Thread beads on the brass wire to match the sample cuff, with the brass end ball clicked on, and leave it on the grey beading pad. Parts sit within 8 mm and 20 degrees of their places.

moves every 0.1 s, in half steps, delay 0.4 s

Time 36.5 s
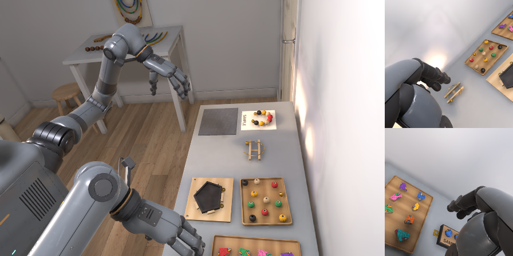C538 R466639327500600500594500465096t517487622i529606624m506607625r482607621e396615264 L457623457499600499406500533096t517513622i529394623m506393625r482393621e379642484

hold
B500500502
B500500508
B500500518
B500500527
L498500504 B500500535
R500500504 B500500542
B500500550
L499500502 B500500556
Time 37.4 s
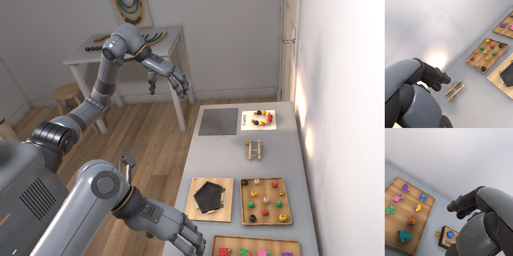C538 R467639330500600501595500467096t517487622i529606624m506607625r482607621e398615265 L456623459499600500405500531096t517513622i529394623m506393625r482393621e377642485

B500500561
B500500566
L497500500 B500500571
R499498501 B500500576
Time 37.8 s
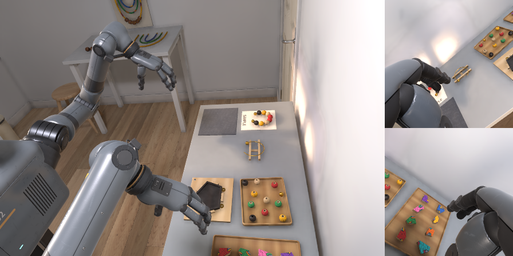C538 R471639350500600501598500482096t517487622i529606624m506607625r482607621e415615277 L441623476499600499401500517096t517513622i529394623m506393625r482393621e356642490

B500500579
B500500581
B500500582
B500500583
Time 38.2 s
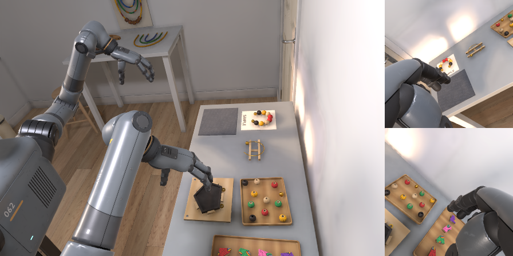C538 R472639374500600501600500499096t517487622i529606624m506607625r482607621e427615290 L419623493500600499400500499096t517513622i529394623m506393625r482393621e337642491

B500500583
B500500582
B500500579
B500500575
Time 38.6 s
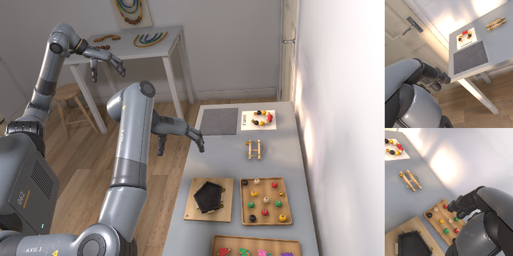C538 R465639411500600500596500526096t517487622i529606624m506607625r482607621e446615322 L382623511500600499404500472096t517513622i529394623m506393625r482393621e299642486

B500500571
B500500567
B500500561
B500500555
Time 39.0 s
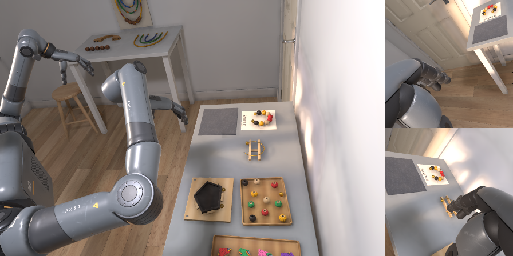C538 R450639441500600500587500549096t517487622i529606624m506607625r482607621e454615350 L345623518500600499414500450096t517513622i529394623m506393625r482393621e272642474

R502500498 B500500548
B500500541
L504498500 B500500532
B500500525
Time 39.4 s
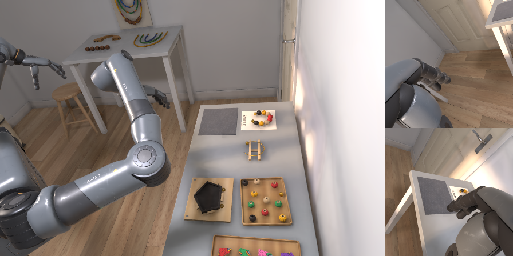C538 R433639462500600500576500565096t517487622i529606624m506607625r482607621e455614372 L315623517500600499425500434096t517513622i529394623m506393625r482393621e253642460

B500500517
R504500498 L502500500 B500500508
B501500498
B505500487
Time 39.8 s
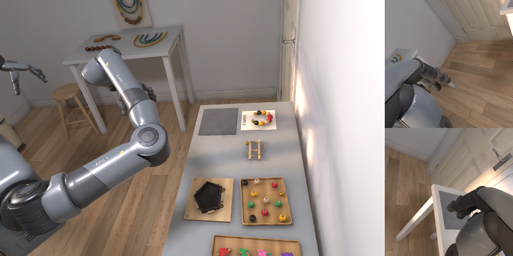C538 R422639472500600500568500573096t517487622i529606624m506607625r482607621e454615383 L299623514501600499433500426096t517513622i529394623m506393625r482393621e245642452

B509500475
R504502500 L506500502 B514500462
L508500502 B518499451
B522499442
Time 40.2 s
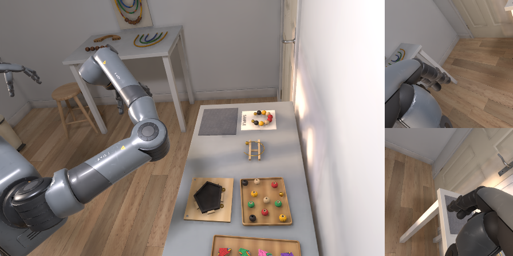C538 R419639475500600500566500575096t517487622i529606624m506607625r482607621e454615386 L295623513501600499435500424096t517513622i529394623m506393625r482393621e242642449

R506502498 B525499436
L504500498 B527498431
B528498425
B529498423
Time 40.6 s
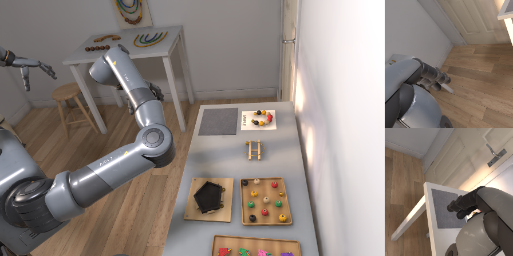C538 R433639470500600500573500568096t517487622i529606624m506607625r482607621e459615378 L314623521501600499428500431096t517513622i529394623m506393625r482393621e255642463

B530498424
B530498425
B528498428
B526498433
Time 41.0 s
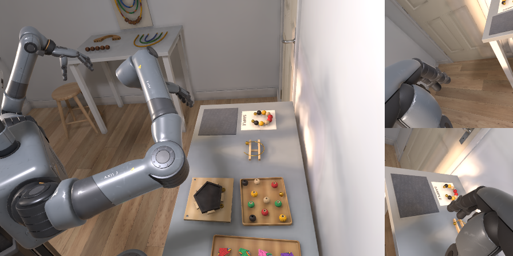C538 R462639455500600500586500551096t517487622i529606624m506607625r482607621e467615360 L356623530500600499415500448096t517513622i529394623m506393625r482393621e285642485

L497498499 B523498441
R497498499 B520499451
B516499461
B511499471
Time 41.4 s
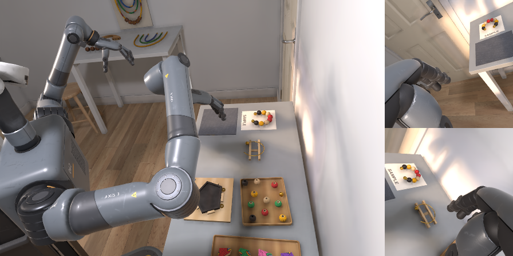C538 R491639430500600500596500528096t517487622i529606624m506607625r482607621e472615334 L407623529500600499404499471096t517513622i529394623m506393625r482393621e332642505

R497498502 L494500502 B507499482
R495498504 L493498500
hold
hold
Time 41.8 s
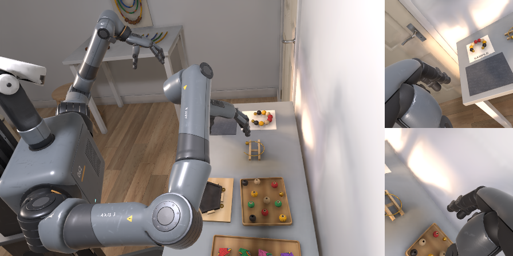C538 R504639412500600501599500514096t517487622i529606624m506607625r482607621e471615322 L436623523499600499401499485096t517513622i529394623m506393625r482393621e355641510

hold
hold
B500500500
Lm500502500
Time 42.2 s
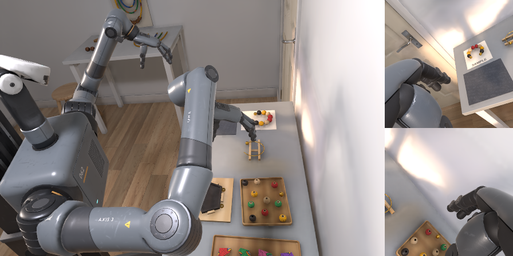C538 R505639410500600501599500512096t517487622i529606624m506607625r482607621e472615321 L439623522500600499401500487096t517513622i529394623m506393625r482393621e357642510

Lm500519499r501511502
Lm500544486r504542495
Li500501500m500556464r505564468
Lm500544457r504554450
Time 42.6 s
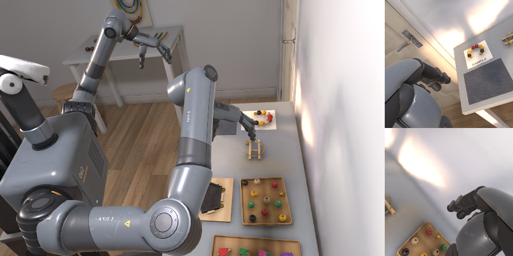C538 R505639410500600501599500512096t517487622i529606624m506607625r482607621e472615321 L439623522500600499401500487096t517513622i529394623m506393625r482393621e357642510

Lm500521467r501527455
hold
Lm500502493r500501492
Lm500500495r500500495
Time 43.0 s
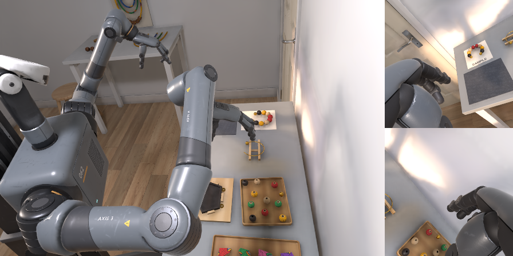C538 R505639410500600500599500512096t517487622i529606624m506607625r482607621e472615321 L438623522500600499401500487076t517513622i529395624m506445602r487447606e357642510

Rm500498500 Lr500499496
Rm500481499r501490501
Rm500456486r504458495
Ri500499500m500444464r505436468
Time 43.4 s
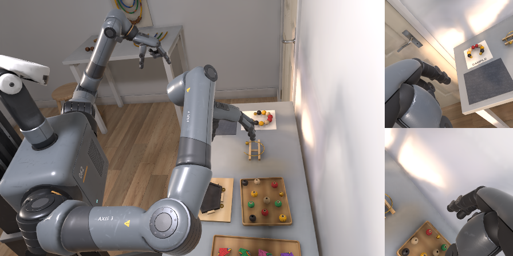C538 R505639410500600500599500512096t517487622i529606623m506607625r482607621e472615321 L438623522500600499401500487071t517513622i529395624m506457578r487461570e357642510

Rm500456457r504446448
Rm500479467r501474452
hold
Rm500498493r500500492
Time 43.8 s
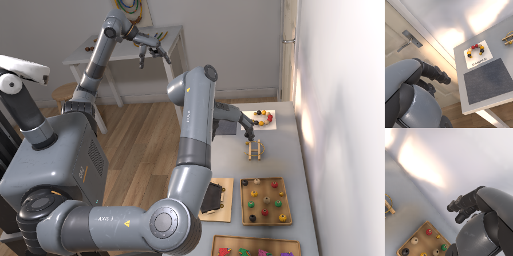C538 R505639410500600500599500512093t517487622i529606624m506587623r483593622e472615321 L439623522500600499401500487071t517513622i529395624m506456575r487460567e357642510

Rm500500495r500500497
hold
R498502504504500502500
R494504512511502504500
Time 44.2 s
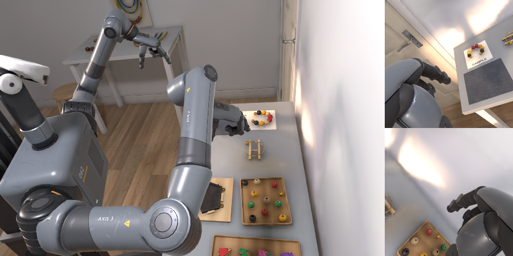C538 R505639410500600500599500512071t517487622i529605624m506544580r487540569e472615321 L439623522500600499401500487071t517513622i529395624m506456575r487460567e357642510

R489506518518502507500e498504491
R484506525524504509500e497504487
R480506533532506513500e499512488
R475506539539508518500e499520488
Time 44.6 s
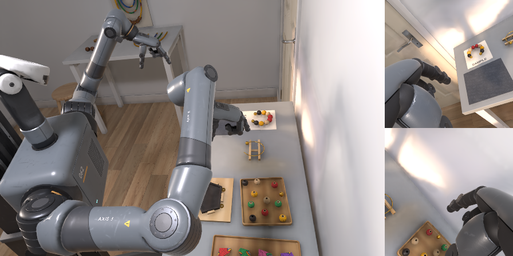C538 R505639411499600502599500512071t517487622i529605624m506544575r487540567e472615321 L439623522500600499401500487071t517513622i529395624m506456575r487460567e357642510

R467502543545510523500e496524485
R462496546552512528500e496524478
R459488549557514535500e495526476
R454478548561518544500e493524478
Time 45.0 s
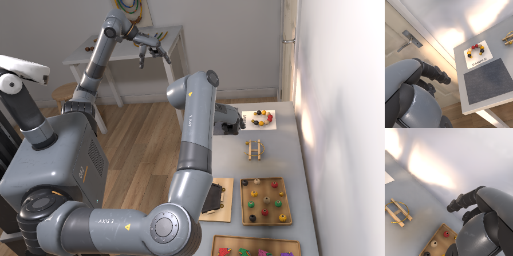C538 R502640417493598520599505509071t517487622i529605624m506544575r487540567e471617320 L438623522500600499401500487071t517513622i529395624m506456575r487460567e357642510

R451468545566520553500e491530472
R452456539567522562500e489534473
R456446531569524573500e488536474
R465434519570526582500e485534471
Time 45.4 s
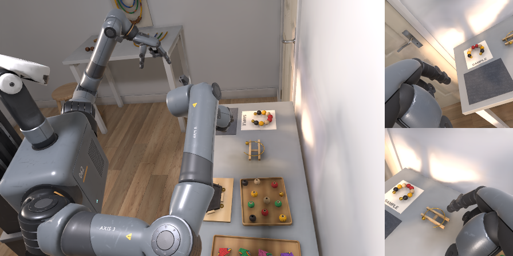C538 R492638430475576561596527505071t517487622i529605624m506544575r487540567e470623315 L439623522500600499401500487071t517513622i529395624m506456575r487460567e357642510

R475426507571526589500e483536468
R488420494571526599500e481536469
R504420479570524608500e479538469
R521426464570520615500e477536470
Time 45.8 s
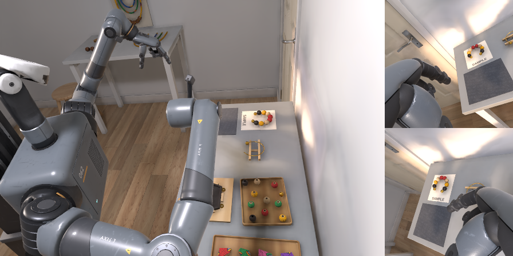C538 R482626440465519592574566514071t517487622i529605624m506544575r487540567e468630309 L439623522500600499401500487071t517513622i529395624m506456575r487460567e357642510

R538434451573518618500e475536467
R553446437575516621500
R565458427576512623500
R581472421578512619500
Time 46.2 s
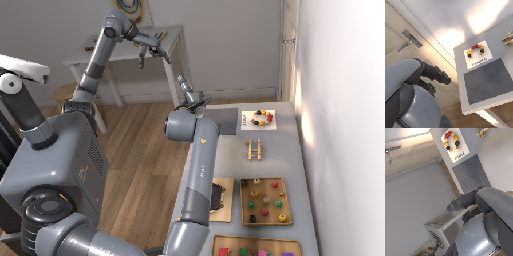C538 R481608438490459591525587542071t517487622i529605624m506544575r487540566e465635304 L439623522500600499401500487071t517513622i529395624m506456575r487460567e357642510

R594488416576518610500
R603512414573524603500
R604540416564530597500
R598570418554532594500
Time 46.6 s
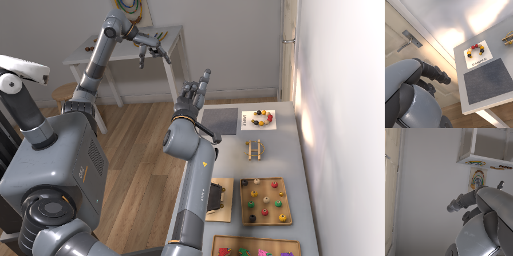C538 R494595424553436556467544583071t517487622i529605624m506544575r487540566e459642297 L439623522500600499401500487071t517513622i529395624m506456575r487460567e357642510

R585598423546536590500
R564618429539538588500
R542632436531538587500e492516499
R518638444523536583500e493510498
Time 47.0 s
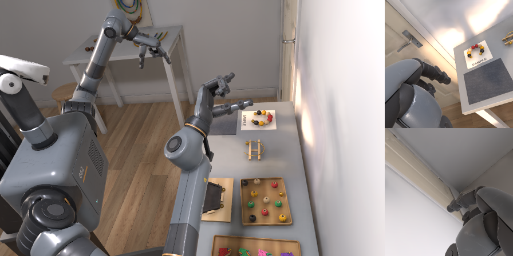C538 R517599404596478516477468592071t517487622i529605624m506544575r487540566e455647294 L439623522500600499401500487071t517513622i529395624m506456575r487460567e357642510

R498640451519534578500e493512498
R482634461520532575500e494512502
R470624470520532573500e496508501
R464608479523534566500e498502501
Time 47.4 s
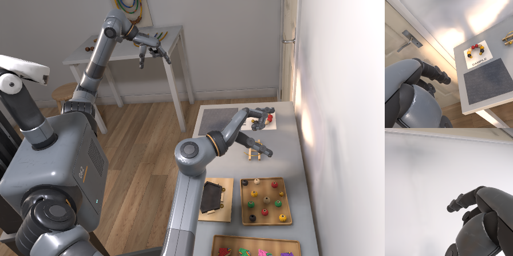C538 R531630385586550491539444573071t517487622i529605624m506544575r487540566e452653293 L439623522500600499401500487071t517513622i529395624m506456575r487460567e357642510

R468592487522534556500e500500500
R473572491520532545500e500500500
R478556494517528535500e500500500
R480542497513524527500e500500500
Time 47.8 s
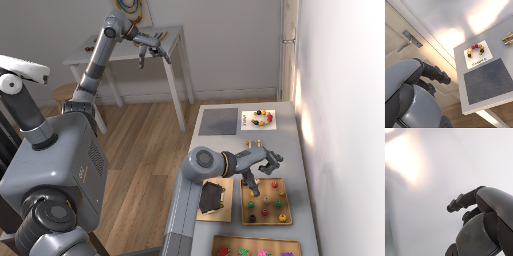C538 R527657378550586487576464554071t517487622i529605624m506544575r487540566e451655293 L439623522500600499401500487071t517513622i529395624m506456575r487460567e357642510

R485532497510520520500e502498499
R489522498507514515500e502498499
R493516498506510511500
R497508500504506505500
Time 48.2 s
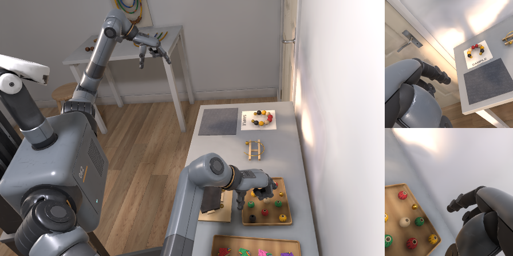C538 R519674376514599494595489529071t517487622i529605624m506544575r487540566e450655293 L439623522500600499401500487071t517513622i529395624m506456575r487460567e357642510

R497502500501502502500
hold
R500500500
hold
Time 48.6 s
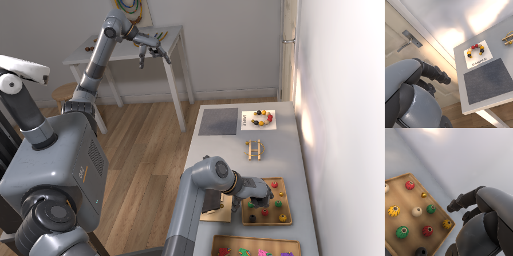C538 R516680375500600500599500516071t517487622i529605624m506544575r487540566e450655293 L439623522500600499401500487071t517513622i529395624m506456575r487460567e357642510

Rt500503501i499492502 L503502498500502500500t500497501i499508502
R500500500500496500500t500508502i499487502 L516510488500508500500t500492502i499513502
R500500500500492500500t500512502i499484501 L531522479500518500500t500489502i499516501
R500502500500490500500t500510501i499488500 L549532468500528500500t500490501i499512500
R502502499500486500500t500511500i499490500 L560538460500532500500t500488500i499510500
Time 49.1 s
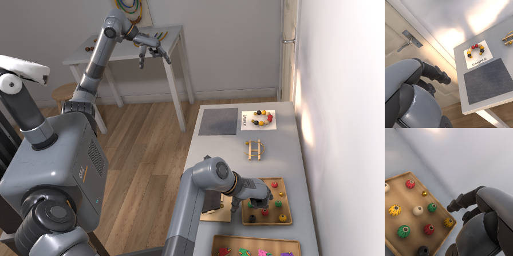C538 R516680375500600500599500516071t517487622i529605624m506544575r487540566e450655293 L439623522500600499401500487071t517513622i529395624m506456575r487460567e357642510

R502502499500484500500t500510500i499489500 L563542457500534500500t500490500i499511500
R500502500500486500500t500510500i499489500 L563542457499536498500t500490500i499511500
R498502501500486500500t500511500i499489500 L562544456499536498500t500489500i499511500
R500500500500484500500t500509500i499489500 L563544457500536497500t500490500i499512500
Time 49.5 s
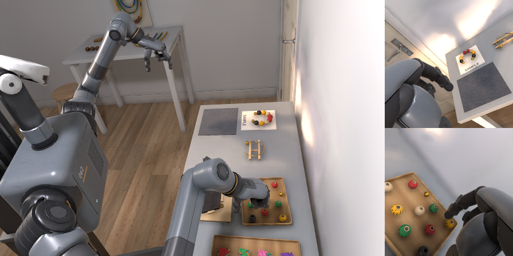C538 R515680376500600500598500521052t517498624i527589625m506544575r487540566e450655292 L445628517499600499400499500052t517503624i527411625m506456575r487460567e358642510

R500500500500484500500t500508500i500494500 L563542457500536497500t500492500i500506500
R500502497500486500500t500508500i500495500 L564542456500534500500t500492500i500507500
R499502498500486500500t500509500e497490490 L564542456500534500500t500491500
R500502500500486500500t500500499i500496499 L564542456499536498500t500490500
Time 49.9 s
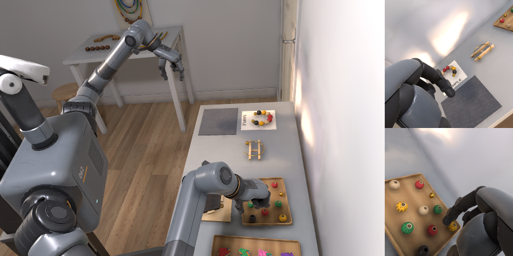C538 R516681376500600500594500533032t517511624i526575625m506544575r487540566e449654290 L461638506499600499404499529032t517489624i526425625m506456575r487460567e365638513

R500502500501486502500t500504499i499493498m500500498r500500499 L563542457500536497500t500497499i500505499r500500499
R502502499501484502500t500503500i500501500m500500501r500500501 L561542458500534497500t500499500i500501500
R502502499500484500500t500505500i500499500m500499500r500501500 L562542460499534498500t500498500
R500502500500486500500t500508499i500496499m500500498r500500498 L565542460499534498500i500498500
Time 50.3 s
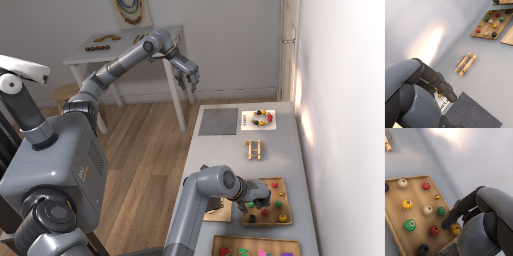C538 R516681375500600500590500543020t517519624i525569625m506544575r487540566e448653289 L473646498499600500414499551019t517480624i525433625m506456575r487460567e372632515

R500502500500486500500t500501500i500501500m500501500r500499500 L566542458499536498500r500500501
R500500500500486500500i500503500m500500501r500500501 L564542456500536497500
R500502500500486500500m500500502 L563542454500536497500
R500502500500484500500 L563542454500536497500
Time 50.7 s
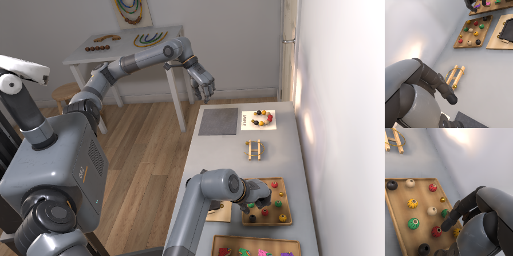C538 R516682375500600500585500553015t517523624i525566625m506544575r487540567e448651287 L486656489499600500430499572014t517476624i525435625m506456575r487460566e386626516

R499502498500484500500 L564542456502534499500
R500500500500486500500i500501501 L564542459500534500500
R500502500501486502500 L563540457499534498500
R500502500501486502500 L561540458500534497500
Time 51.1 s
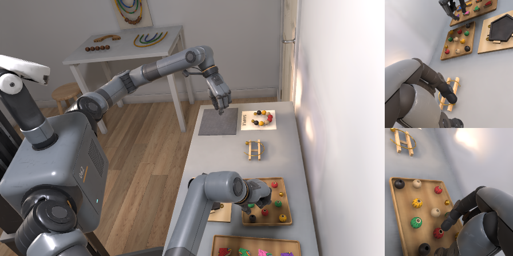C538 R516682375500600499578500563014t517525624i525567624m506544575r487540567e447650286 L502666478499600500456500590012t517473624i525434625m506456575r487460567e412639509

R500500500502488499500 L553534464502528499500
R500500500502490499500 L539526472502522499500
R497500500500494500500 L519514485
L506504498
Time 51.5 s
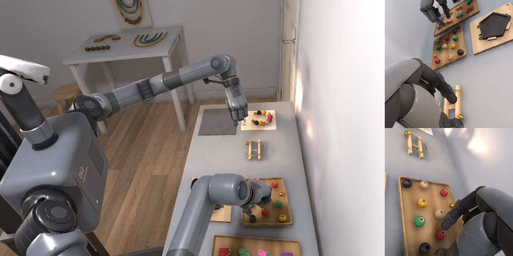C538 R516683375500600500570501571015t517524624i525569625m506544575r487541567e447649286 L517676469500600499481501598012t517473624i525434625m506456575r487460567e431642496

L500498503
L498498501500500500500
hold
R502502499 L500504500
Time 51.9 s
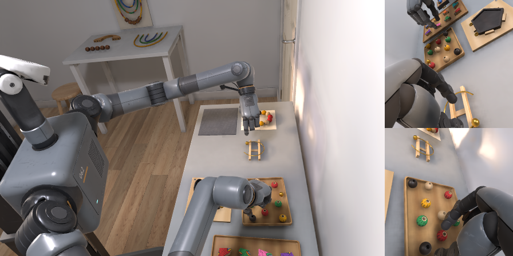C538 R516683375500600500566500576015t517524624i525569625m506544575r487541567e447649286 L524681463500600500494500600012t517473624i525434625m506456575r487460567e439641489

R500508500 L497520500
R500516500 L494538499
R501522502 L493554500
R501522502 L493560500
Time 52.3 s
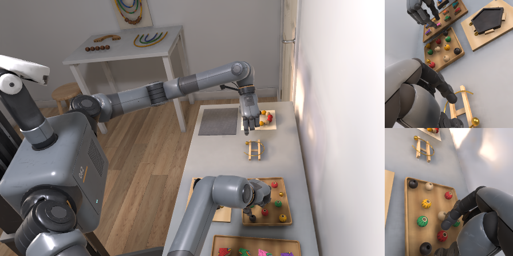C538 R516683375500600500566500576015t517524624i525569625m506544575r487541567e447649286 L524681464500600500494500600012t517473624i525434625m506456575r487460567e438642489

R501522502 L497550500
R500520500 L500534500
R500520500 L500520500
R502518499 L500512500
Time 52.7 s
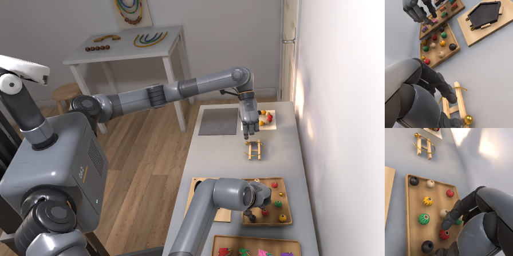C538 R516686376500600500566500576015t517524624i525569625m506544575r487541567e447651286 L522690464500600500494500600012t517473624i525434625m506456575r487460567e437646489

R500512500 L500506500
R500504500
hold
hold
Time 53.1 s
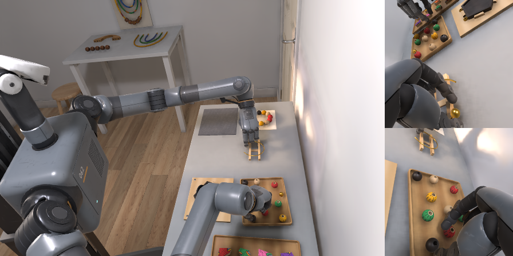C538 R516690376500600500566500576015t517524624i525569625m506544575r487541567e446652286 L522696464500600500494500600012t517473624i525434625m506456575r487460567e437648488

L498502501
L498504501
L500506500
L500506500
L499506498
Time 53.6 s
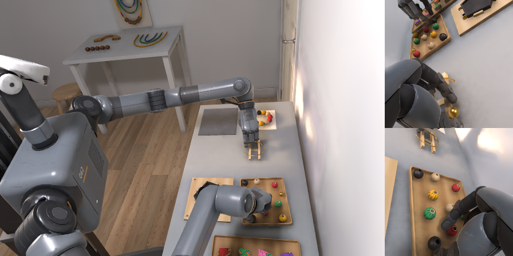C538 R516692376500600500566500576015t517524624i525569625m506544575r487541567e446653287 L522697464500600500494500600012t517473624i525434625m506456575r487460567e437648488

L499506498
L500508500
L500500500
hold
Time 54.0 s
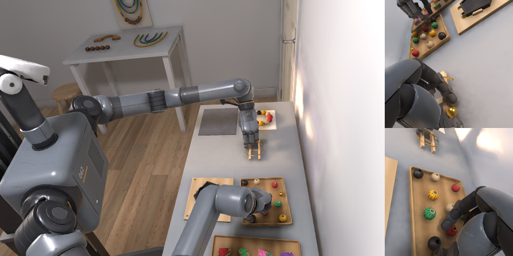C538 R516692376500600500566500576015t517524624i525569625m506544575r487541567e446653287 L522698464500600500494500600012t517473624i525434625m506456575r487460567e437649488

hold
hold
hold
hold
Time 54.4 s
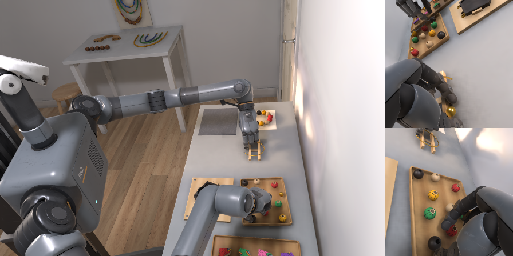C538 R516692375500600500566500576015t517524624i525569625m506544575r487541567e446653287 L522699464500600500494500600012t517473624i525434625m506456575r487460567e437649488

L501496502t500495500i500504500
L504492502500498500500t500494500i500505500
L504492502
Lt500495500i500505500
Lt500495500i500505500
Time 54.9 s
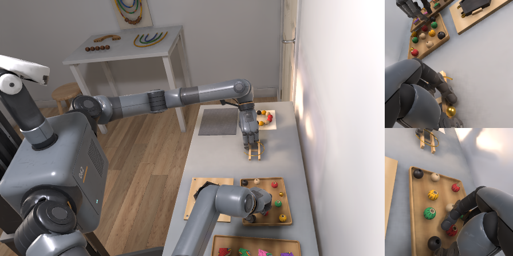C538 R516692376500600500566500576015t517524624i525569625m506544575r487541567e446653287 L522699464500600500494500600011t517473624i525435625m506456575r487460567e437649488

Lt500497500i500505500
Lt500496499i500503499r500500499
Lt501492497i500507497m500500498r500500497
Lt501489496i499510496m500500497
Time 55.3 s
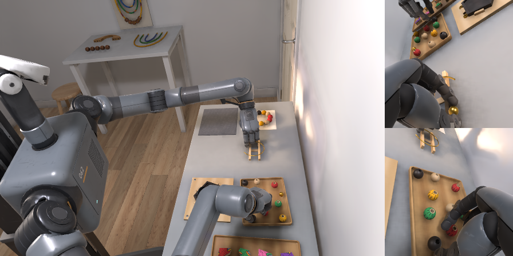C538 R516692376500600500566500576015t517524624i525569625m506544575r487541567e446653287 L523698464500600500493500600003t517467624i525440625m506456575r487460567e437648488

Li499510496r500500497
Lt502488496i499511496m500500497r500500497
Li499512496m500500497r500500497
Lm500500497r500500497
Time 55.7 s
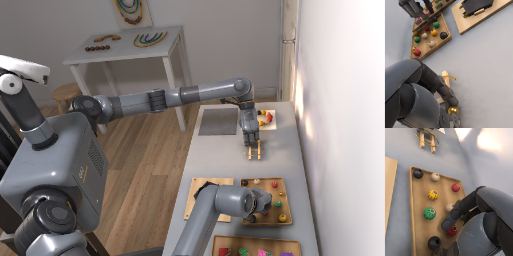C538 R516692376500600500566500576015t517524624i525569625m506544575r487541567e446653287 L523698464500600500493500600001t516466624i525441625m506456573r487460565e437648488

Lm500500497r500500497
Lm500500497
L500494500m500500497r500499497
L499484498m500500497
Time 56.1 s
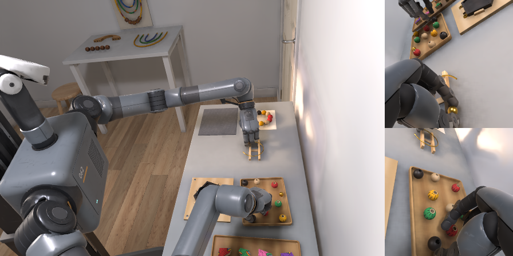C538 R516692376500600500566500576015t517524624i525569625m506544575r487541567e446653287 L523698464500600500493500600000t516465623i525441625m506456570r487460562e437648488

L499470498496494505500
L500462497493486513500t504488497m500499498r500499499
L500458497489480518500
L501458494487476522500
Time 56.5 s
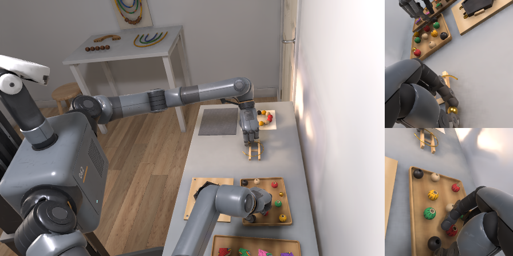C538 R516692376500600500566500576015t517524624i525569625m506544575r487541567e446653287 L523697464500600500493500600000t516465623i525441625m506456566r487459558e437648488

L500464493488474524500
L500470493488476524500
L498478494485476524500
L500480493487476523500
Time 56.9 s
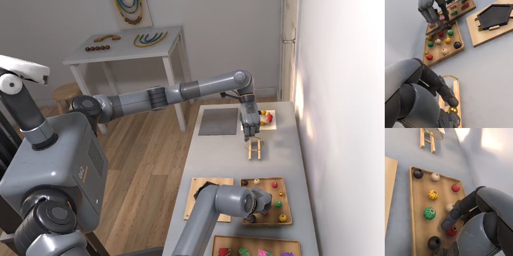C538 R516692376500600500566500576015t517524624i525569625m506544575r487541567e446653287 L522687463487599492479506598000t516465624i525441625m506455564r487458557e439645487

L500484493487476523500
L497486492487474523500
L497490492487474523500
L498490494487476523500
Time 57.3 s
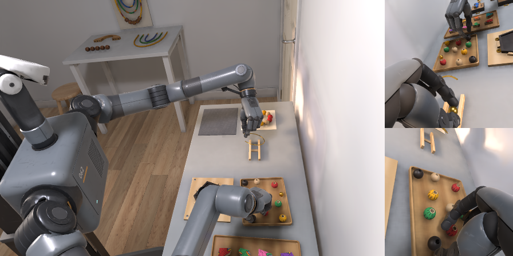C538 R516692376500600500566500576015t517524624i525569625m506544575r487541567e446653287 L522682461473594479460509591000t516465624i525441625m506455564r487458557e440643486

L497492492485476524500
L497494492487474525500
L497494492488474524500
L497494492487476522500
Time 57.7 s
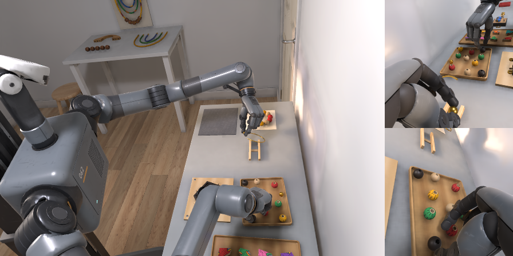C538 R516692376500600500566500576015t517524624i525569625m506544575r487541567e446653287 L521679459462585464442509581000t516465624i525441625m506455564r487458557e440644487

L494496492487476522500e482510516
L497496492487476522500e478508517
L495496494487476522500
L496496491485474524500
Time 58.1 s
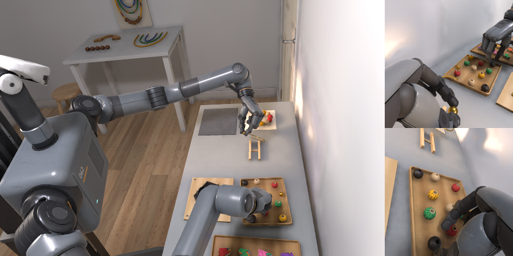C538 R516692376500600500566500576015t517524624i525569625m506544575r487541567e446653287 L520677456456573448426504568000t516465624i525441625m506455564r487458557e437647489

L496496491485474524500
L494496492487476522500
L494496492488476524500
L493496490488476524500
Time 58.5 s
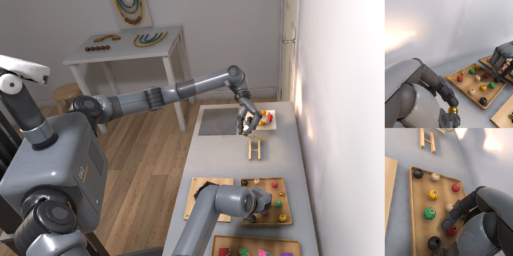C538 R516692376500600500566500576015t517524624i525569625m506544575r487541567e446653287 L519676454455559433415495552000t516465624i525441625m506455564r487458557e432649492

L493496490487476522500
L494496492487474522500
L493496490485474524500
L493496490485476524500
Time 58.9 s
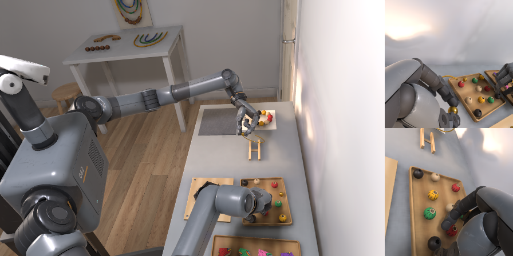C538 R516692376500600500566500576015t517524624i525569625m506544575r487541567e446653287 L518675452459546421409485539000t516465624i525441625m506455564r487458557e427652495

L493496490487476522500
L493496490489476521500t505488496i499513495m500500499r500499499
L494496492490480520500e473492518
L495498494492484516500
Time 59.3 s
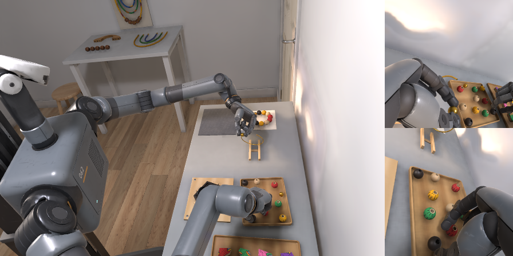C538 R516692376500600500566500576015t517524624i525569625m506544575r487541567e446653287 L517673449469529409407470522000t516465624i525441625m506455564r487458557e418654500

L498500497494490509500
L499500498
hold
hold
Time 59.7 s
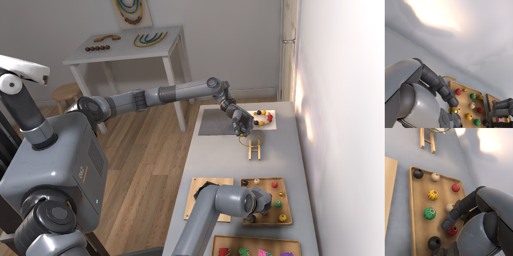C538 R516692376500600500566500576015t517524624i525569625m506544575r487541567e446653287 L516672448479519404410458511001t517465624i525441625m506455563r486457556e414654503

R500508503500506500500t500501500i500498500
R501516504500510500500
R502518506500510500500
R503514508500506500500t500501500
R503508508
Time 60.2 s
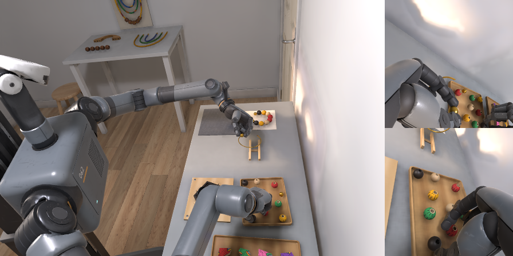C538 R516692376500600500566500575015t517524624i525569625m506544575r487541567e446653287 L516672447482517403411456509001t518465624i525441625m506455563r486457556e412654504

R504504509 Lt502488496
R503508508
R505508506
R504506505
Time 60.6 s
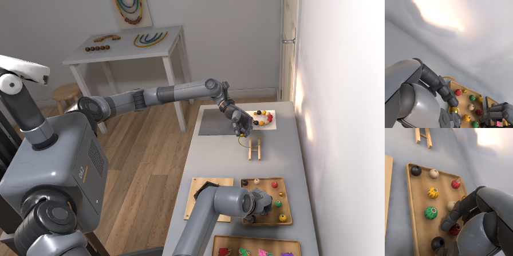C538 R517695377500600500570500571013t517525624i525567625m506544575r487541567e446655288 L516672447482517403411456509001t518465624i525441625m506455563r486457556e412654504

R502502506
hold
hold
R500498500
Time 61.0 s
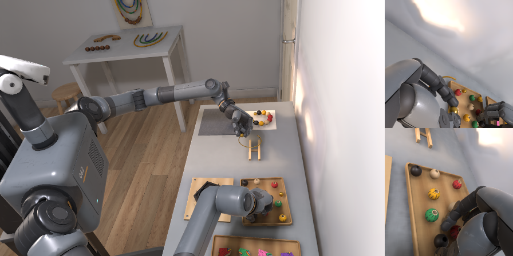C538 R518697378500600500570500571013t517526624i525567625m506544575r487541567e447656290 L516672447482517403411456509001t517465624i525441625m506455563r486457556e412654504

hold
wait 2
R500502500
R500504500
R500506500
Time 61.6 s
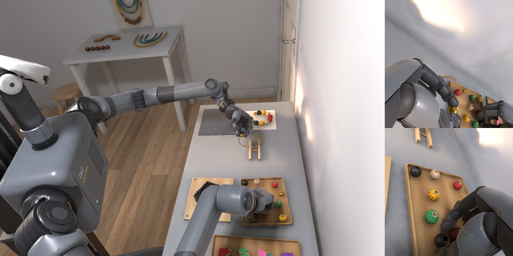C538 R518697379500600500570500571013t517526624i525567625m506544575r487541567e447657290 L516672447482517403411456509001t517465624i525441625m506455563r486457556e412654504

R500506500
R500500500
hold
hold
hold
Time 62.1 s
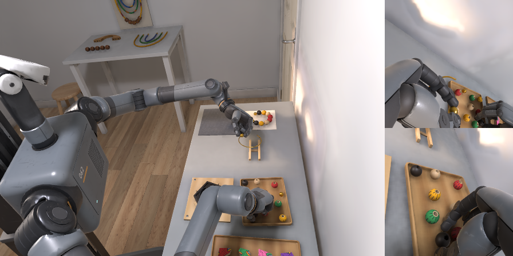C538 R518698379500600500570500571013t517526624i525566625m506544575r487541567e447657291 L516672447482517403411456509001t517465623i525441625m506455563r486457556e412654504

hold
Ri500500499
Rt500501500i500497499
R499500498t500505500i500494500
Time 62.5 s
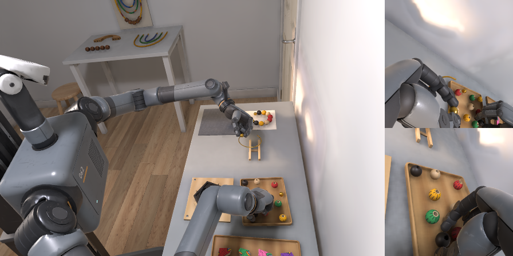C538 R518698379500600500570500571013t517526624i525566625m506544575r487541567e447657291 L516672447482517403411456509001t517465624i525441625m506455563r486457556e412654504

Ri500497500
Rt500505500i500497500
Rt500502499r500500499
Rt500503499i499495499m500500497r500500497
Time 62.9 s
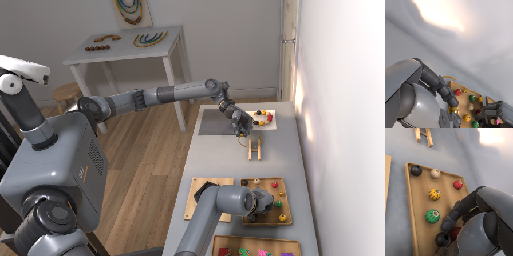C538 R518698379500600500570500571012t517526624i525565624m506544575r487541567e447657291 L516672447482517403411456509001t517465624i525441625m506455563r486457556e412654504

hold
Rt501505499i500494498m500500497r500500497
Ri500495499m500500497r500500497
Rm500500497r500500497
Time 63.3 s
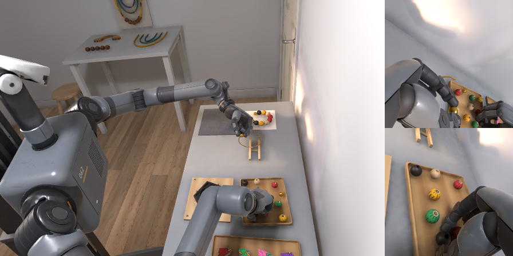C538 R518698379500600500570500571008t517529623i525563625m506544575r487541566e447657290 L516672447482517403411456509001t517465624i525441625m506455563r486457556e412654504

Ri500496499m500500497
R500498500
R500486500
R500472500
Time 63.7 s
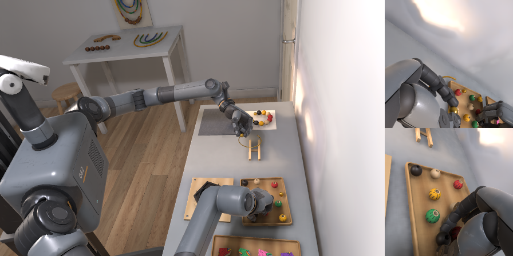C538 R518698379500600500570500571007t517529623i525561625m506544570r487541562e447657290 L516672447482517403411456509001t517465624i525441625m506455563r486457556e412654504

R499454506500502497500
R499440516501502494500
R503438540500500487500
R503442570500500477500
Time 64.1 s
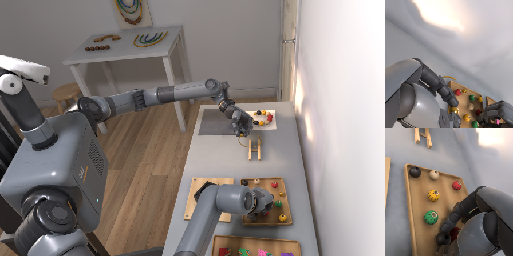C538 R518696379500600500570500571007t517529623i525561625m506544569r487541561e447656290 L516672447482517403411456509001t517465624i525441625m506455563r486457556e412654504

R503448586501502472500
R502450592501502469500
R502452592500502467500
R502452592502502466500
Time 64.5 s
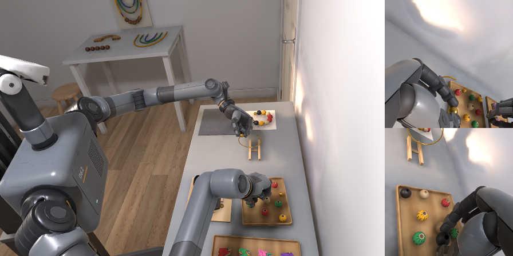C538 R519682388510599500571493570007t517529623i525561625m506544569r487541561e452654295 L516672447482517403411456509001t517465624i525441625m506455563r486457556e412654504

R502452592503500468500
R503454593501500469500
R503458590501502469500e524490575
R502464589503502470500e520488573
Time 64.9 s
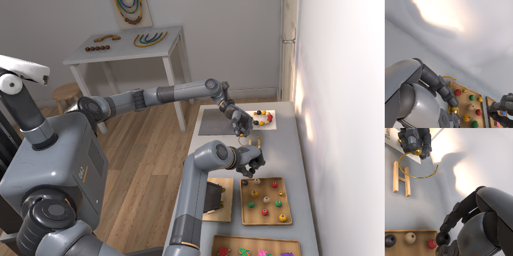C538 R521671408534594500568475569007t517529623i525561625m506544569r487541561e459656309 L516672447482517403411456509001t517465624i525441625m506455563r486457556e412654504

R503480580503500475500
R503498570501500479500
R501506554502500483500
R500508540502500489500
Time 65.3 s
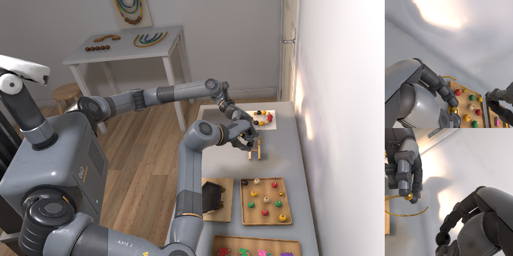C538 R522662426552586501562462568007t517529623i525561625m506544569r487541561e463655322 L516672447482517403411456509001t517465624i525441625m506455563r486457556e412654504

R500504523501500492500
R499502508500500497500
hold
hold
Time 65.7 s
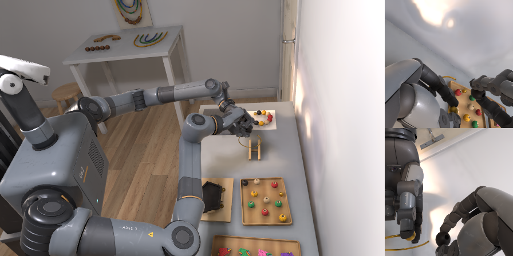C538 R523661440564577501556453568007t517529623i525561625m506544569r487541561e465655335 L516672448482517403411456509001t517465624i525441625m506455563r486457556e412654504

R514508495499500506500
R525514493497502512500
R519510495497502510500
hold
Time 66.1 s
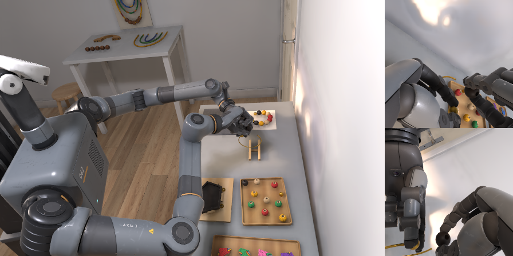C538 R523662442565576501556451567007t517529623i525561625m506544569r487541561e465655338 L516672447482517403411456509001t517465623i525441625m506455563r486457556e412654504

hold
hold
hold
R507510500500500503500
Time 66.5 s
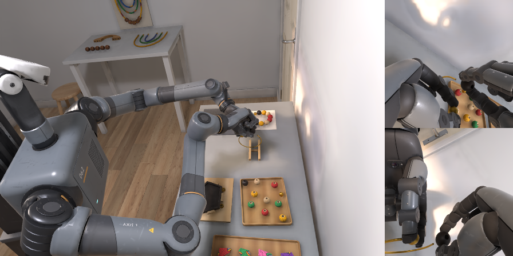C538 R527664441560580499559456568007t517529623i525561625m506544569r487541561e465654339 L516672447482517403411456509001t517465623i525441625m506455563r486457556e412654504

R513520500
R513518500
R510514500
R508512501501500502500e502496499
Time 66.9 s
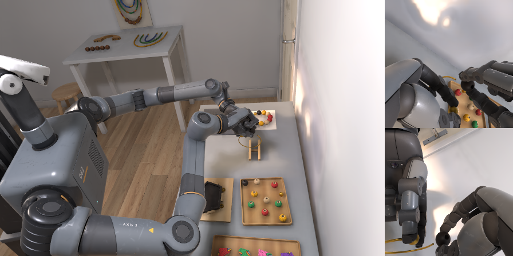C538 R527664441560580499559456568007t517529623i525561625m506544569r487541561e465654339 L516672447482517403411456509001t517465624i525441625m506455563r486457556e412654504

R510512500
R509510498501500502500
R507510500500500503500
R506506501
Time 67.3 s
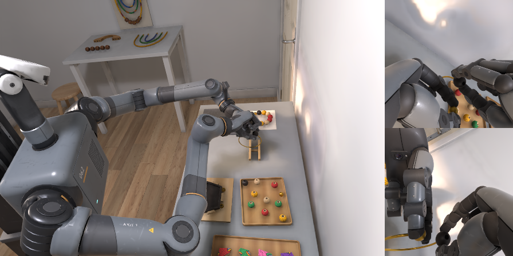C538 R529668441559581499560457568007t517529623i525561625m506544569r487541561e464655339 L516672447482517403411456509001t517465623i525441625m506455563r486457556e412654504

R503502500
hold
hold
Rt501503499i500498499
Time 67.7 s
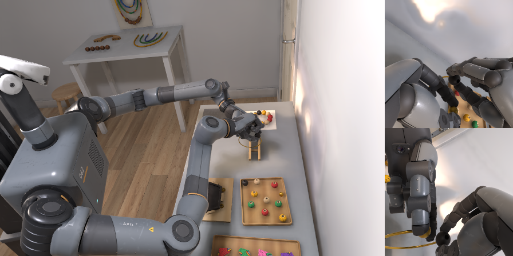C538 R531670441558582499560458567007t517529623i525561625m506544569r487541561e465655339 L516672447482517403411456509001t517465623i525441625m506455563r486457556e412654504

Rt500501500i500499500
Rt500499500i500501500
Rt500498500i500502500
Rt500497500i500502500
Rt500497500i500503500
Rt500496500i500505500m500500502r500500502
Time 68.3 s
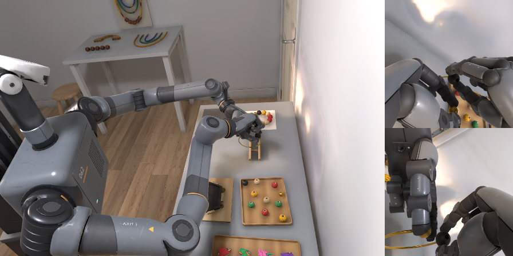C538 R531671441558582499560458567008t517529623i525562625m506544569r487541561e465655339 L516672447482517403411456509001t517465624i525441625m506455563r486457556e412654504

Rm500500504r500500504
Rm500500505 Lt504489497i499513495
Rm500500504r500500503
R499492498i500501500r500500502
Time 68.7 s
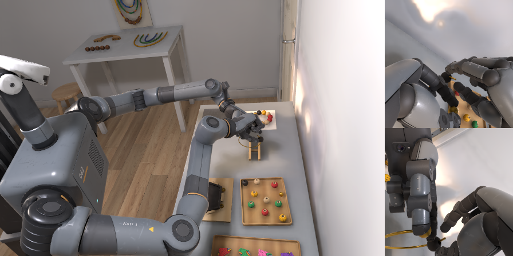C538 R531671441558582499560458567012t516526624i525564625m506544569r487541561e465655339 L516672447482517403411456509001t517465623i525441625m506455563r486457556e412654504

R498476494
R500466477501502504500m500500501
R504464449502506516500
R505474428504508525500
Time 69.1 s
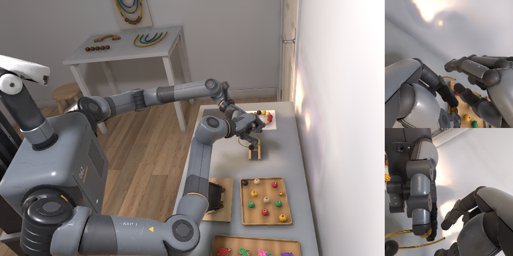C538 R531671441558582499560458567016t516523623i525569625m506544574r487541565e465655339 L516672447482517403411456509001t518466624i525442625m506455563r486457556e412654504

R503492418503510528500e502494446
R497512417503512530500
R487528424503512533500
R479540430503512533500
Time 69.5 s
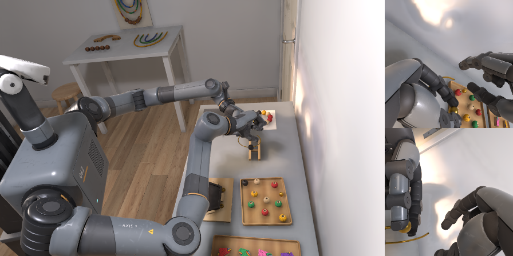C538 R531664434551586499565461565017t516523623i526569625m506544575r487541566e466653333 L516672448482517403411456509001t518466624i525442625m506455563r486457556e412654504

R478546431503512533500
R476548433503512533500
R476548433501512532500
R479552443502510526500 Lt502488496
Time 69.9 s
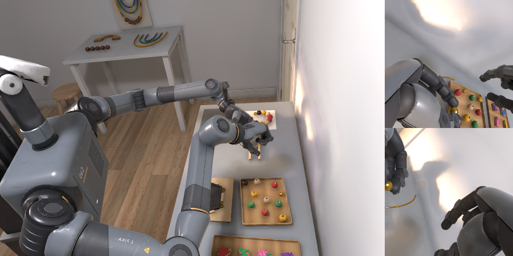C538 R530667418533594499576474559017t516523623i526569625m506544575r487541566e464654324 L516672447482517403411456509001t518466624i525442625m506455563r486457556e412654504

R487560463502508519500
R493558480500504510500
R497548492
R499530498
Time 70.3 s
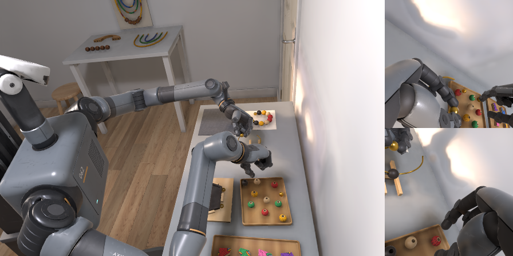C538 R523677403509600499585493552017t516523623i526569625m506544575r487541566e460659314 L516672447482517403411456509001t518466624i525442625m506455563r486457556e412654504

R500512500500500500500
hold
hold
R498514501500506500500t501503500i500497500e498502501
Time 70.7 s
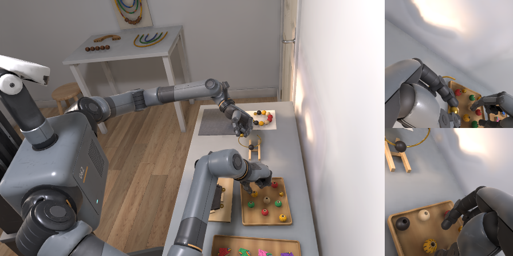C538 R521690398500600500587500549017t516523623i526569625m506544575r487541566e455664310 L516672447482517403411456509001t517466624i525442625m506455563r486457556e412654504

R497528502500512500500t501504499i500497499m500500499e495508504
R497530502500510500500t500502500i500498500m500501500
R498522501500506500500t500502500i500498500m500500499
R500512500t500503500i500497500m500500498r500500498
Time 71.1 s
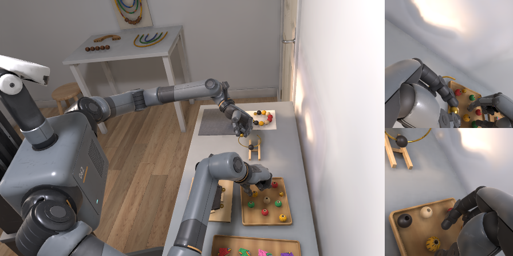C538 R521691398500600500587500549017t516523623i526569625m506544575r487541566e455664310 L516672447482517403411456509001t517466624i525442625m506455563r486457556e412654504

Rt500501500i500499500m500500501r500499500
Rt500499500i500501500m500500501r500500501
hold
Rt500501500i500498500
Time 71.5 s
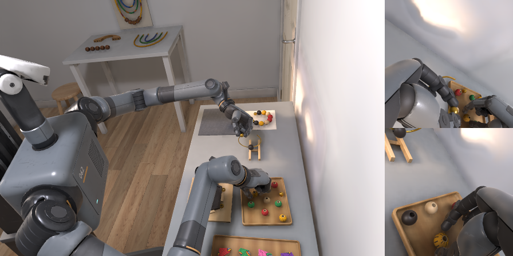C538 R521697398500600500591500542012t517526623i525566625m506544574r487541566e453666311 L516672447482517403411456509001t517466624i525442625m506455563r486457556e412654504

Rt500504500i500496500
hold
Rt500504500i500497500
Rt500501500r500500499
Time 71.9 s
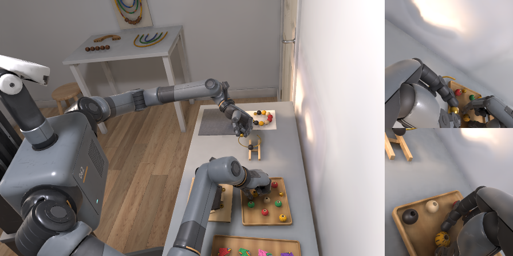C538 R521697398500600500591500542012t517526623i525566625m506544575r487540567e453666311 L516672447482517403411456509001t517466624i525442625m506455563r486457556e412654504

Rt501503499i500496499m500500498r500500497
Rm500500497
Rt501505499i500495499r500500497
Rm500500497r500500497
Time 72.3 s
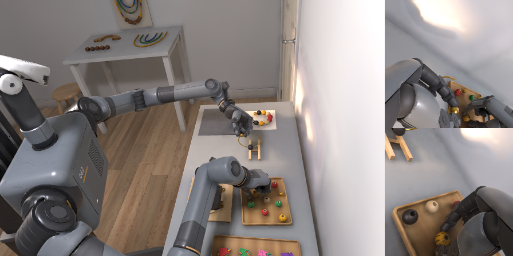C538 R521697398500600500591500542008t517529623i525563625m506544575r487541567e453666311 L516672447482517403411456509001t517466624i525442625m506455563r486457556e412654504

Rm500500497r500500497
Rt500504499m500500497
R499498498r500501498
R499484498
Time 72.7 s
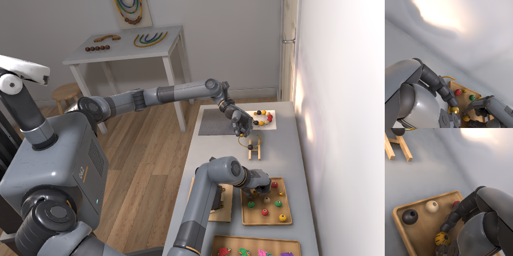C538 R521697398500600500591500542007t517530623i525562625m506544572r487541564e453666311 L516672447482517403411456509001t517466624i525442625m506455563r486457556e412654504

R500468500
R500448507500498497500
R501436517498496491500
R501434537498492481500
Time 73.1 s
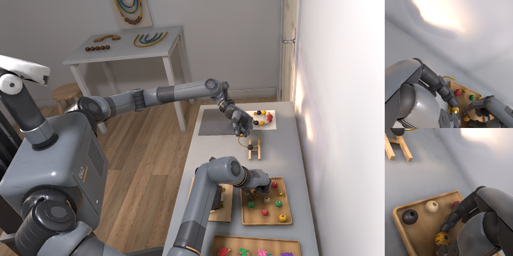C538 R521697398500600500591500542007t516530623i525562625m506544569r487541561e453666311 L516672447482517403411456509001t517466624i525442625m506455563r486457556e412654504

R502438556497488472500
R501444564495486466500
R503448566496486465500
R503448566496484465500
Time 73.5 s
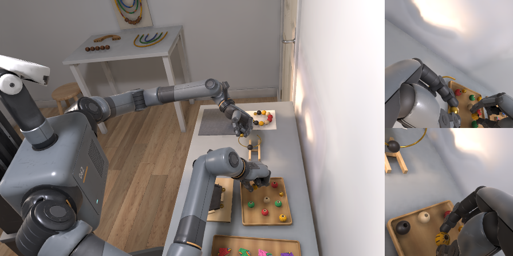C538 R521685401505600499590496544007t516530623i525562625m506544569r487542560e457662314 L516672447482517403411456509001t517466624i525442625m506455563r486457556e412654504

R502448566496484465500e521474534
R504452568497484467500
R505460569497486470500
R503478570497488472500
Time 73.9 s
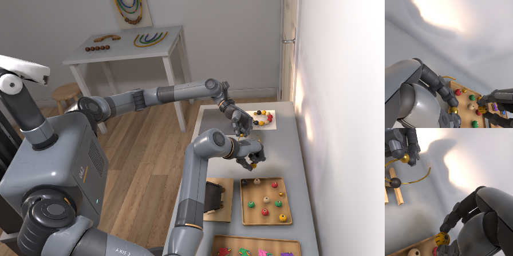C538 R522674413526596498582479552007t516530623i525562625m506544569r487542560e461660320 L516672447482517403411456509001t517466624i525442625m506455563r486457556e412654504

R501496567499490478500
R501506554501492484500
R502506539500496490500
R502504519501498494500
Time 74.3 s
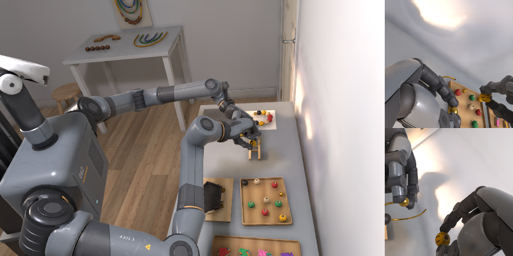C538 R524662430552586499567460563007t516530623i525562625m506544569r487542560e465654331 L516672447482517403411456509001t517466624i525442625m506455563r486457556e412654504

hold
hold
R499500498t502504499m500500499
R500502500
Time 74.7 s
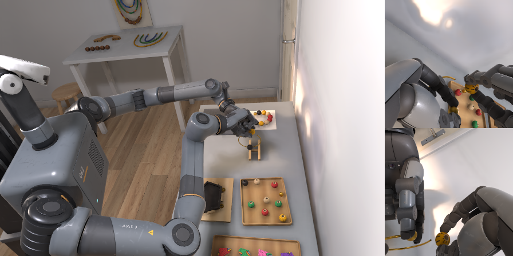C538 R525663440560580501560455566007t516530623i525562625m506544569r487542560e465654337 L516672447482517403411456509001t517466624i525442625m506455563r486457556e412654504

R507510500502498503500
R513518500503496508500
R517518499503496508500
R516516501504498505500e500498497
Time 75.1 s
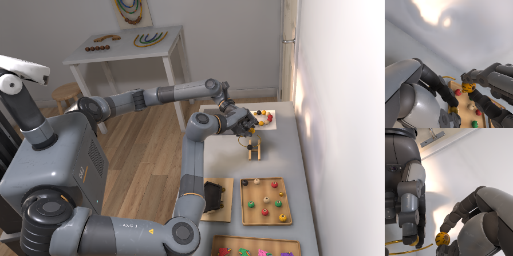C538 R525663441561580501559454566007t517530623i525562625m506544568r487542560e465654338 L516672447482517403411456509001t517466624i525442625m506455563r486457556e412654504

R510514500
R510512500501500502500
R510512500
R508510501500500503500
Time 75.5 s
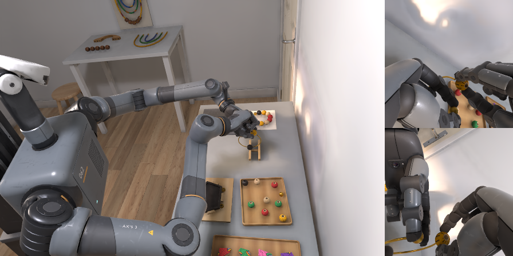C538 R528667441557582505559455567007t517530623i525562625m506544568r487542560e465655337 L516672447482517403411456509001t517466624i525442625m506455563r486457556e412654504

R504506499
hold
R500500500
R500500500
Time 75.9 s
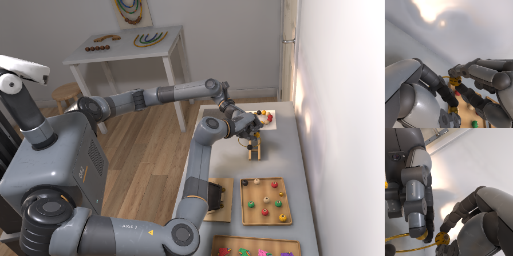C538 R530669441556583505560455566007t517530623i525562625m506544568r487542560e465655337 L516672447482517403411456509001t517466624i525442625m506455563r486457556e412654504

Rt501503500i500496499
Rt500501500i500499500
Rt500499500i500501500
Rt500499500i500502500
Rt500498500i500502500
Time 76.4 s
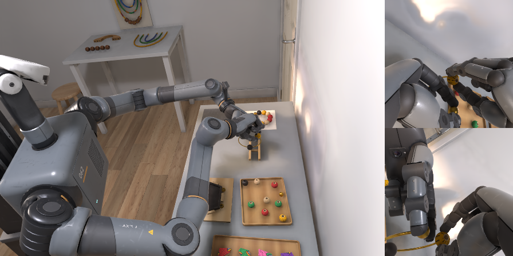C538 R531670441555583505560456566007t517530623i525562625m506544568r487542560e465655337 L516672447482517403411456509001t517466624i525442625m506455563r486457556e412654504

Rt500497500i500503500
Rt500495500i501506500m500500501r500500501
Rt500497500m500500504r500499504
Rt500498500i500503500m500500505r500499505
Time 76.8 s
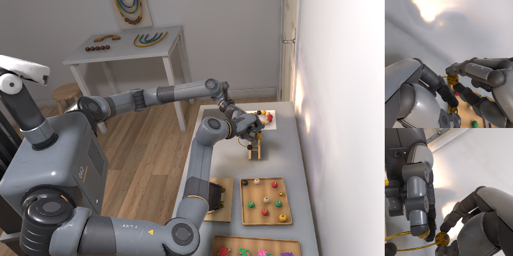C538 R531670441555583505560456566009t517528623i525564625m506544568r487542560e465655337 L516672447482517403411456509001t517466624i525442625m506455563r486457556e412654504

Rm500500505
R500496500t500499500r500500503 Lt502489497
R500484497m500500502
R500470490501500502500
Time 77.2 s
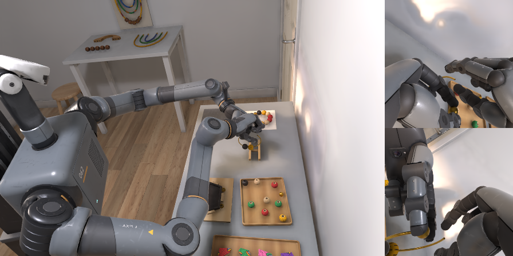C538 R531670441555583505560456566016t517524623i526569625m506544571r487541563e465655337 L516672447482517403411456509001t517466624i525442625m506455563r486457556e412654504

R504464462500502510500m500500501
R507468434499506521500
R510486414499508528500e506482445
R508504406497508532500e501486439
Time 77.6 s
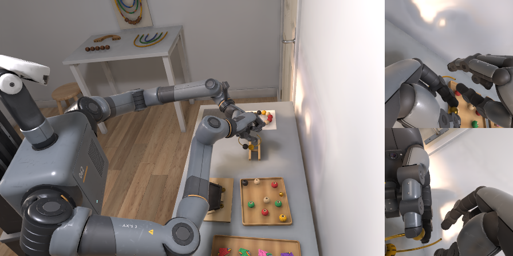C538 R531667441555583505561456566016t517524623i526569625m506544574r487541566e465654337 L516672447482517403411456509001t517466624i524442625m506455563r486457556e412654504

R507522407497510532500e494496442
R502536410497510532500
R501546412497510532500
R500548414497508530500
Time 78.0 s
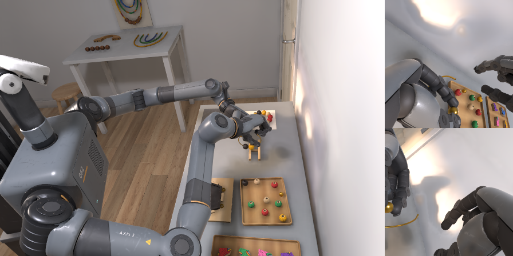C538 R532664426541591503570467564016t517524623i526569625m506544575r487541566e466651329 L516672447482517403411456509001t517466624i524442625m506455563r486457556e412654504

R500548414497508530500
R501548419497508530500
R501554439497506522500
R501558464498504514500
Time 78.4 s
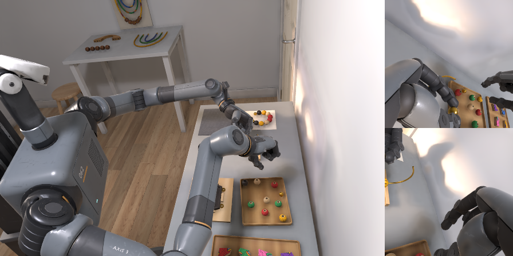C538 R531672406518598499580486559016t517524623i526569625m506544575r487541566e464652316 L516672447482517403411456509001t517466624i524442625m506455563r486457556e412654504

R501552484
R499540496
R498522501
hold
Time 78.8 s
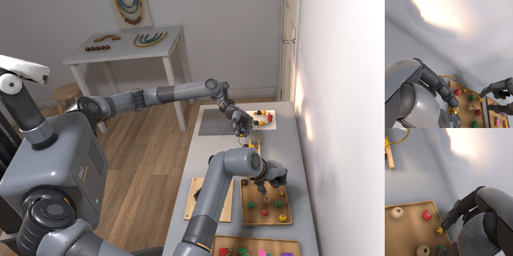C538 R531684391499600497583502555016t517524623i526569625m506544575r487541566e459654307 L516672447482517403411456509001t517466624i524442625m506455563r486457556e412654504

hold
hold
R498508501502500499500t500501500i500497499
R497516502t500505499i499494498m500500498r500500498
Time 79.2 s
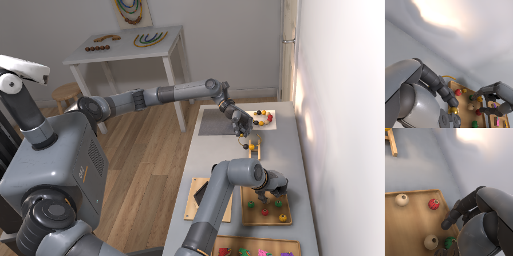C538 R531691390498600497584503555016t517524623i526569625m506544575r487541566e457657307 L516672447482517403411456509001t517466624i524442625m506455563r486457556e412654504

R494524502503500498500t500501500i500498500m500500501r500499500
R495526504505502496500t500504499i500497499m500500499r500500499e491510492
R497520502t500502500i500498500m500500497r500500498
R498510501t500500501i500501500m500500501r500500501
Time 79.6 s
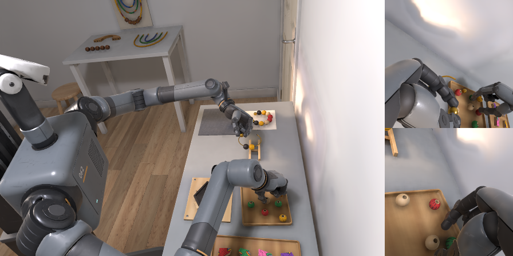C538 R530692390498600498584503555015t517524623i525568625m506544575r487541566e457658307 L516672447482517403411456509001t517466624i524442625m506455563r486457556e412654504

Rt500501500i500499500m500500501r500500501
Rt500498501i500503501r500500502
Rt500499500
hold
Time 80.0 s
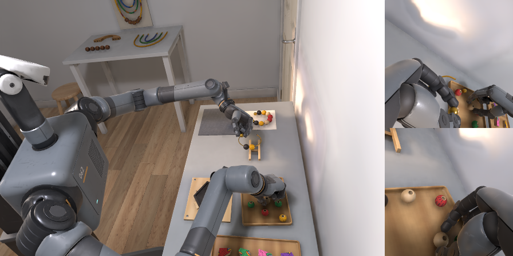C538 R530697390500600500584500554010t517528623i525564624m506544573r487541565e456660306 L516672447482517403411456509001t517466624i524442625m506455563r486457556e412654504

Rt500503500i500498500
Rt500505500i500495500
Rt500505500
Rt500502500i500498500
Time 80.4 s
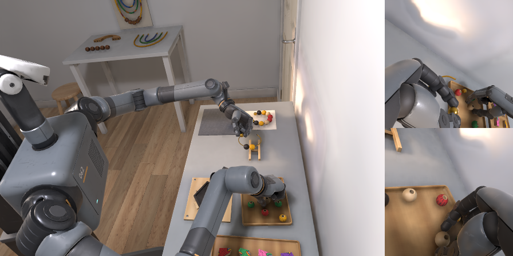C538 R530697391500600500584500554012t517526624i525566625m506544575r487540566e455660306 L516672447482517403411456509001t517466624i524442625m506455563r486457556e412654504

Rt501504499i500496499m500500498r500500498
Rm500500497r500500497
Rt501506499i500495499
Rm500500497r500500497
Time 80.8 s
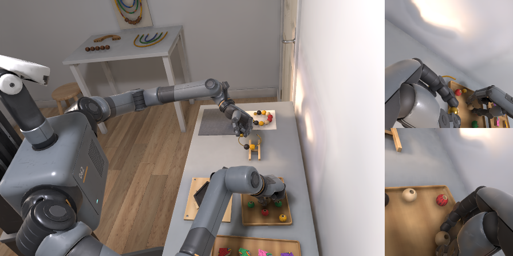C538 R530697391500600500584500554008t517529624i525563625m506544575r487540566e455660306 L516672447482517403411456509001t517466624i524442625m506455563r486457556e412654504

Rm500500497r500500497
Ri500495498m500500497
Rr500501498
R502498499
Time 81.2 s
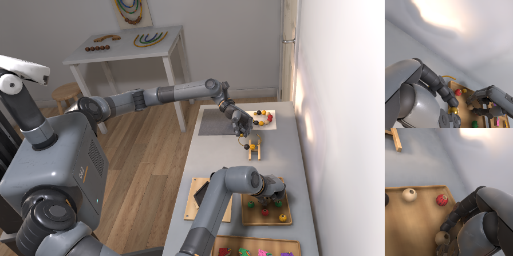C538 R530697391500600500584500554006t517530624i525563625m506544572r487541564e455660306 L516672447482517403411456509001t517466624i524442625m506455563r486457556e412654504

R500486500 Lt504488497
R500468500
R498448507500498497500
R496436518500498493500
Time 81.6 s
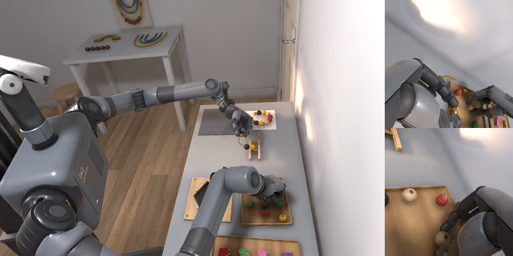C538 R530697391500600500584500554006t516531624i525563625m506544569r487541560e456660306 L516672447482517403411456509001t517466624i524442625m506455563r486457556e412654504

R492434542499496483500
R487438568498492471500
R483442583497490467500
R484444588499490466500
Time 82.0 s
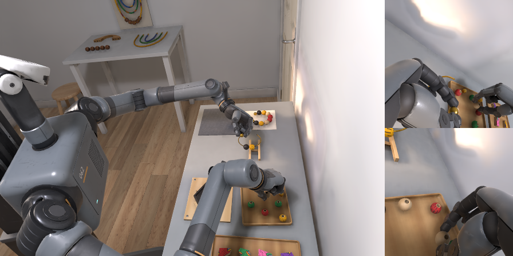C538 R530689392502600500584499555006t516531624i525563625m506544569r487542560e457658305 L516672447482517403411456509001t517466624i524442625m506455563r486457556e412654504

R484444588499490466500
R484446588498490464500
R485452587499490466500e517486555
R487462582500492467500e514486555
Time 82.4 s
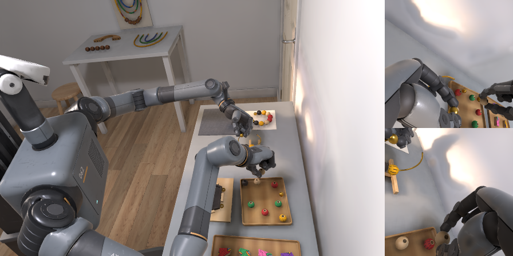C538 R527674409526597499577480560006t516531624i525563625m506544569r487542560e462656315 L516672447482517403411456509001t517466624i524442625m506455563r486457556e412654504

R493478576501494474500
R497498568500494480500
R500506553499496486500
R499506538500496490500
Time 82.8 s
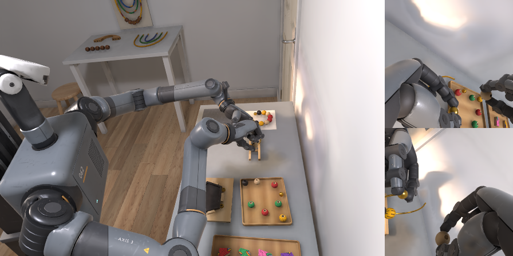C538 R525664426547588500567464565006t516531624i525563625m506544569r487542560e465654324 L516672447482517403411456509001t517466624i524442625m506455563r486457556e412654504

R499504518
R499502506
Lt502488496
hold
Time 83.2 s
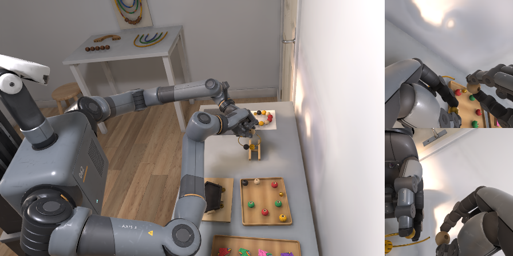C538 R525663440558581501559456568006t516531624i525563625m506544569r487542560e466653335 L516672447482517403411456509001t517466624i524442625m506455563r486457556e412654504

R502502499
R507510500501500502500
R516516501501500504500
R516518501
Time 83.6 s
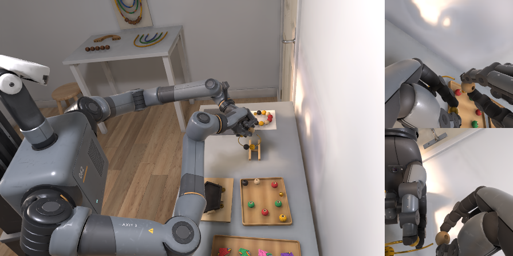C538 R525663441559580502558455568006t516531624i525563625m506544569r487542560e465653337 L516672447482517403411456509001t517466624i524442625m506455563r486457556e412654504

R514516502500500503500
R513516500500500503500
R510512500
R510512500501500502500
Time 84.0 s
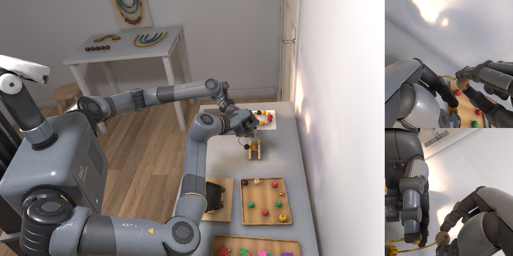C538 R527666441558582502559456568006t516531624i525563625m506544569r487542560e465654337 L516672447482517403411456509001t517466624i524442625m506455563r486457556e412654504

R508512501500500503500
R504508499
hold
R500500500
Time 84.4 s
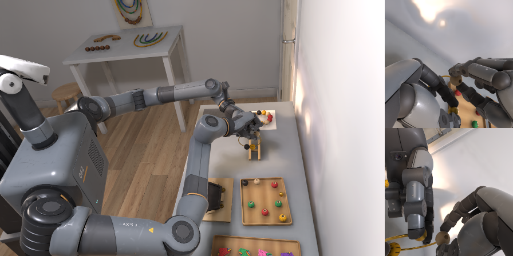C538 R530669442556583502560457568006t516531624i525563625m506544569r487542560e465654338 L516672447482517403411456509001t517466624i524442625m506455563r486457556e412654504

hold
Rt501504499i500497499
Rt500501500i500499500
Rt500499500i500501500
Rt500498500i500501500
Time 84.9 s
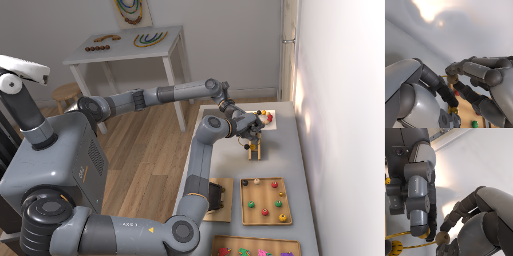C538 R531670442556583502560458568006t516531624i525563625m506544569r487542560e465654339 L516672447482517403411456509001t517466624i524442625m506455563r486457556e412654504

Rt500498500i500502500
Rt500497500i500502500
Rt500494500i500505500m500500502r500499502
Rm500500504r500499504
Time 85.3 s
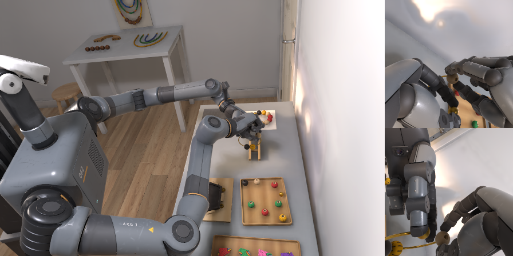C538 R531670442556583502560458568008t516530624i525564625m506544569r487542560e465654339 L516672447482517403411456509001t517466624i524442625m506455563r486457556e412654504

Rm500500505r500499505
Rt501499500i500501500m500500504
R499496498r500500503
R499482496
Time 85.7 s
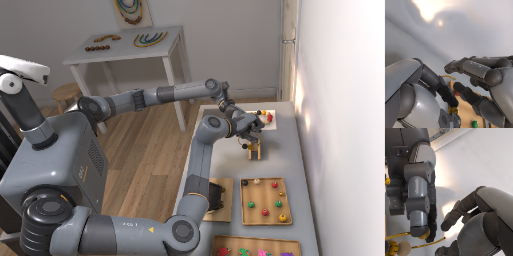C538 R531670442556583502560458568014t516525624i525567625m506544569r487541561e465654339 L516672447482517403411456509001t517466624i524442625m506455563r486457556e412654504

R500468487500500503500m500500501e510482487
R506464458500498513500e512476463
R514470426499496521500e510476440
R521492411497496530500
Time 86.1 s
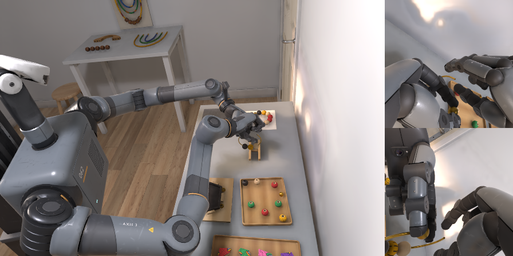C538 R531670442556583502560458568017t517523624i526569625m506544574r487540566e465654338 L516672447482517403411456509001t517466624i524442625m506455563r486457556e412654504

R522514413495494536500
R523534425496494538500
R523550435496494538500
R524558439496494538500
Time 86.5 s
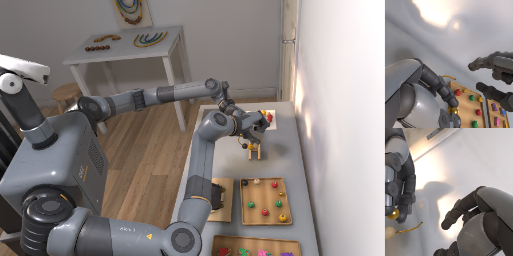C538 R532663431546589503563465569017t517523624i526569625m506544575r487540567e467650331 L516672448482517403411456509001t517466624i524442625m506455563r486457556e412654504

R524558442497494535500
R519564453496496528500
R511568469497498520500
R505560486
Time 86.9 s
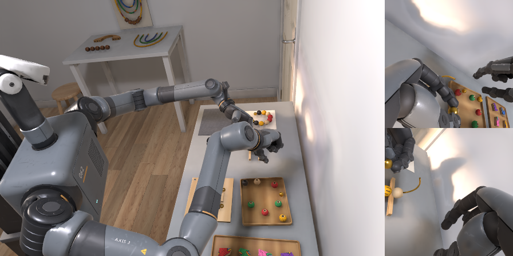C538 R537674413516599502567488574017t517523624i526569625m506544575r487540567e467647319 L516672447482517403411456509001t517466624i524442625m506455563r486457556e412654504

R502544496500500503500
R500522500
R500506500
hold
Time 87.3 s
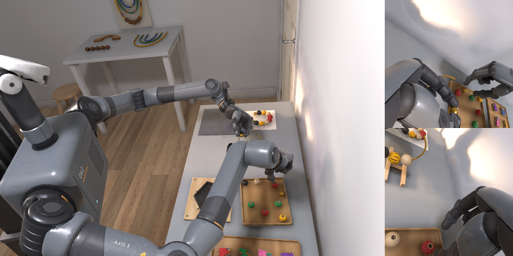C538 R539688405500600500566500575017t517523624i526569625m506544575r487540567e466649319 L516672447482517403411456509001t517466624i524442625m506455563r486457556e412654504

hold
hold
hold
R500514503t500503500i500499500
R500528503t500506499i500496499m500500498r500500498
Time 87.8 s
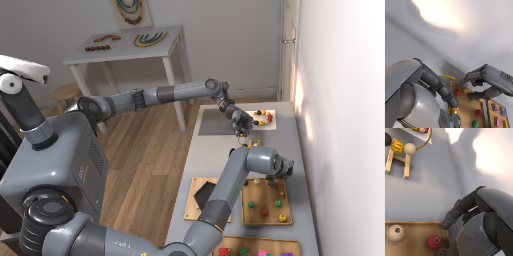C538 R539691405500600500566500575017t517523624i526569625m506544575r487540567e465650320 L516672447482517403411456509001t517466624i524442625m506455563r486457556e412654504

R500530503t500502500i500499500m500501500r500499500
R498522501t500505499i500496499m500500499r500500499
R498512501t500499500i500500501m500500501r500500501
R500504500t500503500i500498500
Rt500498500i500501500
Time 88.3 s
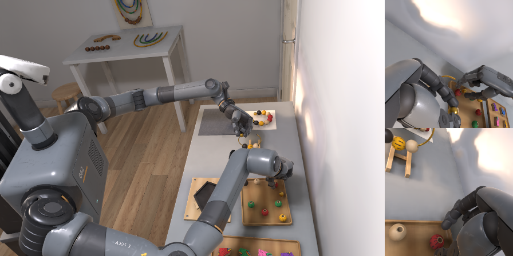C538 R539694406500600500566500575014t517525624i525568625m506544575r487540566e465652320 L516672447482517403411456509001t517466624i524442625m506455563r486457556e412654504

Ri500501500
hold
Rt500502500i500499500
Rt500504500i500496500
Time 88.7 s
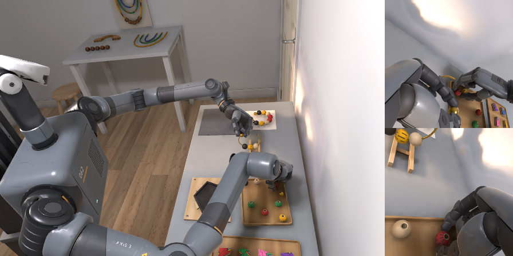C538 R539697406500600500566500575010t517528623i525566625m506544575r487540566e464653321 L516672447482517403411456509001t517466624i524442625m506455563r486457556e412654504

hold
Rt500504500i500496500
Rt500501500i500499500
Rt501503499i500497499m500500498r500500498
Rm500500497r500500497
Rt501505499i500495499
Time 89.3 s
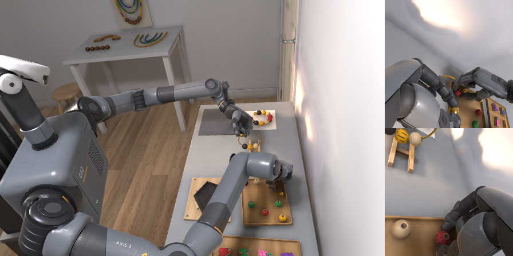C538 R539697406500600500566500575008t517529623i525564625m506544575r487540567e464653321 L516672447482517403411456509001t517466624i524442625m506455563r486457556e412654504

Rt500505499m500500497r500500497
Rm500500497r500500497
Rm500500497
R499498498r500501498
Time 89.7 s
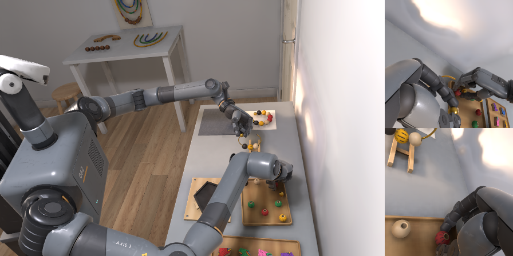C538 R539697406500600500566500575007t517530623i525563625m506544573r487540564e464653321 L516672447482517403411456509001t517466624i524442625m506455563r486457556e412654504

R499484498
R500468500e508482494
R498452504500500497500
R493442510500500493500
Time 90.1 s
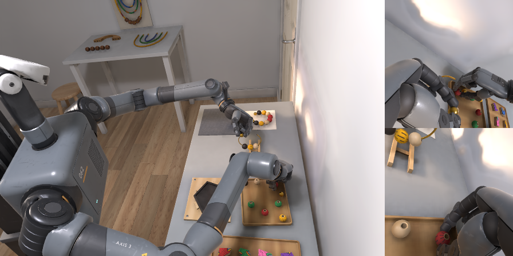C538 R539697406500600500566500575006t516531623i525563625m506544569r487540561e464653321 L516672447482517403411456509001t517466624i524442625m506455563r486457556e412654504

R482434526502502483500
R470436540502502473500
R464442548503502468500 Lt504488496
R463444553505504466500
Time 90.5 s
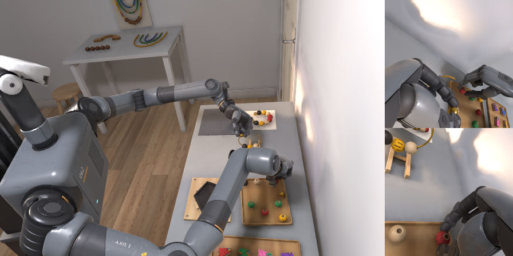C538 R539689406502600500566499575006t516531623i525563625m506544569r487541560e466649319 L516672447482517403411456509001t517466624i524442625m506455563r486457556e412654504

R463446553505504466500t502504499m500500499
R463448553505502466500
R465450557505502466500
R470458560503502468500
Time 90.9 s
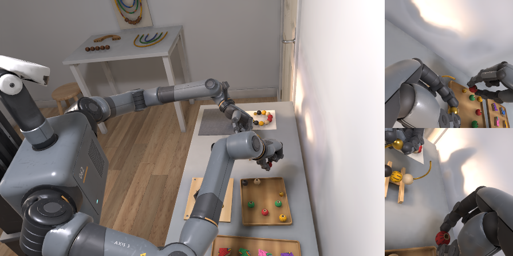C538 R535677414519598501566486574006t516531623i525563625m506544569r487541560e466649318 L516672447482517403411456509001t517466624i524442625m506455563r486457556e412654504

R480478563502502473500
R489498561503502480500
R496506551502502486500e500502540
R498508537502500489500
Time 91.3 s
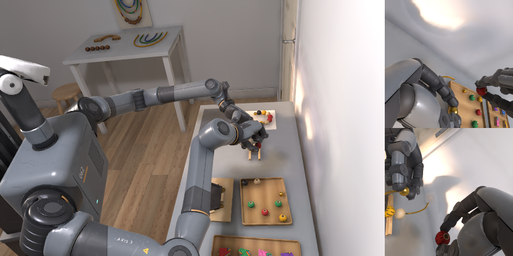C538 R528665426543590504562467572007t517530623i525563625m506544568r487541560e466652323 L516672447482517403411456509001t517466624i524442625m506455563r486457556e412654504

R499504518
hold
R502500499
hold
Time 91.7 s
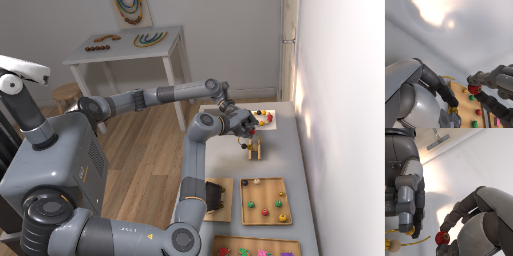C538 R525663439557582504557457570007t517530623i525563625m506544568r487541560e466653334 L516672448482517403411456509001t517466624i524442625m506455563r486457556e412654504

R502502499
R507510500500500503500
R514518499501500504500
R517520499501500504500
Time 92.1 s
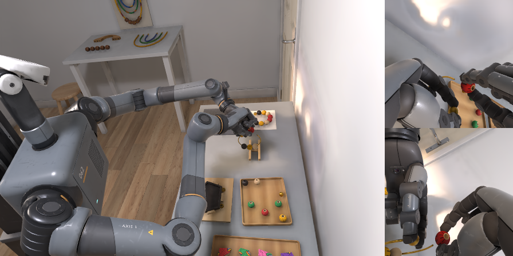C538 R525663441559580505555455570007t517530623i525563625m506544568r487541560e466653336 L516672447482517403411456509001t517466624i524442625m506455563r486457556e412654504

R516518501501500504500
R511514502
R510512500500500503500
R509512498
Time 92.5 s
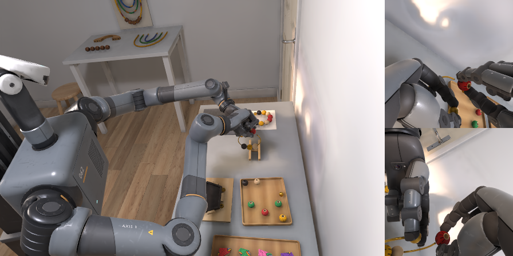C538 R527666441557582505556456570007t517530623i525563625m506544568r487541560e465654336 L516672447482517403411456509001t517466624i524442625m506455563r486457556e412654504

R509512498501500502500
R506508501 Lt502488497
hold
hold
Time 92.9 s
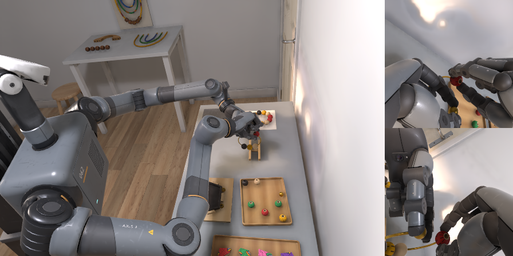C538 R530669441555583505557458570007t517530623i525563625m506544568r487541560e465654337 L516672447482517403411456509001t517466624i524442625m506455563r486457556e412654504

hold
Rt501503500
Rt501501500i500499500
Rt500499500i500501500
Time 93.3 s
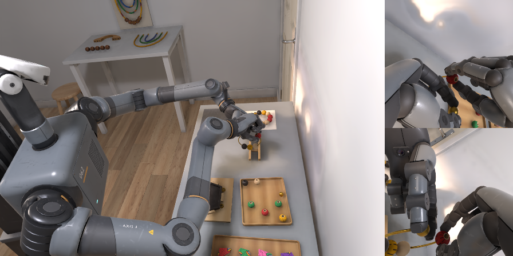C538 R531671442555583505558458570007t517530623i525563625m506544568r487541560e465654337 L516672447482517403411456509001t517466624i524442625m506455563r486457556e412654504

Ri500502500
Rt500498500i500502500
Rt500497500i500503500
Rt500495500i500504500m500500503r500499502
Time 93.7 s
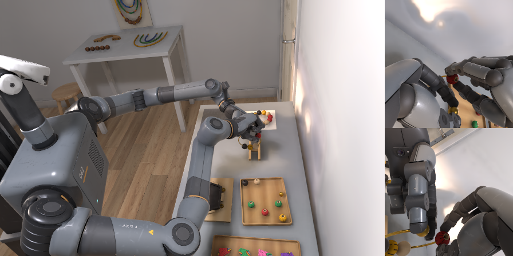C538 R531671442555583505558458570007t517530624i525563625m506544568r487541560e465654337 L516672447482517403411456509001t517466624i524442625m506455563r486457556e412654504

Rm500500505r500499504
Rm500500505r500499505
Ri500501500m500500504r500500504
R499498498t500499500
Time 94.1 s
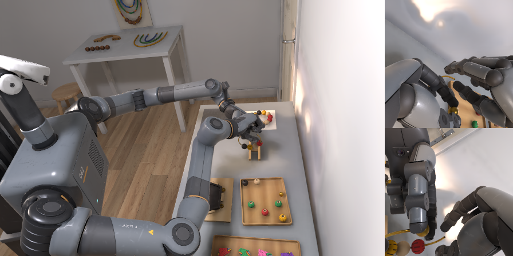C538 R531671442555583505558458570011t517527623i525566625m506544568r487541560e465654337 L516672447482517403411456509001t517466624i524442625m506455563r486457556e412654504

R499484496m500500502
R502470489500500503500r500500501
R506464465498498511500
R510468437497498520500e511472449
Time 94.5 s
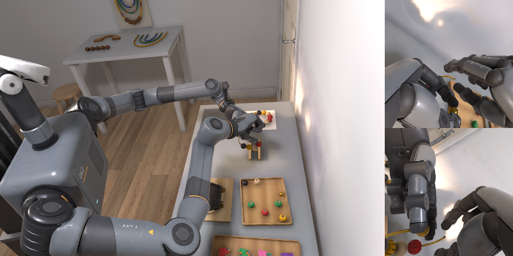C538 R531671442555583505558458570015t517524623i525569625m506544573r487540565e465654337 L516672447482517403411456509001t517466624i524442625m506455563r486457556e412654504

R509482416497498525500e506474432
R507498407495496526500e498482428
R501516406497498525500e490492427
R494528409497498525500
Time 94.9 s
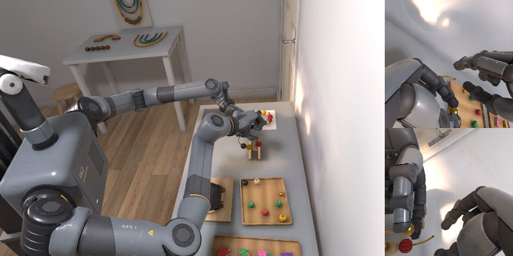C538 R532665436550586505559462571016t517524623i526569625m506544575r487540567e467650331 L516672448482517403411456509001t517466624i524442625m506455563r486457556e412654504

R491534412497498525500
R491536412497498525500
R489538410495498524500
R489538410495498524500
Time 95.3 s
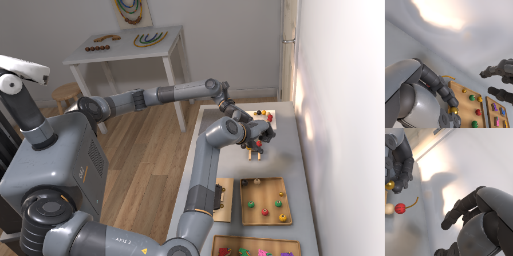C538 R532665419535594504564473572016t517524623i526569625m506544575r487540567e466648319 L516672447482517403411456509001t517466624i524442625m506455563r486457556e412654504

R491536412498498524500
R490538417497498522500
R493548438498498517500
R497556462498500511500
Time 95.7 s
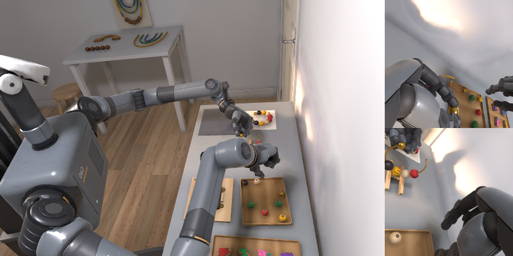C538 R529673399518598502566487574016t517524623i526569625m506544575r487540567e461648304 L516672447482517403411456509001t517466624i524442625m506455563r486457556e412654504

R498552484
R500540497
R500522500
hold
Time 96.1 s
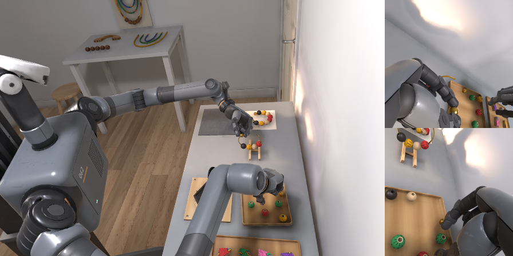C538 R526682382502600501566498575016t517524623i526569625m506544575r487540567e455648294 L516672447482517403411456509001t517466624i524442625m506455563r486457556e412654504

hold
hold
hold
R500514503t500501500i500498500
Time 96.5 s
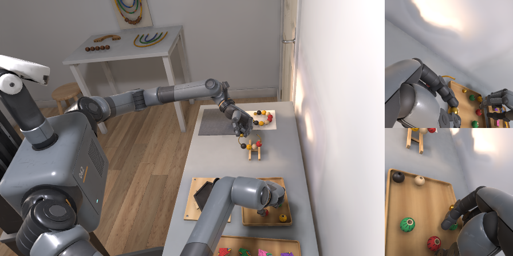C538 R526691379500600500566500575016t517524623i526569625m506544575r487540567e453651293 L516672447482517403411456509001t517466624i524442625m506455563r486457556e412654504

R500528503t500505500i499495499m500500498r500500498
R500530500t500501500i500498500m500501500r500499500e498504501
R500524497t501505499i500495499m500500498r500500499
R500512500t500499500i500501500m500500501r500500501
hold
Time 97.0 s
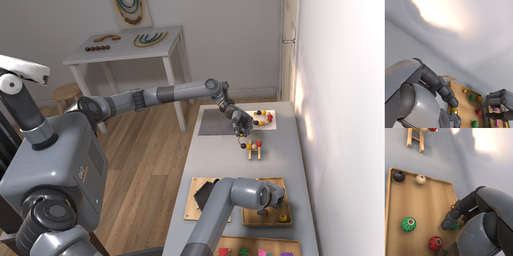C538 R526694380500600500566500575014t517525623i525567625m506544575r487540566e453652294 L516672447482517403411456509001t517466624i524442625m506455563r486457556e412654504

hold
hold
Rt500502500i500498500
Rt500505500i500496500
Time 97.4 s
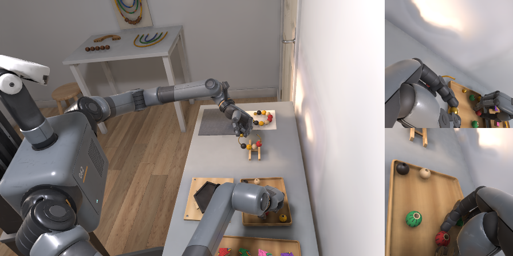C538 R526697380500600500566500575011t517527623i525565624m506544574r487540566e452652294 L516672447482517403411456509001t517466624i524442625m506455563r486457556e412654504

hold
Rt500504500i500496500
Rt500501500i500499500
Rt501503499i500496499m500500498r500500498
Rm500500497r500500497
Rt501505499i500495499
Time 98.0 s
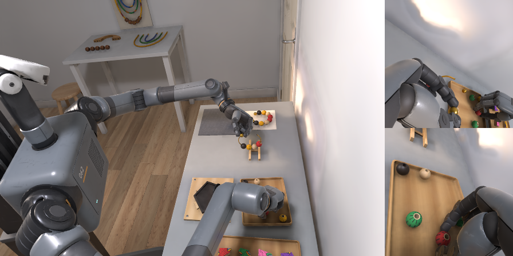C538 R526697380500600500566500575008t517529623i525564625m506544575r487540567e452652294 L516672447482517403411456509001t517466624i524442625m506455563r486457556e412654504

Rm500500497r500500497
Rm500500497r500500497
Rm500500497
R500498500r500501498
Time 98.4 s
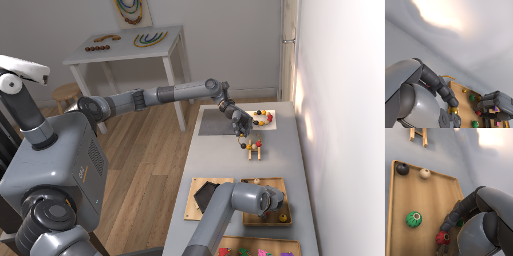C538 R526697380500600500566500575007t517530623i525563625m506544573r487540565e452652294 L516672447482517403411456509001t517466624i524442625m506455563r486457556e412654504

R500484500
R500468500
R499452506500500497500
R498440517501500494500
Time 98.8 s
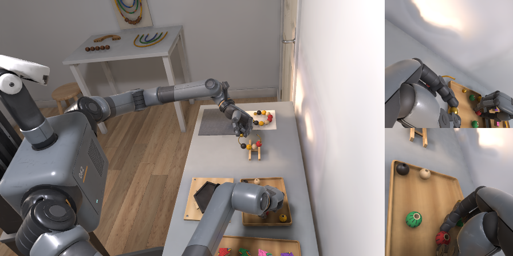C538 R526697380500600500566500575007t517530623i525563625m506544569r487540561e452652294 L516672447482517403411456509001t517466624i524442625m506455563r486457556e412654504

R497438545500500487500
R496446571501502479500
R493452586502504473500
R493454590504504472500
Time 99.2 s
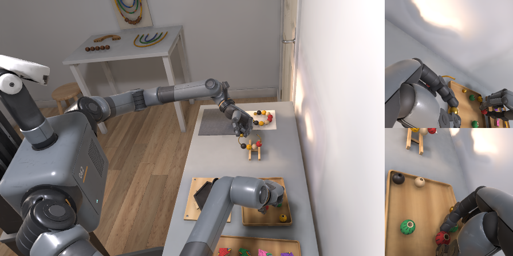C538 R526689381501600500566499575007t517530623i525563625m506544569r487541560e453650293 L516672447482517403411456509001t517466624i524442625m506455563r486457556e412654504

R493454593504502472500
R493454590504504472500 Lt504487496
R493454590503504470500
R493456590503502470500
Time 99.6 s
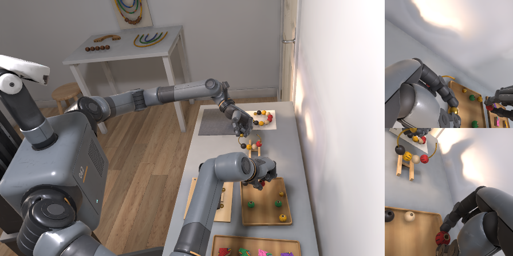C538 R526676399520598502566485573007t517530623i525563625m506544569r487541560e459651303 L516672447482517403411456509001t517466624i524442625m506455563r486457556e412654504

R494462588504502472500e519496568
R494470585503504475500
R495486576503502478500
R498502567502502483500
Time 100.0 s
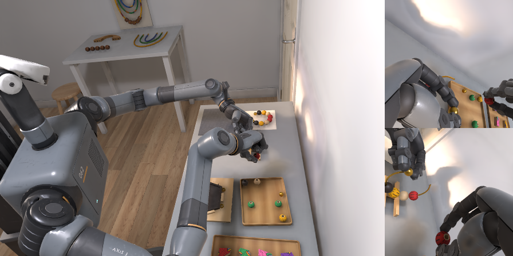C538 R526667417538592502564472572007t517530623i525563625m506544569r487541560e463652314 L516672447482517403411456509001t517466624i524442625m506455563r486457556e412654504

R499508551503502488500
R499506536501500492500
R499504518501500494500
hold
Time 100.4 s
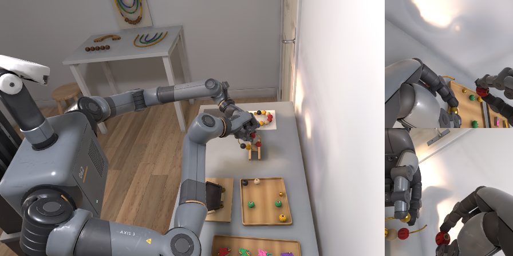C538 R525662436555584503559459569007t517530623i525563625m506544569r487541560e466652332 L516672447482517403411456509001t517466624i524442625m506455563r486457556e412654504

hold
hold
R500500500
R502502499 Lt502488496
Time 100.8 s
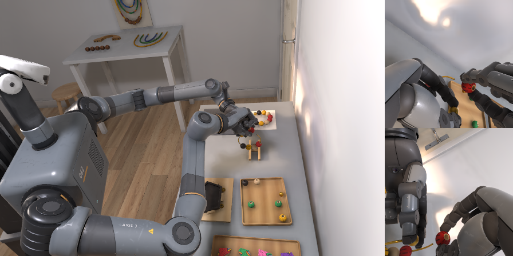C538 R525663441559581503557456569007t517530623i525563625m506544569r487541560e466653337 L516672447482517403411456509001t517466624i524442625m506455563r486457556e412654504

R508510501501498504500
R516518501500498507500
R516518501
R516516501501500504500
R511514502
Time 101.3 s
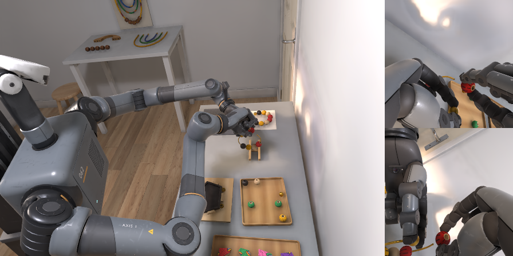C538 R525663441559581503557456569007t517530623i525563625m506544569r487541560e465653337 L516672447482517403411456509001t517466624i524442625m506455563r486457556e412654504

R510514500
R510514500501498502500
R510512500
R506506498501500502500
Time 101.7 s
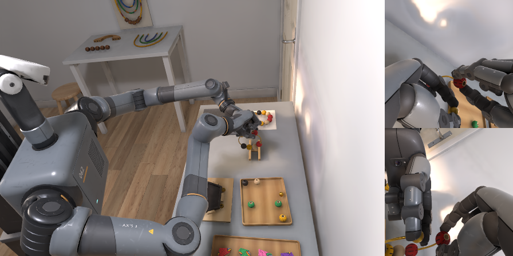C538 R529667442555583504559458569007t517530623i525563625m506544569r487541560e465654337 L516672447482517403411456509001t517466624i524442625m506455563r486457556e412654504

hold
hold
hold
Rt500502499i500498499
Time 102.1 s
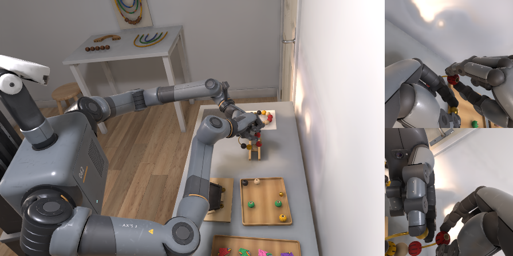C538 R531671442554584505559458569007t517530623i525563625m506544569r487541560e465654337 L516672447482517403411456509001t517466624i524442625m506455563r486457556e412654504

Rt501500500i500499500
Rt500499500i500501500
Rt500498500i500502500
Rt500498500i500503500
Rt500497500i500503500
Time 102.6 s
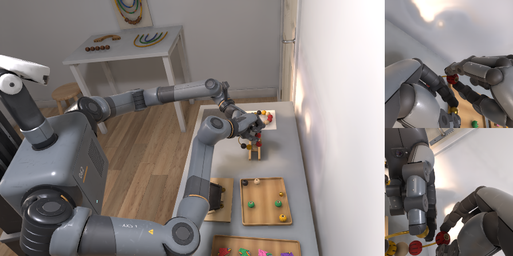C538 R531671442553584505559458569007t516530623i525563625m506544569r487541560e465655337 L516672447482517403411456509001t517466624i524442625m506455563r486457556e412654504

Rt500496500i500505500m500500502r500499502
Rm500500504r500499504
Rm500500505r500499505
Rm500500504r500500504
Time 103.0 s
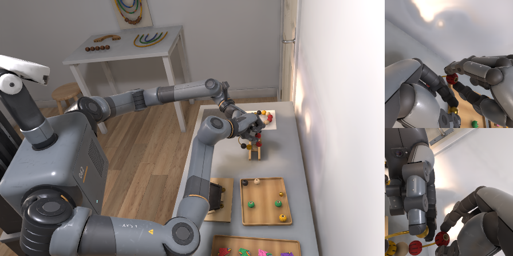C538 R531671442553584505559458569011t517528623i525565625m506544569r487541560e465655337 L516672447482517403411456509001t517466624i524442625m506455563r486457556e412654504

R499490498e506488498
R499474496
R503464475499502506500m500500501r500500501
R509466443499506518500
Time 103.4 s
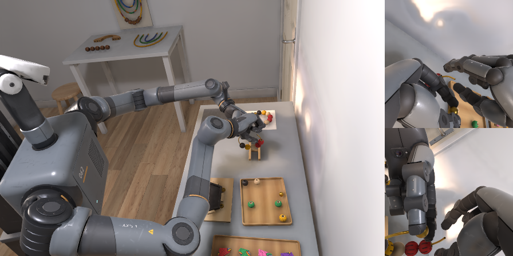C538 R531671442553584505559458569016t517524623i526569625m506544572r487540564e465655337 L516672447482517403411456509001t517466624i524442625m506455563r486457556e412654504

R509480420501510527500
R504502416500512533500
R497526427498512534500
R489544443499512536500
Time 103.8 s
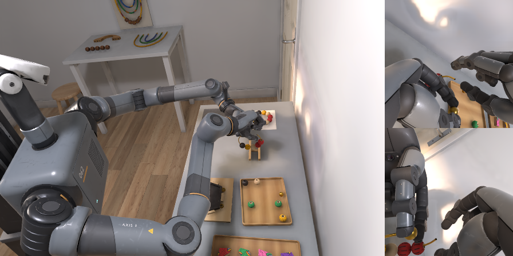C538 R531666440552585505560459569016t517524623i526570625m506544574r487540566e466652336 L516672448482517403411456509001t517466624i524442625m506455563r486457556e412654504

R482552453499512536500e492510473
R480556455499512536500
R484562459499512531500
R487568470500510523500
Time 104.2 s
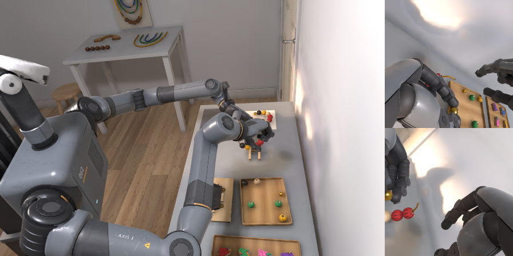C538 R531666422532595502573475563016t517524623i526570625m506544575r487540567e466651325 L516672447482517403411456509001t517466624i524442625m506455563r486457556e412654504

R492564483501506514500
R496552495
R499534498
R500514500
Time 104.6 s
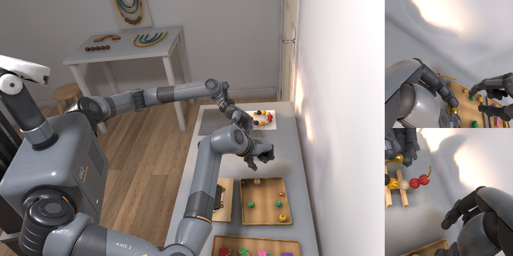C538 R526681412504600500583496556016t517524623i526570625m506544575r487540567e463656320 L516672447482517403411456509001t517466624i524442625m506455563r486457556e412654504

hold
hold
hold
R496512501500508500500t500501500i500498500
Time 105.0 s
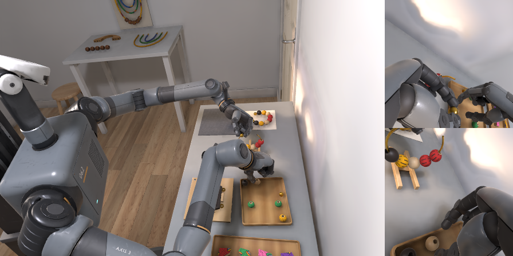C538 R525691410500600500584500554016t517524623i526570625m506544575r487540567e461659319 L516672447482517403411456509001t517466624i524442625m506455563r486457556e412654504

R491522502500514500500t501504499i500495499m500500498r500500498
R492520499t500501500i500498500m500500499r500499500
R494510495t501504499i500496499m500500498r500500499
R494506492500502500500t500500501i500500501m500500501r500500501
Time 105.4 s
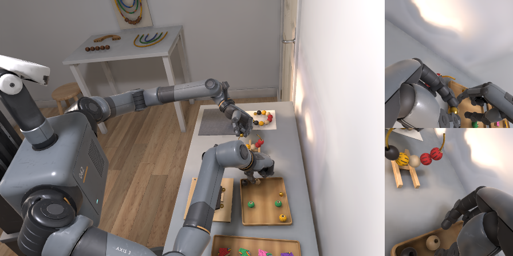C538 R525692410500600500585500552016t517524623i526569625m506544575r487540567e461659320 L516672447482517403411456509001t517466624i524442625m506455563r486457556e412654504

R492504493t500501500i500498500
R492504493t500499501i500501501
R495508494i500501500
R495508494 Lt504487496
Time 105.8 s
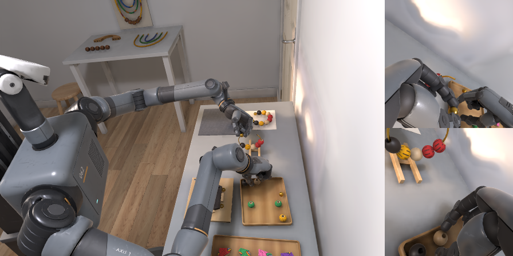C538 R524695410500600500587500549011t517527623i525566624m506544573r487540566e460661319 L516672447482517403411456509001t517466624i524442625m506455563r486457556e412654504

R494508495
hold
hold
hold
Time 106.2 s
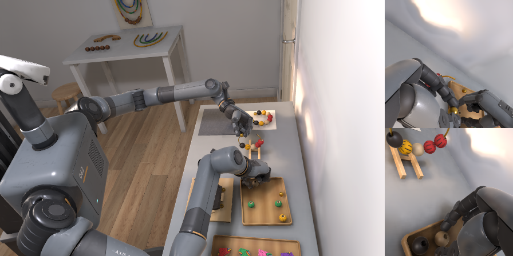C538 R522696408500600500588500548012t517526624i525566625m506544575r487540567e459662318 L516672447482517403411456509001t517466624i524442625m506455563r486457556e412654504

R503500500
hold
R503500500
hold
hold
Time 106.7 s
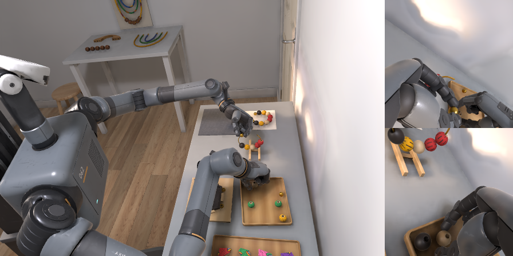C538 R522697408500600500588500548013t517526624i525567625m506544575r487540567e458663317 L516672447482517403411456509001t517466624i524442625m506455563r486457556e412654504

hold
Rt500506500i500494500
hold
Rt500503499i500498499
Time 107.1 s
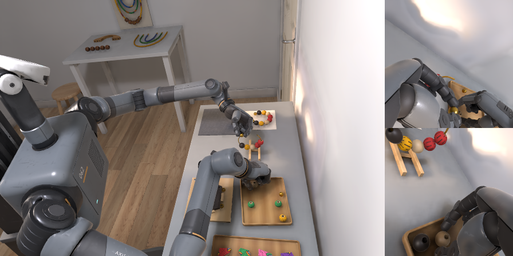C538 R522697408500600500588500548013t517526624i525567625m506544575r487540567e458663317 L516672447482517403411456509001t517466624i524442625m506455563r486457556e412654504

Rt500505498i499496498m500500498r500500498
Rm500500497r500500497
Ri500495499
Rm500500497r500500497
Rt501504500m500500497r500500497 Lt502488496
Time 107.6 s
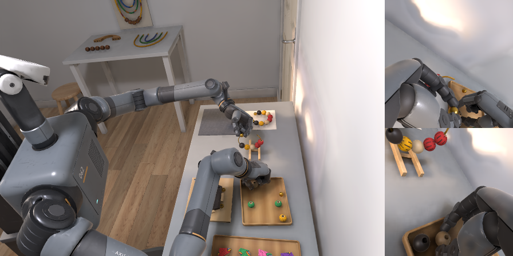C538 R522697408500600500588500548008t517529624i525564625m506544575r487540567e458663317 L516672447482517403411456509001t517466624i524442625m506455563r486457556e412654504

Rm500500497
R499490498
R499476498m500500498r500501499
R500458503499498498500
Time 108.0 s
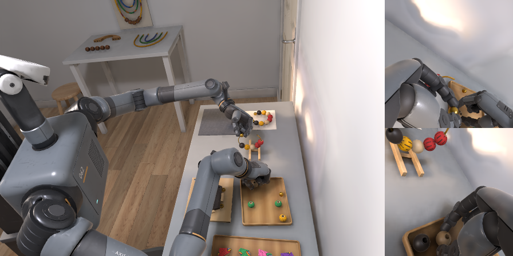C538 R522697408500600500588500548007t516530623i525563625m506544570r487540562e458663317 L516672447482517403411456509001t517466624i524442625m506455563r486457556e412654504

R500444507499498496500e517474502
R501436517499496488500
R501436532497490477500
R500440543497486470500
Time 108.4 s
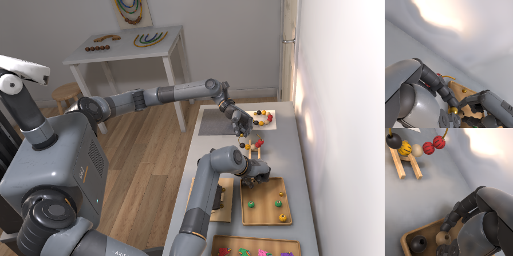C538 R522694408500600500588500548007t516530624i525563625m506544568r487541561e458662317 L516672447482517403411456509001t517466623i524442625m506455563r486457556e412654504

R501444547499486468500
R501446547499486468500
R502448546497486467500
R502450546497486467500
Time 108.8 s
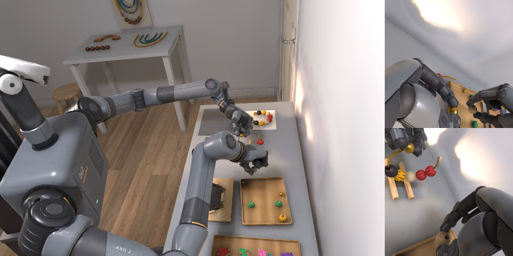C538 R523680413513599499584490553007t516530624i525563625m506544568r487541561e462657319 L516672447482517403411456509001t517466623i524442625m506455563r486457556e412654504

R502454552499484466500
R501468557500486470500
R499488561500490477500e506492538
R498502557499492483500
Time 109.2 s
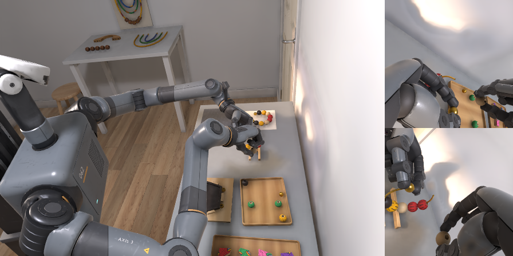C538 R525667425540592500571469563007t516530624i525563625m506544568r487541561e465653325 L516672447482517403411456509001t517466623i524442625m506455563r486457556e412654504

R500508546499494488500
R499506528500496493500
hold
R500500500502500499500t502505499
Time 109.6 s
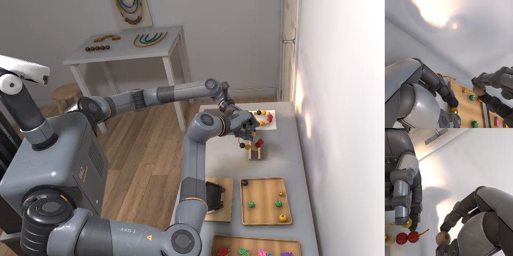C538 R525663438556583503559458569007t516530624i525563625m506544568r487541561e467651333 L516672447482517403411456509001t517466623i524442625m506455563r486457556e412654504

hold
hold
R508508501497502502500
R516516501494504505500
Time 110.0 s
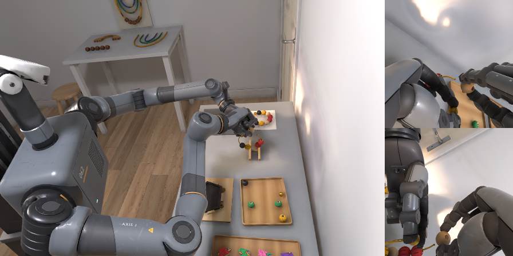C538 R525663442558581504556456570007t516530624i525563625m506544568r487541561e466651336 L516672447482517403411456509001t517466623i524442625m506455563r486457556e412654504

R516518501494504505500
R513516500
R511512502498502501500
R510512500500502503500
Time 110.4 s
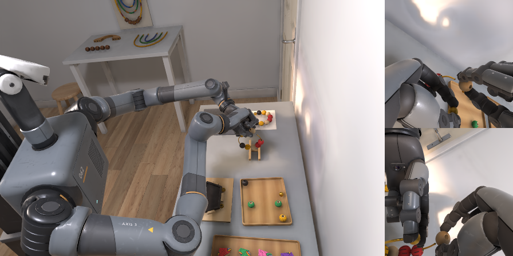C538 R527665442558582502558458570007t517530624i525563625m506544568r487541561e466651336 L516672447482517403411456509001t517466623i524442625m506455563r486457556e412654504

R510512500
R508512501501498502500
R506506501501498502500 Lt504487496
R502502499
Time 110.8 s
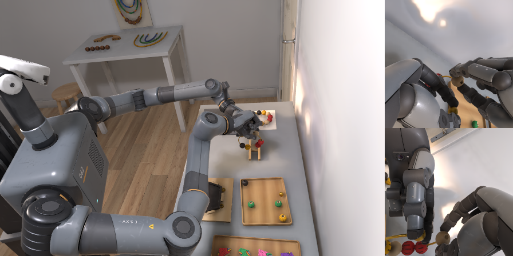C538 R529668442556583499560461570007t517530624i525563625m506544568r487541561e466651339 L516672447482517403411456509001t517466623i524442625m506455563r486457556e412654504

hold
hold
Rt501504499i500497499
Rt500501500i500499500
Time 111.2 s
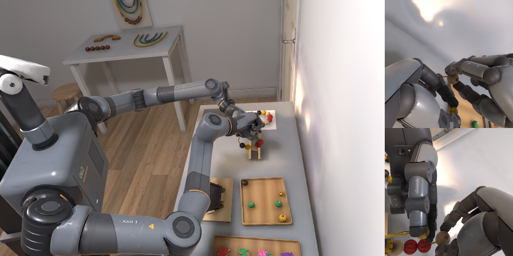C538 R531670442554584499560461570007t517530624i525563625m506544568r487541561e466652339 L516672447482517403411456509001t517466623i524442625m506455563r486457556e412654504

Rt500499500i500501500
Rt500498500i500501500
Rt500498500i500502500
Rt500497500i500503500
Rt500495500i500505500m500500501r500500501
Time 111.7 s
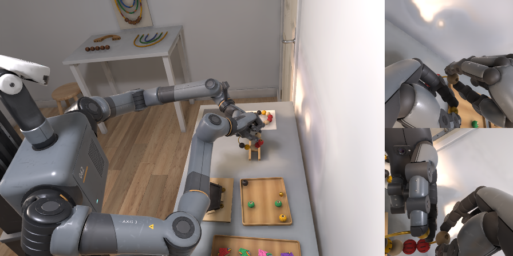C538 R531670442554584499560461570008t517530624i525564625m506544568r487541561e466652339 L516672447482517403411456509001t517466624i524442625m506455563r486457556e412654504

Ri500503500m500500504r500499503 Lt503488496
Ri500502500m500500505r500499505
Rm500500505
R500496500m500500504r500500503
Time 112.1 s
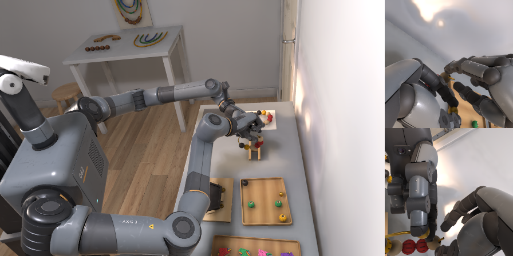C538 R531670442554584499560461570011t517527624i525566625m506544568r487541561e466652339 L516672447482517403411456509001t517466624i524442625m506455563r486457556e412654504

R499482496
R500468490501504502500r500500501
R502464473503514508500e507484490
R505470454507524512500
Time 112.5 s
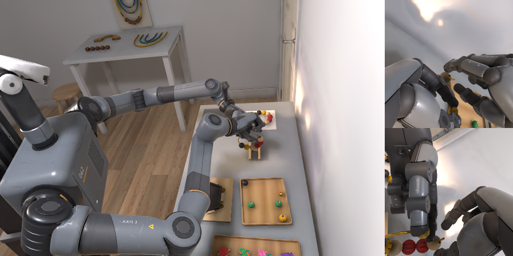C538 R531670442554584499560461570016t517524624i525569625m506544573r487540565e466652339 L516672447482517403411456509001t517466623i524442625m506455563r486457556e412654504

R508482444508530514500
R508492441509532516500
R508500438509534516500
R510506434509534516500
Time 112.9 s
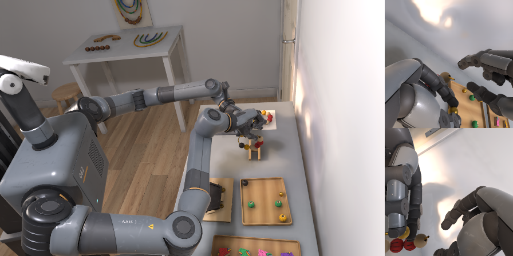C538 R531664438551586497566462565016t517523624i525569625m506544575r487540566e467650338 L516672447482517403411456509001t517466623i524442625m506455563r486457556e412654504

R511514429509532516500
R509522423508532517500e491514469
R509528420508534517500e490514467
R511528419509534516500
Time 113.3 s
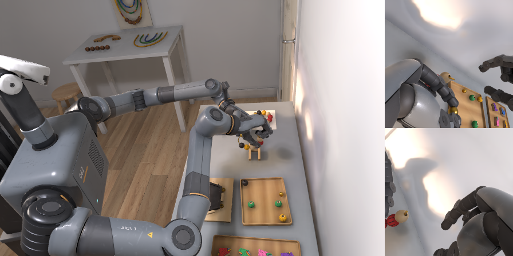C538 R532663424540592493584467543016t517523624i525569625m506544575r487540566e467651334 L516672447482517403411456509001t517466623i524442625m506455563r486457556e412654504

R511528419509532516500
R511528419509532516500
R511530419509532516500
R511530419508532517500
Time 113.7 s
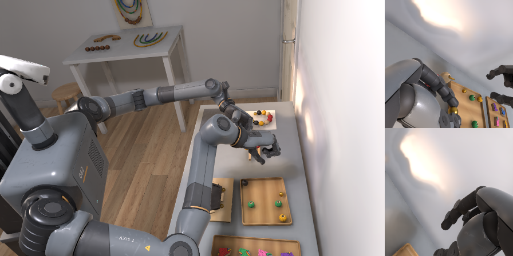C538 R534669405524597492596477515016t517523624i525569625m506544575r487540566e464656326 L516672447482517403411456509001t517466623i524442625m506455563r486457556e412654504

R511528419508534517500e488510474
R509530423509532516500e487508473
R507544434507526512500 Lt502488496
R505556454504518509500
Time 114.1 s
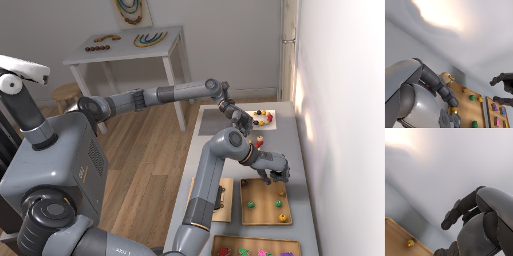C538 R536675389513599495599487493016t517523624i525569625m506544575r487540566e461660321 L516672447482517403411456509001t517466623i524442625m506455563r486457556e412654504

R503552475502510506500
R502540493
R498522501
R498508501
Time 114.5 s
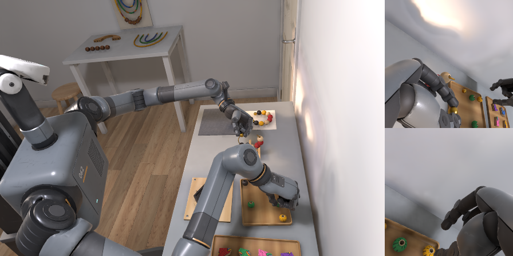C538 R537684373501600499596499472016t517523624i525569625m506544575r487540566e457663315 L516672447482517403411456509001t517466623i524442625m506455563r486457556e412653504

hold
hold
R495512504t500503500i500498500
R490522507t500505499i500496499m500500499r500500499
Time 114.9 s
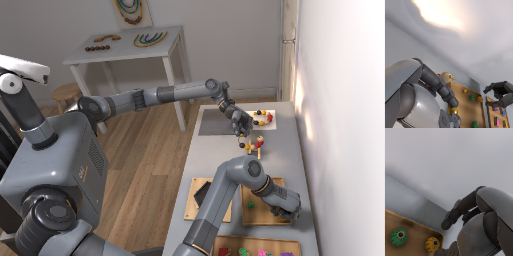C538 R537691372499600500595501469016t517523624i525569625m506544575r487540566e455666314 L516672447482517403411456509001t517466623i524442625m506455563r486457556e412654504

R489522506t500502500i500498500m500500501r500500501
R491512502m500500501
R491508502m500500501r500500501
R490508500
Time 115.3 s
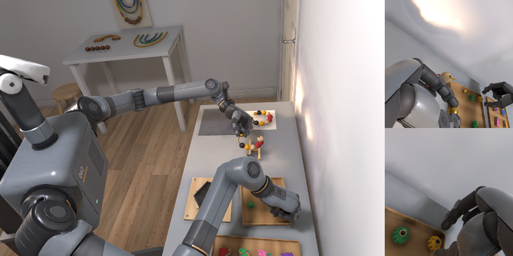C538 R537693372499600500595501469015t517525624i525568625m506544575r487540566e454666314 L516672447482517403411456509001t517466623i524442625m506455563r486457556e412654504

R490510500
R490508500
hold
hold
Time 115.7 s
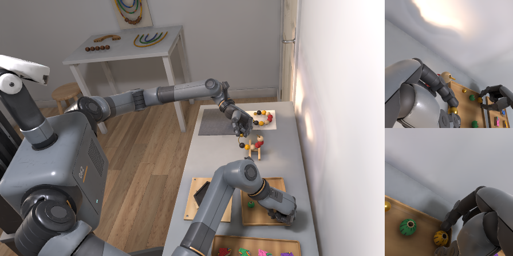C538 R535696373499600500595500469013t517526624i525567625m506544575r487540567e453668314 L516672447482517403411456509001t517466623i524442625m506455563r486457556e412654504

hold
Rt500506500i500495500
hold
Ri500495500
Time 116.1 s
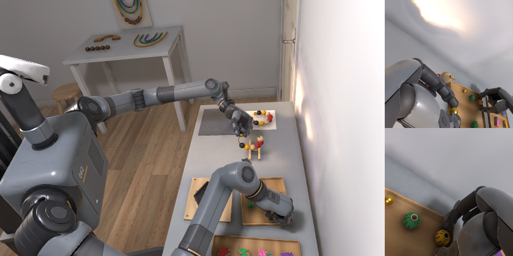C538 R533697373500600500595500469013t517526624i525567625m506544575r487540567e452669314 L516672447482517403411456509001t517466623i524442625m506455563r486457556e412654504

Rt500504499i500497499m500500499r500500499
Rt501505498i500496498m500500497r500500497
Rt501507498i500494498
Rt501506499m500500497r500500497
Rm500500497r500500497
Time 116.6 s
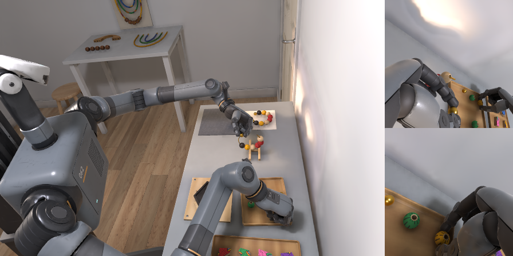C538 R533697373499600500595500469007t517530624i525563625m506544575r487540567e452669314 L516672447482517403411456509001t517466623i524442625m506455563r486457556e412654504

Rm500500497r500500497
hold
Rm500500498r500501498
R500492500
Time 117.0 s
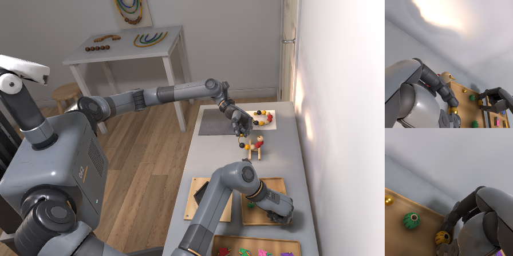C538 R533697373499600500595500469006t516531624i525563625m506544572r487540564e452669314 L516672447482517403411456509001t517466623i524442625m506455563r486457556e412654504

R500476500
R498456504500498497500
R497440515498494494500e518480501
R494440532494486492500
R490452553493476488500
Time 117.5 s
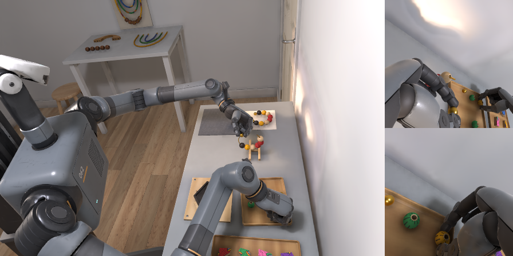C538 R533697373499600500595500469006t516531624i525563625m506544569r487541561e452669314 L516672447482517403411456509001t517466623i524442625m506455563r486457556e412654504

R485462567492470483500
R485466572491468482500
R486468571489468483500
R486468571491468482500
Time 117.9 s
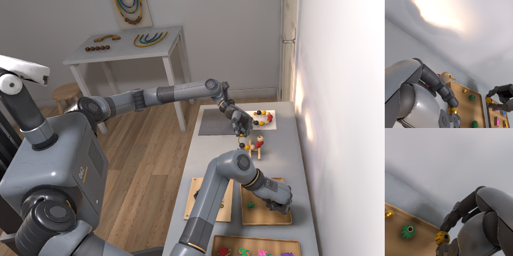C538 R533684378505600497597495477006t516531624i525563625m506544569r487541560e456665315 L516672447482517403411456509001t517466623i524442625m506455563r486457556e412654504

R485470569491468482500e515482516
R485472569491468482500e517478515
R487470568491470482500
R485470569491468482500
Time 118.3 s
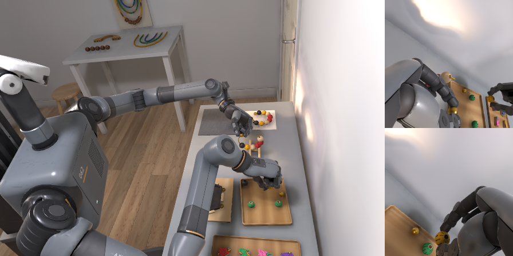C538 R530677393519598493598481502006t516531624i525563625m506544569r487541560e459662320 L516672447482517403411456509001t517466623i524442625m506455563r486457556e412654504

R485470569491468482500
R487470568491468482500
R487470568491468482500
R488474570491468482500e514476522
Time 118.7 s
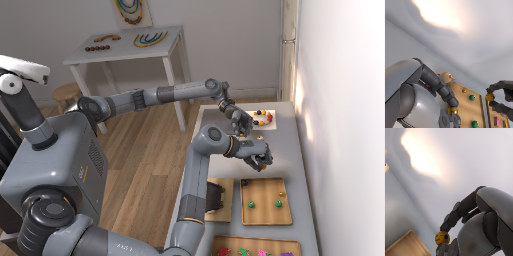C538 R528671407533594492593470523006t516531624i525563625m506544569r487541560e462659323 L516672447482517403411456509001t517466623i524442625m506455563r486457556e412654504

R491484570492470483500e511478522
R495498566493472485500e508486524
R498506560495474486500e504492522
R498508547496480488500e502496519
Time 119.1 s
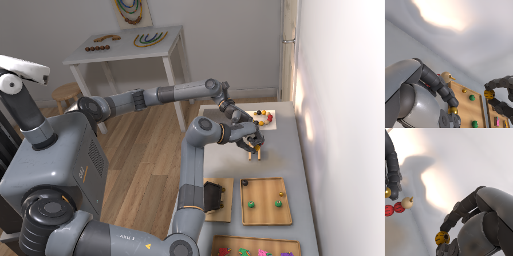C538 R525663424549587495577460550006t516531624i525563625m506544569r487541560e465653330 L516672447482517403411456509001t517466623i524442625m506455563r486457556e412654504

R499506528497488492500
hold
R501498502
hold
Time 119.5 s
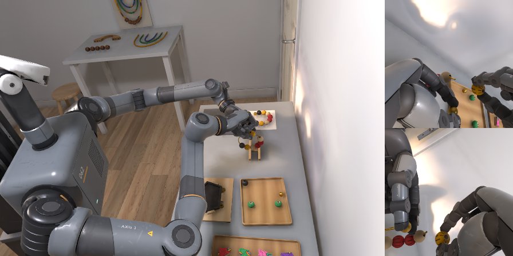C538 R525662437558582500562456565006t516531624i525563625m506544569r487541560e467651334 L516672447482517403411456509001t517466623i524442625m506455563r486457556e412654504

hold
R508508501500502503500
R516518501496502505500t502506499m500500499
R516520501495502504500
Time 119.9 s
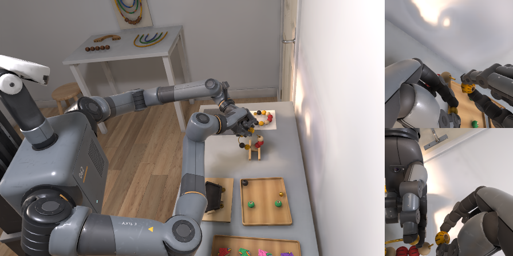C538 R525663441560580502557455569006t516531624i525563625m506544569r487541560e467651336 L516672447482517403411456509001t517466623i524442625m506455563r486457556e412654504

R514516502497502502500
R511514502
R510512500501500502500
R512514499501500504500
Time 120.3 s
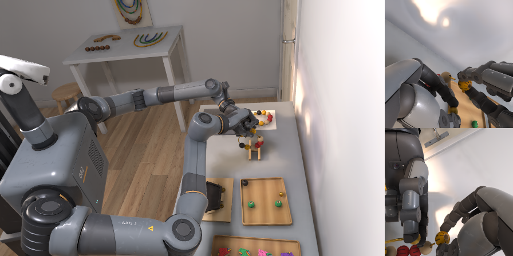C538 R527665441559581501558457569006t516531624i525563625m506544568r487541560e467651337 L516672447482517403411456509001t517466623i524442625m506455563r486457556e412654504

R512514499500500507500
R510512500503498513500
R513512500505496519500
R514512499505496526500
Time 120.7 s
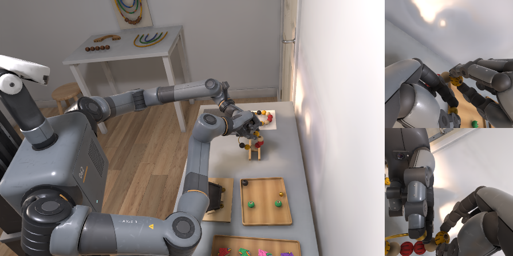C538 R530668442558582499560459569006t517531624i525563625m506544568r487541560e467651338 L516672447482517403411456509001t517466623i524442625m506455563r486457556e412654504

R513512497506496531500 Lt504488497
R512510499505494534500e508480504
R510508500506494531500e508478504
R506504498505496519500
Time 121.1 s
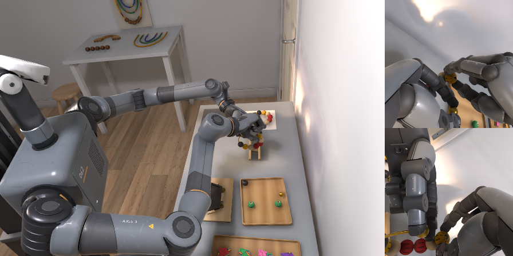C538 R532672442547588502563465569006t517531624i525563625m506544568r487541560e467650339 L516672447482517403411456509001t517466623i524442625m506455563r486457556e412654504

R502502499
hold
hold
Rt501503499i500497499
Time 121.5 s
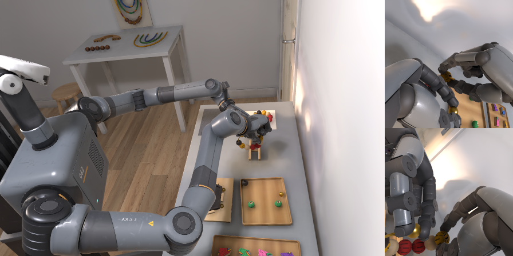C538 R534674442527596507567476570006t517531624i525563625m506544568r487541560e468647340 L516672447482517403411456509001t518466624i524442625m506455563r486457556e412654504

Rt500501500i500499500
Rt500499500i500501500
Rt500498500i500502500
Rt500498500i500503500
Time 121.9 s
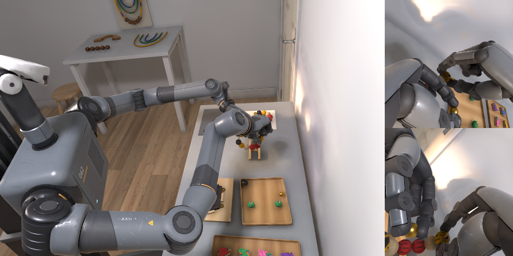C538 R534675442524597508567477570006t517531624i525563625m506544568r487541560e468647340 L516672447482517403411456509001t517466624i524442625m506455563r486457556e412654504

Rt500497500i500503500
Rt500494500i500505500m500500503r500499502
Ri500503500m500500505r500499504 Lt502488497
Rm500500506r500499505
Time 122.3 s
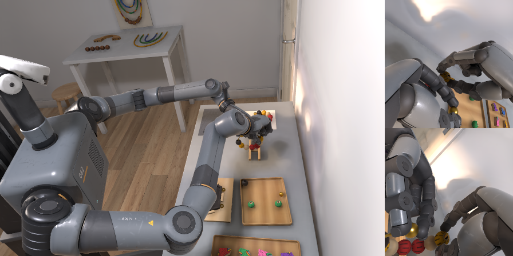C538 R534675442524597508567477570009t517529624i525564625m506544568r487541560e468647340 L516672447482517403411456509001t518466624i524442625m506455563r486457556e412654504

Rr500500504
Rt500500499
Rm500500501
R503492498m500500501r500500501
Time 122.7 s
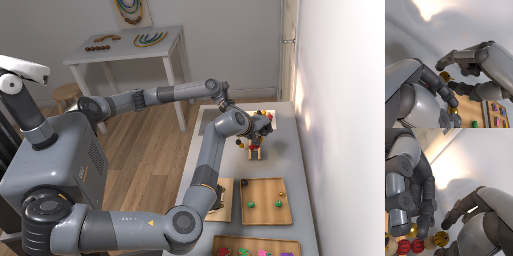C538 R534675442524597508567477570016t517523624i526569625m506544572r487540564e468647340 L516672447482517403411456509001t517466624i524442625m506455563r486457556e412654504

R506480495
R510470480498498501500
R509462456496494505500
R501466432494486509500
R485484418494478512500
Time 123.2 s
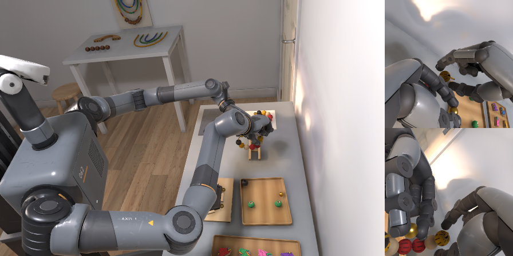C538 R534674441524597508567477570016t517523623i526569625m506544574r487540566e468646340 L516672447482517403411456509001t517466624i524442625m506455563r486457556e412654504

R467510420491474514500
R448536434491472517500
R436552448491470517500
R432558454491470517500
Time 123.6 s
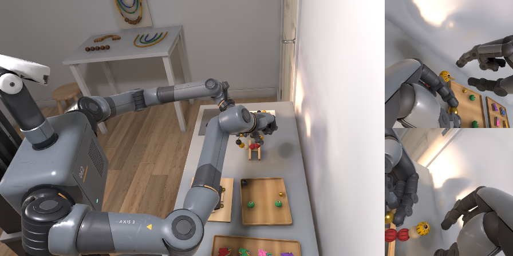C538 R535667433521598507564481574016t517523623i526569625m506544575r487540567e470643333 L516672448482517403411456509001t517466624i524442625m506455563r486457556e412654504

R442562461491474514500
R461566472493482510500e487514477
R477562487496490508500
R492550496
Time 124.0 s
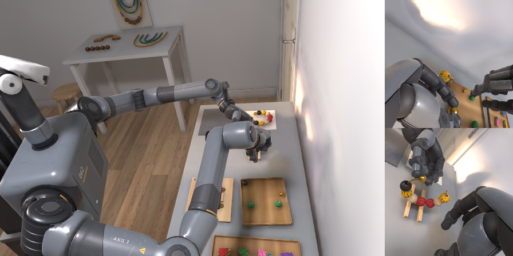C538 R525673418509600504549492587016t517523623i526569625m506544575r487540567e467645318 L516672447482517403411456509001t517466624i524442625m506455563r486457556e412654504

R497534500
hold
hold
hold
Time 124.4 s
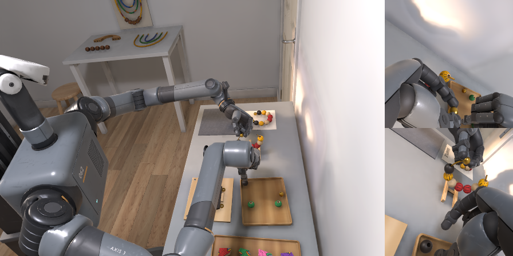C538 R516686412501600500536500593016t517523623i526569625m506544575r487540567e464648312 L516672447482517403411456509001t517466624i524442625m506455563r486457556e412653504

hold
R500512500t500502500i500498500
R499524498i500497499
R496522495t501504500i500495499m500500497r500500497
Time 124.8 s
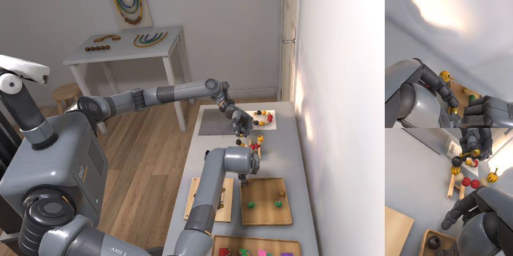C538 R515691412500600500536500593016t517523623i526569625m506544575r487540567e463650312 L516672447482517403411456509001t517466624i524442625m506455563r486457556e412654504

R497512492t500499500i500499500m500500501r500500501
R498506491t500503500i500497500m500500499r500500499
R498506491t500500501i500502501m500500502r500500502
R498506491t500503500i500498500m500500499r500500499
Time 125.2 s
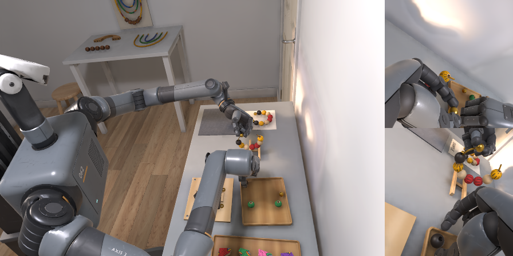C538 R515694411500600500536500593014t517525623i525567624m506544575r487540567e463651312 L516672447482517403411456509001t517466624i524442625m506455563r486457556e412654504

R500508490t500499500i500502500m500500501r500500501
R500508490i500501500
R498506491
hold
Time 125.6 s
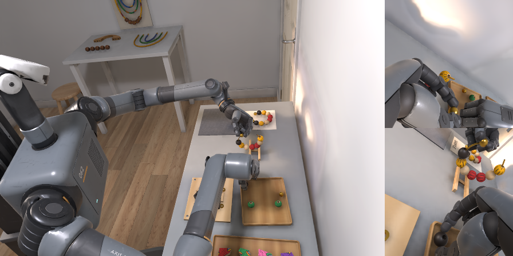C538 R515696409500600500536500593011t517527624i525566625m506544574r487540566e462652310 L516672447482517403411456509001t517466624i524442625m506455563r486457556e412654504

R499500498
hold
hold
Rt500505500i500495500
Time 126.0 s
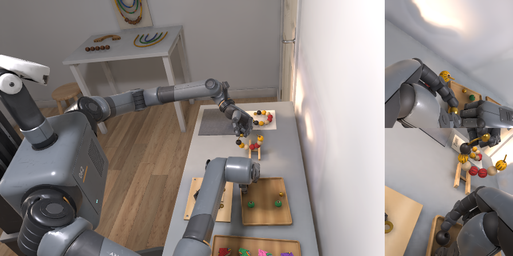C538 R515697408500600500536500593013t517526623i525566625m506544575r487540567e461653309 L516672447482517403411456509001t517466624i524442625m506455563r486457556e412654504

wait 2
Rt500501500i500499500
Rt501503499i500496499m500500498r500500498
Rm500500497r500500497
Rt501505499i500494498
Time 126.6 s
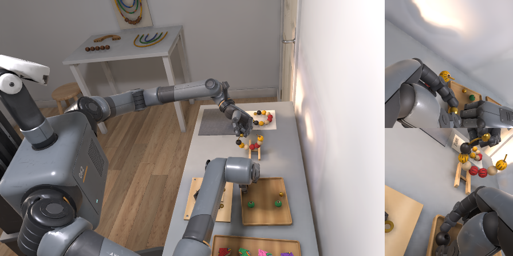C538 R515697408500600500536500593008t517529624i525563625m506544575r487540567e461653309 L516672447482517403411456509001t517466624i524442625m506455563r486457556e412654504

Rt500505499m500500497r500500497
Rm500500497r500500497
Ri500496499m500500497
Rt501505499m500500497r500501498
R500492500
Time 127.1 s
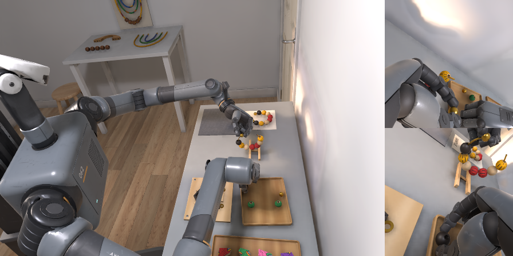C538 R515697408500600500536500593007t517529623i525562625m506544572r487540564e461653309 L516672447482517403411456509001t517466624i524442625m506455563r486457556e412654504

R500478500
R500460500
R501446504500502497500
R504440512503508490500
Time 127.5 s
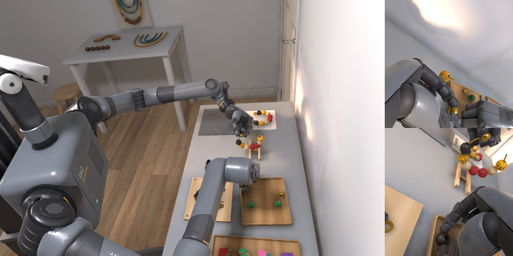C538 R515697408500600500536500593007t516529623i525562625m506544569r487541561e461653309 L516672447482517403411456509001t517466624i524442625m506455563r486457556e412654504

R509440526505512481500
R512446536506516475500
R512452539507518472500
R512454539507520472500
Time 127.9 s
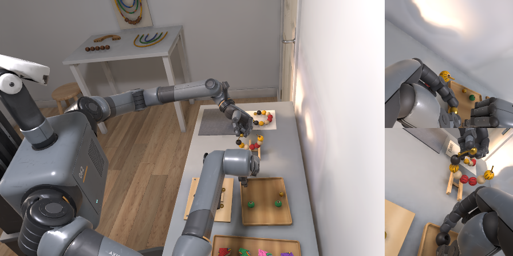C538 R515688408502600500537499593007t516529623i525562625m506544568r487541561e462650308 L516672447482517403411456509001t517466624i524442625m506455563r486457556e412654504

R513456540508520474500
R515456539507518472500
R515456539508518471500
R514460542508518471500
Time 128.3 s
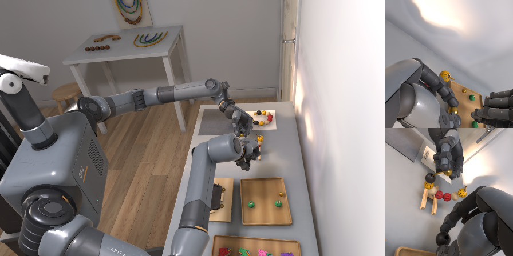C538 R519675417523597504549485586007t516529623i525562625m506544568r487541561e464649313 L516672447482517403411456509001t517466624i524442625m506455563r486457556e412654504

R511464547507518472500e508504547
R508474554506516475500e508502557
R506492558506514478500e502508559
R503504553505510484500
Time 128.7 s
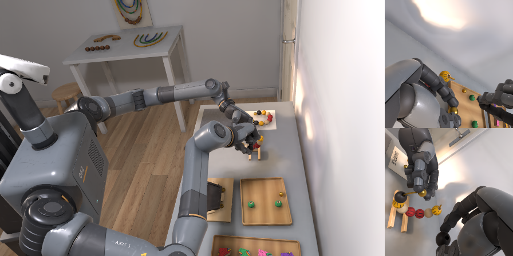C538 R523665426543590504556470577007t516529623i525562625m506544568r487541561e465651321 L516672447482517403411456509001t517466624i524442625m506455563r486457556e412654504

R500508543503508488500t503505499
R501506527
hold
R498500501
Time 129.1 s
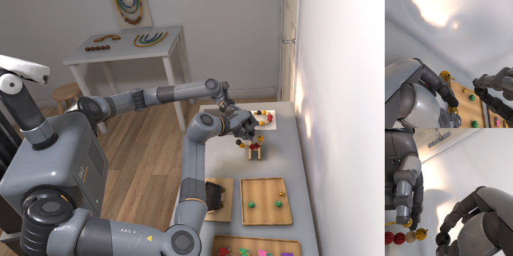C538 R525662437556583502558459570007t516529623i525562625m506544568r487541561e466652331 L516672447482517403411456509001t517466624i524442625m506455563r486457556e412654504

hold
hold
R508510501498500501500t500505499
R517518502498502504500 Lt502487496
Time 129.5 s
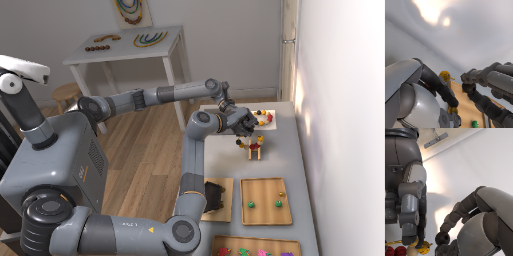C538 R525663441559580501558456568007t518529623i525562625m506544568r487541561e466653337 L516672447482517403411456509001t517466624i524442625m506455563r486457556e412654504

R518520501499502506500
R516518501
R513516500500500503500
R510512500
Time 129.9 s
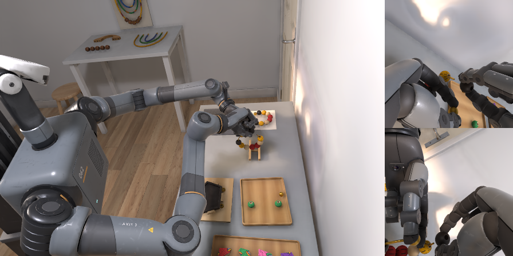C538 R527665442558581500559457568007t517529623i525562625m506544568r487541561e466653338 L516672447482517403411456509001t517466624i524442625m506455563r486457556e412654504

R510512500501498504500
R511514502502498506500
R513514500501498512500
R513514500502496519500
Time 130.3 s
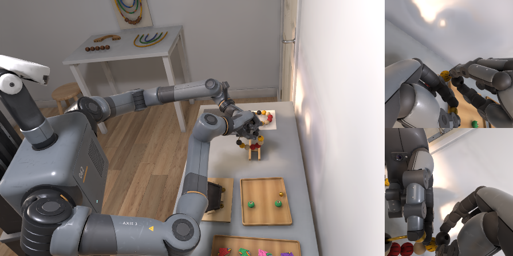C538 R530669442556583500560459568007t517529623i525562625m506544568r487541561e465653339 L516672447482517403411456509001t516466624i524442625m506455563r486457556e412654504

R513512500505496526500
R514512499504496532500
R512512499504494535500
R510508500504494532500e509476506
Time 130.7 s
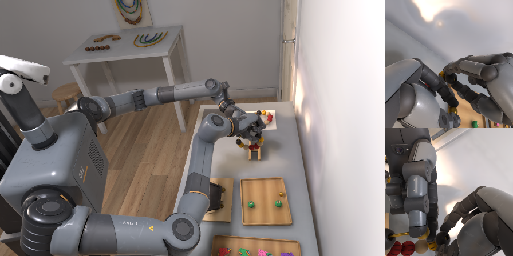C538 R532672442550586502562463569007t517529623i525562625m506544568r487541561e465653340 L516672447482517403411456509000t516465624i524442625m506455563r486457556e412654504

R506504501505496519500
hold
hold
hold
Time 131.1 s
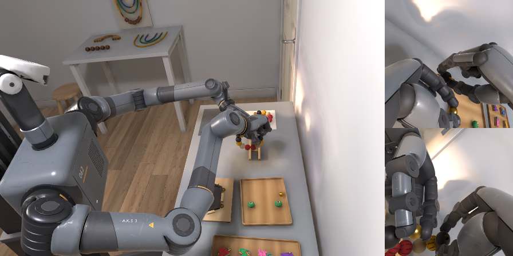C538 R534675442528596506567476570007t517529623i525562625m506544568r487541561e466651341 L516672447482517403411456509000t516465624i524442625m506455563r486457556e412654504

Rt500503500i500498500
Rt500499500i500499500
Ri500501500
Rt500498500i500502500
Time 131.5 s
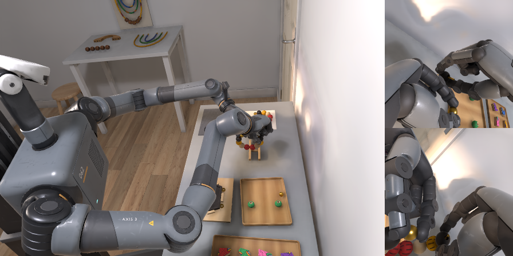C538 R534675442523597508567478571007t517529623i525562625m506544568r487541561e467649342 L516672447482517403411456509000t516465624i524442625m506455563r486457556e412654504

Rt500498500i500503500
Rt500497500i500503500
Rt500496500i500505500m500500503r500499502 Lt504488496
Rm500500505r500499504
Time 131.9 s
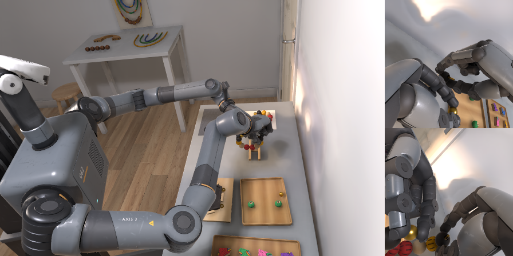C538 R534675442523597508567478571009t517528624i525563625m506544568r487541561e467649342 L516672447482517403411456509000t516465624i524442625m506455563r486457556e412654504

Rm500500505r500499505
Rm500500504
R503492498r500500502
R506480495r500500501
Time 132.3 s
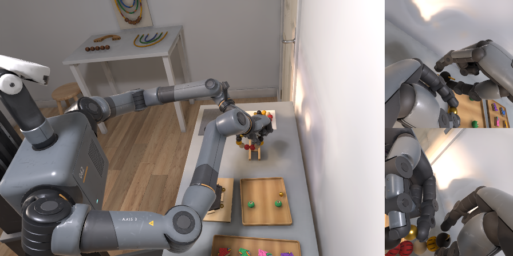C538 R534675442523597508567478571014t516525624i525567625m506544569r487541562e467649342 L516672447482517403411456509000t516465624i524442625m506455563r486457556e412654504

R510468477498496501500m500500501
R511460449496490505500
R512468420493482510500
R512488403491476512500
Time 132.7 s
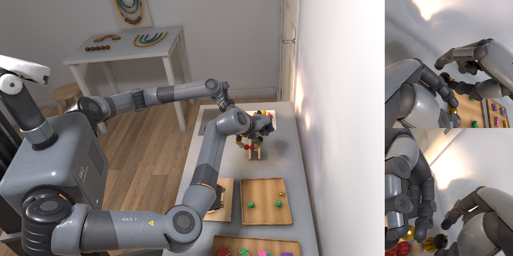C538 R535674442523597508567478571016t516524624i526569625m506544574r487540566e467648342 L516672447482517403411456509000t517465624i524442625m506455563r486457556e412654504

R514512399490472513500
R518534401489468516500
R521546406488468517500
R522550407488468517500
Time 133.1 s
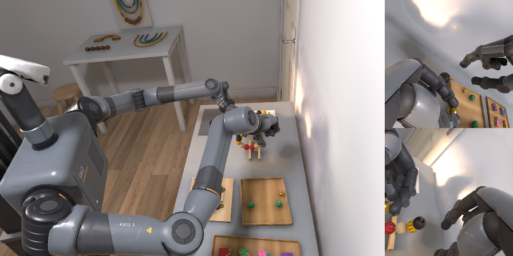C538 R537667426517598506559485579016t516523624i526569625m506544575r487540566e469644330 L516672447482517403411456509000t517465624i524442625m506455563r486457556e412654504

R518554418490472513500
R512562440492480509500
R507560467495488506500
R503550488497494502500
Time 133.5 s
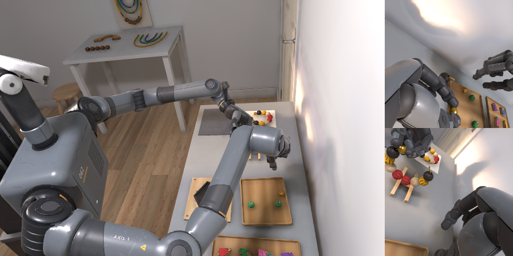C538 R540675408506600501542497591016t516523624i526569625m506544575r487540566e469643322 L516672447482517403411456509000t517465624i524442625m506455563r486457556e412654504

R500532497
R500514500
hold
hold
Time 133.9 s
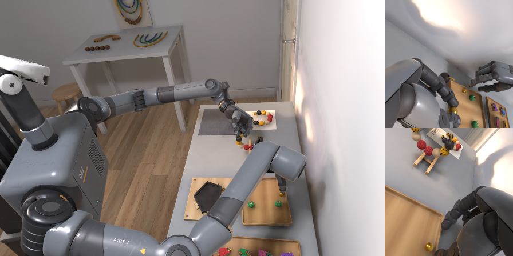C538 R543689396500600497529503596016t516523624i526569625m506544575r487540566e468645321 L516672447482517403411456509000t517465624i524442625m506455563r486457556e412654504

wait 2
R498510501500498500500t500503500i499497500
R498522501500494500500
R498528501500494500500t501505499i500495499m500500498r500500498
R501524502500494500500t500504500i500497500m500501500r500500501
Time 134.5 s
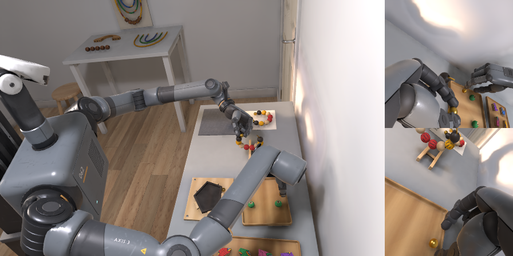C538 R543691396500600496529504596016t516523624i526569625m506544575r487540566e467646321 L516672447482517403411456509000t517465624i524442625m506455563r486457556e412654504

R500516500t501503499i500496499m500500499r500500499
Rt500500501i500499500m500500501r500500501
Rt500501500i500498500
Rt500503499i500497499m500500498r500500499
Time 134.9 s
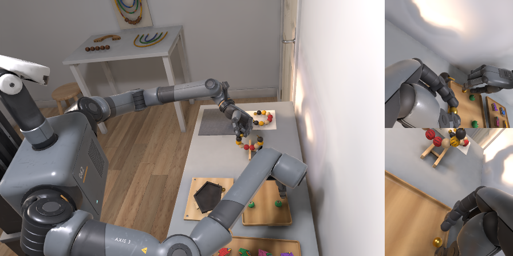C538 R543695397500600496526504596012t517526624i525566625m506544575r487540566e467647323 L516672447482517403411456509000t517465624i524442625m506455563r486457556e412654504

Rt500501500i500501500m500500501r500500501
R500502500m500500501
R500506500r500500501
R500508500
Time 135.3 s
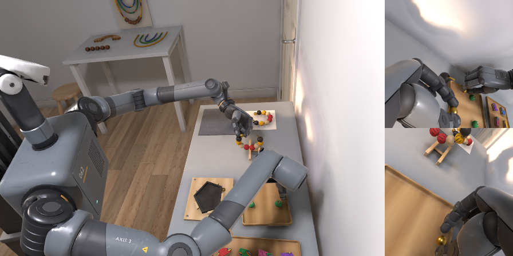C538 R543697397500600496524504597006t517530623i525561624m506544573r487540566e467648323 L516672447482517403411456509000t517465624i524442625m506455563r486457556e412654504

R500508500
R500500500
Ri500501501
hold
hold
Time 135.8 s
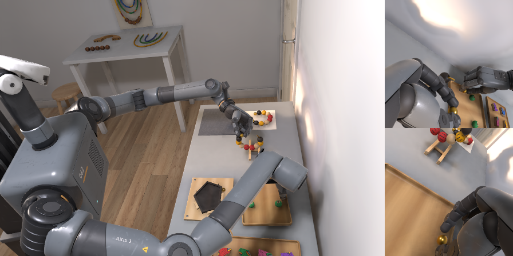C538 R543698397500600496524504597008t517529624i525563624m506544575r487540567e467648324 L516672447482517403411456509000t517465624i524442625m506455563r486457556e412654504

hold
hold
Rt500503500i500497500
Rt500505500i500495500
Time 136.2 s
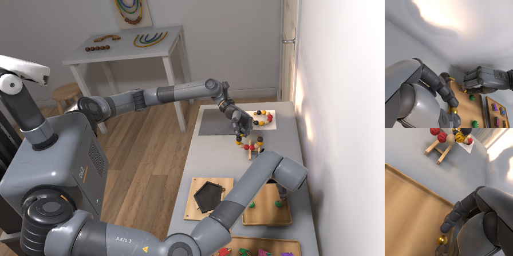C538 R543698397500600496524504597008t517529624i525563625m506544575r487540567e467648324 L516672447482517403411456509000t517465624i524442625m506455563r486457556e412654504

Rt500505500 Lt505488496
Rt500502499i500497499
Rt500505498i499494498m500500497r500500498
Rr500500497
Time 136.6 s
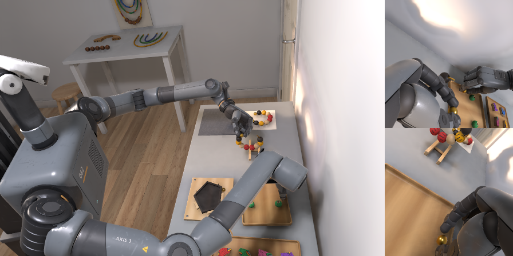C538 R543698397500600496524504597007t517530624i525563625m506544575r487540567e467648324 L516672447482517403411456509000t517465624i524442625m506455563r486457556e412654504

Rt501505499m500500497
Rm500500497r500500497
Rm500500497r500500497
Rm500500497
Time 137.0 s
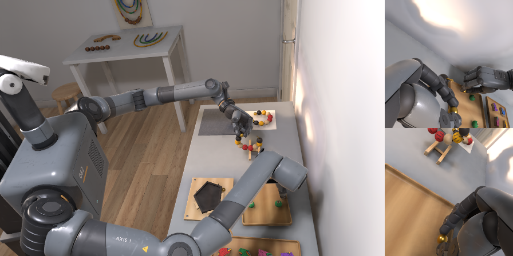C538 R543698397500600496524504597002t517533623i525559625m506544575r487540566e467648324 L516672447482517403411456509001t518466624i524442625m506455563r486457556e412654504

Lt502488496
R499498498m500500497r500501498
R499484498
R500468500
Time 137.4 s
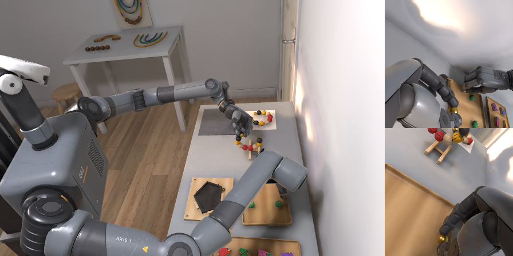C538 R543698397500600496524504597001t516533623i525559625m506544570r487540562e467648324 L516672447482517403411456509001t518466624i524442625m506455563r486457556e412654504

R498450507502502496500
R491440514502504493500
R482440529505512486500
R472446546507518480500
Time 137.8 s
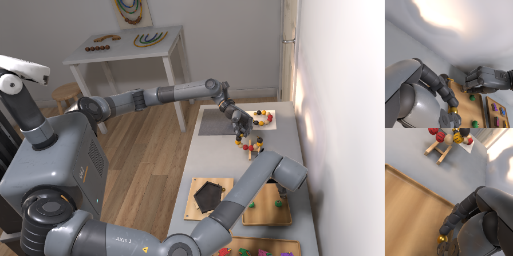C538 R543695396500600496525504597001t516533623i525559625m506544567r487541560e467647323 L516672447482517403411456509001t517466623i524442625m506455563r486457556e412654504

R467452555509522476500
R464456558511522474500
R464458558511522474500
R466458558511522474500
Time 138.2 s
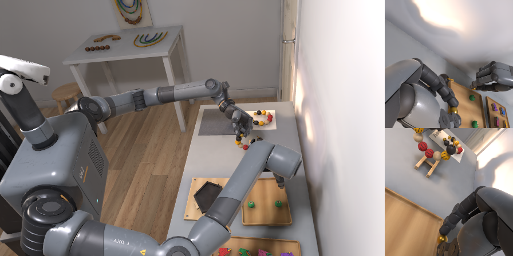C538 R540683401508600498531499595001t516533623i525559625m506544567r487541560e467646318 L516672447482517403411456509001t517466623i524442625m506455563r486457556e412654504

R466458558511522474500
R465458559511522474500
R467462563511522474500
R473468563511522474500
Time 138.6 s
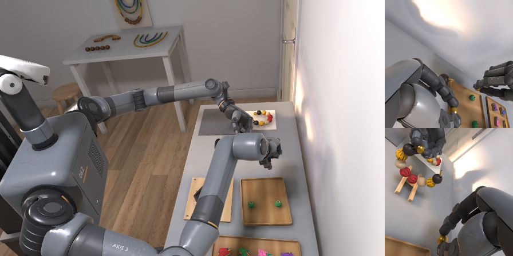C538 R534674413525597502543487589001t516533623i525559625m506544567r487541560e465649317 L516672447482517403411456509001t517466623i524442625m506455563r486457556e412654504

R481484565507518477500
R490498563505514481500
R497504552505510486500
R499506538504508489500
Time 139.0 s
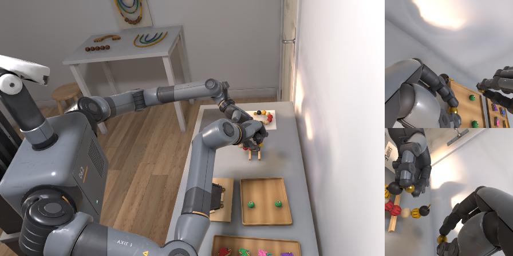C538 R527664428545589504555469578001t516533623i525558625m506544567r487541560e464655327 L516672447482517403411456509001t517466623i524442625m506455563r486457556e412654504

R500504520
hold
hold
hold
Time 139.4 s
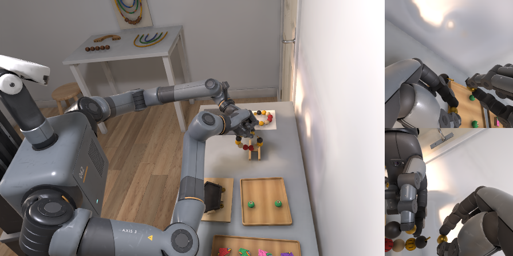C538 R526664440556583502558459571001t516533623i525558625m506544567r487541560e463658339 L516672448482517403411456509001t517466623i524442625m506455563r486457556e412654504

hold
R506508498499500506500e504492499
R513518497499500508500
R516520498499500508500
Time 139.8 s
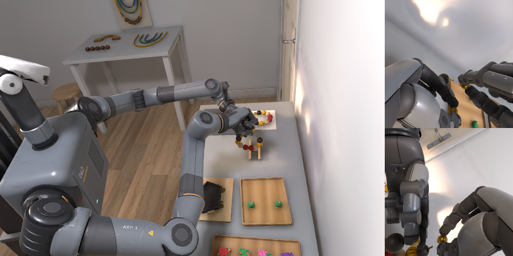C538 R526664442558582502558457570001t516533623i525558625m506544567r487541560e463658339 L516672447482517403411456509001t517466623i524442625m506455563r486457556e412654504

R512518499499502508500
R508512501
R507510500 Lt502488497
R507510500
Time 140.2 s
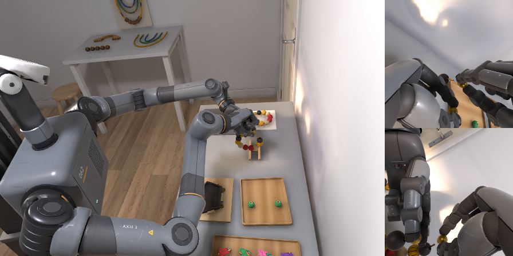C538 R528667441554584501559460570001t516533623i525558625m506544567r487541560e464657340 L516672447482517403411456509001t517466623i524442625m506455563r486457556e412654504

R506510498
hold
hold
hold
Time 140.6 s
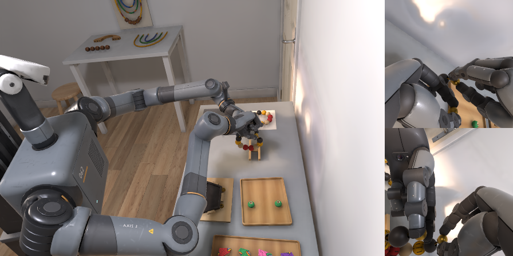C538 R529669442552585501561462570001t516533623i525558625m506544567r487541560e463657340 L516672447482517403411456509001t517466623i524442625m506455563r486457556e412654504

Rt501503499i500498499
Rt499500500i500499500
Rt500499500i500501500
Rt500498500i500502500
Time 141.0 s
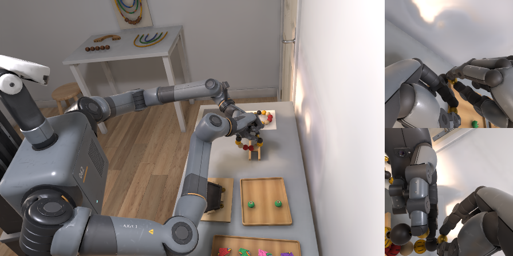C538 R530671441552585501561462570001t517533623i525559625m506544567r487541560e463657340 L516672447482517403411456509000t517465624i524442625m506455563r486457556e412654504

Rt500498500i500503500
Rt500497500i500503500
R500500500t500496500i500504500
Rm500500504r500499503
Ri500503500m500500506r500499505
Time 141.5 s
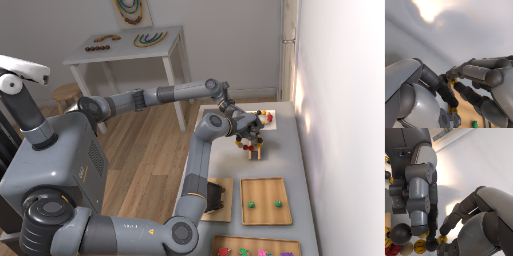C538 R530671441552585501561462570003t516532623i525560625m506544567r487541560e463657340 L516672447482517403411456509000t517465624i524442625m506455563r486457556e412654504

Rm500500506r500499505
Rt501499500m500500504r500500504
Rm500500503
R497496500
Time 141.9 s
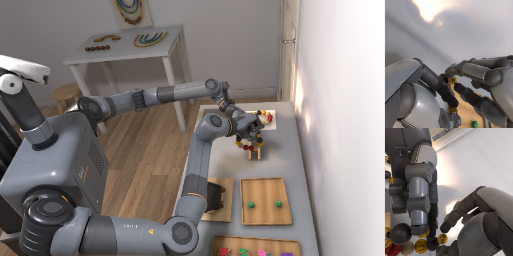C538 R530671441552585501561462570009t516528623i525564625m506544567r487541560e463657340 L516672447482517403411456509000t517465624i524442625m506455563r486457556e412654504

R493488500r500500501
R489480498
R483474498
R482472499
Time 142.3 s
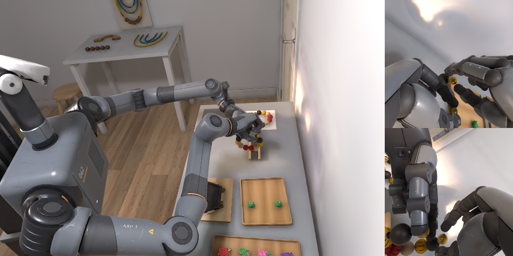C538 R530671441552585501561462570011t517527623i525566625m506544574r487540566e463657340 L516672447482517403411456509000t517465624i524442625m506455563r486457556e412654504

R486478498
R490486500
R494494499
hold
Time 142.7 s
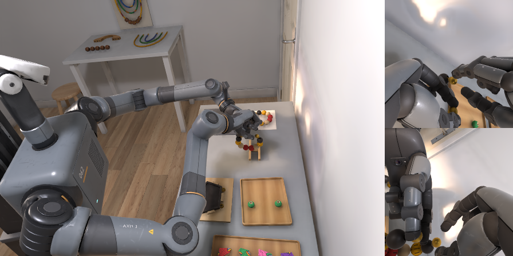C538 R527666441552585501561462570011t517527623i525566625m506544575r487540567e464657340 L516672447482517403411456509000t517465624i524442625m506455563r486457556e412654504

hold
hold
R499496476499500506500 L500498510506498505500
R500492450499500508500 L503498520514494512500
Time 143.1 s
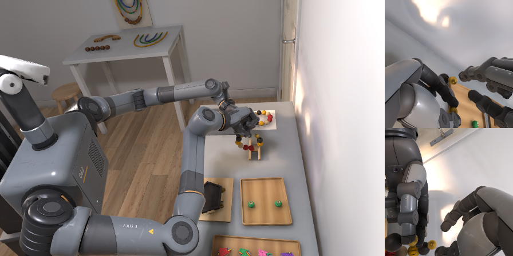C538 R526663441552585501561462570011t517527623i525566625m506544575r487540567e464656340 L516672447482517403411456509000t517465624i524442625m506455563r486457556e412654504

R499490426500502510500e500502440 L505498529522492516500
R498488411501504512500e497502430 L505496534527492519500
R499488406501504514500e493502428 L505496539529490521500
R497488407501502514500 L506498541529490521500
R497488407501504514500 L506498541527490522500
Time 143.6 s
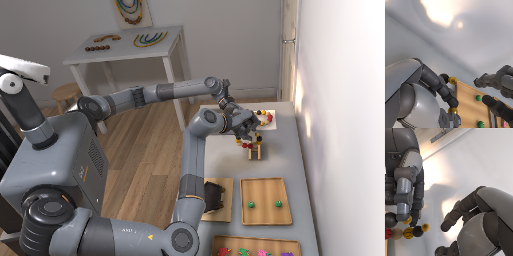C538 R525662432548588500563465569011t517527623i525566625m506544575r487540567e464657332 L517672452484525405414449501000t517465624i524442625m506455563r486457556e412649506

R499488410500504513500 L507498542527490522500
R499490423498502511500 L509504548527490519500
R498492441500502510500 L511512554527490519500
R499496468 L510526560524492515500
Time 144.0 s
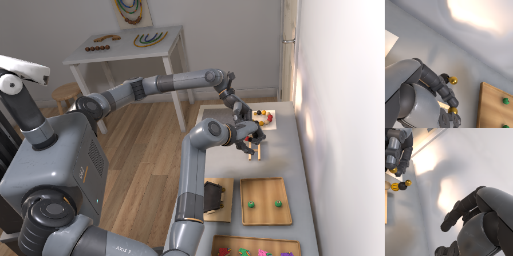C538 R524660411539592501568471567011t517527623i525566625m506544575r487540567e461657316 L518673461485542411424437483000t517465624i524442625m506455563r486457556e415640507

R500500490 L510536556520496510500
R500500500498500501500 L504536532524498502500
L500532503532498496500
L495526484537500492500
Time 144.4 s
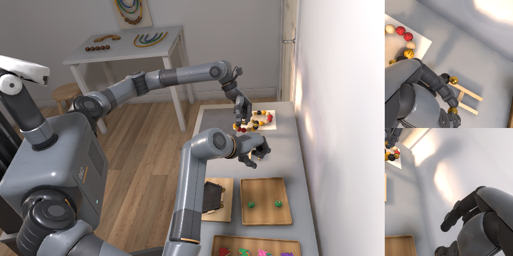C538 R523658398533594500571475566011t517527623i525566625m506544575r487540567e458657308 L520675471484555418435432467000t517465624i524442625m506455563r486457556e419636506

L493522478536500491500
L493520478536500491500
L494522479536500491500e497496502
L495522481536500491500e504496499
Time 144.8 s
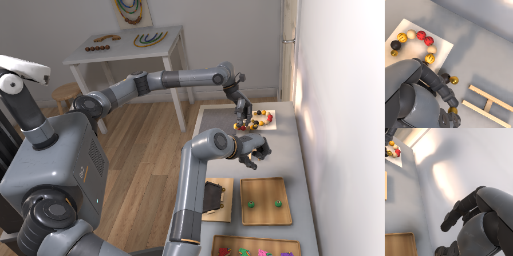C538 R524658398532595500571476566011t517527623i525566625m506544575r487540567e458657307 L521683477485571431436440452000t517465624i524442625m506455563r486457556e420636506

L495520481535500493500
L497520482535500493500
L498524484534500492500
L496524485534500492500
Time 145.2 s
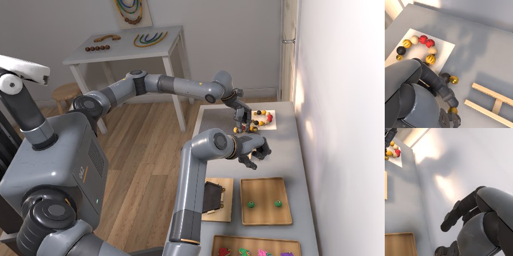C538 R523658398532595500571476566011t517527623i525566625m506544575r487540567e458657308 L520689473491588453432460438000t516465624i524442625m506455563r486457556e419635507

L495522486534500492500
L497520490530500493500
L500516493524500495500
L500510497516500495500
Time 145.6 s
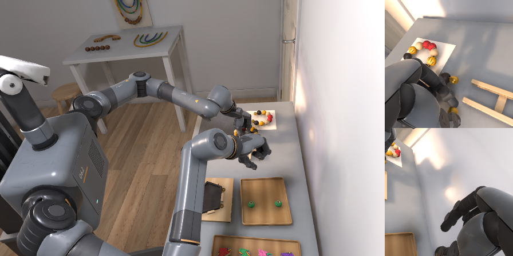C538 R523658398532595500571476566011t517527623i525566625m506544575r487540567e458657308 L519694470496597478430481431000t516465624i524442625m506455563r486457556e421637505

L499508498509500498500
L499504498504500499500
hold
hold
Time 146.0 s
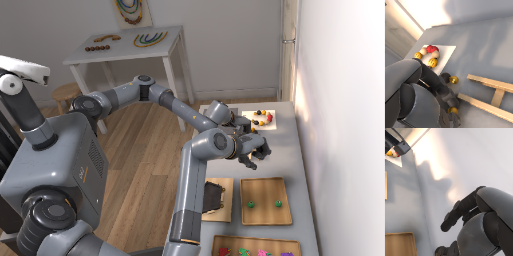C538 R523658398532595500571476566011t517527623i525566625m506544575r487540567e458657308 L519698469501600498430500429000t516465624i524442625m506455563r486457556e424640502

hold
hold
L498500501t503491498i499509497
Lt501497499i500503499
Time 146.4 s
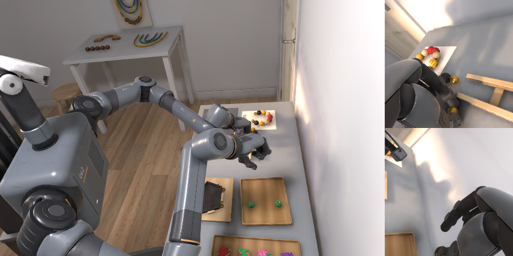C538 R523658398532595500571476566011t517527623i525566625m506544575r487540567e458657308 L519698469502600502430503429000t516465624i524442625m506455563r486457556e425641502

Lt500501500i500499500
L497500500t500501500i500499500
Lt500502500i500498500
Lt500502500i500498500
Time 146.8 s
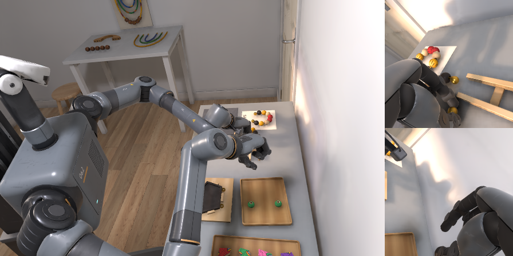C538 R523658398532595500571476566011t517527623i525566625m506544575r487540567e458657308 L519698469502600501430503429001t516466624i524442625m506455563r486457556e425641502

Lt500504500i500496500
hold
Li500498500m500501504r500501504
Lm500502507r500503506
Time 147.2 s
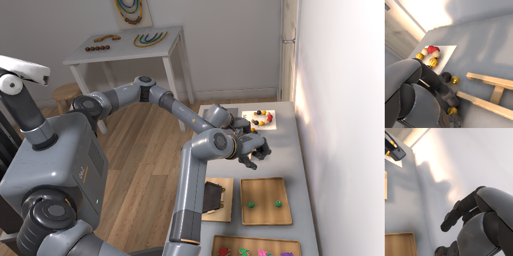C538 R523658398532595500571476566011t517527623i525566625m506544575r487540567e458657308 L519699469502600501430503429004t516468624i525440625m506455563r486457556e424641502

Lt501500500m500502508r500502507
L498498501m500500507r500501506
L498494501m500499505r500500505
L497484500
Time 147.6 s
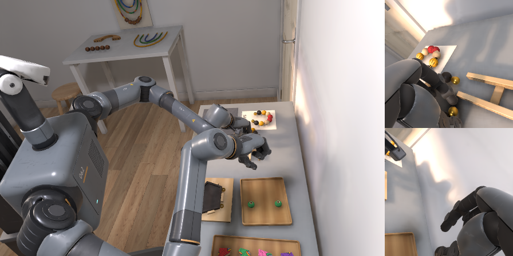C538 R523658398532595500571476566011t517527623i525566625m506544575r487540567e458657308 L519699469502600501430503429008t516471624i525436625m506456565r487458558e424641502

L499474498
L500470500m500500501
L500470500e501480504
L500482500
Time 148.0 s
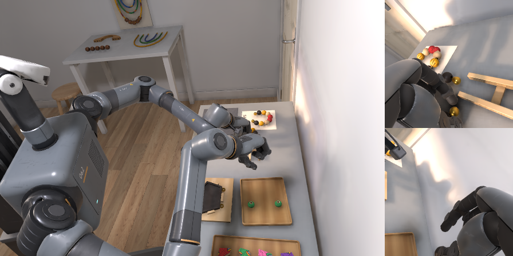C538 R523658398532595500571476566011t517527623i525566625m506544575r487540567e458657308 L518698469502600501430502429008t517471624i525436625m506456573r487460566e424641502

hold
hold
Li500499500
Lt515494500i501487501m500500505r500500501
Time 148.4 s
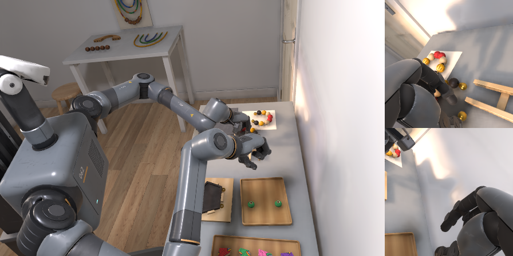C538 R523658398532595500571476566011t517527623i525566625m506544575r487540567e458657308 L518692469502600501430503429008t517471624i525436625m506456575r487460566e424638503

Lt538478492i504461498m500489531r500501516
Lt549460477i506442487m500447550r499474547
Lt537446462i507437472m500403530r494424547
Lt506444457i504461478m500401497r492402519
Lt492462470i502481486m500437476r493422489
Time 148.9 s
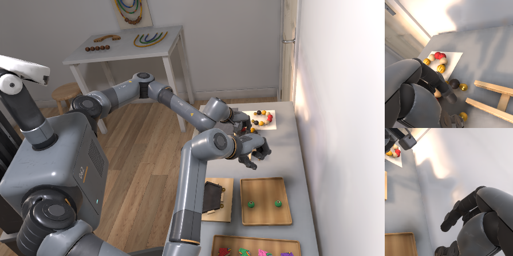C538 R523658398532595500571476566011t517527623i525566625m506544575r487540567e458657308 L519691469502600501430503429010t532466624i526423626m506456583r487460570e424637503

Lt487480485i501494494m500486490
Lt494497499i498515510m500509506r499490491
Lt499510511i493566514m500554520r502520512
Lt495523520i492594484m500595493r507575512
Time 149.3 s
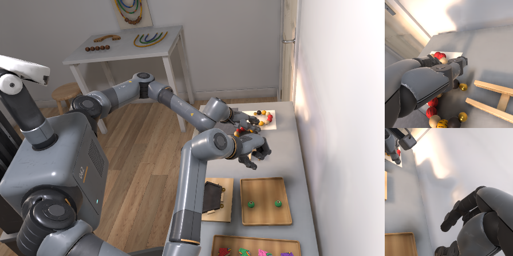C538 R523658398532595500571476566011t517527623i525566625m506544575r487540567e458657308 L519691469502600501430502429030t566404579i533363602m506352608r480370610e424637503

Lt482531523i494577453m500593454r509600476
Lt478528517i498535449m500556439r506577443
Lt484517509r502532445
Lt492508503
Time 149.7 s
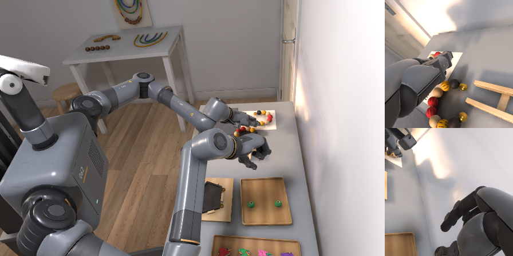C538 R523658398532595500571476566011t517527623i525566625m506544575r487540567e458657308 L519691469502600501430502429000t560407585i527423616m506404626r481386617e424637503

Lm500500495r500499493
L498500504
L487502522495502496500
L474506548490504493500t498500500r500500499
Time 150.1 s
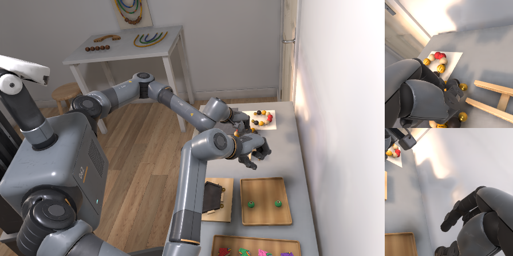C538 R523658398532595500571476566011t517527623i525566625m506544575r487540567e458657308 L519691469502600501430503429000t541434601i525458566m506460566r487463562e424637503

L462508572487504490500
L455510587483504488500
L456518584483506488500
L463524571487504490500
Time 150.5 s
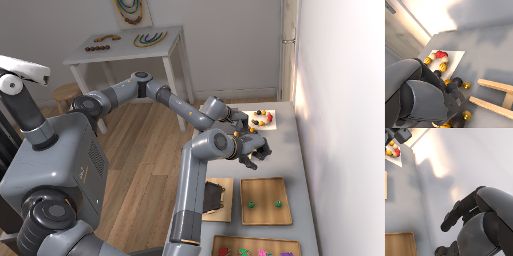C538 R524658398532595500571476566011t517527623i525566625m506544575r487540567e458657307 L517692472504600499429502429000t539435602i525458565m506460564r487463560e422636505

L479532541492502493500
L494538515
L500536503e502512499
L502524499e506508498
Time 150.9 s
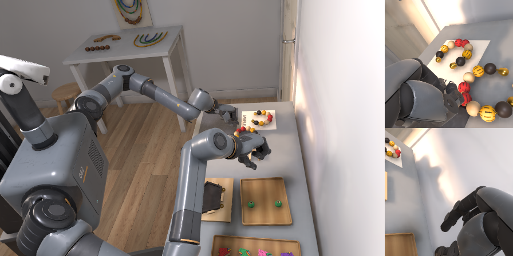C538 R523658398532595500571476566011t517527623i525566625m506544575r487540567e458657308 L507696491513598486427500432000t539436602i525458565m506460564r487463559e399629514

L500512500500500500500
hold
L500500500
hold
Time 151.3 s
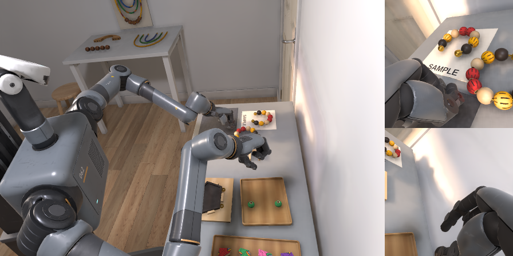C538 R524658398532595500571476566011t517527623i525566625m506544575r487540567e458657308 L506703493514598485427500432000t539436602i525458565m506460564r487463559e398630514

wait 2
L499500498
L500504500
L500506500
L500508500
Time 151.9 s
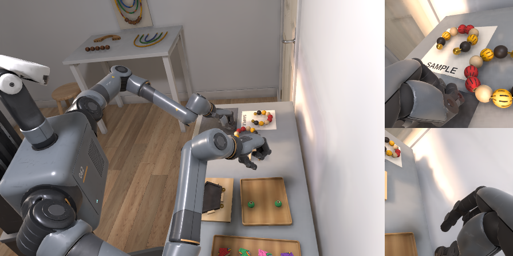C538 R523658398532595500571476566011t517527623i525566625m506544575r487540567e458657307 L506704493514598485427500432000t539436602i525458565m506460564r487463559e399631514

L500508500
L500506500
L500500500t498500500
Lt498500500i500500499
hold
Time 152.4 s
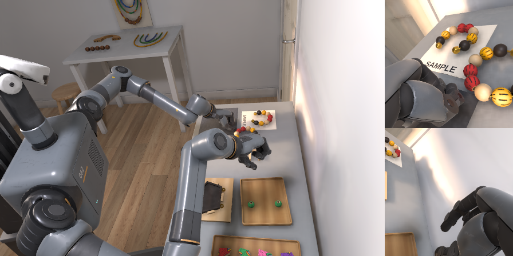C538 R523658398532595500571476566011t517527623i525566625m506544575r487540567e458657307 L507705493514598485427500432000t539436602i525458565m506460564r487463559e399631514

hold
hold
Lt498499499
L500498497
L502494489
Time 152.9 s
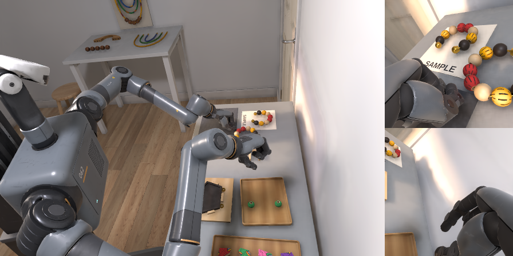C538 R523658398532595500571476566011t517527623i525566625m506544575r487540567e458657307 L507705493514598485427500432000t538436602i525457565m506460564r487463559e399632514

L505492484500502500500t499500500
L505494484t500499500
L506496485t501500500
L508498487t500499500
L508500487
L508500487t499500500
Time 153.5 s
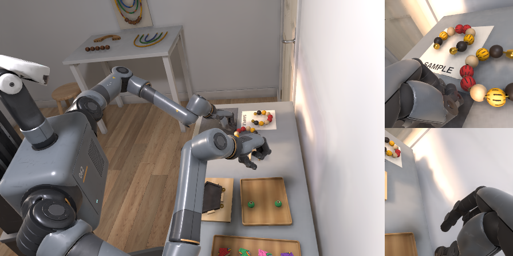C538 R523658398532595500571476566011t517527623i525566625m506544575r487540567e458657308 L507704491514598485426500432000t537436602i525457565m506460564r487463559e400632514

L508500487
L506500485
L506500488
Lt500499499
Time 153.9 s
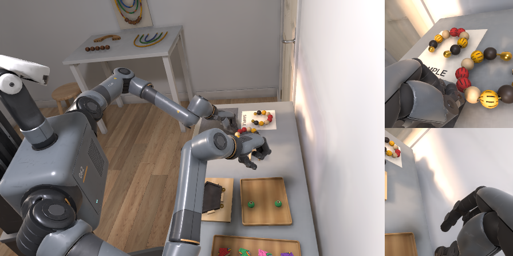C538 R523658398532595500571476566011t517527623i525566625m506544575r487540567e458657308 L509704488514598485426500433000t538437602i525457565m506460564r487463559e402634513

hold
Lt500498499
Lt499498499
Lt499497499
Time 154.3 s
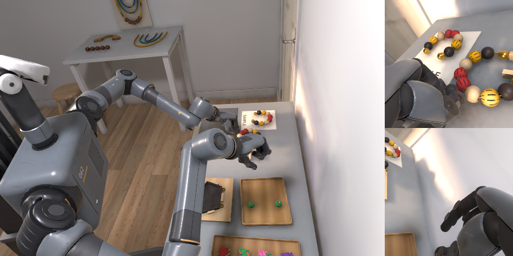C538 R523658398532595500571476566011t517527623i525566625m506544575r487540567e458657308 L510704485514598485426500433000t538437602i525457565m506460564r487463559e403635513

hold
L500500500
L498500504t499498499
L499500506
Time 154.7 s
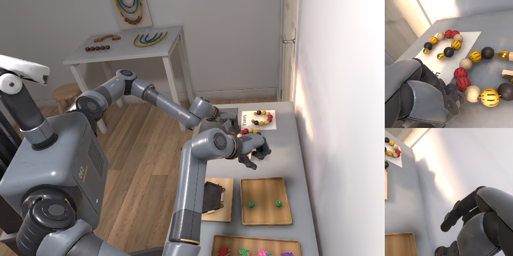C538 R523658398532595500571476566011t517527623i525566625m506544575r487540567e458657308 L510704485514598485426500433000t538437602i525457565m506460564r487463559e403635513

L504500505t499499499
L507500500t500500499
L506502495
L505502494
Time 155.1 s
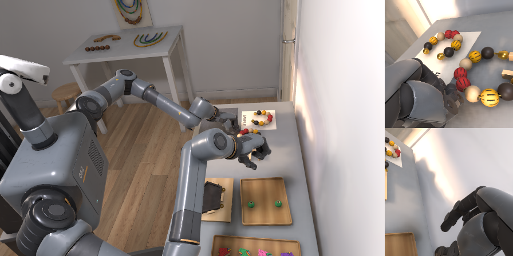C538 R523658398532595500571476566011t517527623i525566625m506544575r487540567e458657307 L510704486514598485426500433000t537436602i525457565m506460564r487463559e403635513

L508502491
L509502488
L509504486t500499501
L511504484
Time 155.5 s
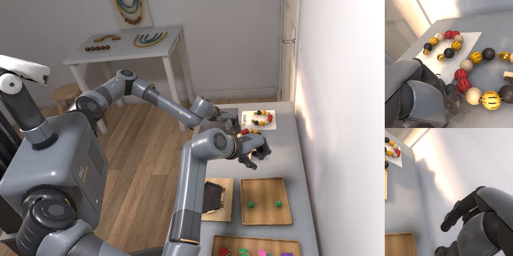C538 R523658398532595500571476566011t517527623i525566625m506544575r487540567e458657308 L511704486514598485426500432000t537436601i525457565m506460564r487463559e404636512

R502502496 L510502483
Lt501500502
R504502495 L508502484498504501500t502500502i500499500
hold
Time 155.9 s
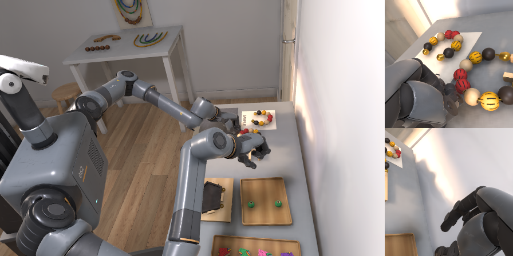C538 R523658399532595500571476567011t517527623i525566625m506544575r487540567e458657308 L512704486514598485427500432000t536436600i525457564m506460564r487463559e405637512

Lt502501502
hold
L510502483t503502502i500499500
L511502479
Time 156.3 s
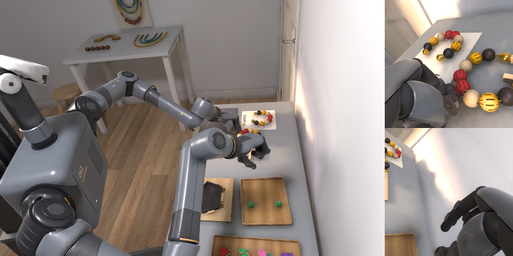C538 R523658399532595500571476567011t517527623i525566625m506544575r487540567e458657307 L512704486515598484427500432000t536435601i525457564m506460564r487463559e405637512

L513502478t503502503i500500501
L515502474
L515502474t504503504
R505502496 L515502474t504504504
L515502474i500500501
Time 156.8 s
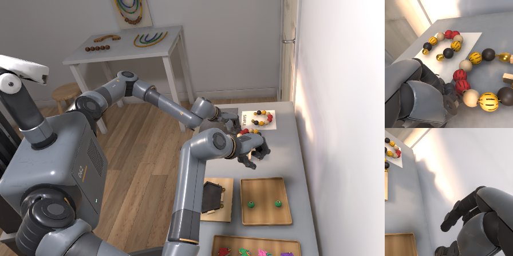C538 R523658398532595500571476567011t517527623i525566625m506544575r487540567e458657307 L512704486515598484427500432000t536435600i525455564m506460564r487463559e405637512

hold
R505504494 L515502474t505505505
hold
hold
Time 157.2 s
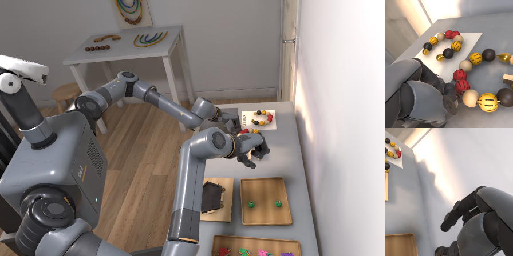C538 R523658399532595500571476567011t517527623i525566625m506544575r487540567e458657308 L512704486515598484428500431000t536434600i525455564m506460564r487463559e405637512

Lt506505505
Lt506506505i500499501
R505502494 L514502472
hold
Lt506506506
R506504495
Lt507507506
L517504472
hold
L514502475
L510502480
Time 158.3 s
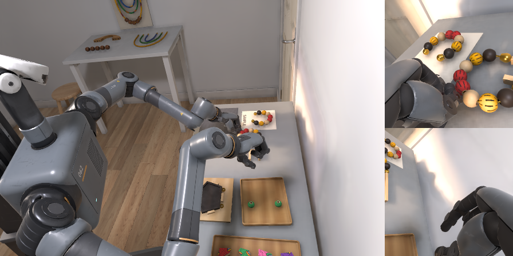C538 R523658399532595500570476567011t517527623i525566625m506544575r487540567e458657307 L512704486515598484428500431000t536435601i525454565m506460564r487463559e405638512

L507500482t507508506
L505498486
L502498489t506507506
L498496491
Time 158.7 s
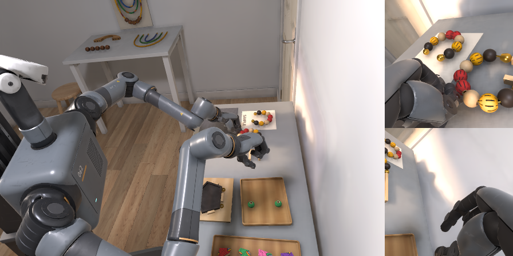C538 R523658399532595500570476567011t517527623i525566625m506544575r487540567e458657307 L512704486515598484428500431000t537435601i525454565m506460564r487463559e405638512

L496496495t504506505
R500500500 L494498499t504505504i500502499
L492492503t503504503i500503499
R500500503 L491484504
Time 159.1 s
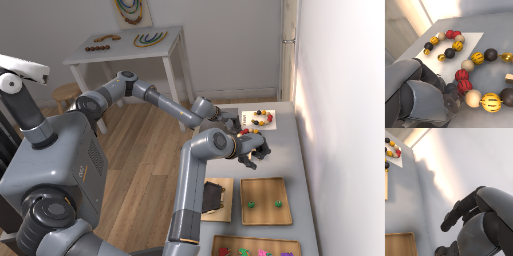C538 R523658398532595500571476567011t517527623i525566625m506544575r487540567e458657307 L511704486515598484427500431000t539436603i525454565m506460564r487463559e404636512

R501500502 L494460505t501501502
R500500503 L495430506t496497497i500501500e490454507
L496434505t495496495
R498500501 L497468502500498500500t495496495i500501500
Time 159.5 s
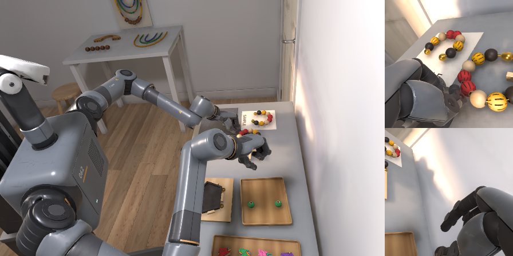C538 R523658398532595500571476566011t517527623i525566625m506544575r487540567e458657307 L510703487514598484426499433000t541439606i525455565m506460564r487463559e403635513

Lt498498498i500501500
L500502500t499498499
R502500499 Lt499498499
R500500497 L500500497
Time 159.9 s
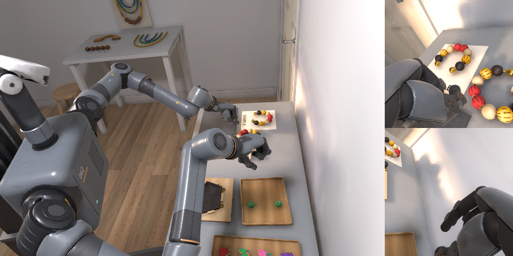C538 R523658398532595500571476566011t517527623i525566625m506544575r487540567e458657308 L509691488514598484426500433000t539438604i525457564m506460564r487463559e401627514

R499500496 L502500496i500501501
Lt498505506i499506514m500499501
L500500500t498527518i499498542m500499504r500499502
L500500500500502500500t487554522i502467559m500499505r500499504
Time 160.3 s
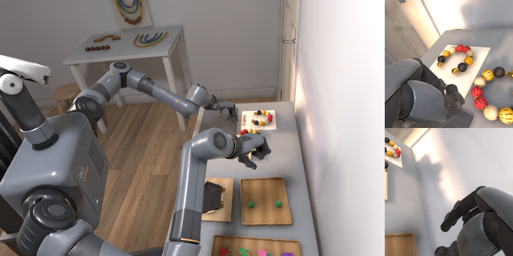C538 R523658398532595500571476566011t517527623i525566625m506544575r487540567e458657308 L509691488514598484426500432000t538437603i525457564m506460564r487463559e400627514

Lt487561513i505435549m500498508r500499505
Lt485550502i506436522r500499505
Lt488529496m500498505r500498504
Lm500498503
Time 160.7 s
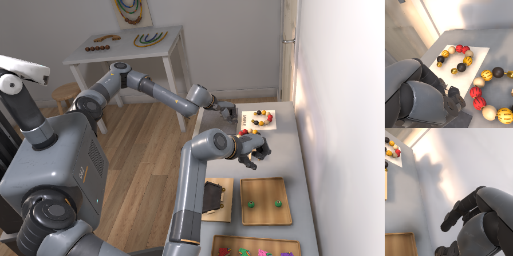C538 R523658398532595500571476566011t517527623i525566625m506544575r487540567e458657308 L509691488514598484426500432000t537446611i524463576m506459565r487463559e401627514

hold
Lt498502499
Lt499497501i499507501
L503498500503510500500t500491501i499512501
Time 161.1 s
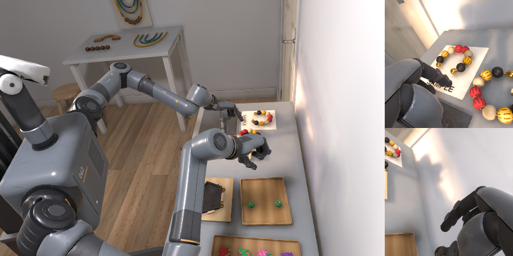C538 R523658398532595500571476566011t517527623i525566625m506544575r487540567e458657308 L509691488514598484426500433064t522508624i529398625m506458573r487461565e401627514

L506498498504520499500t500486502i499514501
L508498497504528499500t500485501i499512500
L509498496506534501500t500488500i499511500
L511496494506536501500t500490500i499511500
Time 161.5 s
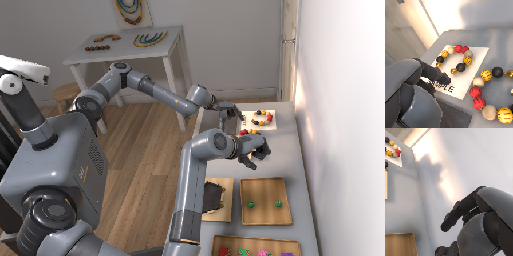C538 R523658398532595500571476566011t517527623i525566625m506544575r487540567e458657308 L509691488514598484426500433069t517512622i529397624m506456575r487460567e401627514

L511494494507536500500t500488500i499511500
L511494494506536498500t500489500i499512500
L511496494504536499500t500491500i499512500
L509498496506536501500t500493500i500506500
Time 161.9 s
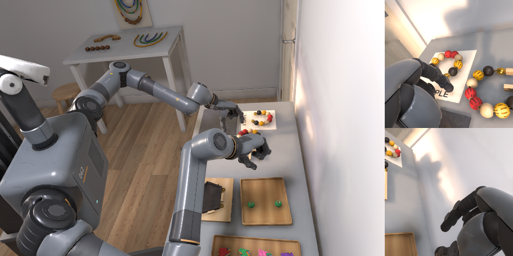C538 R523658398532595500571476566011t517527623i525566625m506544575r487540567e458657307 L511691487511598485414502449045t517496624i527413625m506456575r487460567e400626514

L511498494506538501500t500493500i500505500
L511498494507538500500t500502499i500503499
L511496494506536498500t500497499i499508498m500500499r500500499
L509496496506536501500t500498500i500501500m500501500r500500501
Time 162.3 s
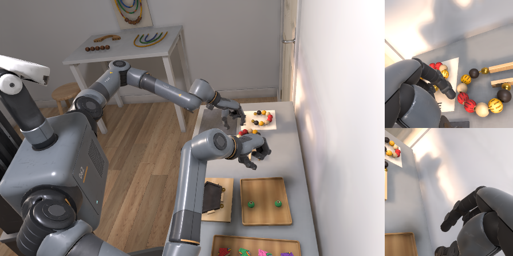C538 R523658398532595500571476566011t517527623i525566625m506544575r487540567e458657308 L513690486507599487402504478024t517483624i526429625m506456575r487460567e401624514

L509496496506536501500t500496500m500501500r500500501
Re500498500 L511496494507536500500t499496500m500500501r500500501e521494494
L511498494507536500500t500497500i500502500m500499500r500500499
L511496494507538500500t500493499i499507498m500500498r500500497
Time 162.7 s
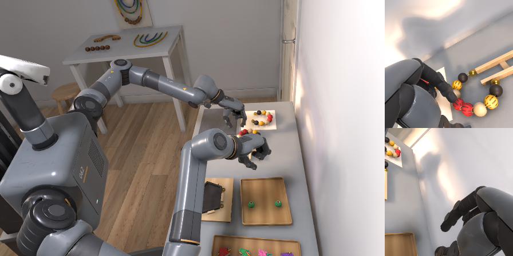C538 R523658398532595500571476566011t517527623i525566625m506544575r487540567e458657307 L515689485504599490400504503019t517481623i525434624m506456575r487460566e403624514

L511496494506538501500t500499500i500501500m500500499r500500499
L509498496506536501500i500497500m500500501r500500501
L509500496507536500500m500500501
L509506496507534500500
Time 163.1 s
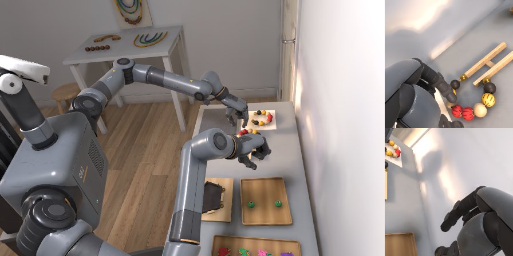C538 R523658398532595500571476566011t517527623i525566625m506544575r487540567e458657307 L518689484501600494406503534014t517475623i525434625m506456575r487460567e409623512

L509512496504528499500
L503516498503516500500
L500514500
L498508501
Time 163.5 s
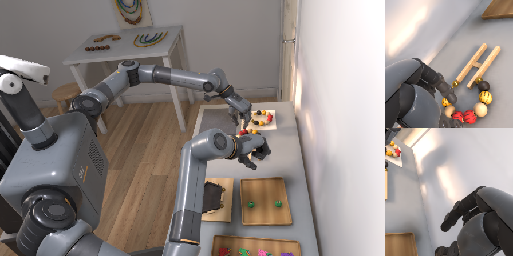C538 R523658398532595500571476566011t517527623i525566625m506544575r487540567e458657307 L520688483500600498417501556013t517474623i525434625m506456575r487460567e413625510

hold
hold
L500500500
L499506498500496500500
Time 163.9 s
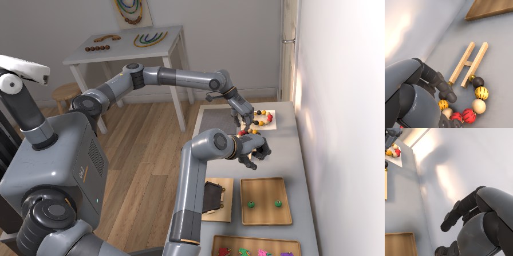C538 R523658398532595500571476566011t517527623i525566625m506544575r487540567e458657307 L521691482500600500425500567014t517475623i525433625m506456575r487460567e417628508

L495512496500492500500
L492518496500488500500
L492520496500484500500
L494520495500486500500
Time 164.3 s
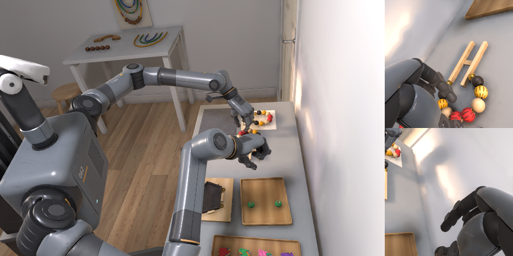C538 R523658398532595500571476566011t517527623i525566625m506544575r487540567e458657307 L521692482500600500424500565014t517475623i525433625m506456575r487460567e417628509

L495518496499492498500
L496512498499496498500
L498506501
L500504500
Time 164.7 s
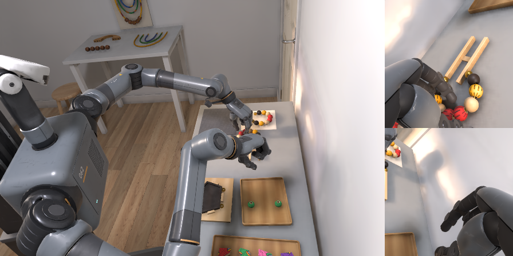C538 R523658398532595500571476566011t517527623i525566625m506544575r487540567e458657307 L519696482500600500419500558014t517475623i525433625m506456575r487460567e415629509

hold
hold
hold
Lt500495500i499504500
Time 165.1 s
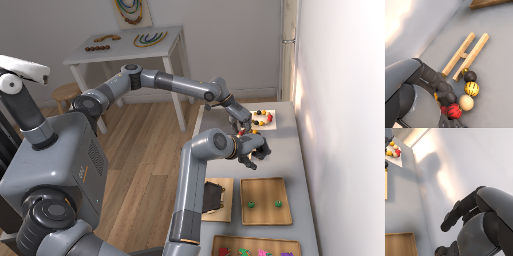C538 R523658398532595500571476566011t517527623i525566625m506544575r487540567e458657307 L519698481501600500417500556014t517475623i525433625m506456575r487460567e414629510

Li499509500
Li500504500
L500500500t500496500i499504500
Lt501497499i500502499r500500499
Lt501493498i499506498m500500497r500500497
Lt501493498i499507497
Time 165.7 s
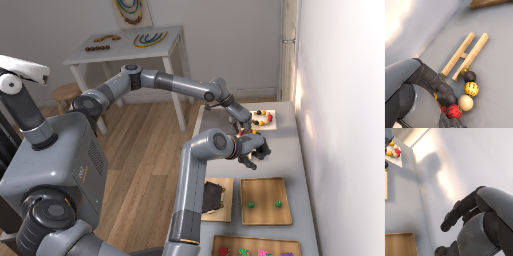C538 R523658398532595500571476566011t517527623i525566625m506544575r487540567e458657307 L519698481500600500417500556008t516472624i525438625m506456575r487460567e414629510

Lt501492499i499508498m500500497r500500497
Lm500500497r500500497
Lt502493498m500500497r500500497
Lm500500497r500500497
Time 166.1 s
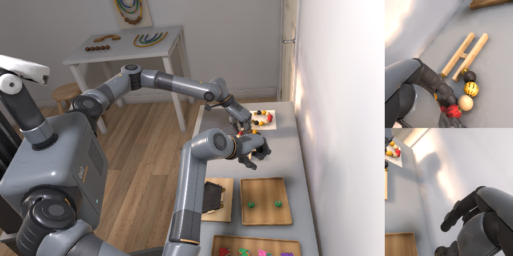C538 R523658398532595500571476566011t517527623i525566625m506544575r487540567e458657307 L519698481501600500417500556007t516471623i525438625m506456573r487460565e414629510

L500498500
L500490500m500500497r500500497
L496478505
L488468514t501495499m500500497r500499498e488476507
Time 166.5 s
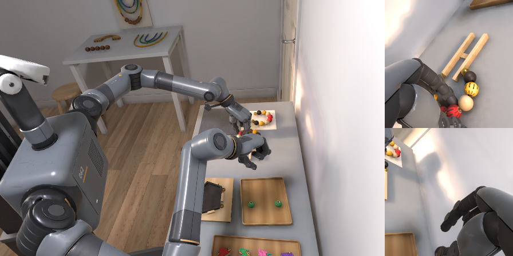C538 R523658398532595500571476566011t517527623i525566625m506544575r487540567e458657307 L519698481501600500417500556006t516470623i525439625m506456570r487460562e414629510

L479462526i500502499m500500497r500499498
L471464537t500498500
L472478536501500502500t499503502i500496502m500500510r500501509
L486490518i500496502m500500510r500501509
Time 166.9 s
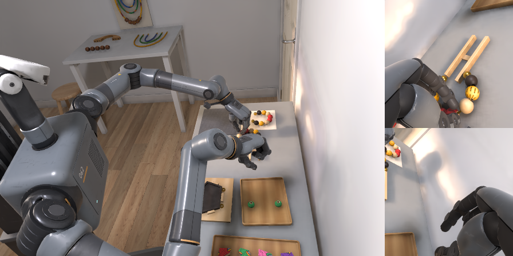C538 R523658398532595500571476566011t517527623i525566625m506544575r487540567e458657307 L518695482501600500417501556000t518465621i524445623m506456567r487460559e413628510

L498498504t499505502i500494502
R502500499 Lt500500501i500499500m500499503
Lt501495499i500504499m500500499r500499500
Lt500499500i500499500m500500501r500500501
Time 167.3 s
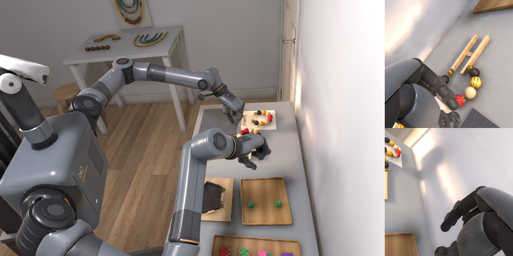C538 R523658398532595500571476566011t517527623i525566625m506544575r487540567e458657307 L513689489501600501417500556000t517464622i524444624m506457569r487460561e407623513

L502500499t500499499i500499500
L506502495500502500500t499504500i500495501m500500501
L512506489500506500500t500507501i501493501
L518508487500508500500t500509501i501492501
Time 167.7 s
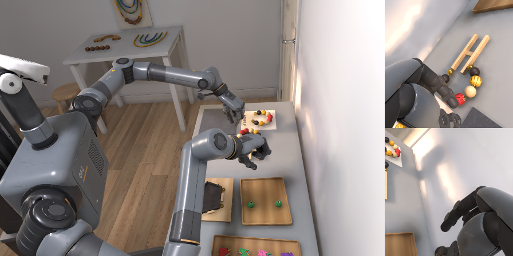C538 R523658398532595500571476566011t517527623i525566625m506544575r487540567e458657307 L513689489500600501417500556000t517465623i524444624m506456574r487460566e407622513

L521508484500508500500
L521508484500508500500
L519508483500508500500
L516508485500506500500
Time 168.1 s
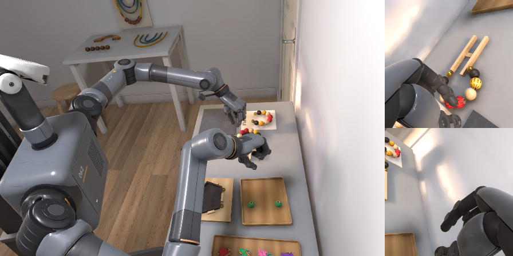C538 R523658398532595500571476566011t517527623i525566625m506544575r487540567e458657307 L515690488500600501419500558005t517469624i525438625m506456575r487460567e409623512

L510506490500504500500
L505502496
L502498499499502498500
hold
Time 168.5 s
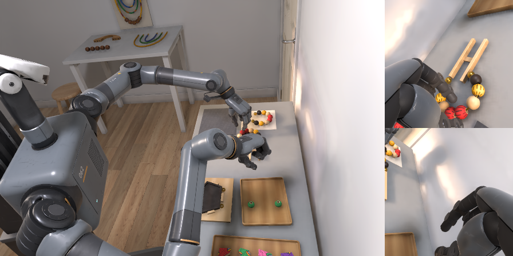C538 R523658398532595500571476566011t517527623i525566625m506544575r487540567e458657307 L519692484500600500423500564013t517474624i525433625m506456575r487460567e415627509

L500500500500500500500
L500502500
L500510500500498500500
L500520500
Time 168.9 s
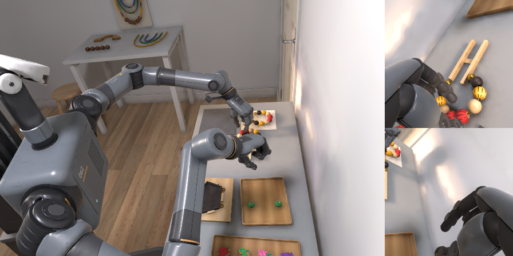C538 R523658398532595500571476566011t517527623i525566625m506544575r487540567e458657307 L520692483500600500424500565013t517474624i525433625m506456575r487460567e416628509

L500526500500496500500
L500526500
L498518501500498500500
L498510501
hold
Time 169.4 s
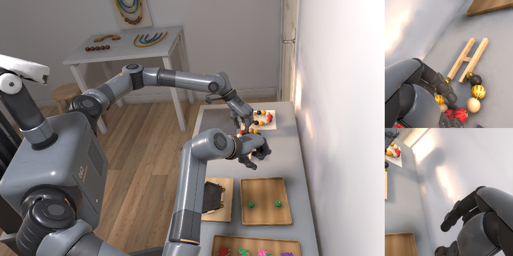C538 R523658398532595500571476566011t517527623i525566625m506544575r487540567e458657307 L520695483500600500423500564013t517474624i525433625m506456575r487460567e416630509

hold
Lt500497500i500503500
Lt500493500i499507500
hold
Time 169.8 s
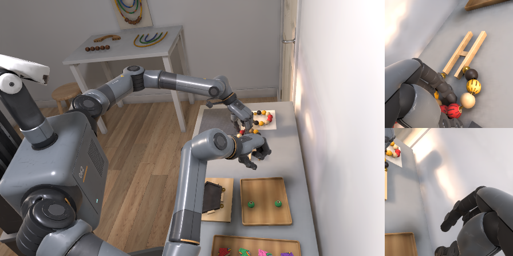C538 R523658398532595500571476566011t517527623i525566625m506544575r487540567e458657307 L520698483500600500422500563013t517474624i525433625m506456575r487460567e416631509

Lt500494500i500506500
Lt501496499i500505498r500500499
Lt501492497i499509496m500500497r500500497
Lt501490496i499511495
Lt501489496m500500497r500500497
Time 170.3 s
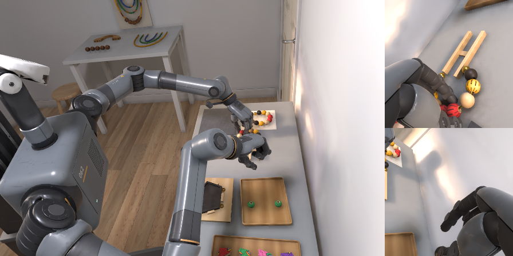C538 R523658398532595500571476566011t517527623i525566625m506544575r487540567e458657307 L520699483500600500422500563007t517470624i525437626m506456575r487460567e416631509

Lt502489497i499510497m500500497r500500497
Lm500500497r500500497
Lm500500497r500500497
hold
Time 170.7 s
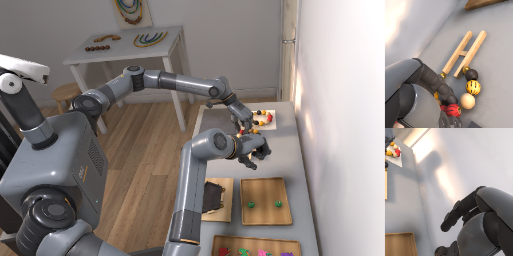C538 R523658398532595500571476566011t517527623i525566625m506544575r487540567e458657307 L520699483500600500422500563006t516470624i525439625m506456573r487460565e416631509

L499494498t503489497m500500497r500500497
L499488498
L495476506
L487464515m500500497r500499498
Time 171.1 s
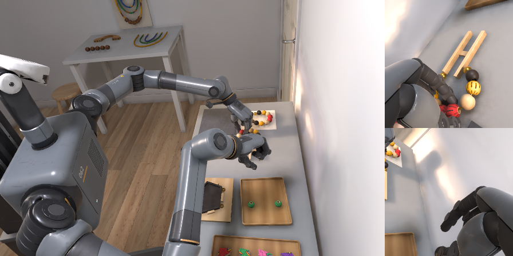C538 R523658398532595500571476566011t517527623i525566625m506544575r487540567e458657307 L520699483500600500422500563006t516470623i525439625m506456569r487460561e416631509

L478462527
L468466537
L461478548m500499499r500498499
L454490555e461472515
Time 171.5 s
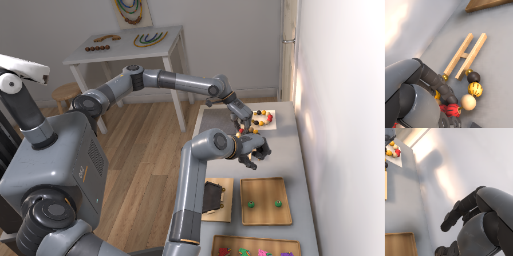C538 R523658398532595500571476566011t517527623i525566625m506544575r487540567e458657307 L520696484500600500422500563006t516470623i525439625m506456567r487460558e415629509

L449496559
L449498562
L450500560
L450498560
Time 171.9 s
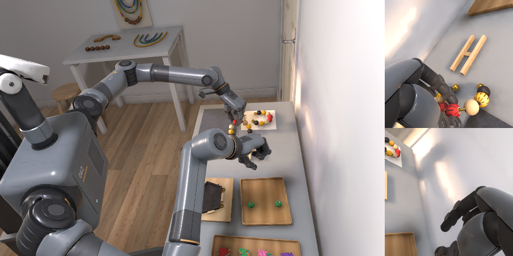C538 R523658398532595500571476566011t517527623i525566625m506544575r487540567e458657307 L512689493500600500422500563006t516470623i525439625m506456564r487458557e406623513

L452504556
L458512550
L468522537
L478528527501500502500
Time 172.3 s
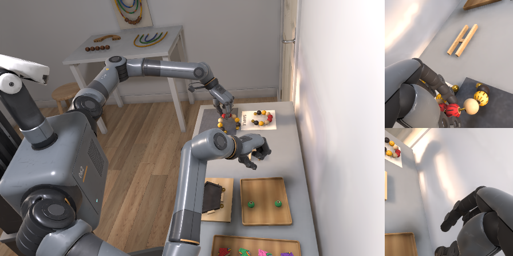C538 R523658398532595500571476566011t517527623i525566625m506544575r487540567e458657307 L502689505501600500422501563006t516470623i525439625m506455564r486457556e399619514

L485530519
L488526514
L493518510
L496514505
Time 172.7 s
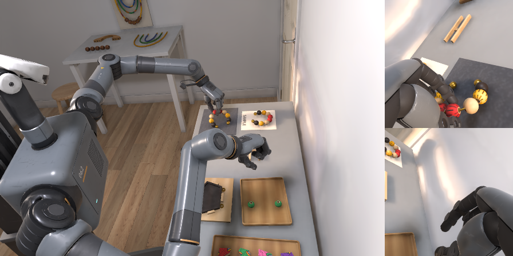C538 R523658398532595500571476566011t517527623i525566625m506544575r487540567e458657307 L493692516501600500422501563006t516470623i525439625m506455564r486457556e393617515

L498508501
hold
hold
Lt502493498i499507498
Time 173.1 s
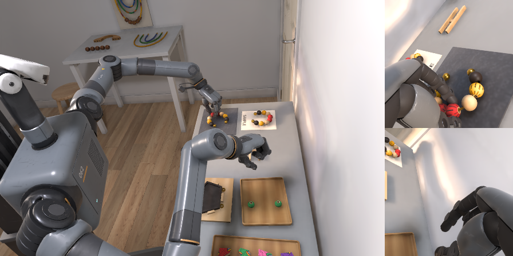C538 R523658398532595500571476566011t517527623i525566625m506544575r487540567e458657307 L491697519500600500422500563006t516470623i525439625m506455564r486457556e393619515

Lt501498500i500502500
Lt500501500i500499500
Lt500502500i500499500
Lt500502500i500498500
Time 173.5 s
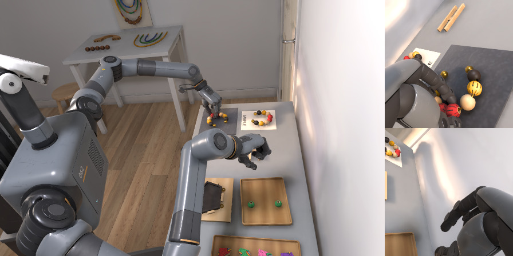C538 R523658398532595500571476566011t517527623i525566625m506544575r487540567e458657307 L490698519500600500422500563006t516470623i525439625m506455564r486457556e393619515

Lt500502500i500498500
Lt500504500i500495500m500501503r500501502
Lt501503500m500500506r500501505
Lm500500506r500500506
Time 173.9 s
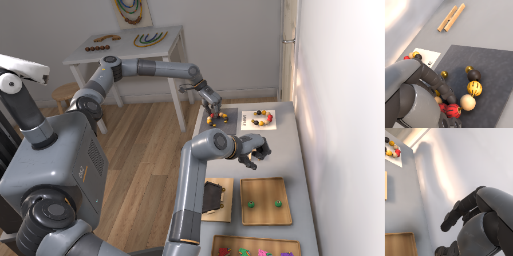C538 R523658398532595500571476566011t517527623i525566625m506544575r487540567e458657307 L490698519500600500422500563010t516472623i525437625m506455564r486457556e393619515

Lm500500506r500501505
L500496500m500500505r500501505
L500488500m500501504
L498476501m500500503r500501503
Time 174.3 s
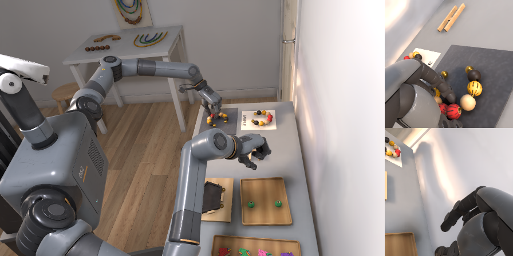C538 R523658398532595500571476566011t517527623i525566625m506544575r487540567e458657307 L490698519500600500422500563015t516475623i525432625m506456568r487458559e393619515

L498460504r500501502
L501444512
L504428532
L505420546
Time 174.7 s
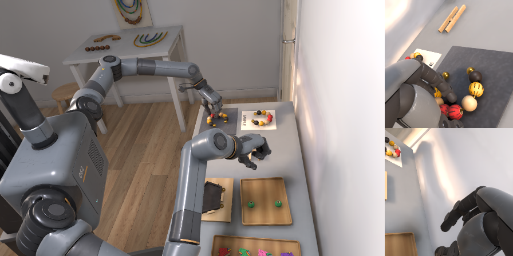C538 R523658398532595500571476566011t517527623i525566625m506544575r487540567e458657307 L490695519500600500422500563015t517475623i525432625m506456574r487459565e392618515

L504430545
L503450533
L502476516
L501492504
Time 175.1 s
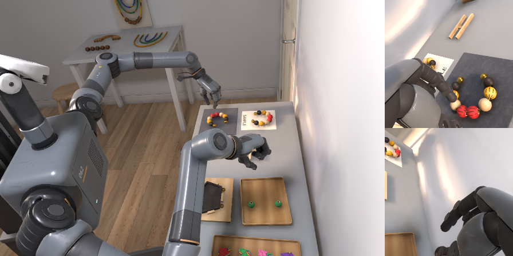C538 R523658398532595500571476566011t517527623i525566625m506544575r487540567e458657307 L491682524500600500422500563015t517475623i525432625m506456575r487460567e392615515

hold
hold
hold
hold
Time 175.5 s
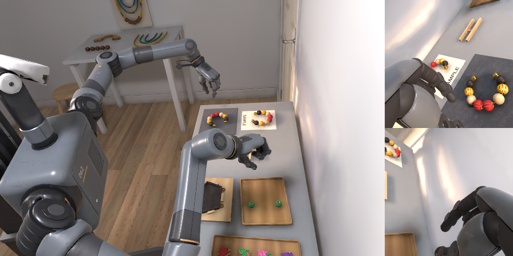C538 R523658398532595500571476566011t517527623i525566625m506544575r487540567e458657307 L491674530500600500422500563015t517475623i525432625m506456575r487460567e393614515

hold
hold
hold
hold
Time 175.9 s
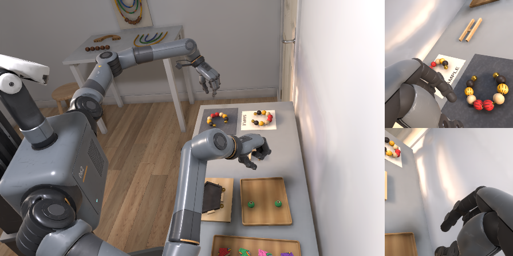C538 R523658398532595500571476566011t517527623i525566625m506544575r487540567e458657307 L491674530500600500422500563015t517475623i525432625m506456575r487460567e393614515

hold
hold
hold
hold
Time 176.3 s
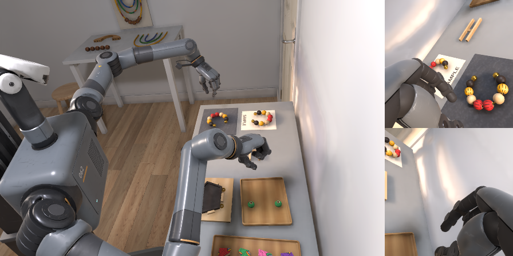C538 R523658398532595500571476566011t517527623i525566625m506544575r487540567e458657307 L491674530500600500422500563015t517475623i525432625m506456575r487460567e393614515

done
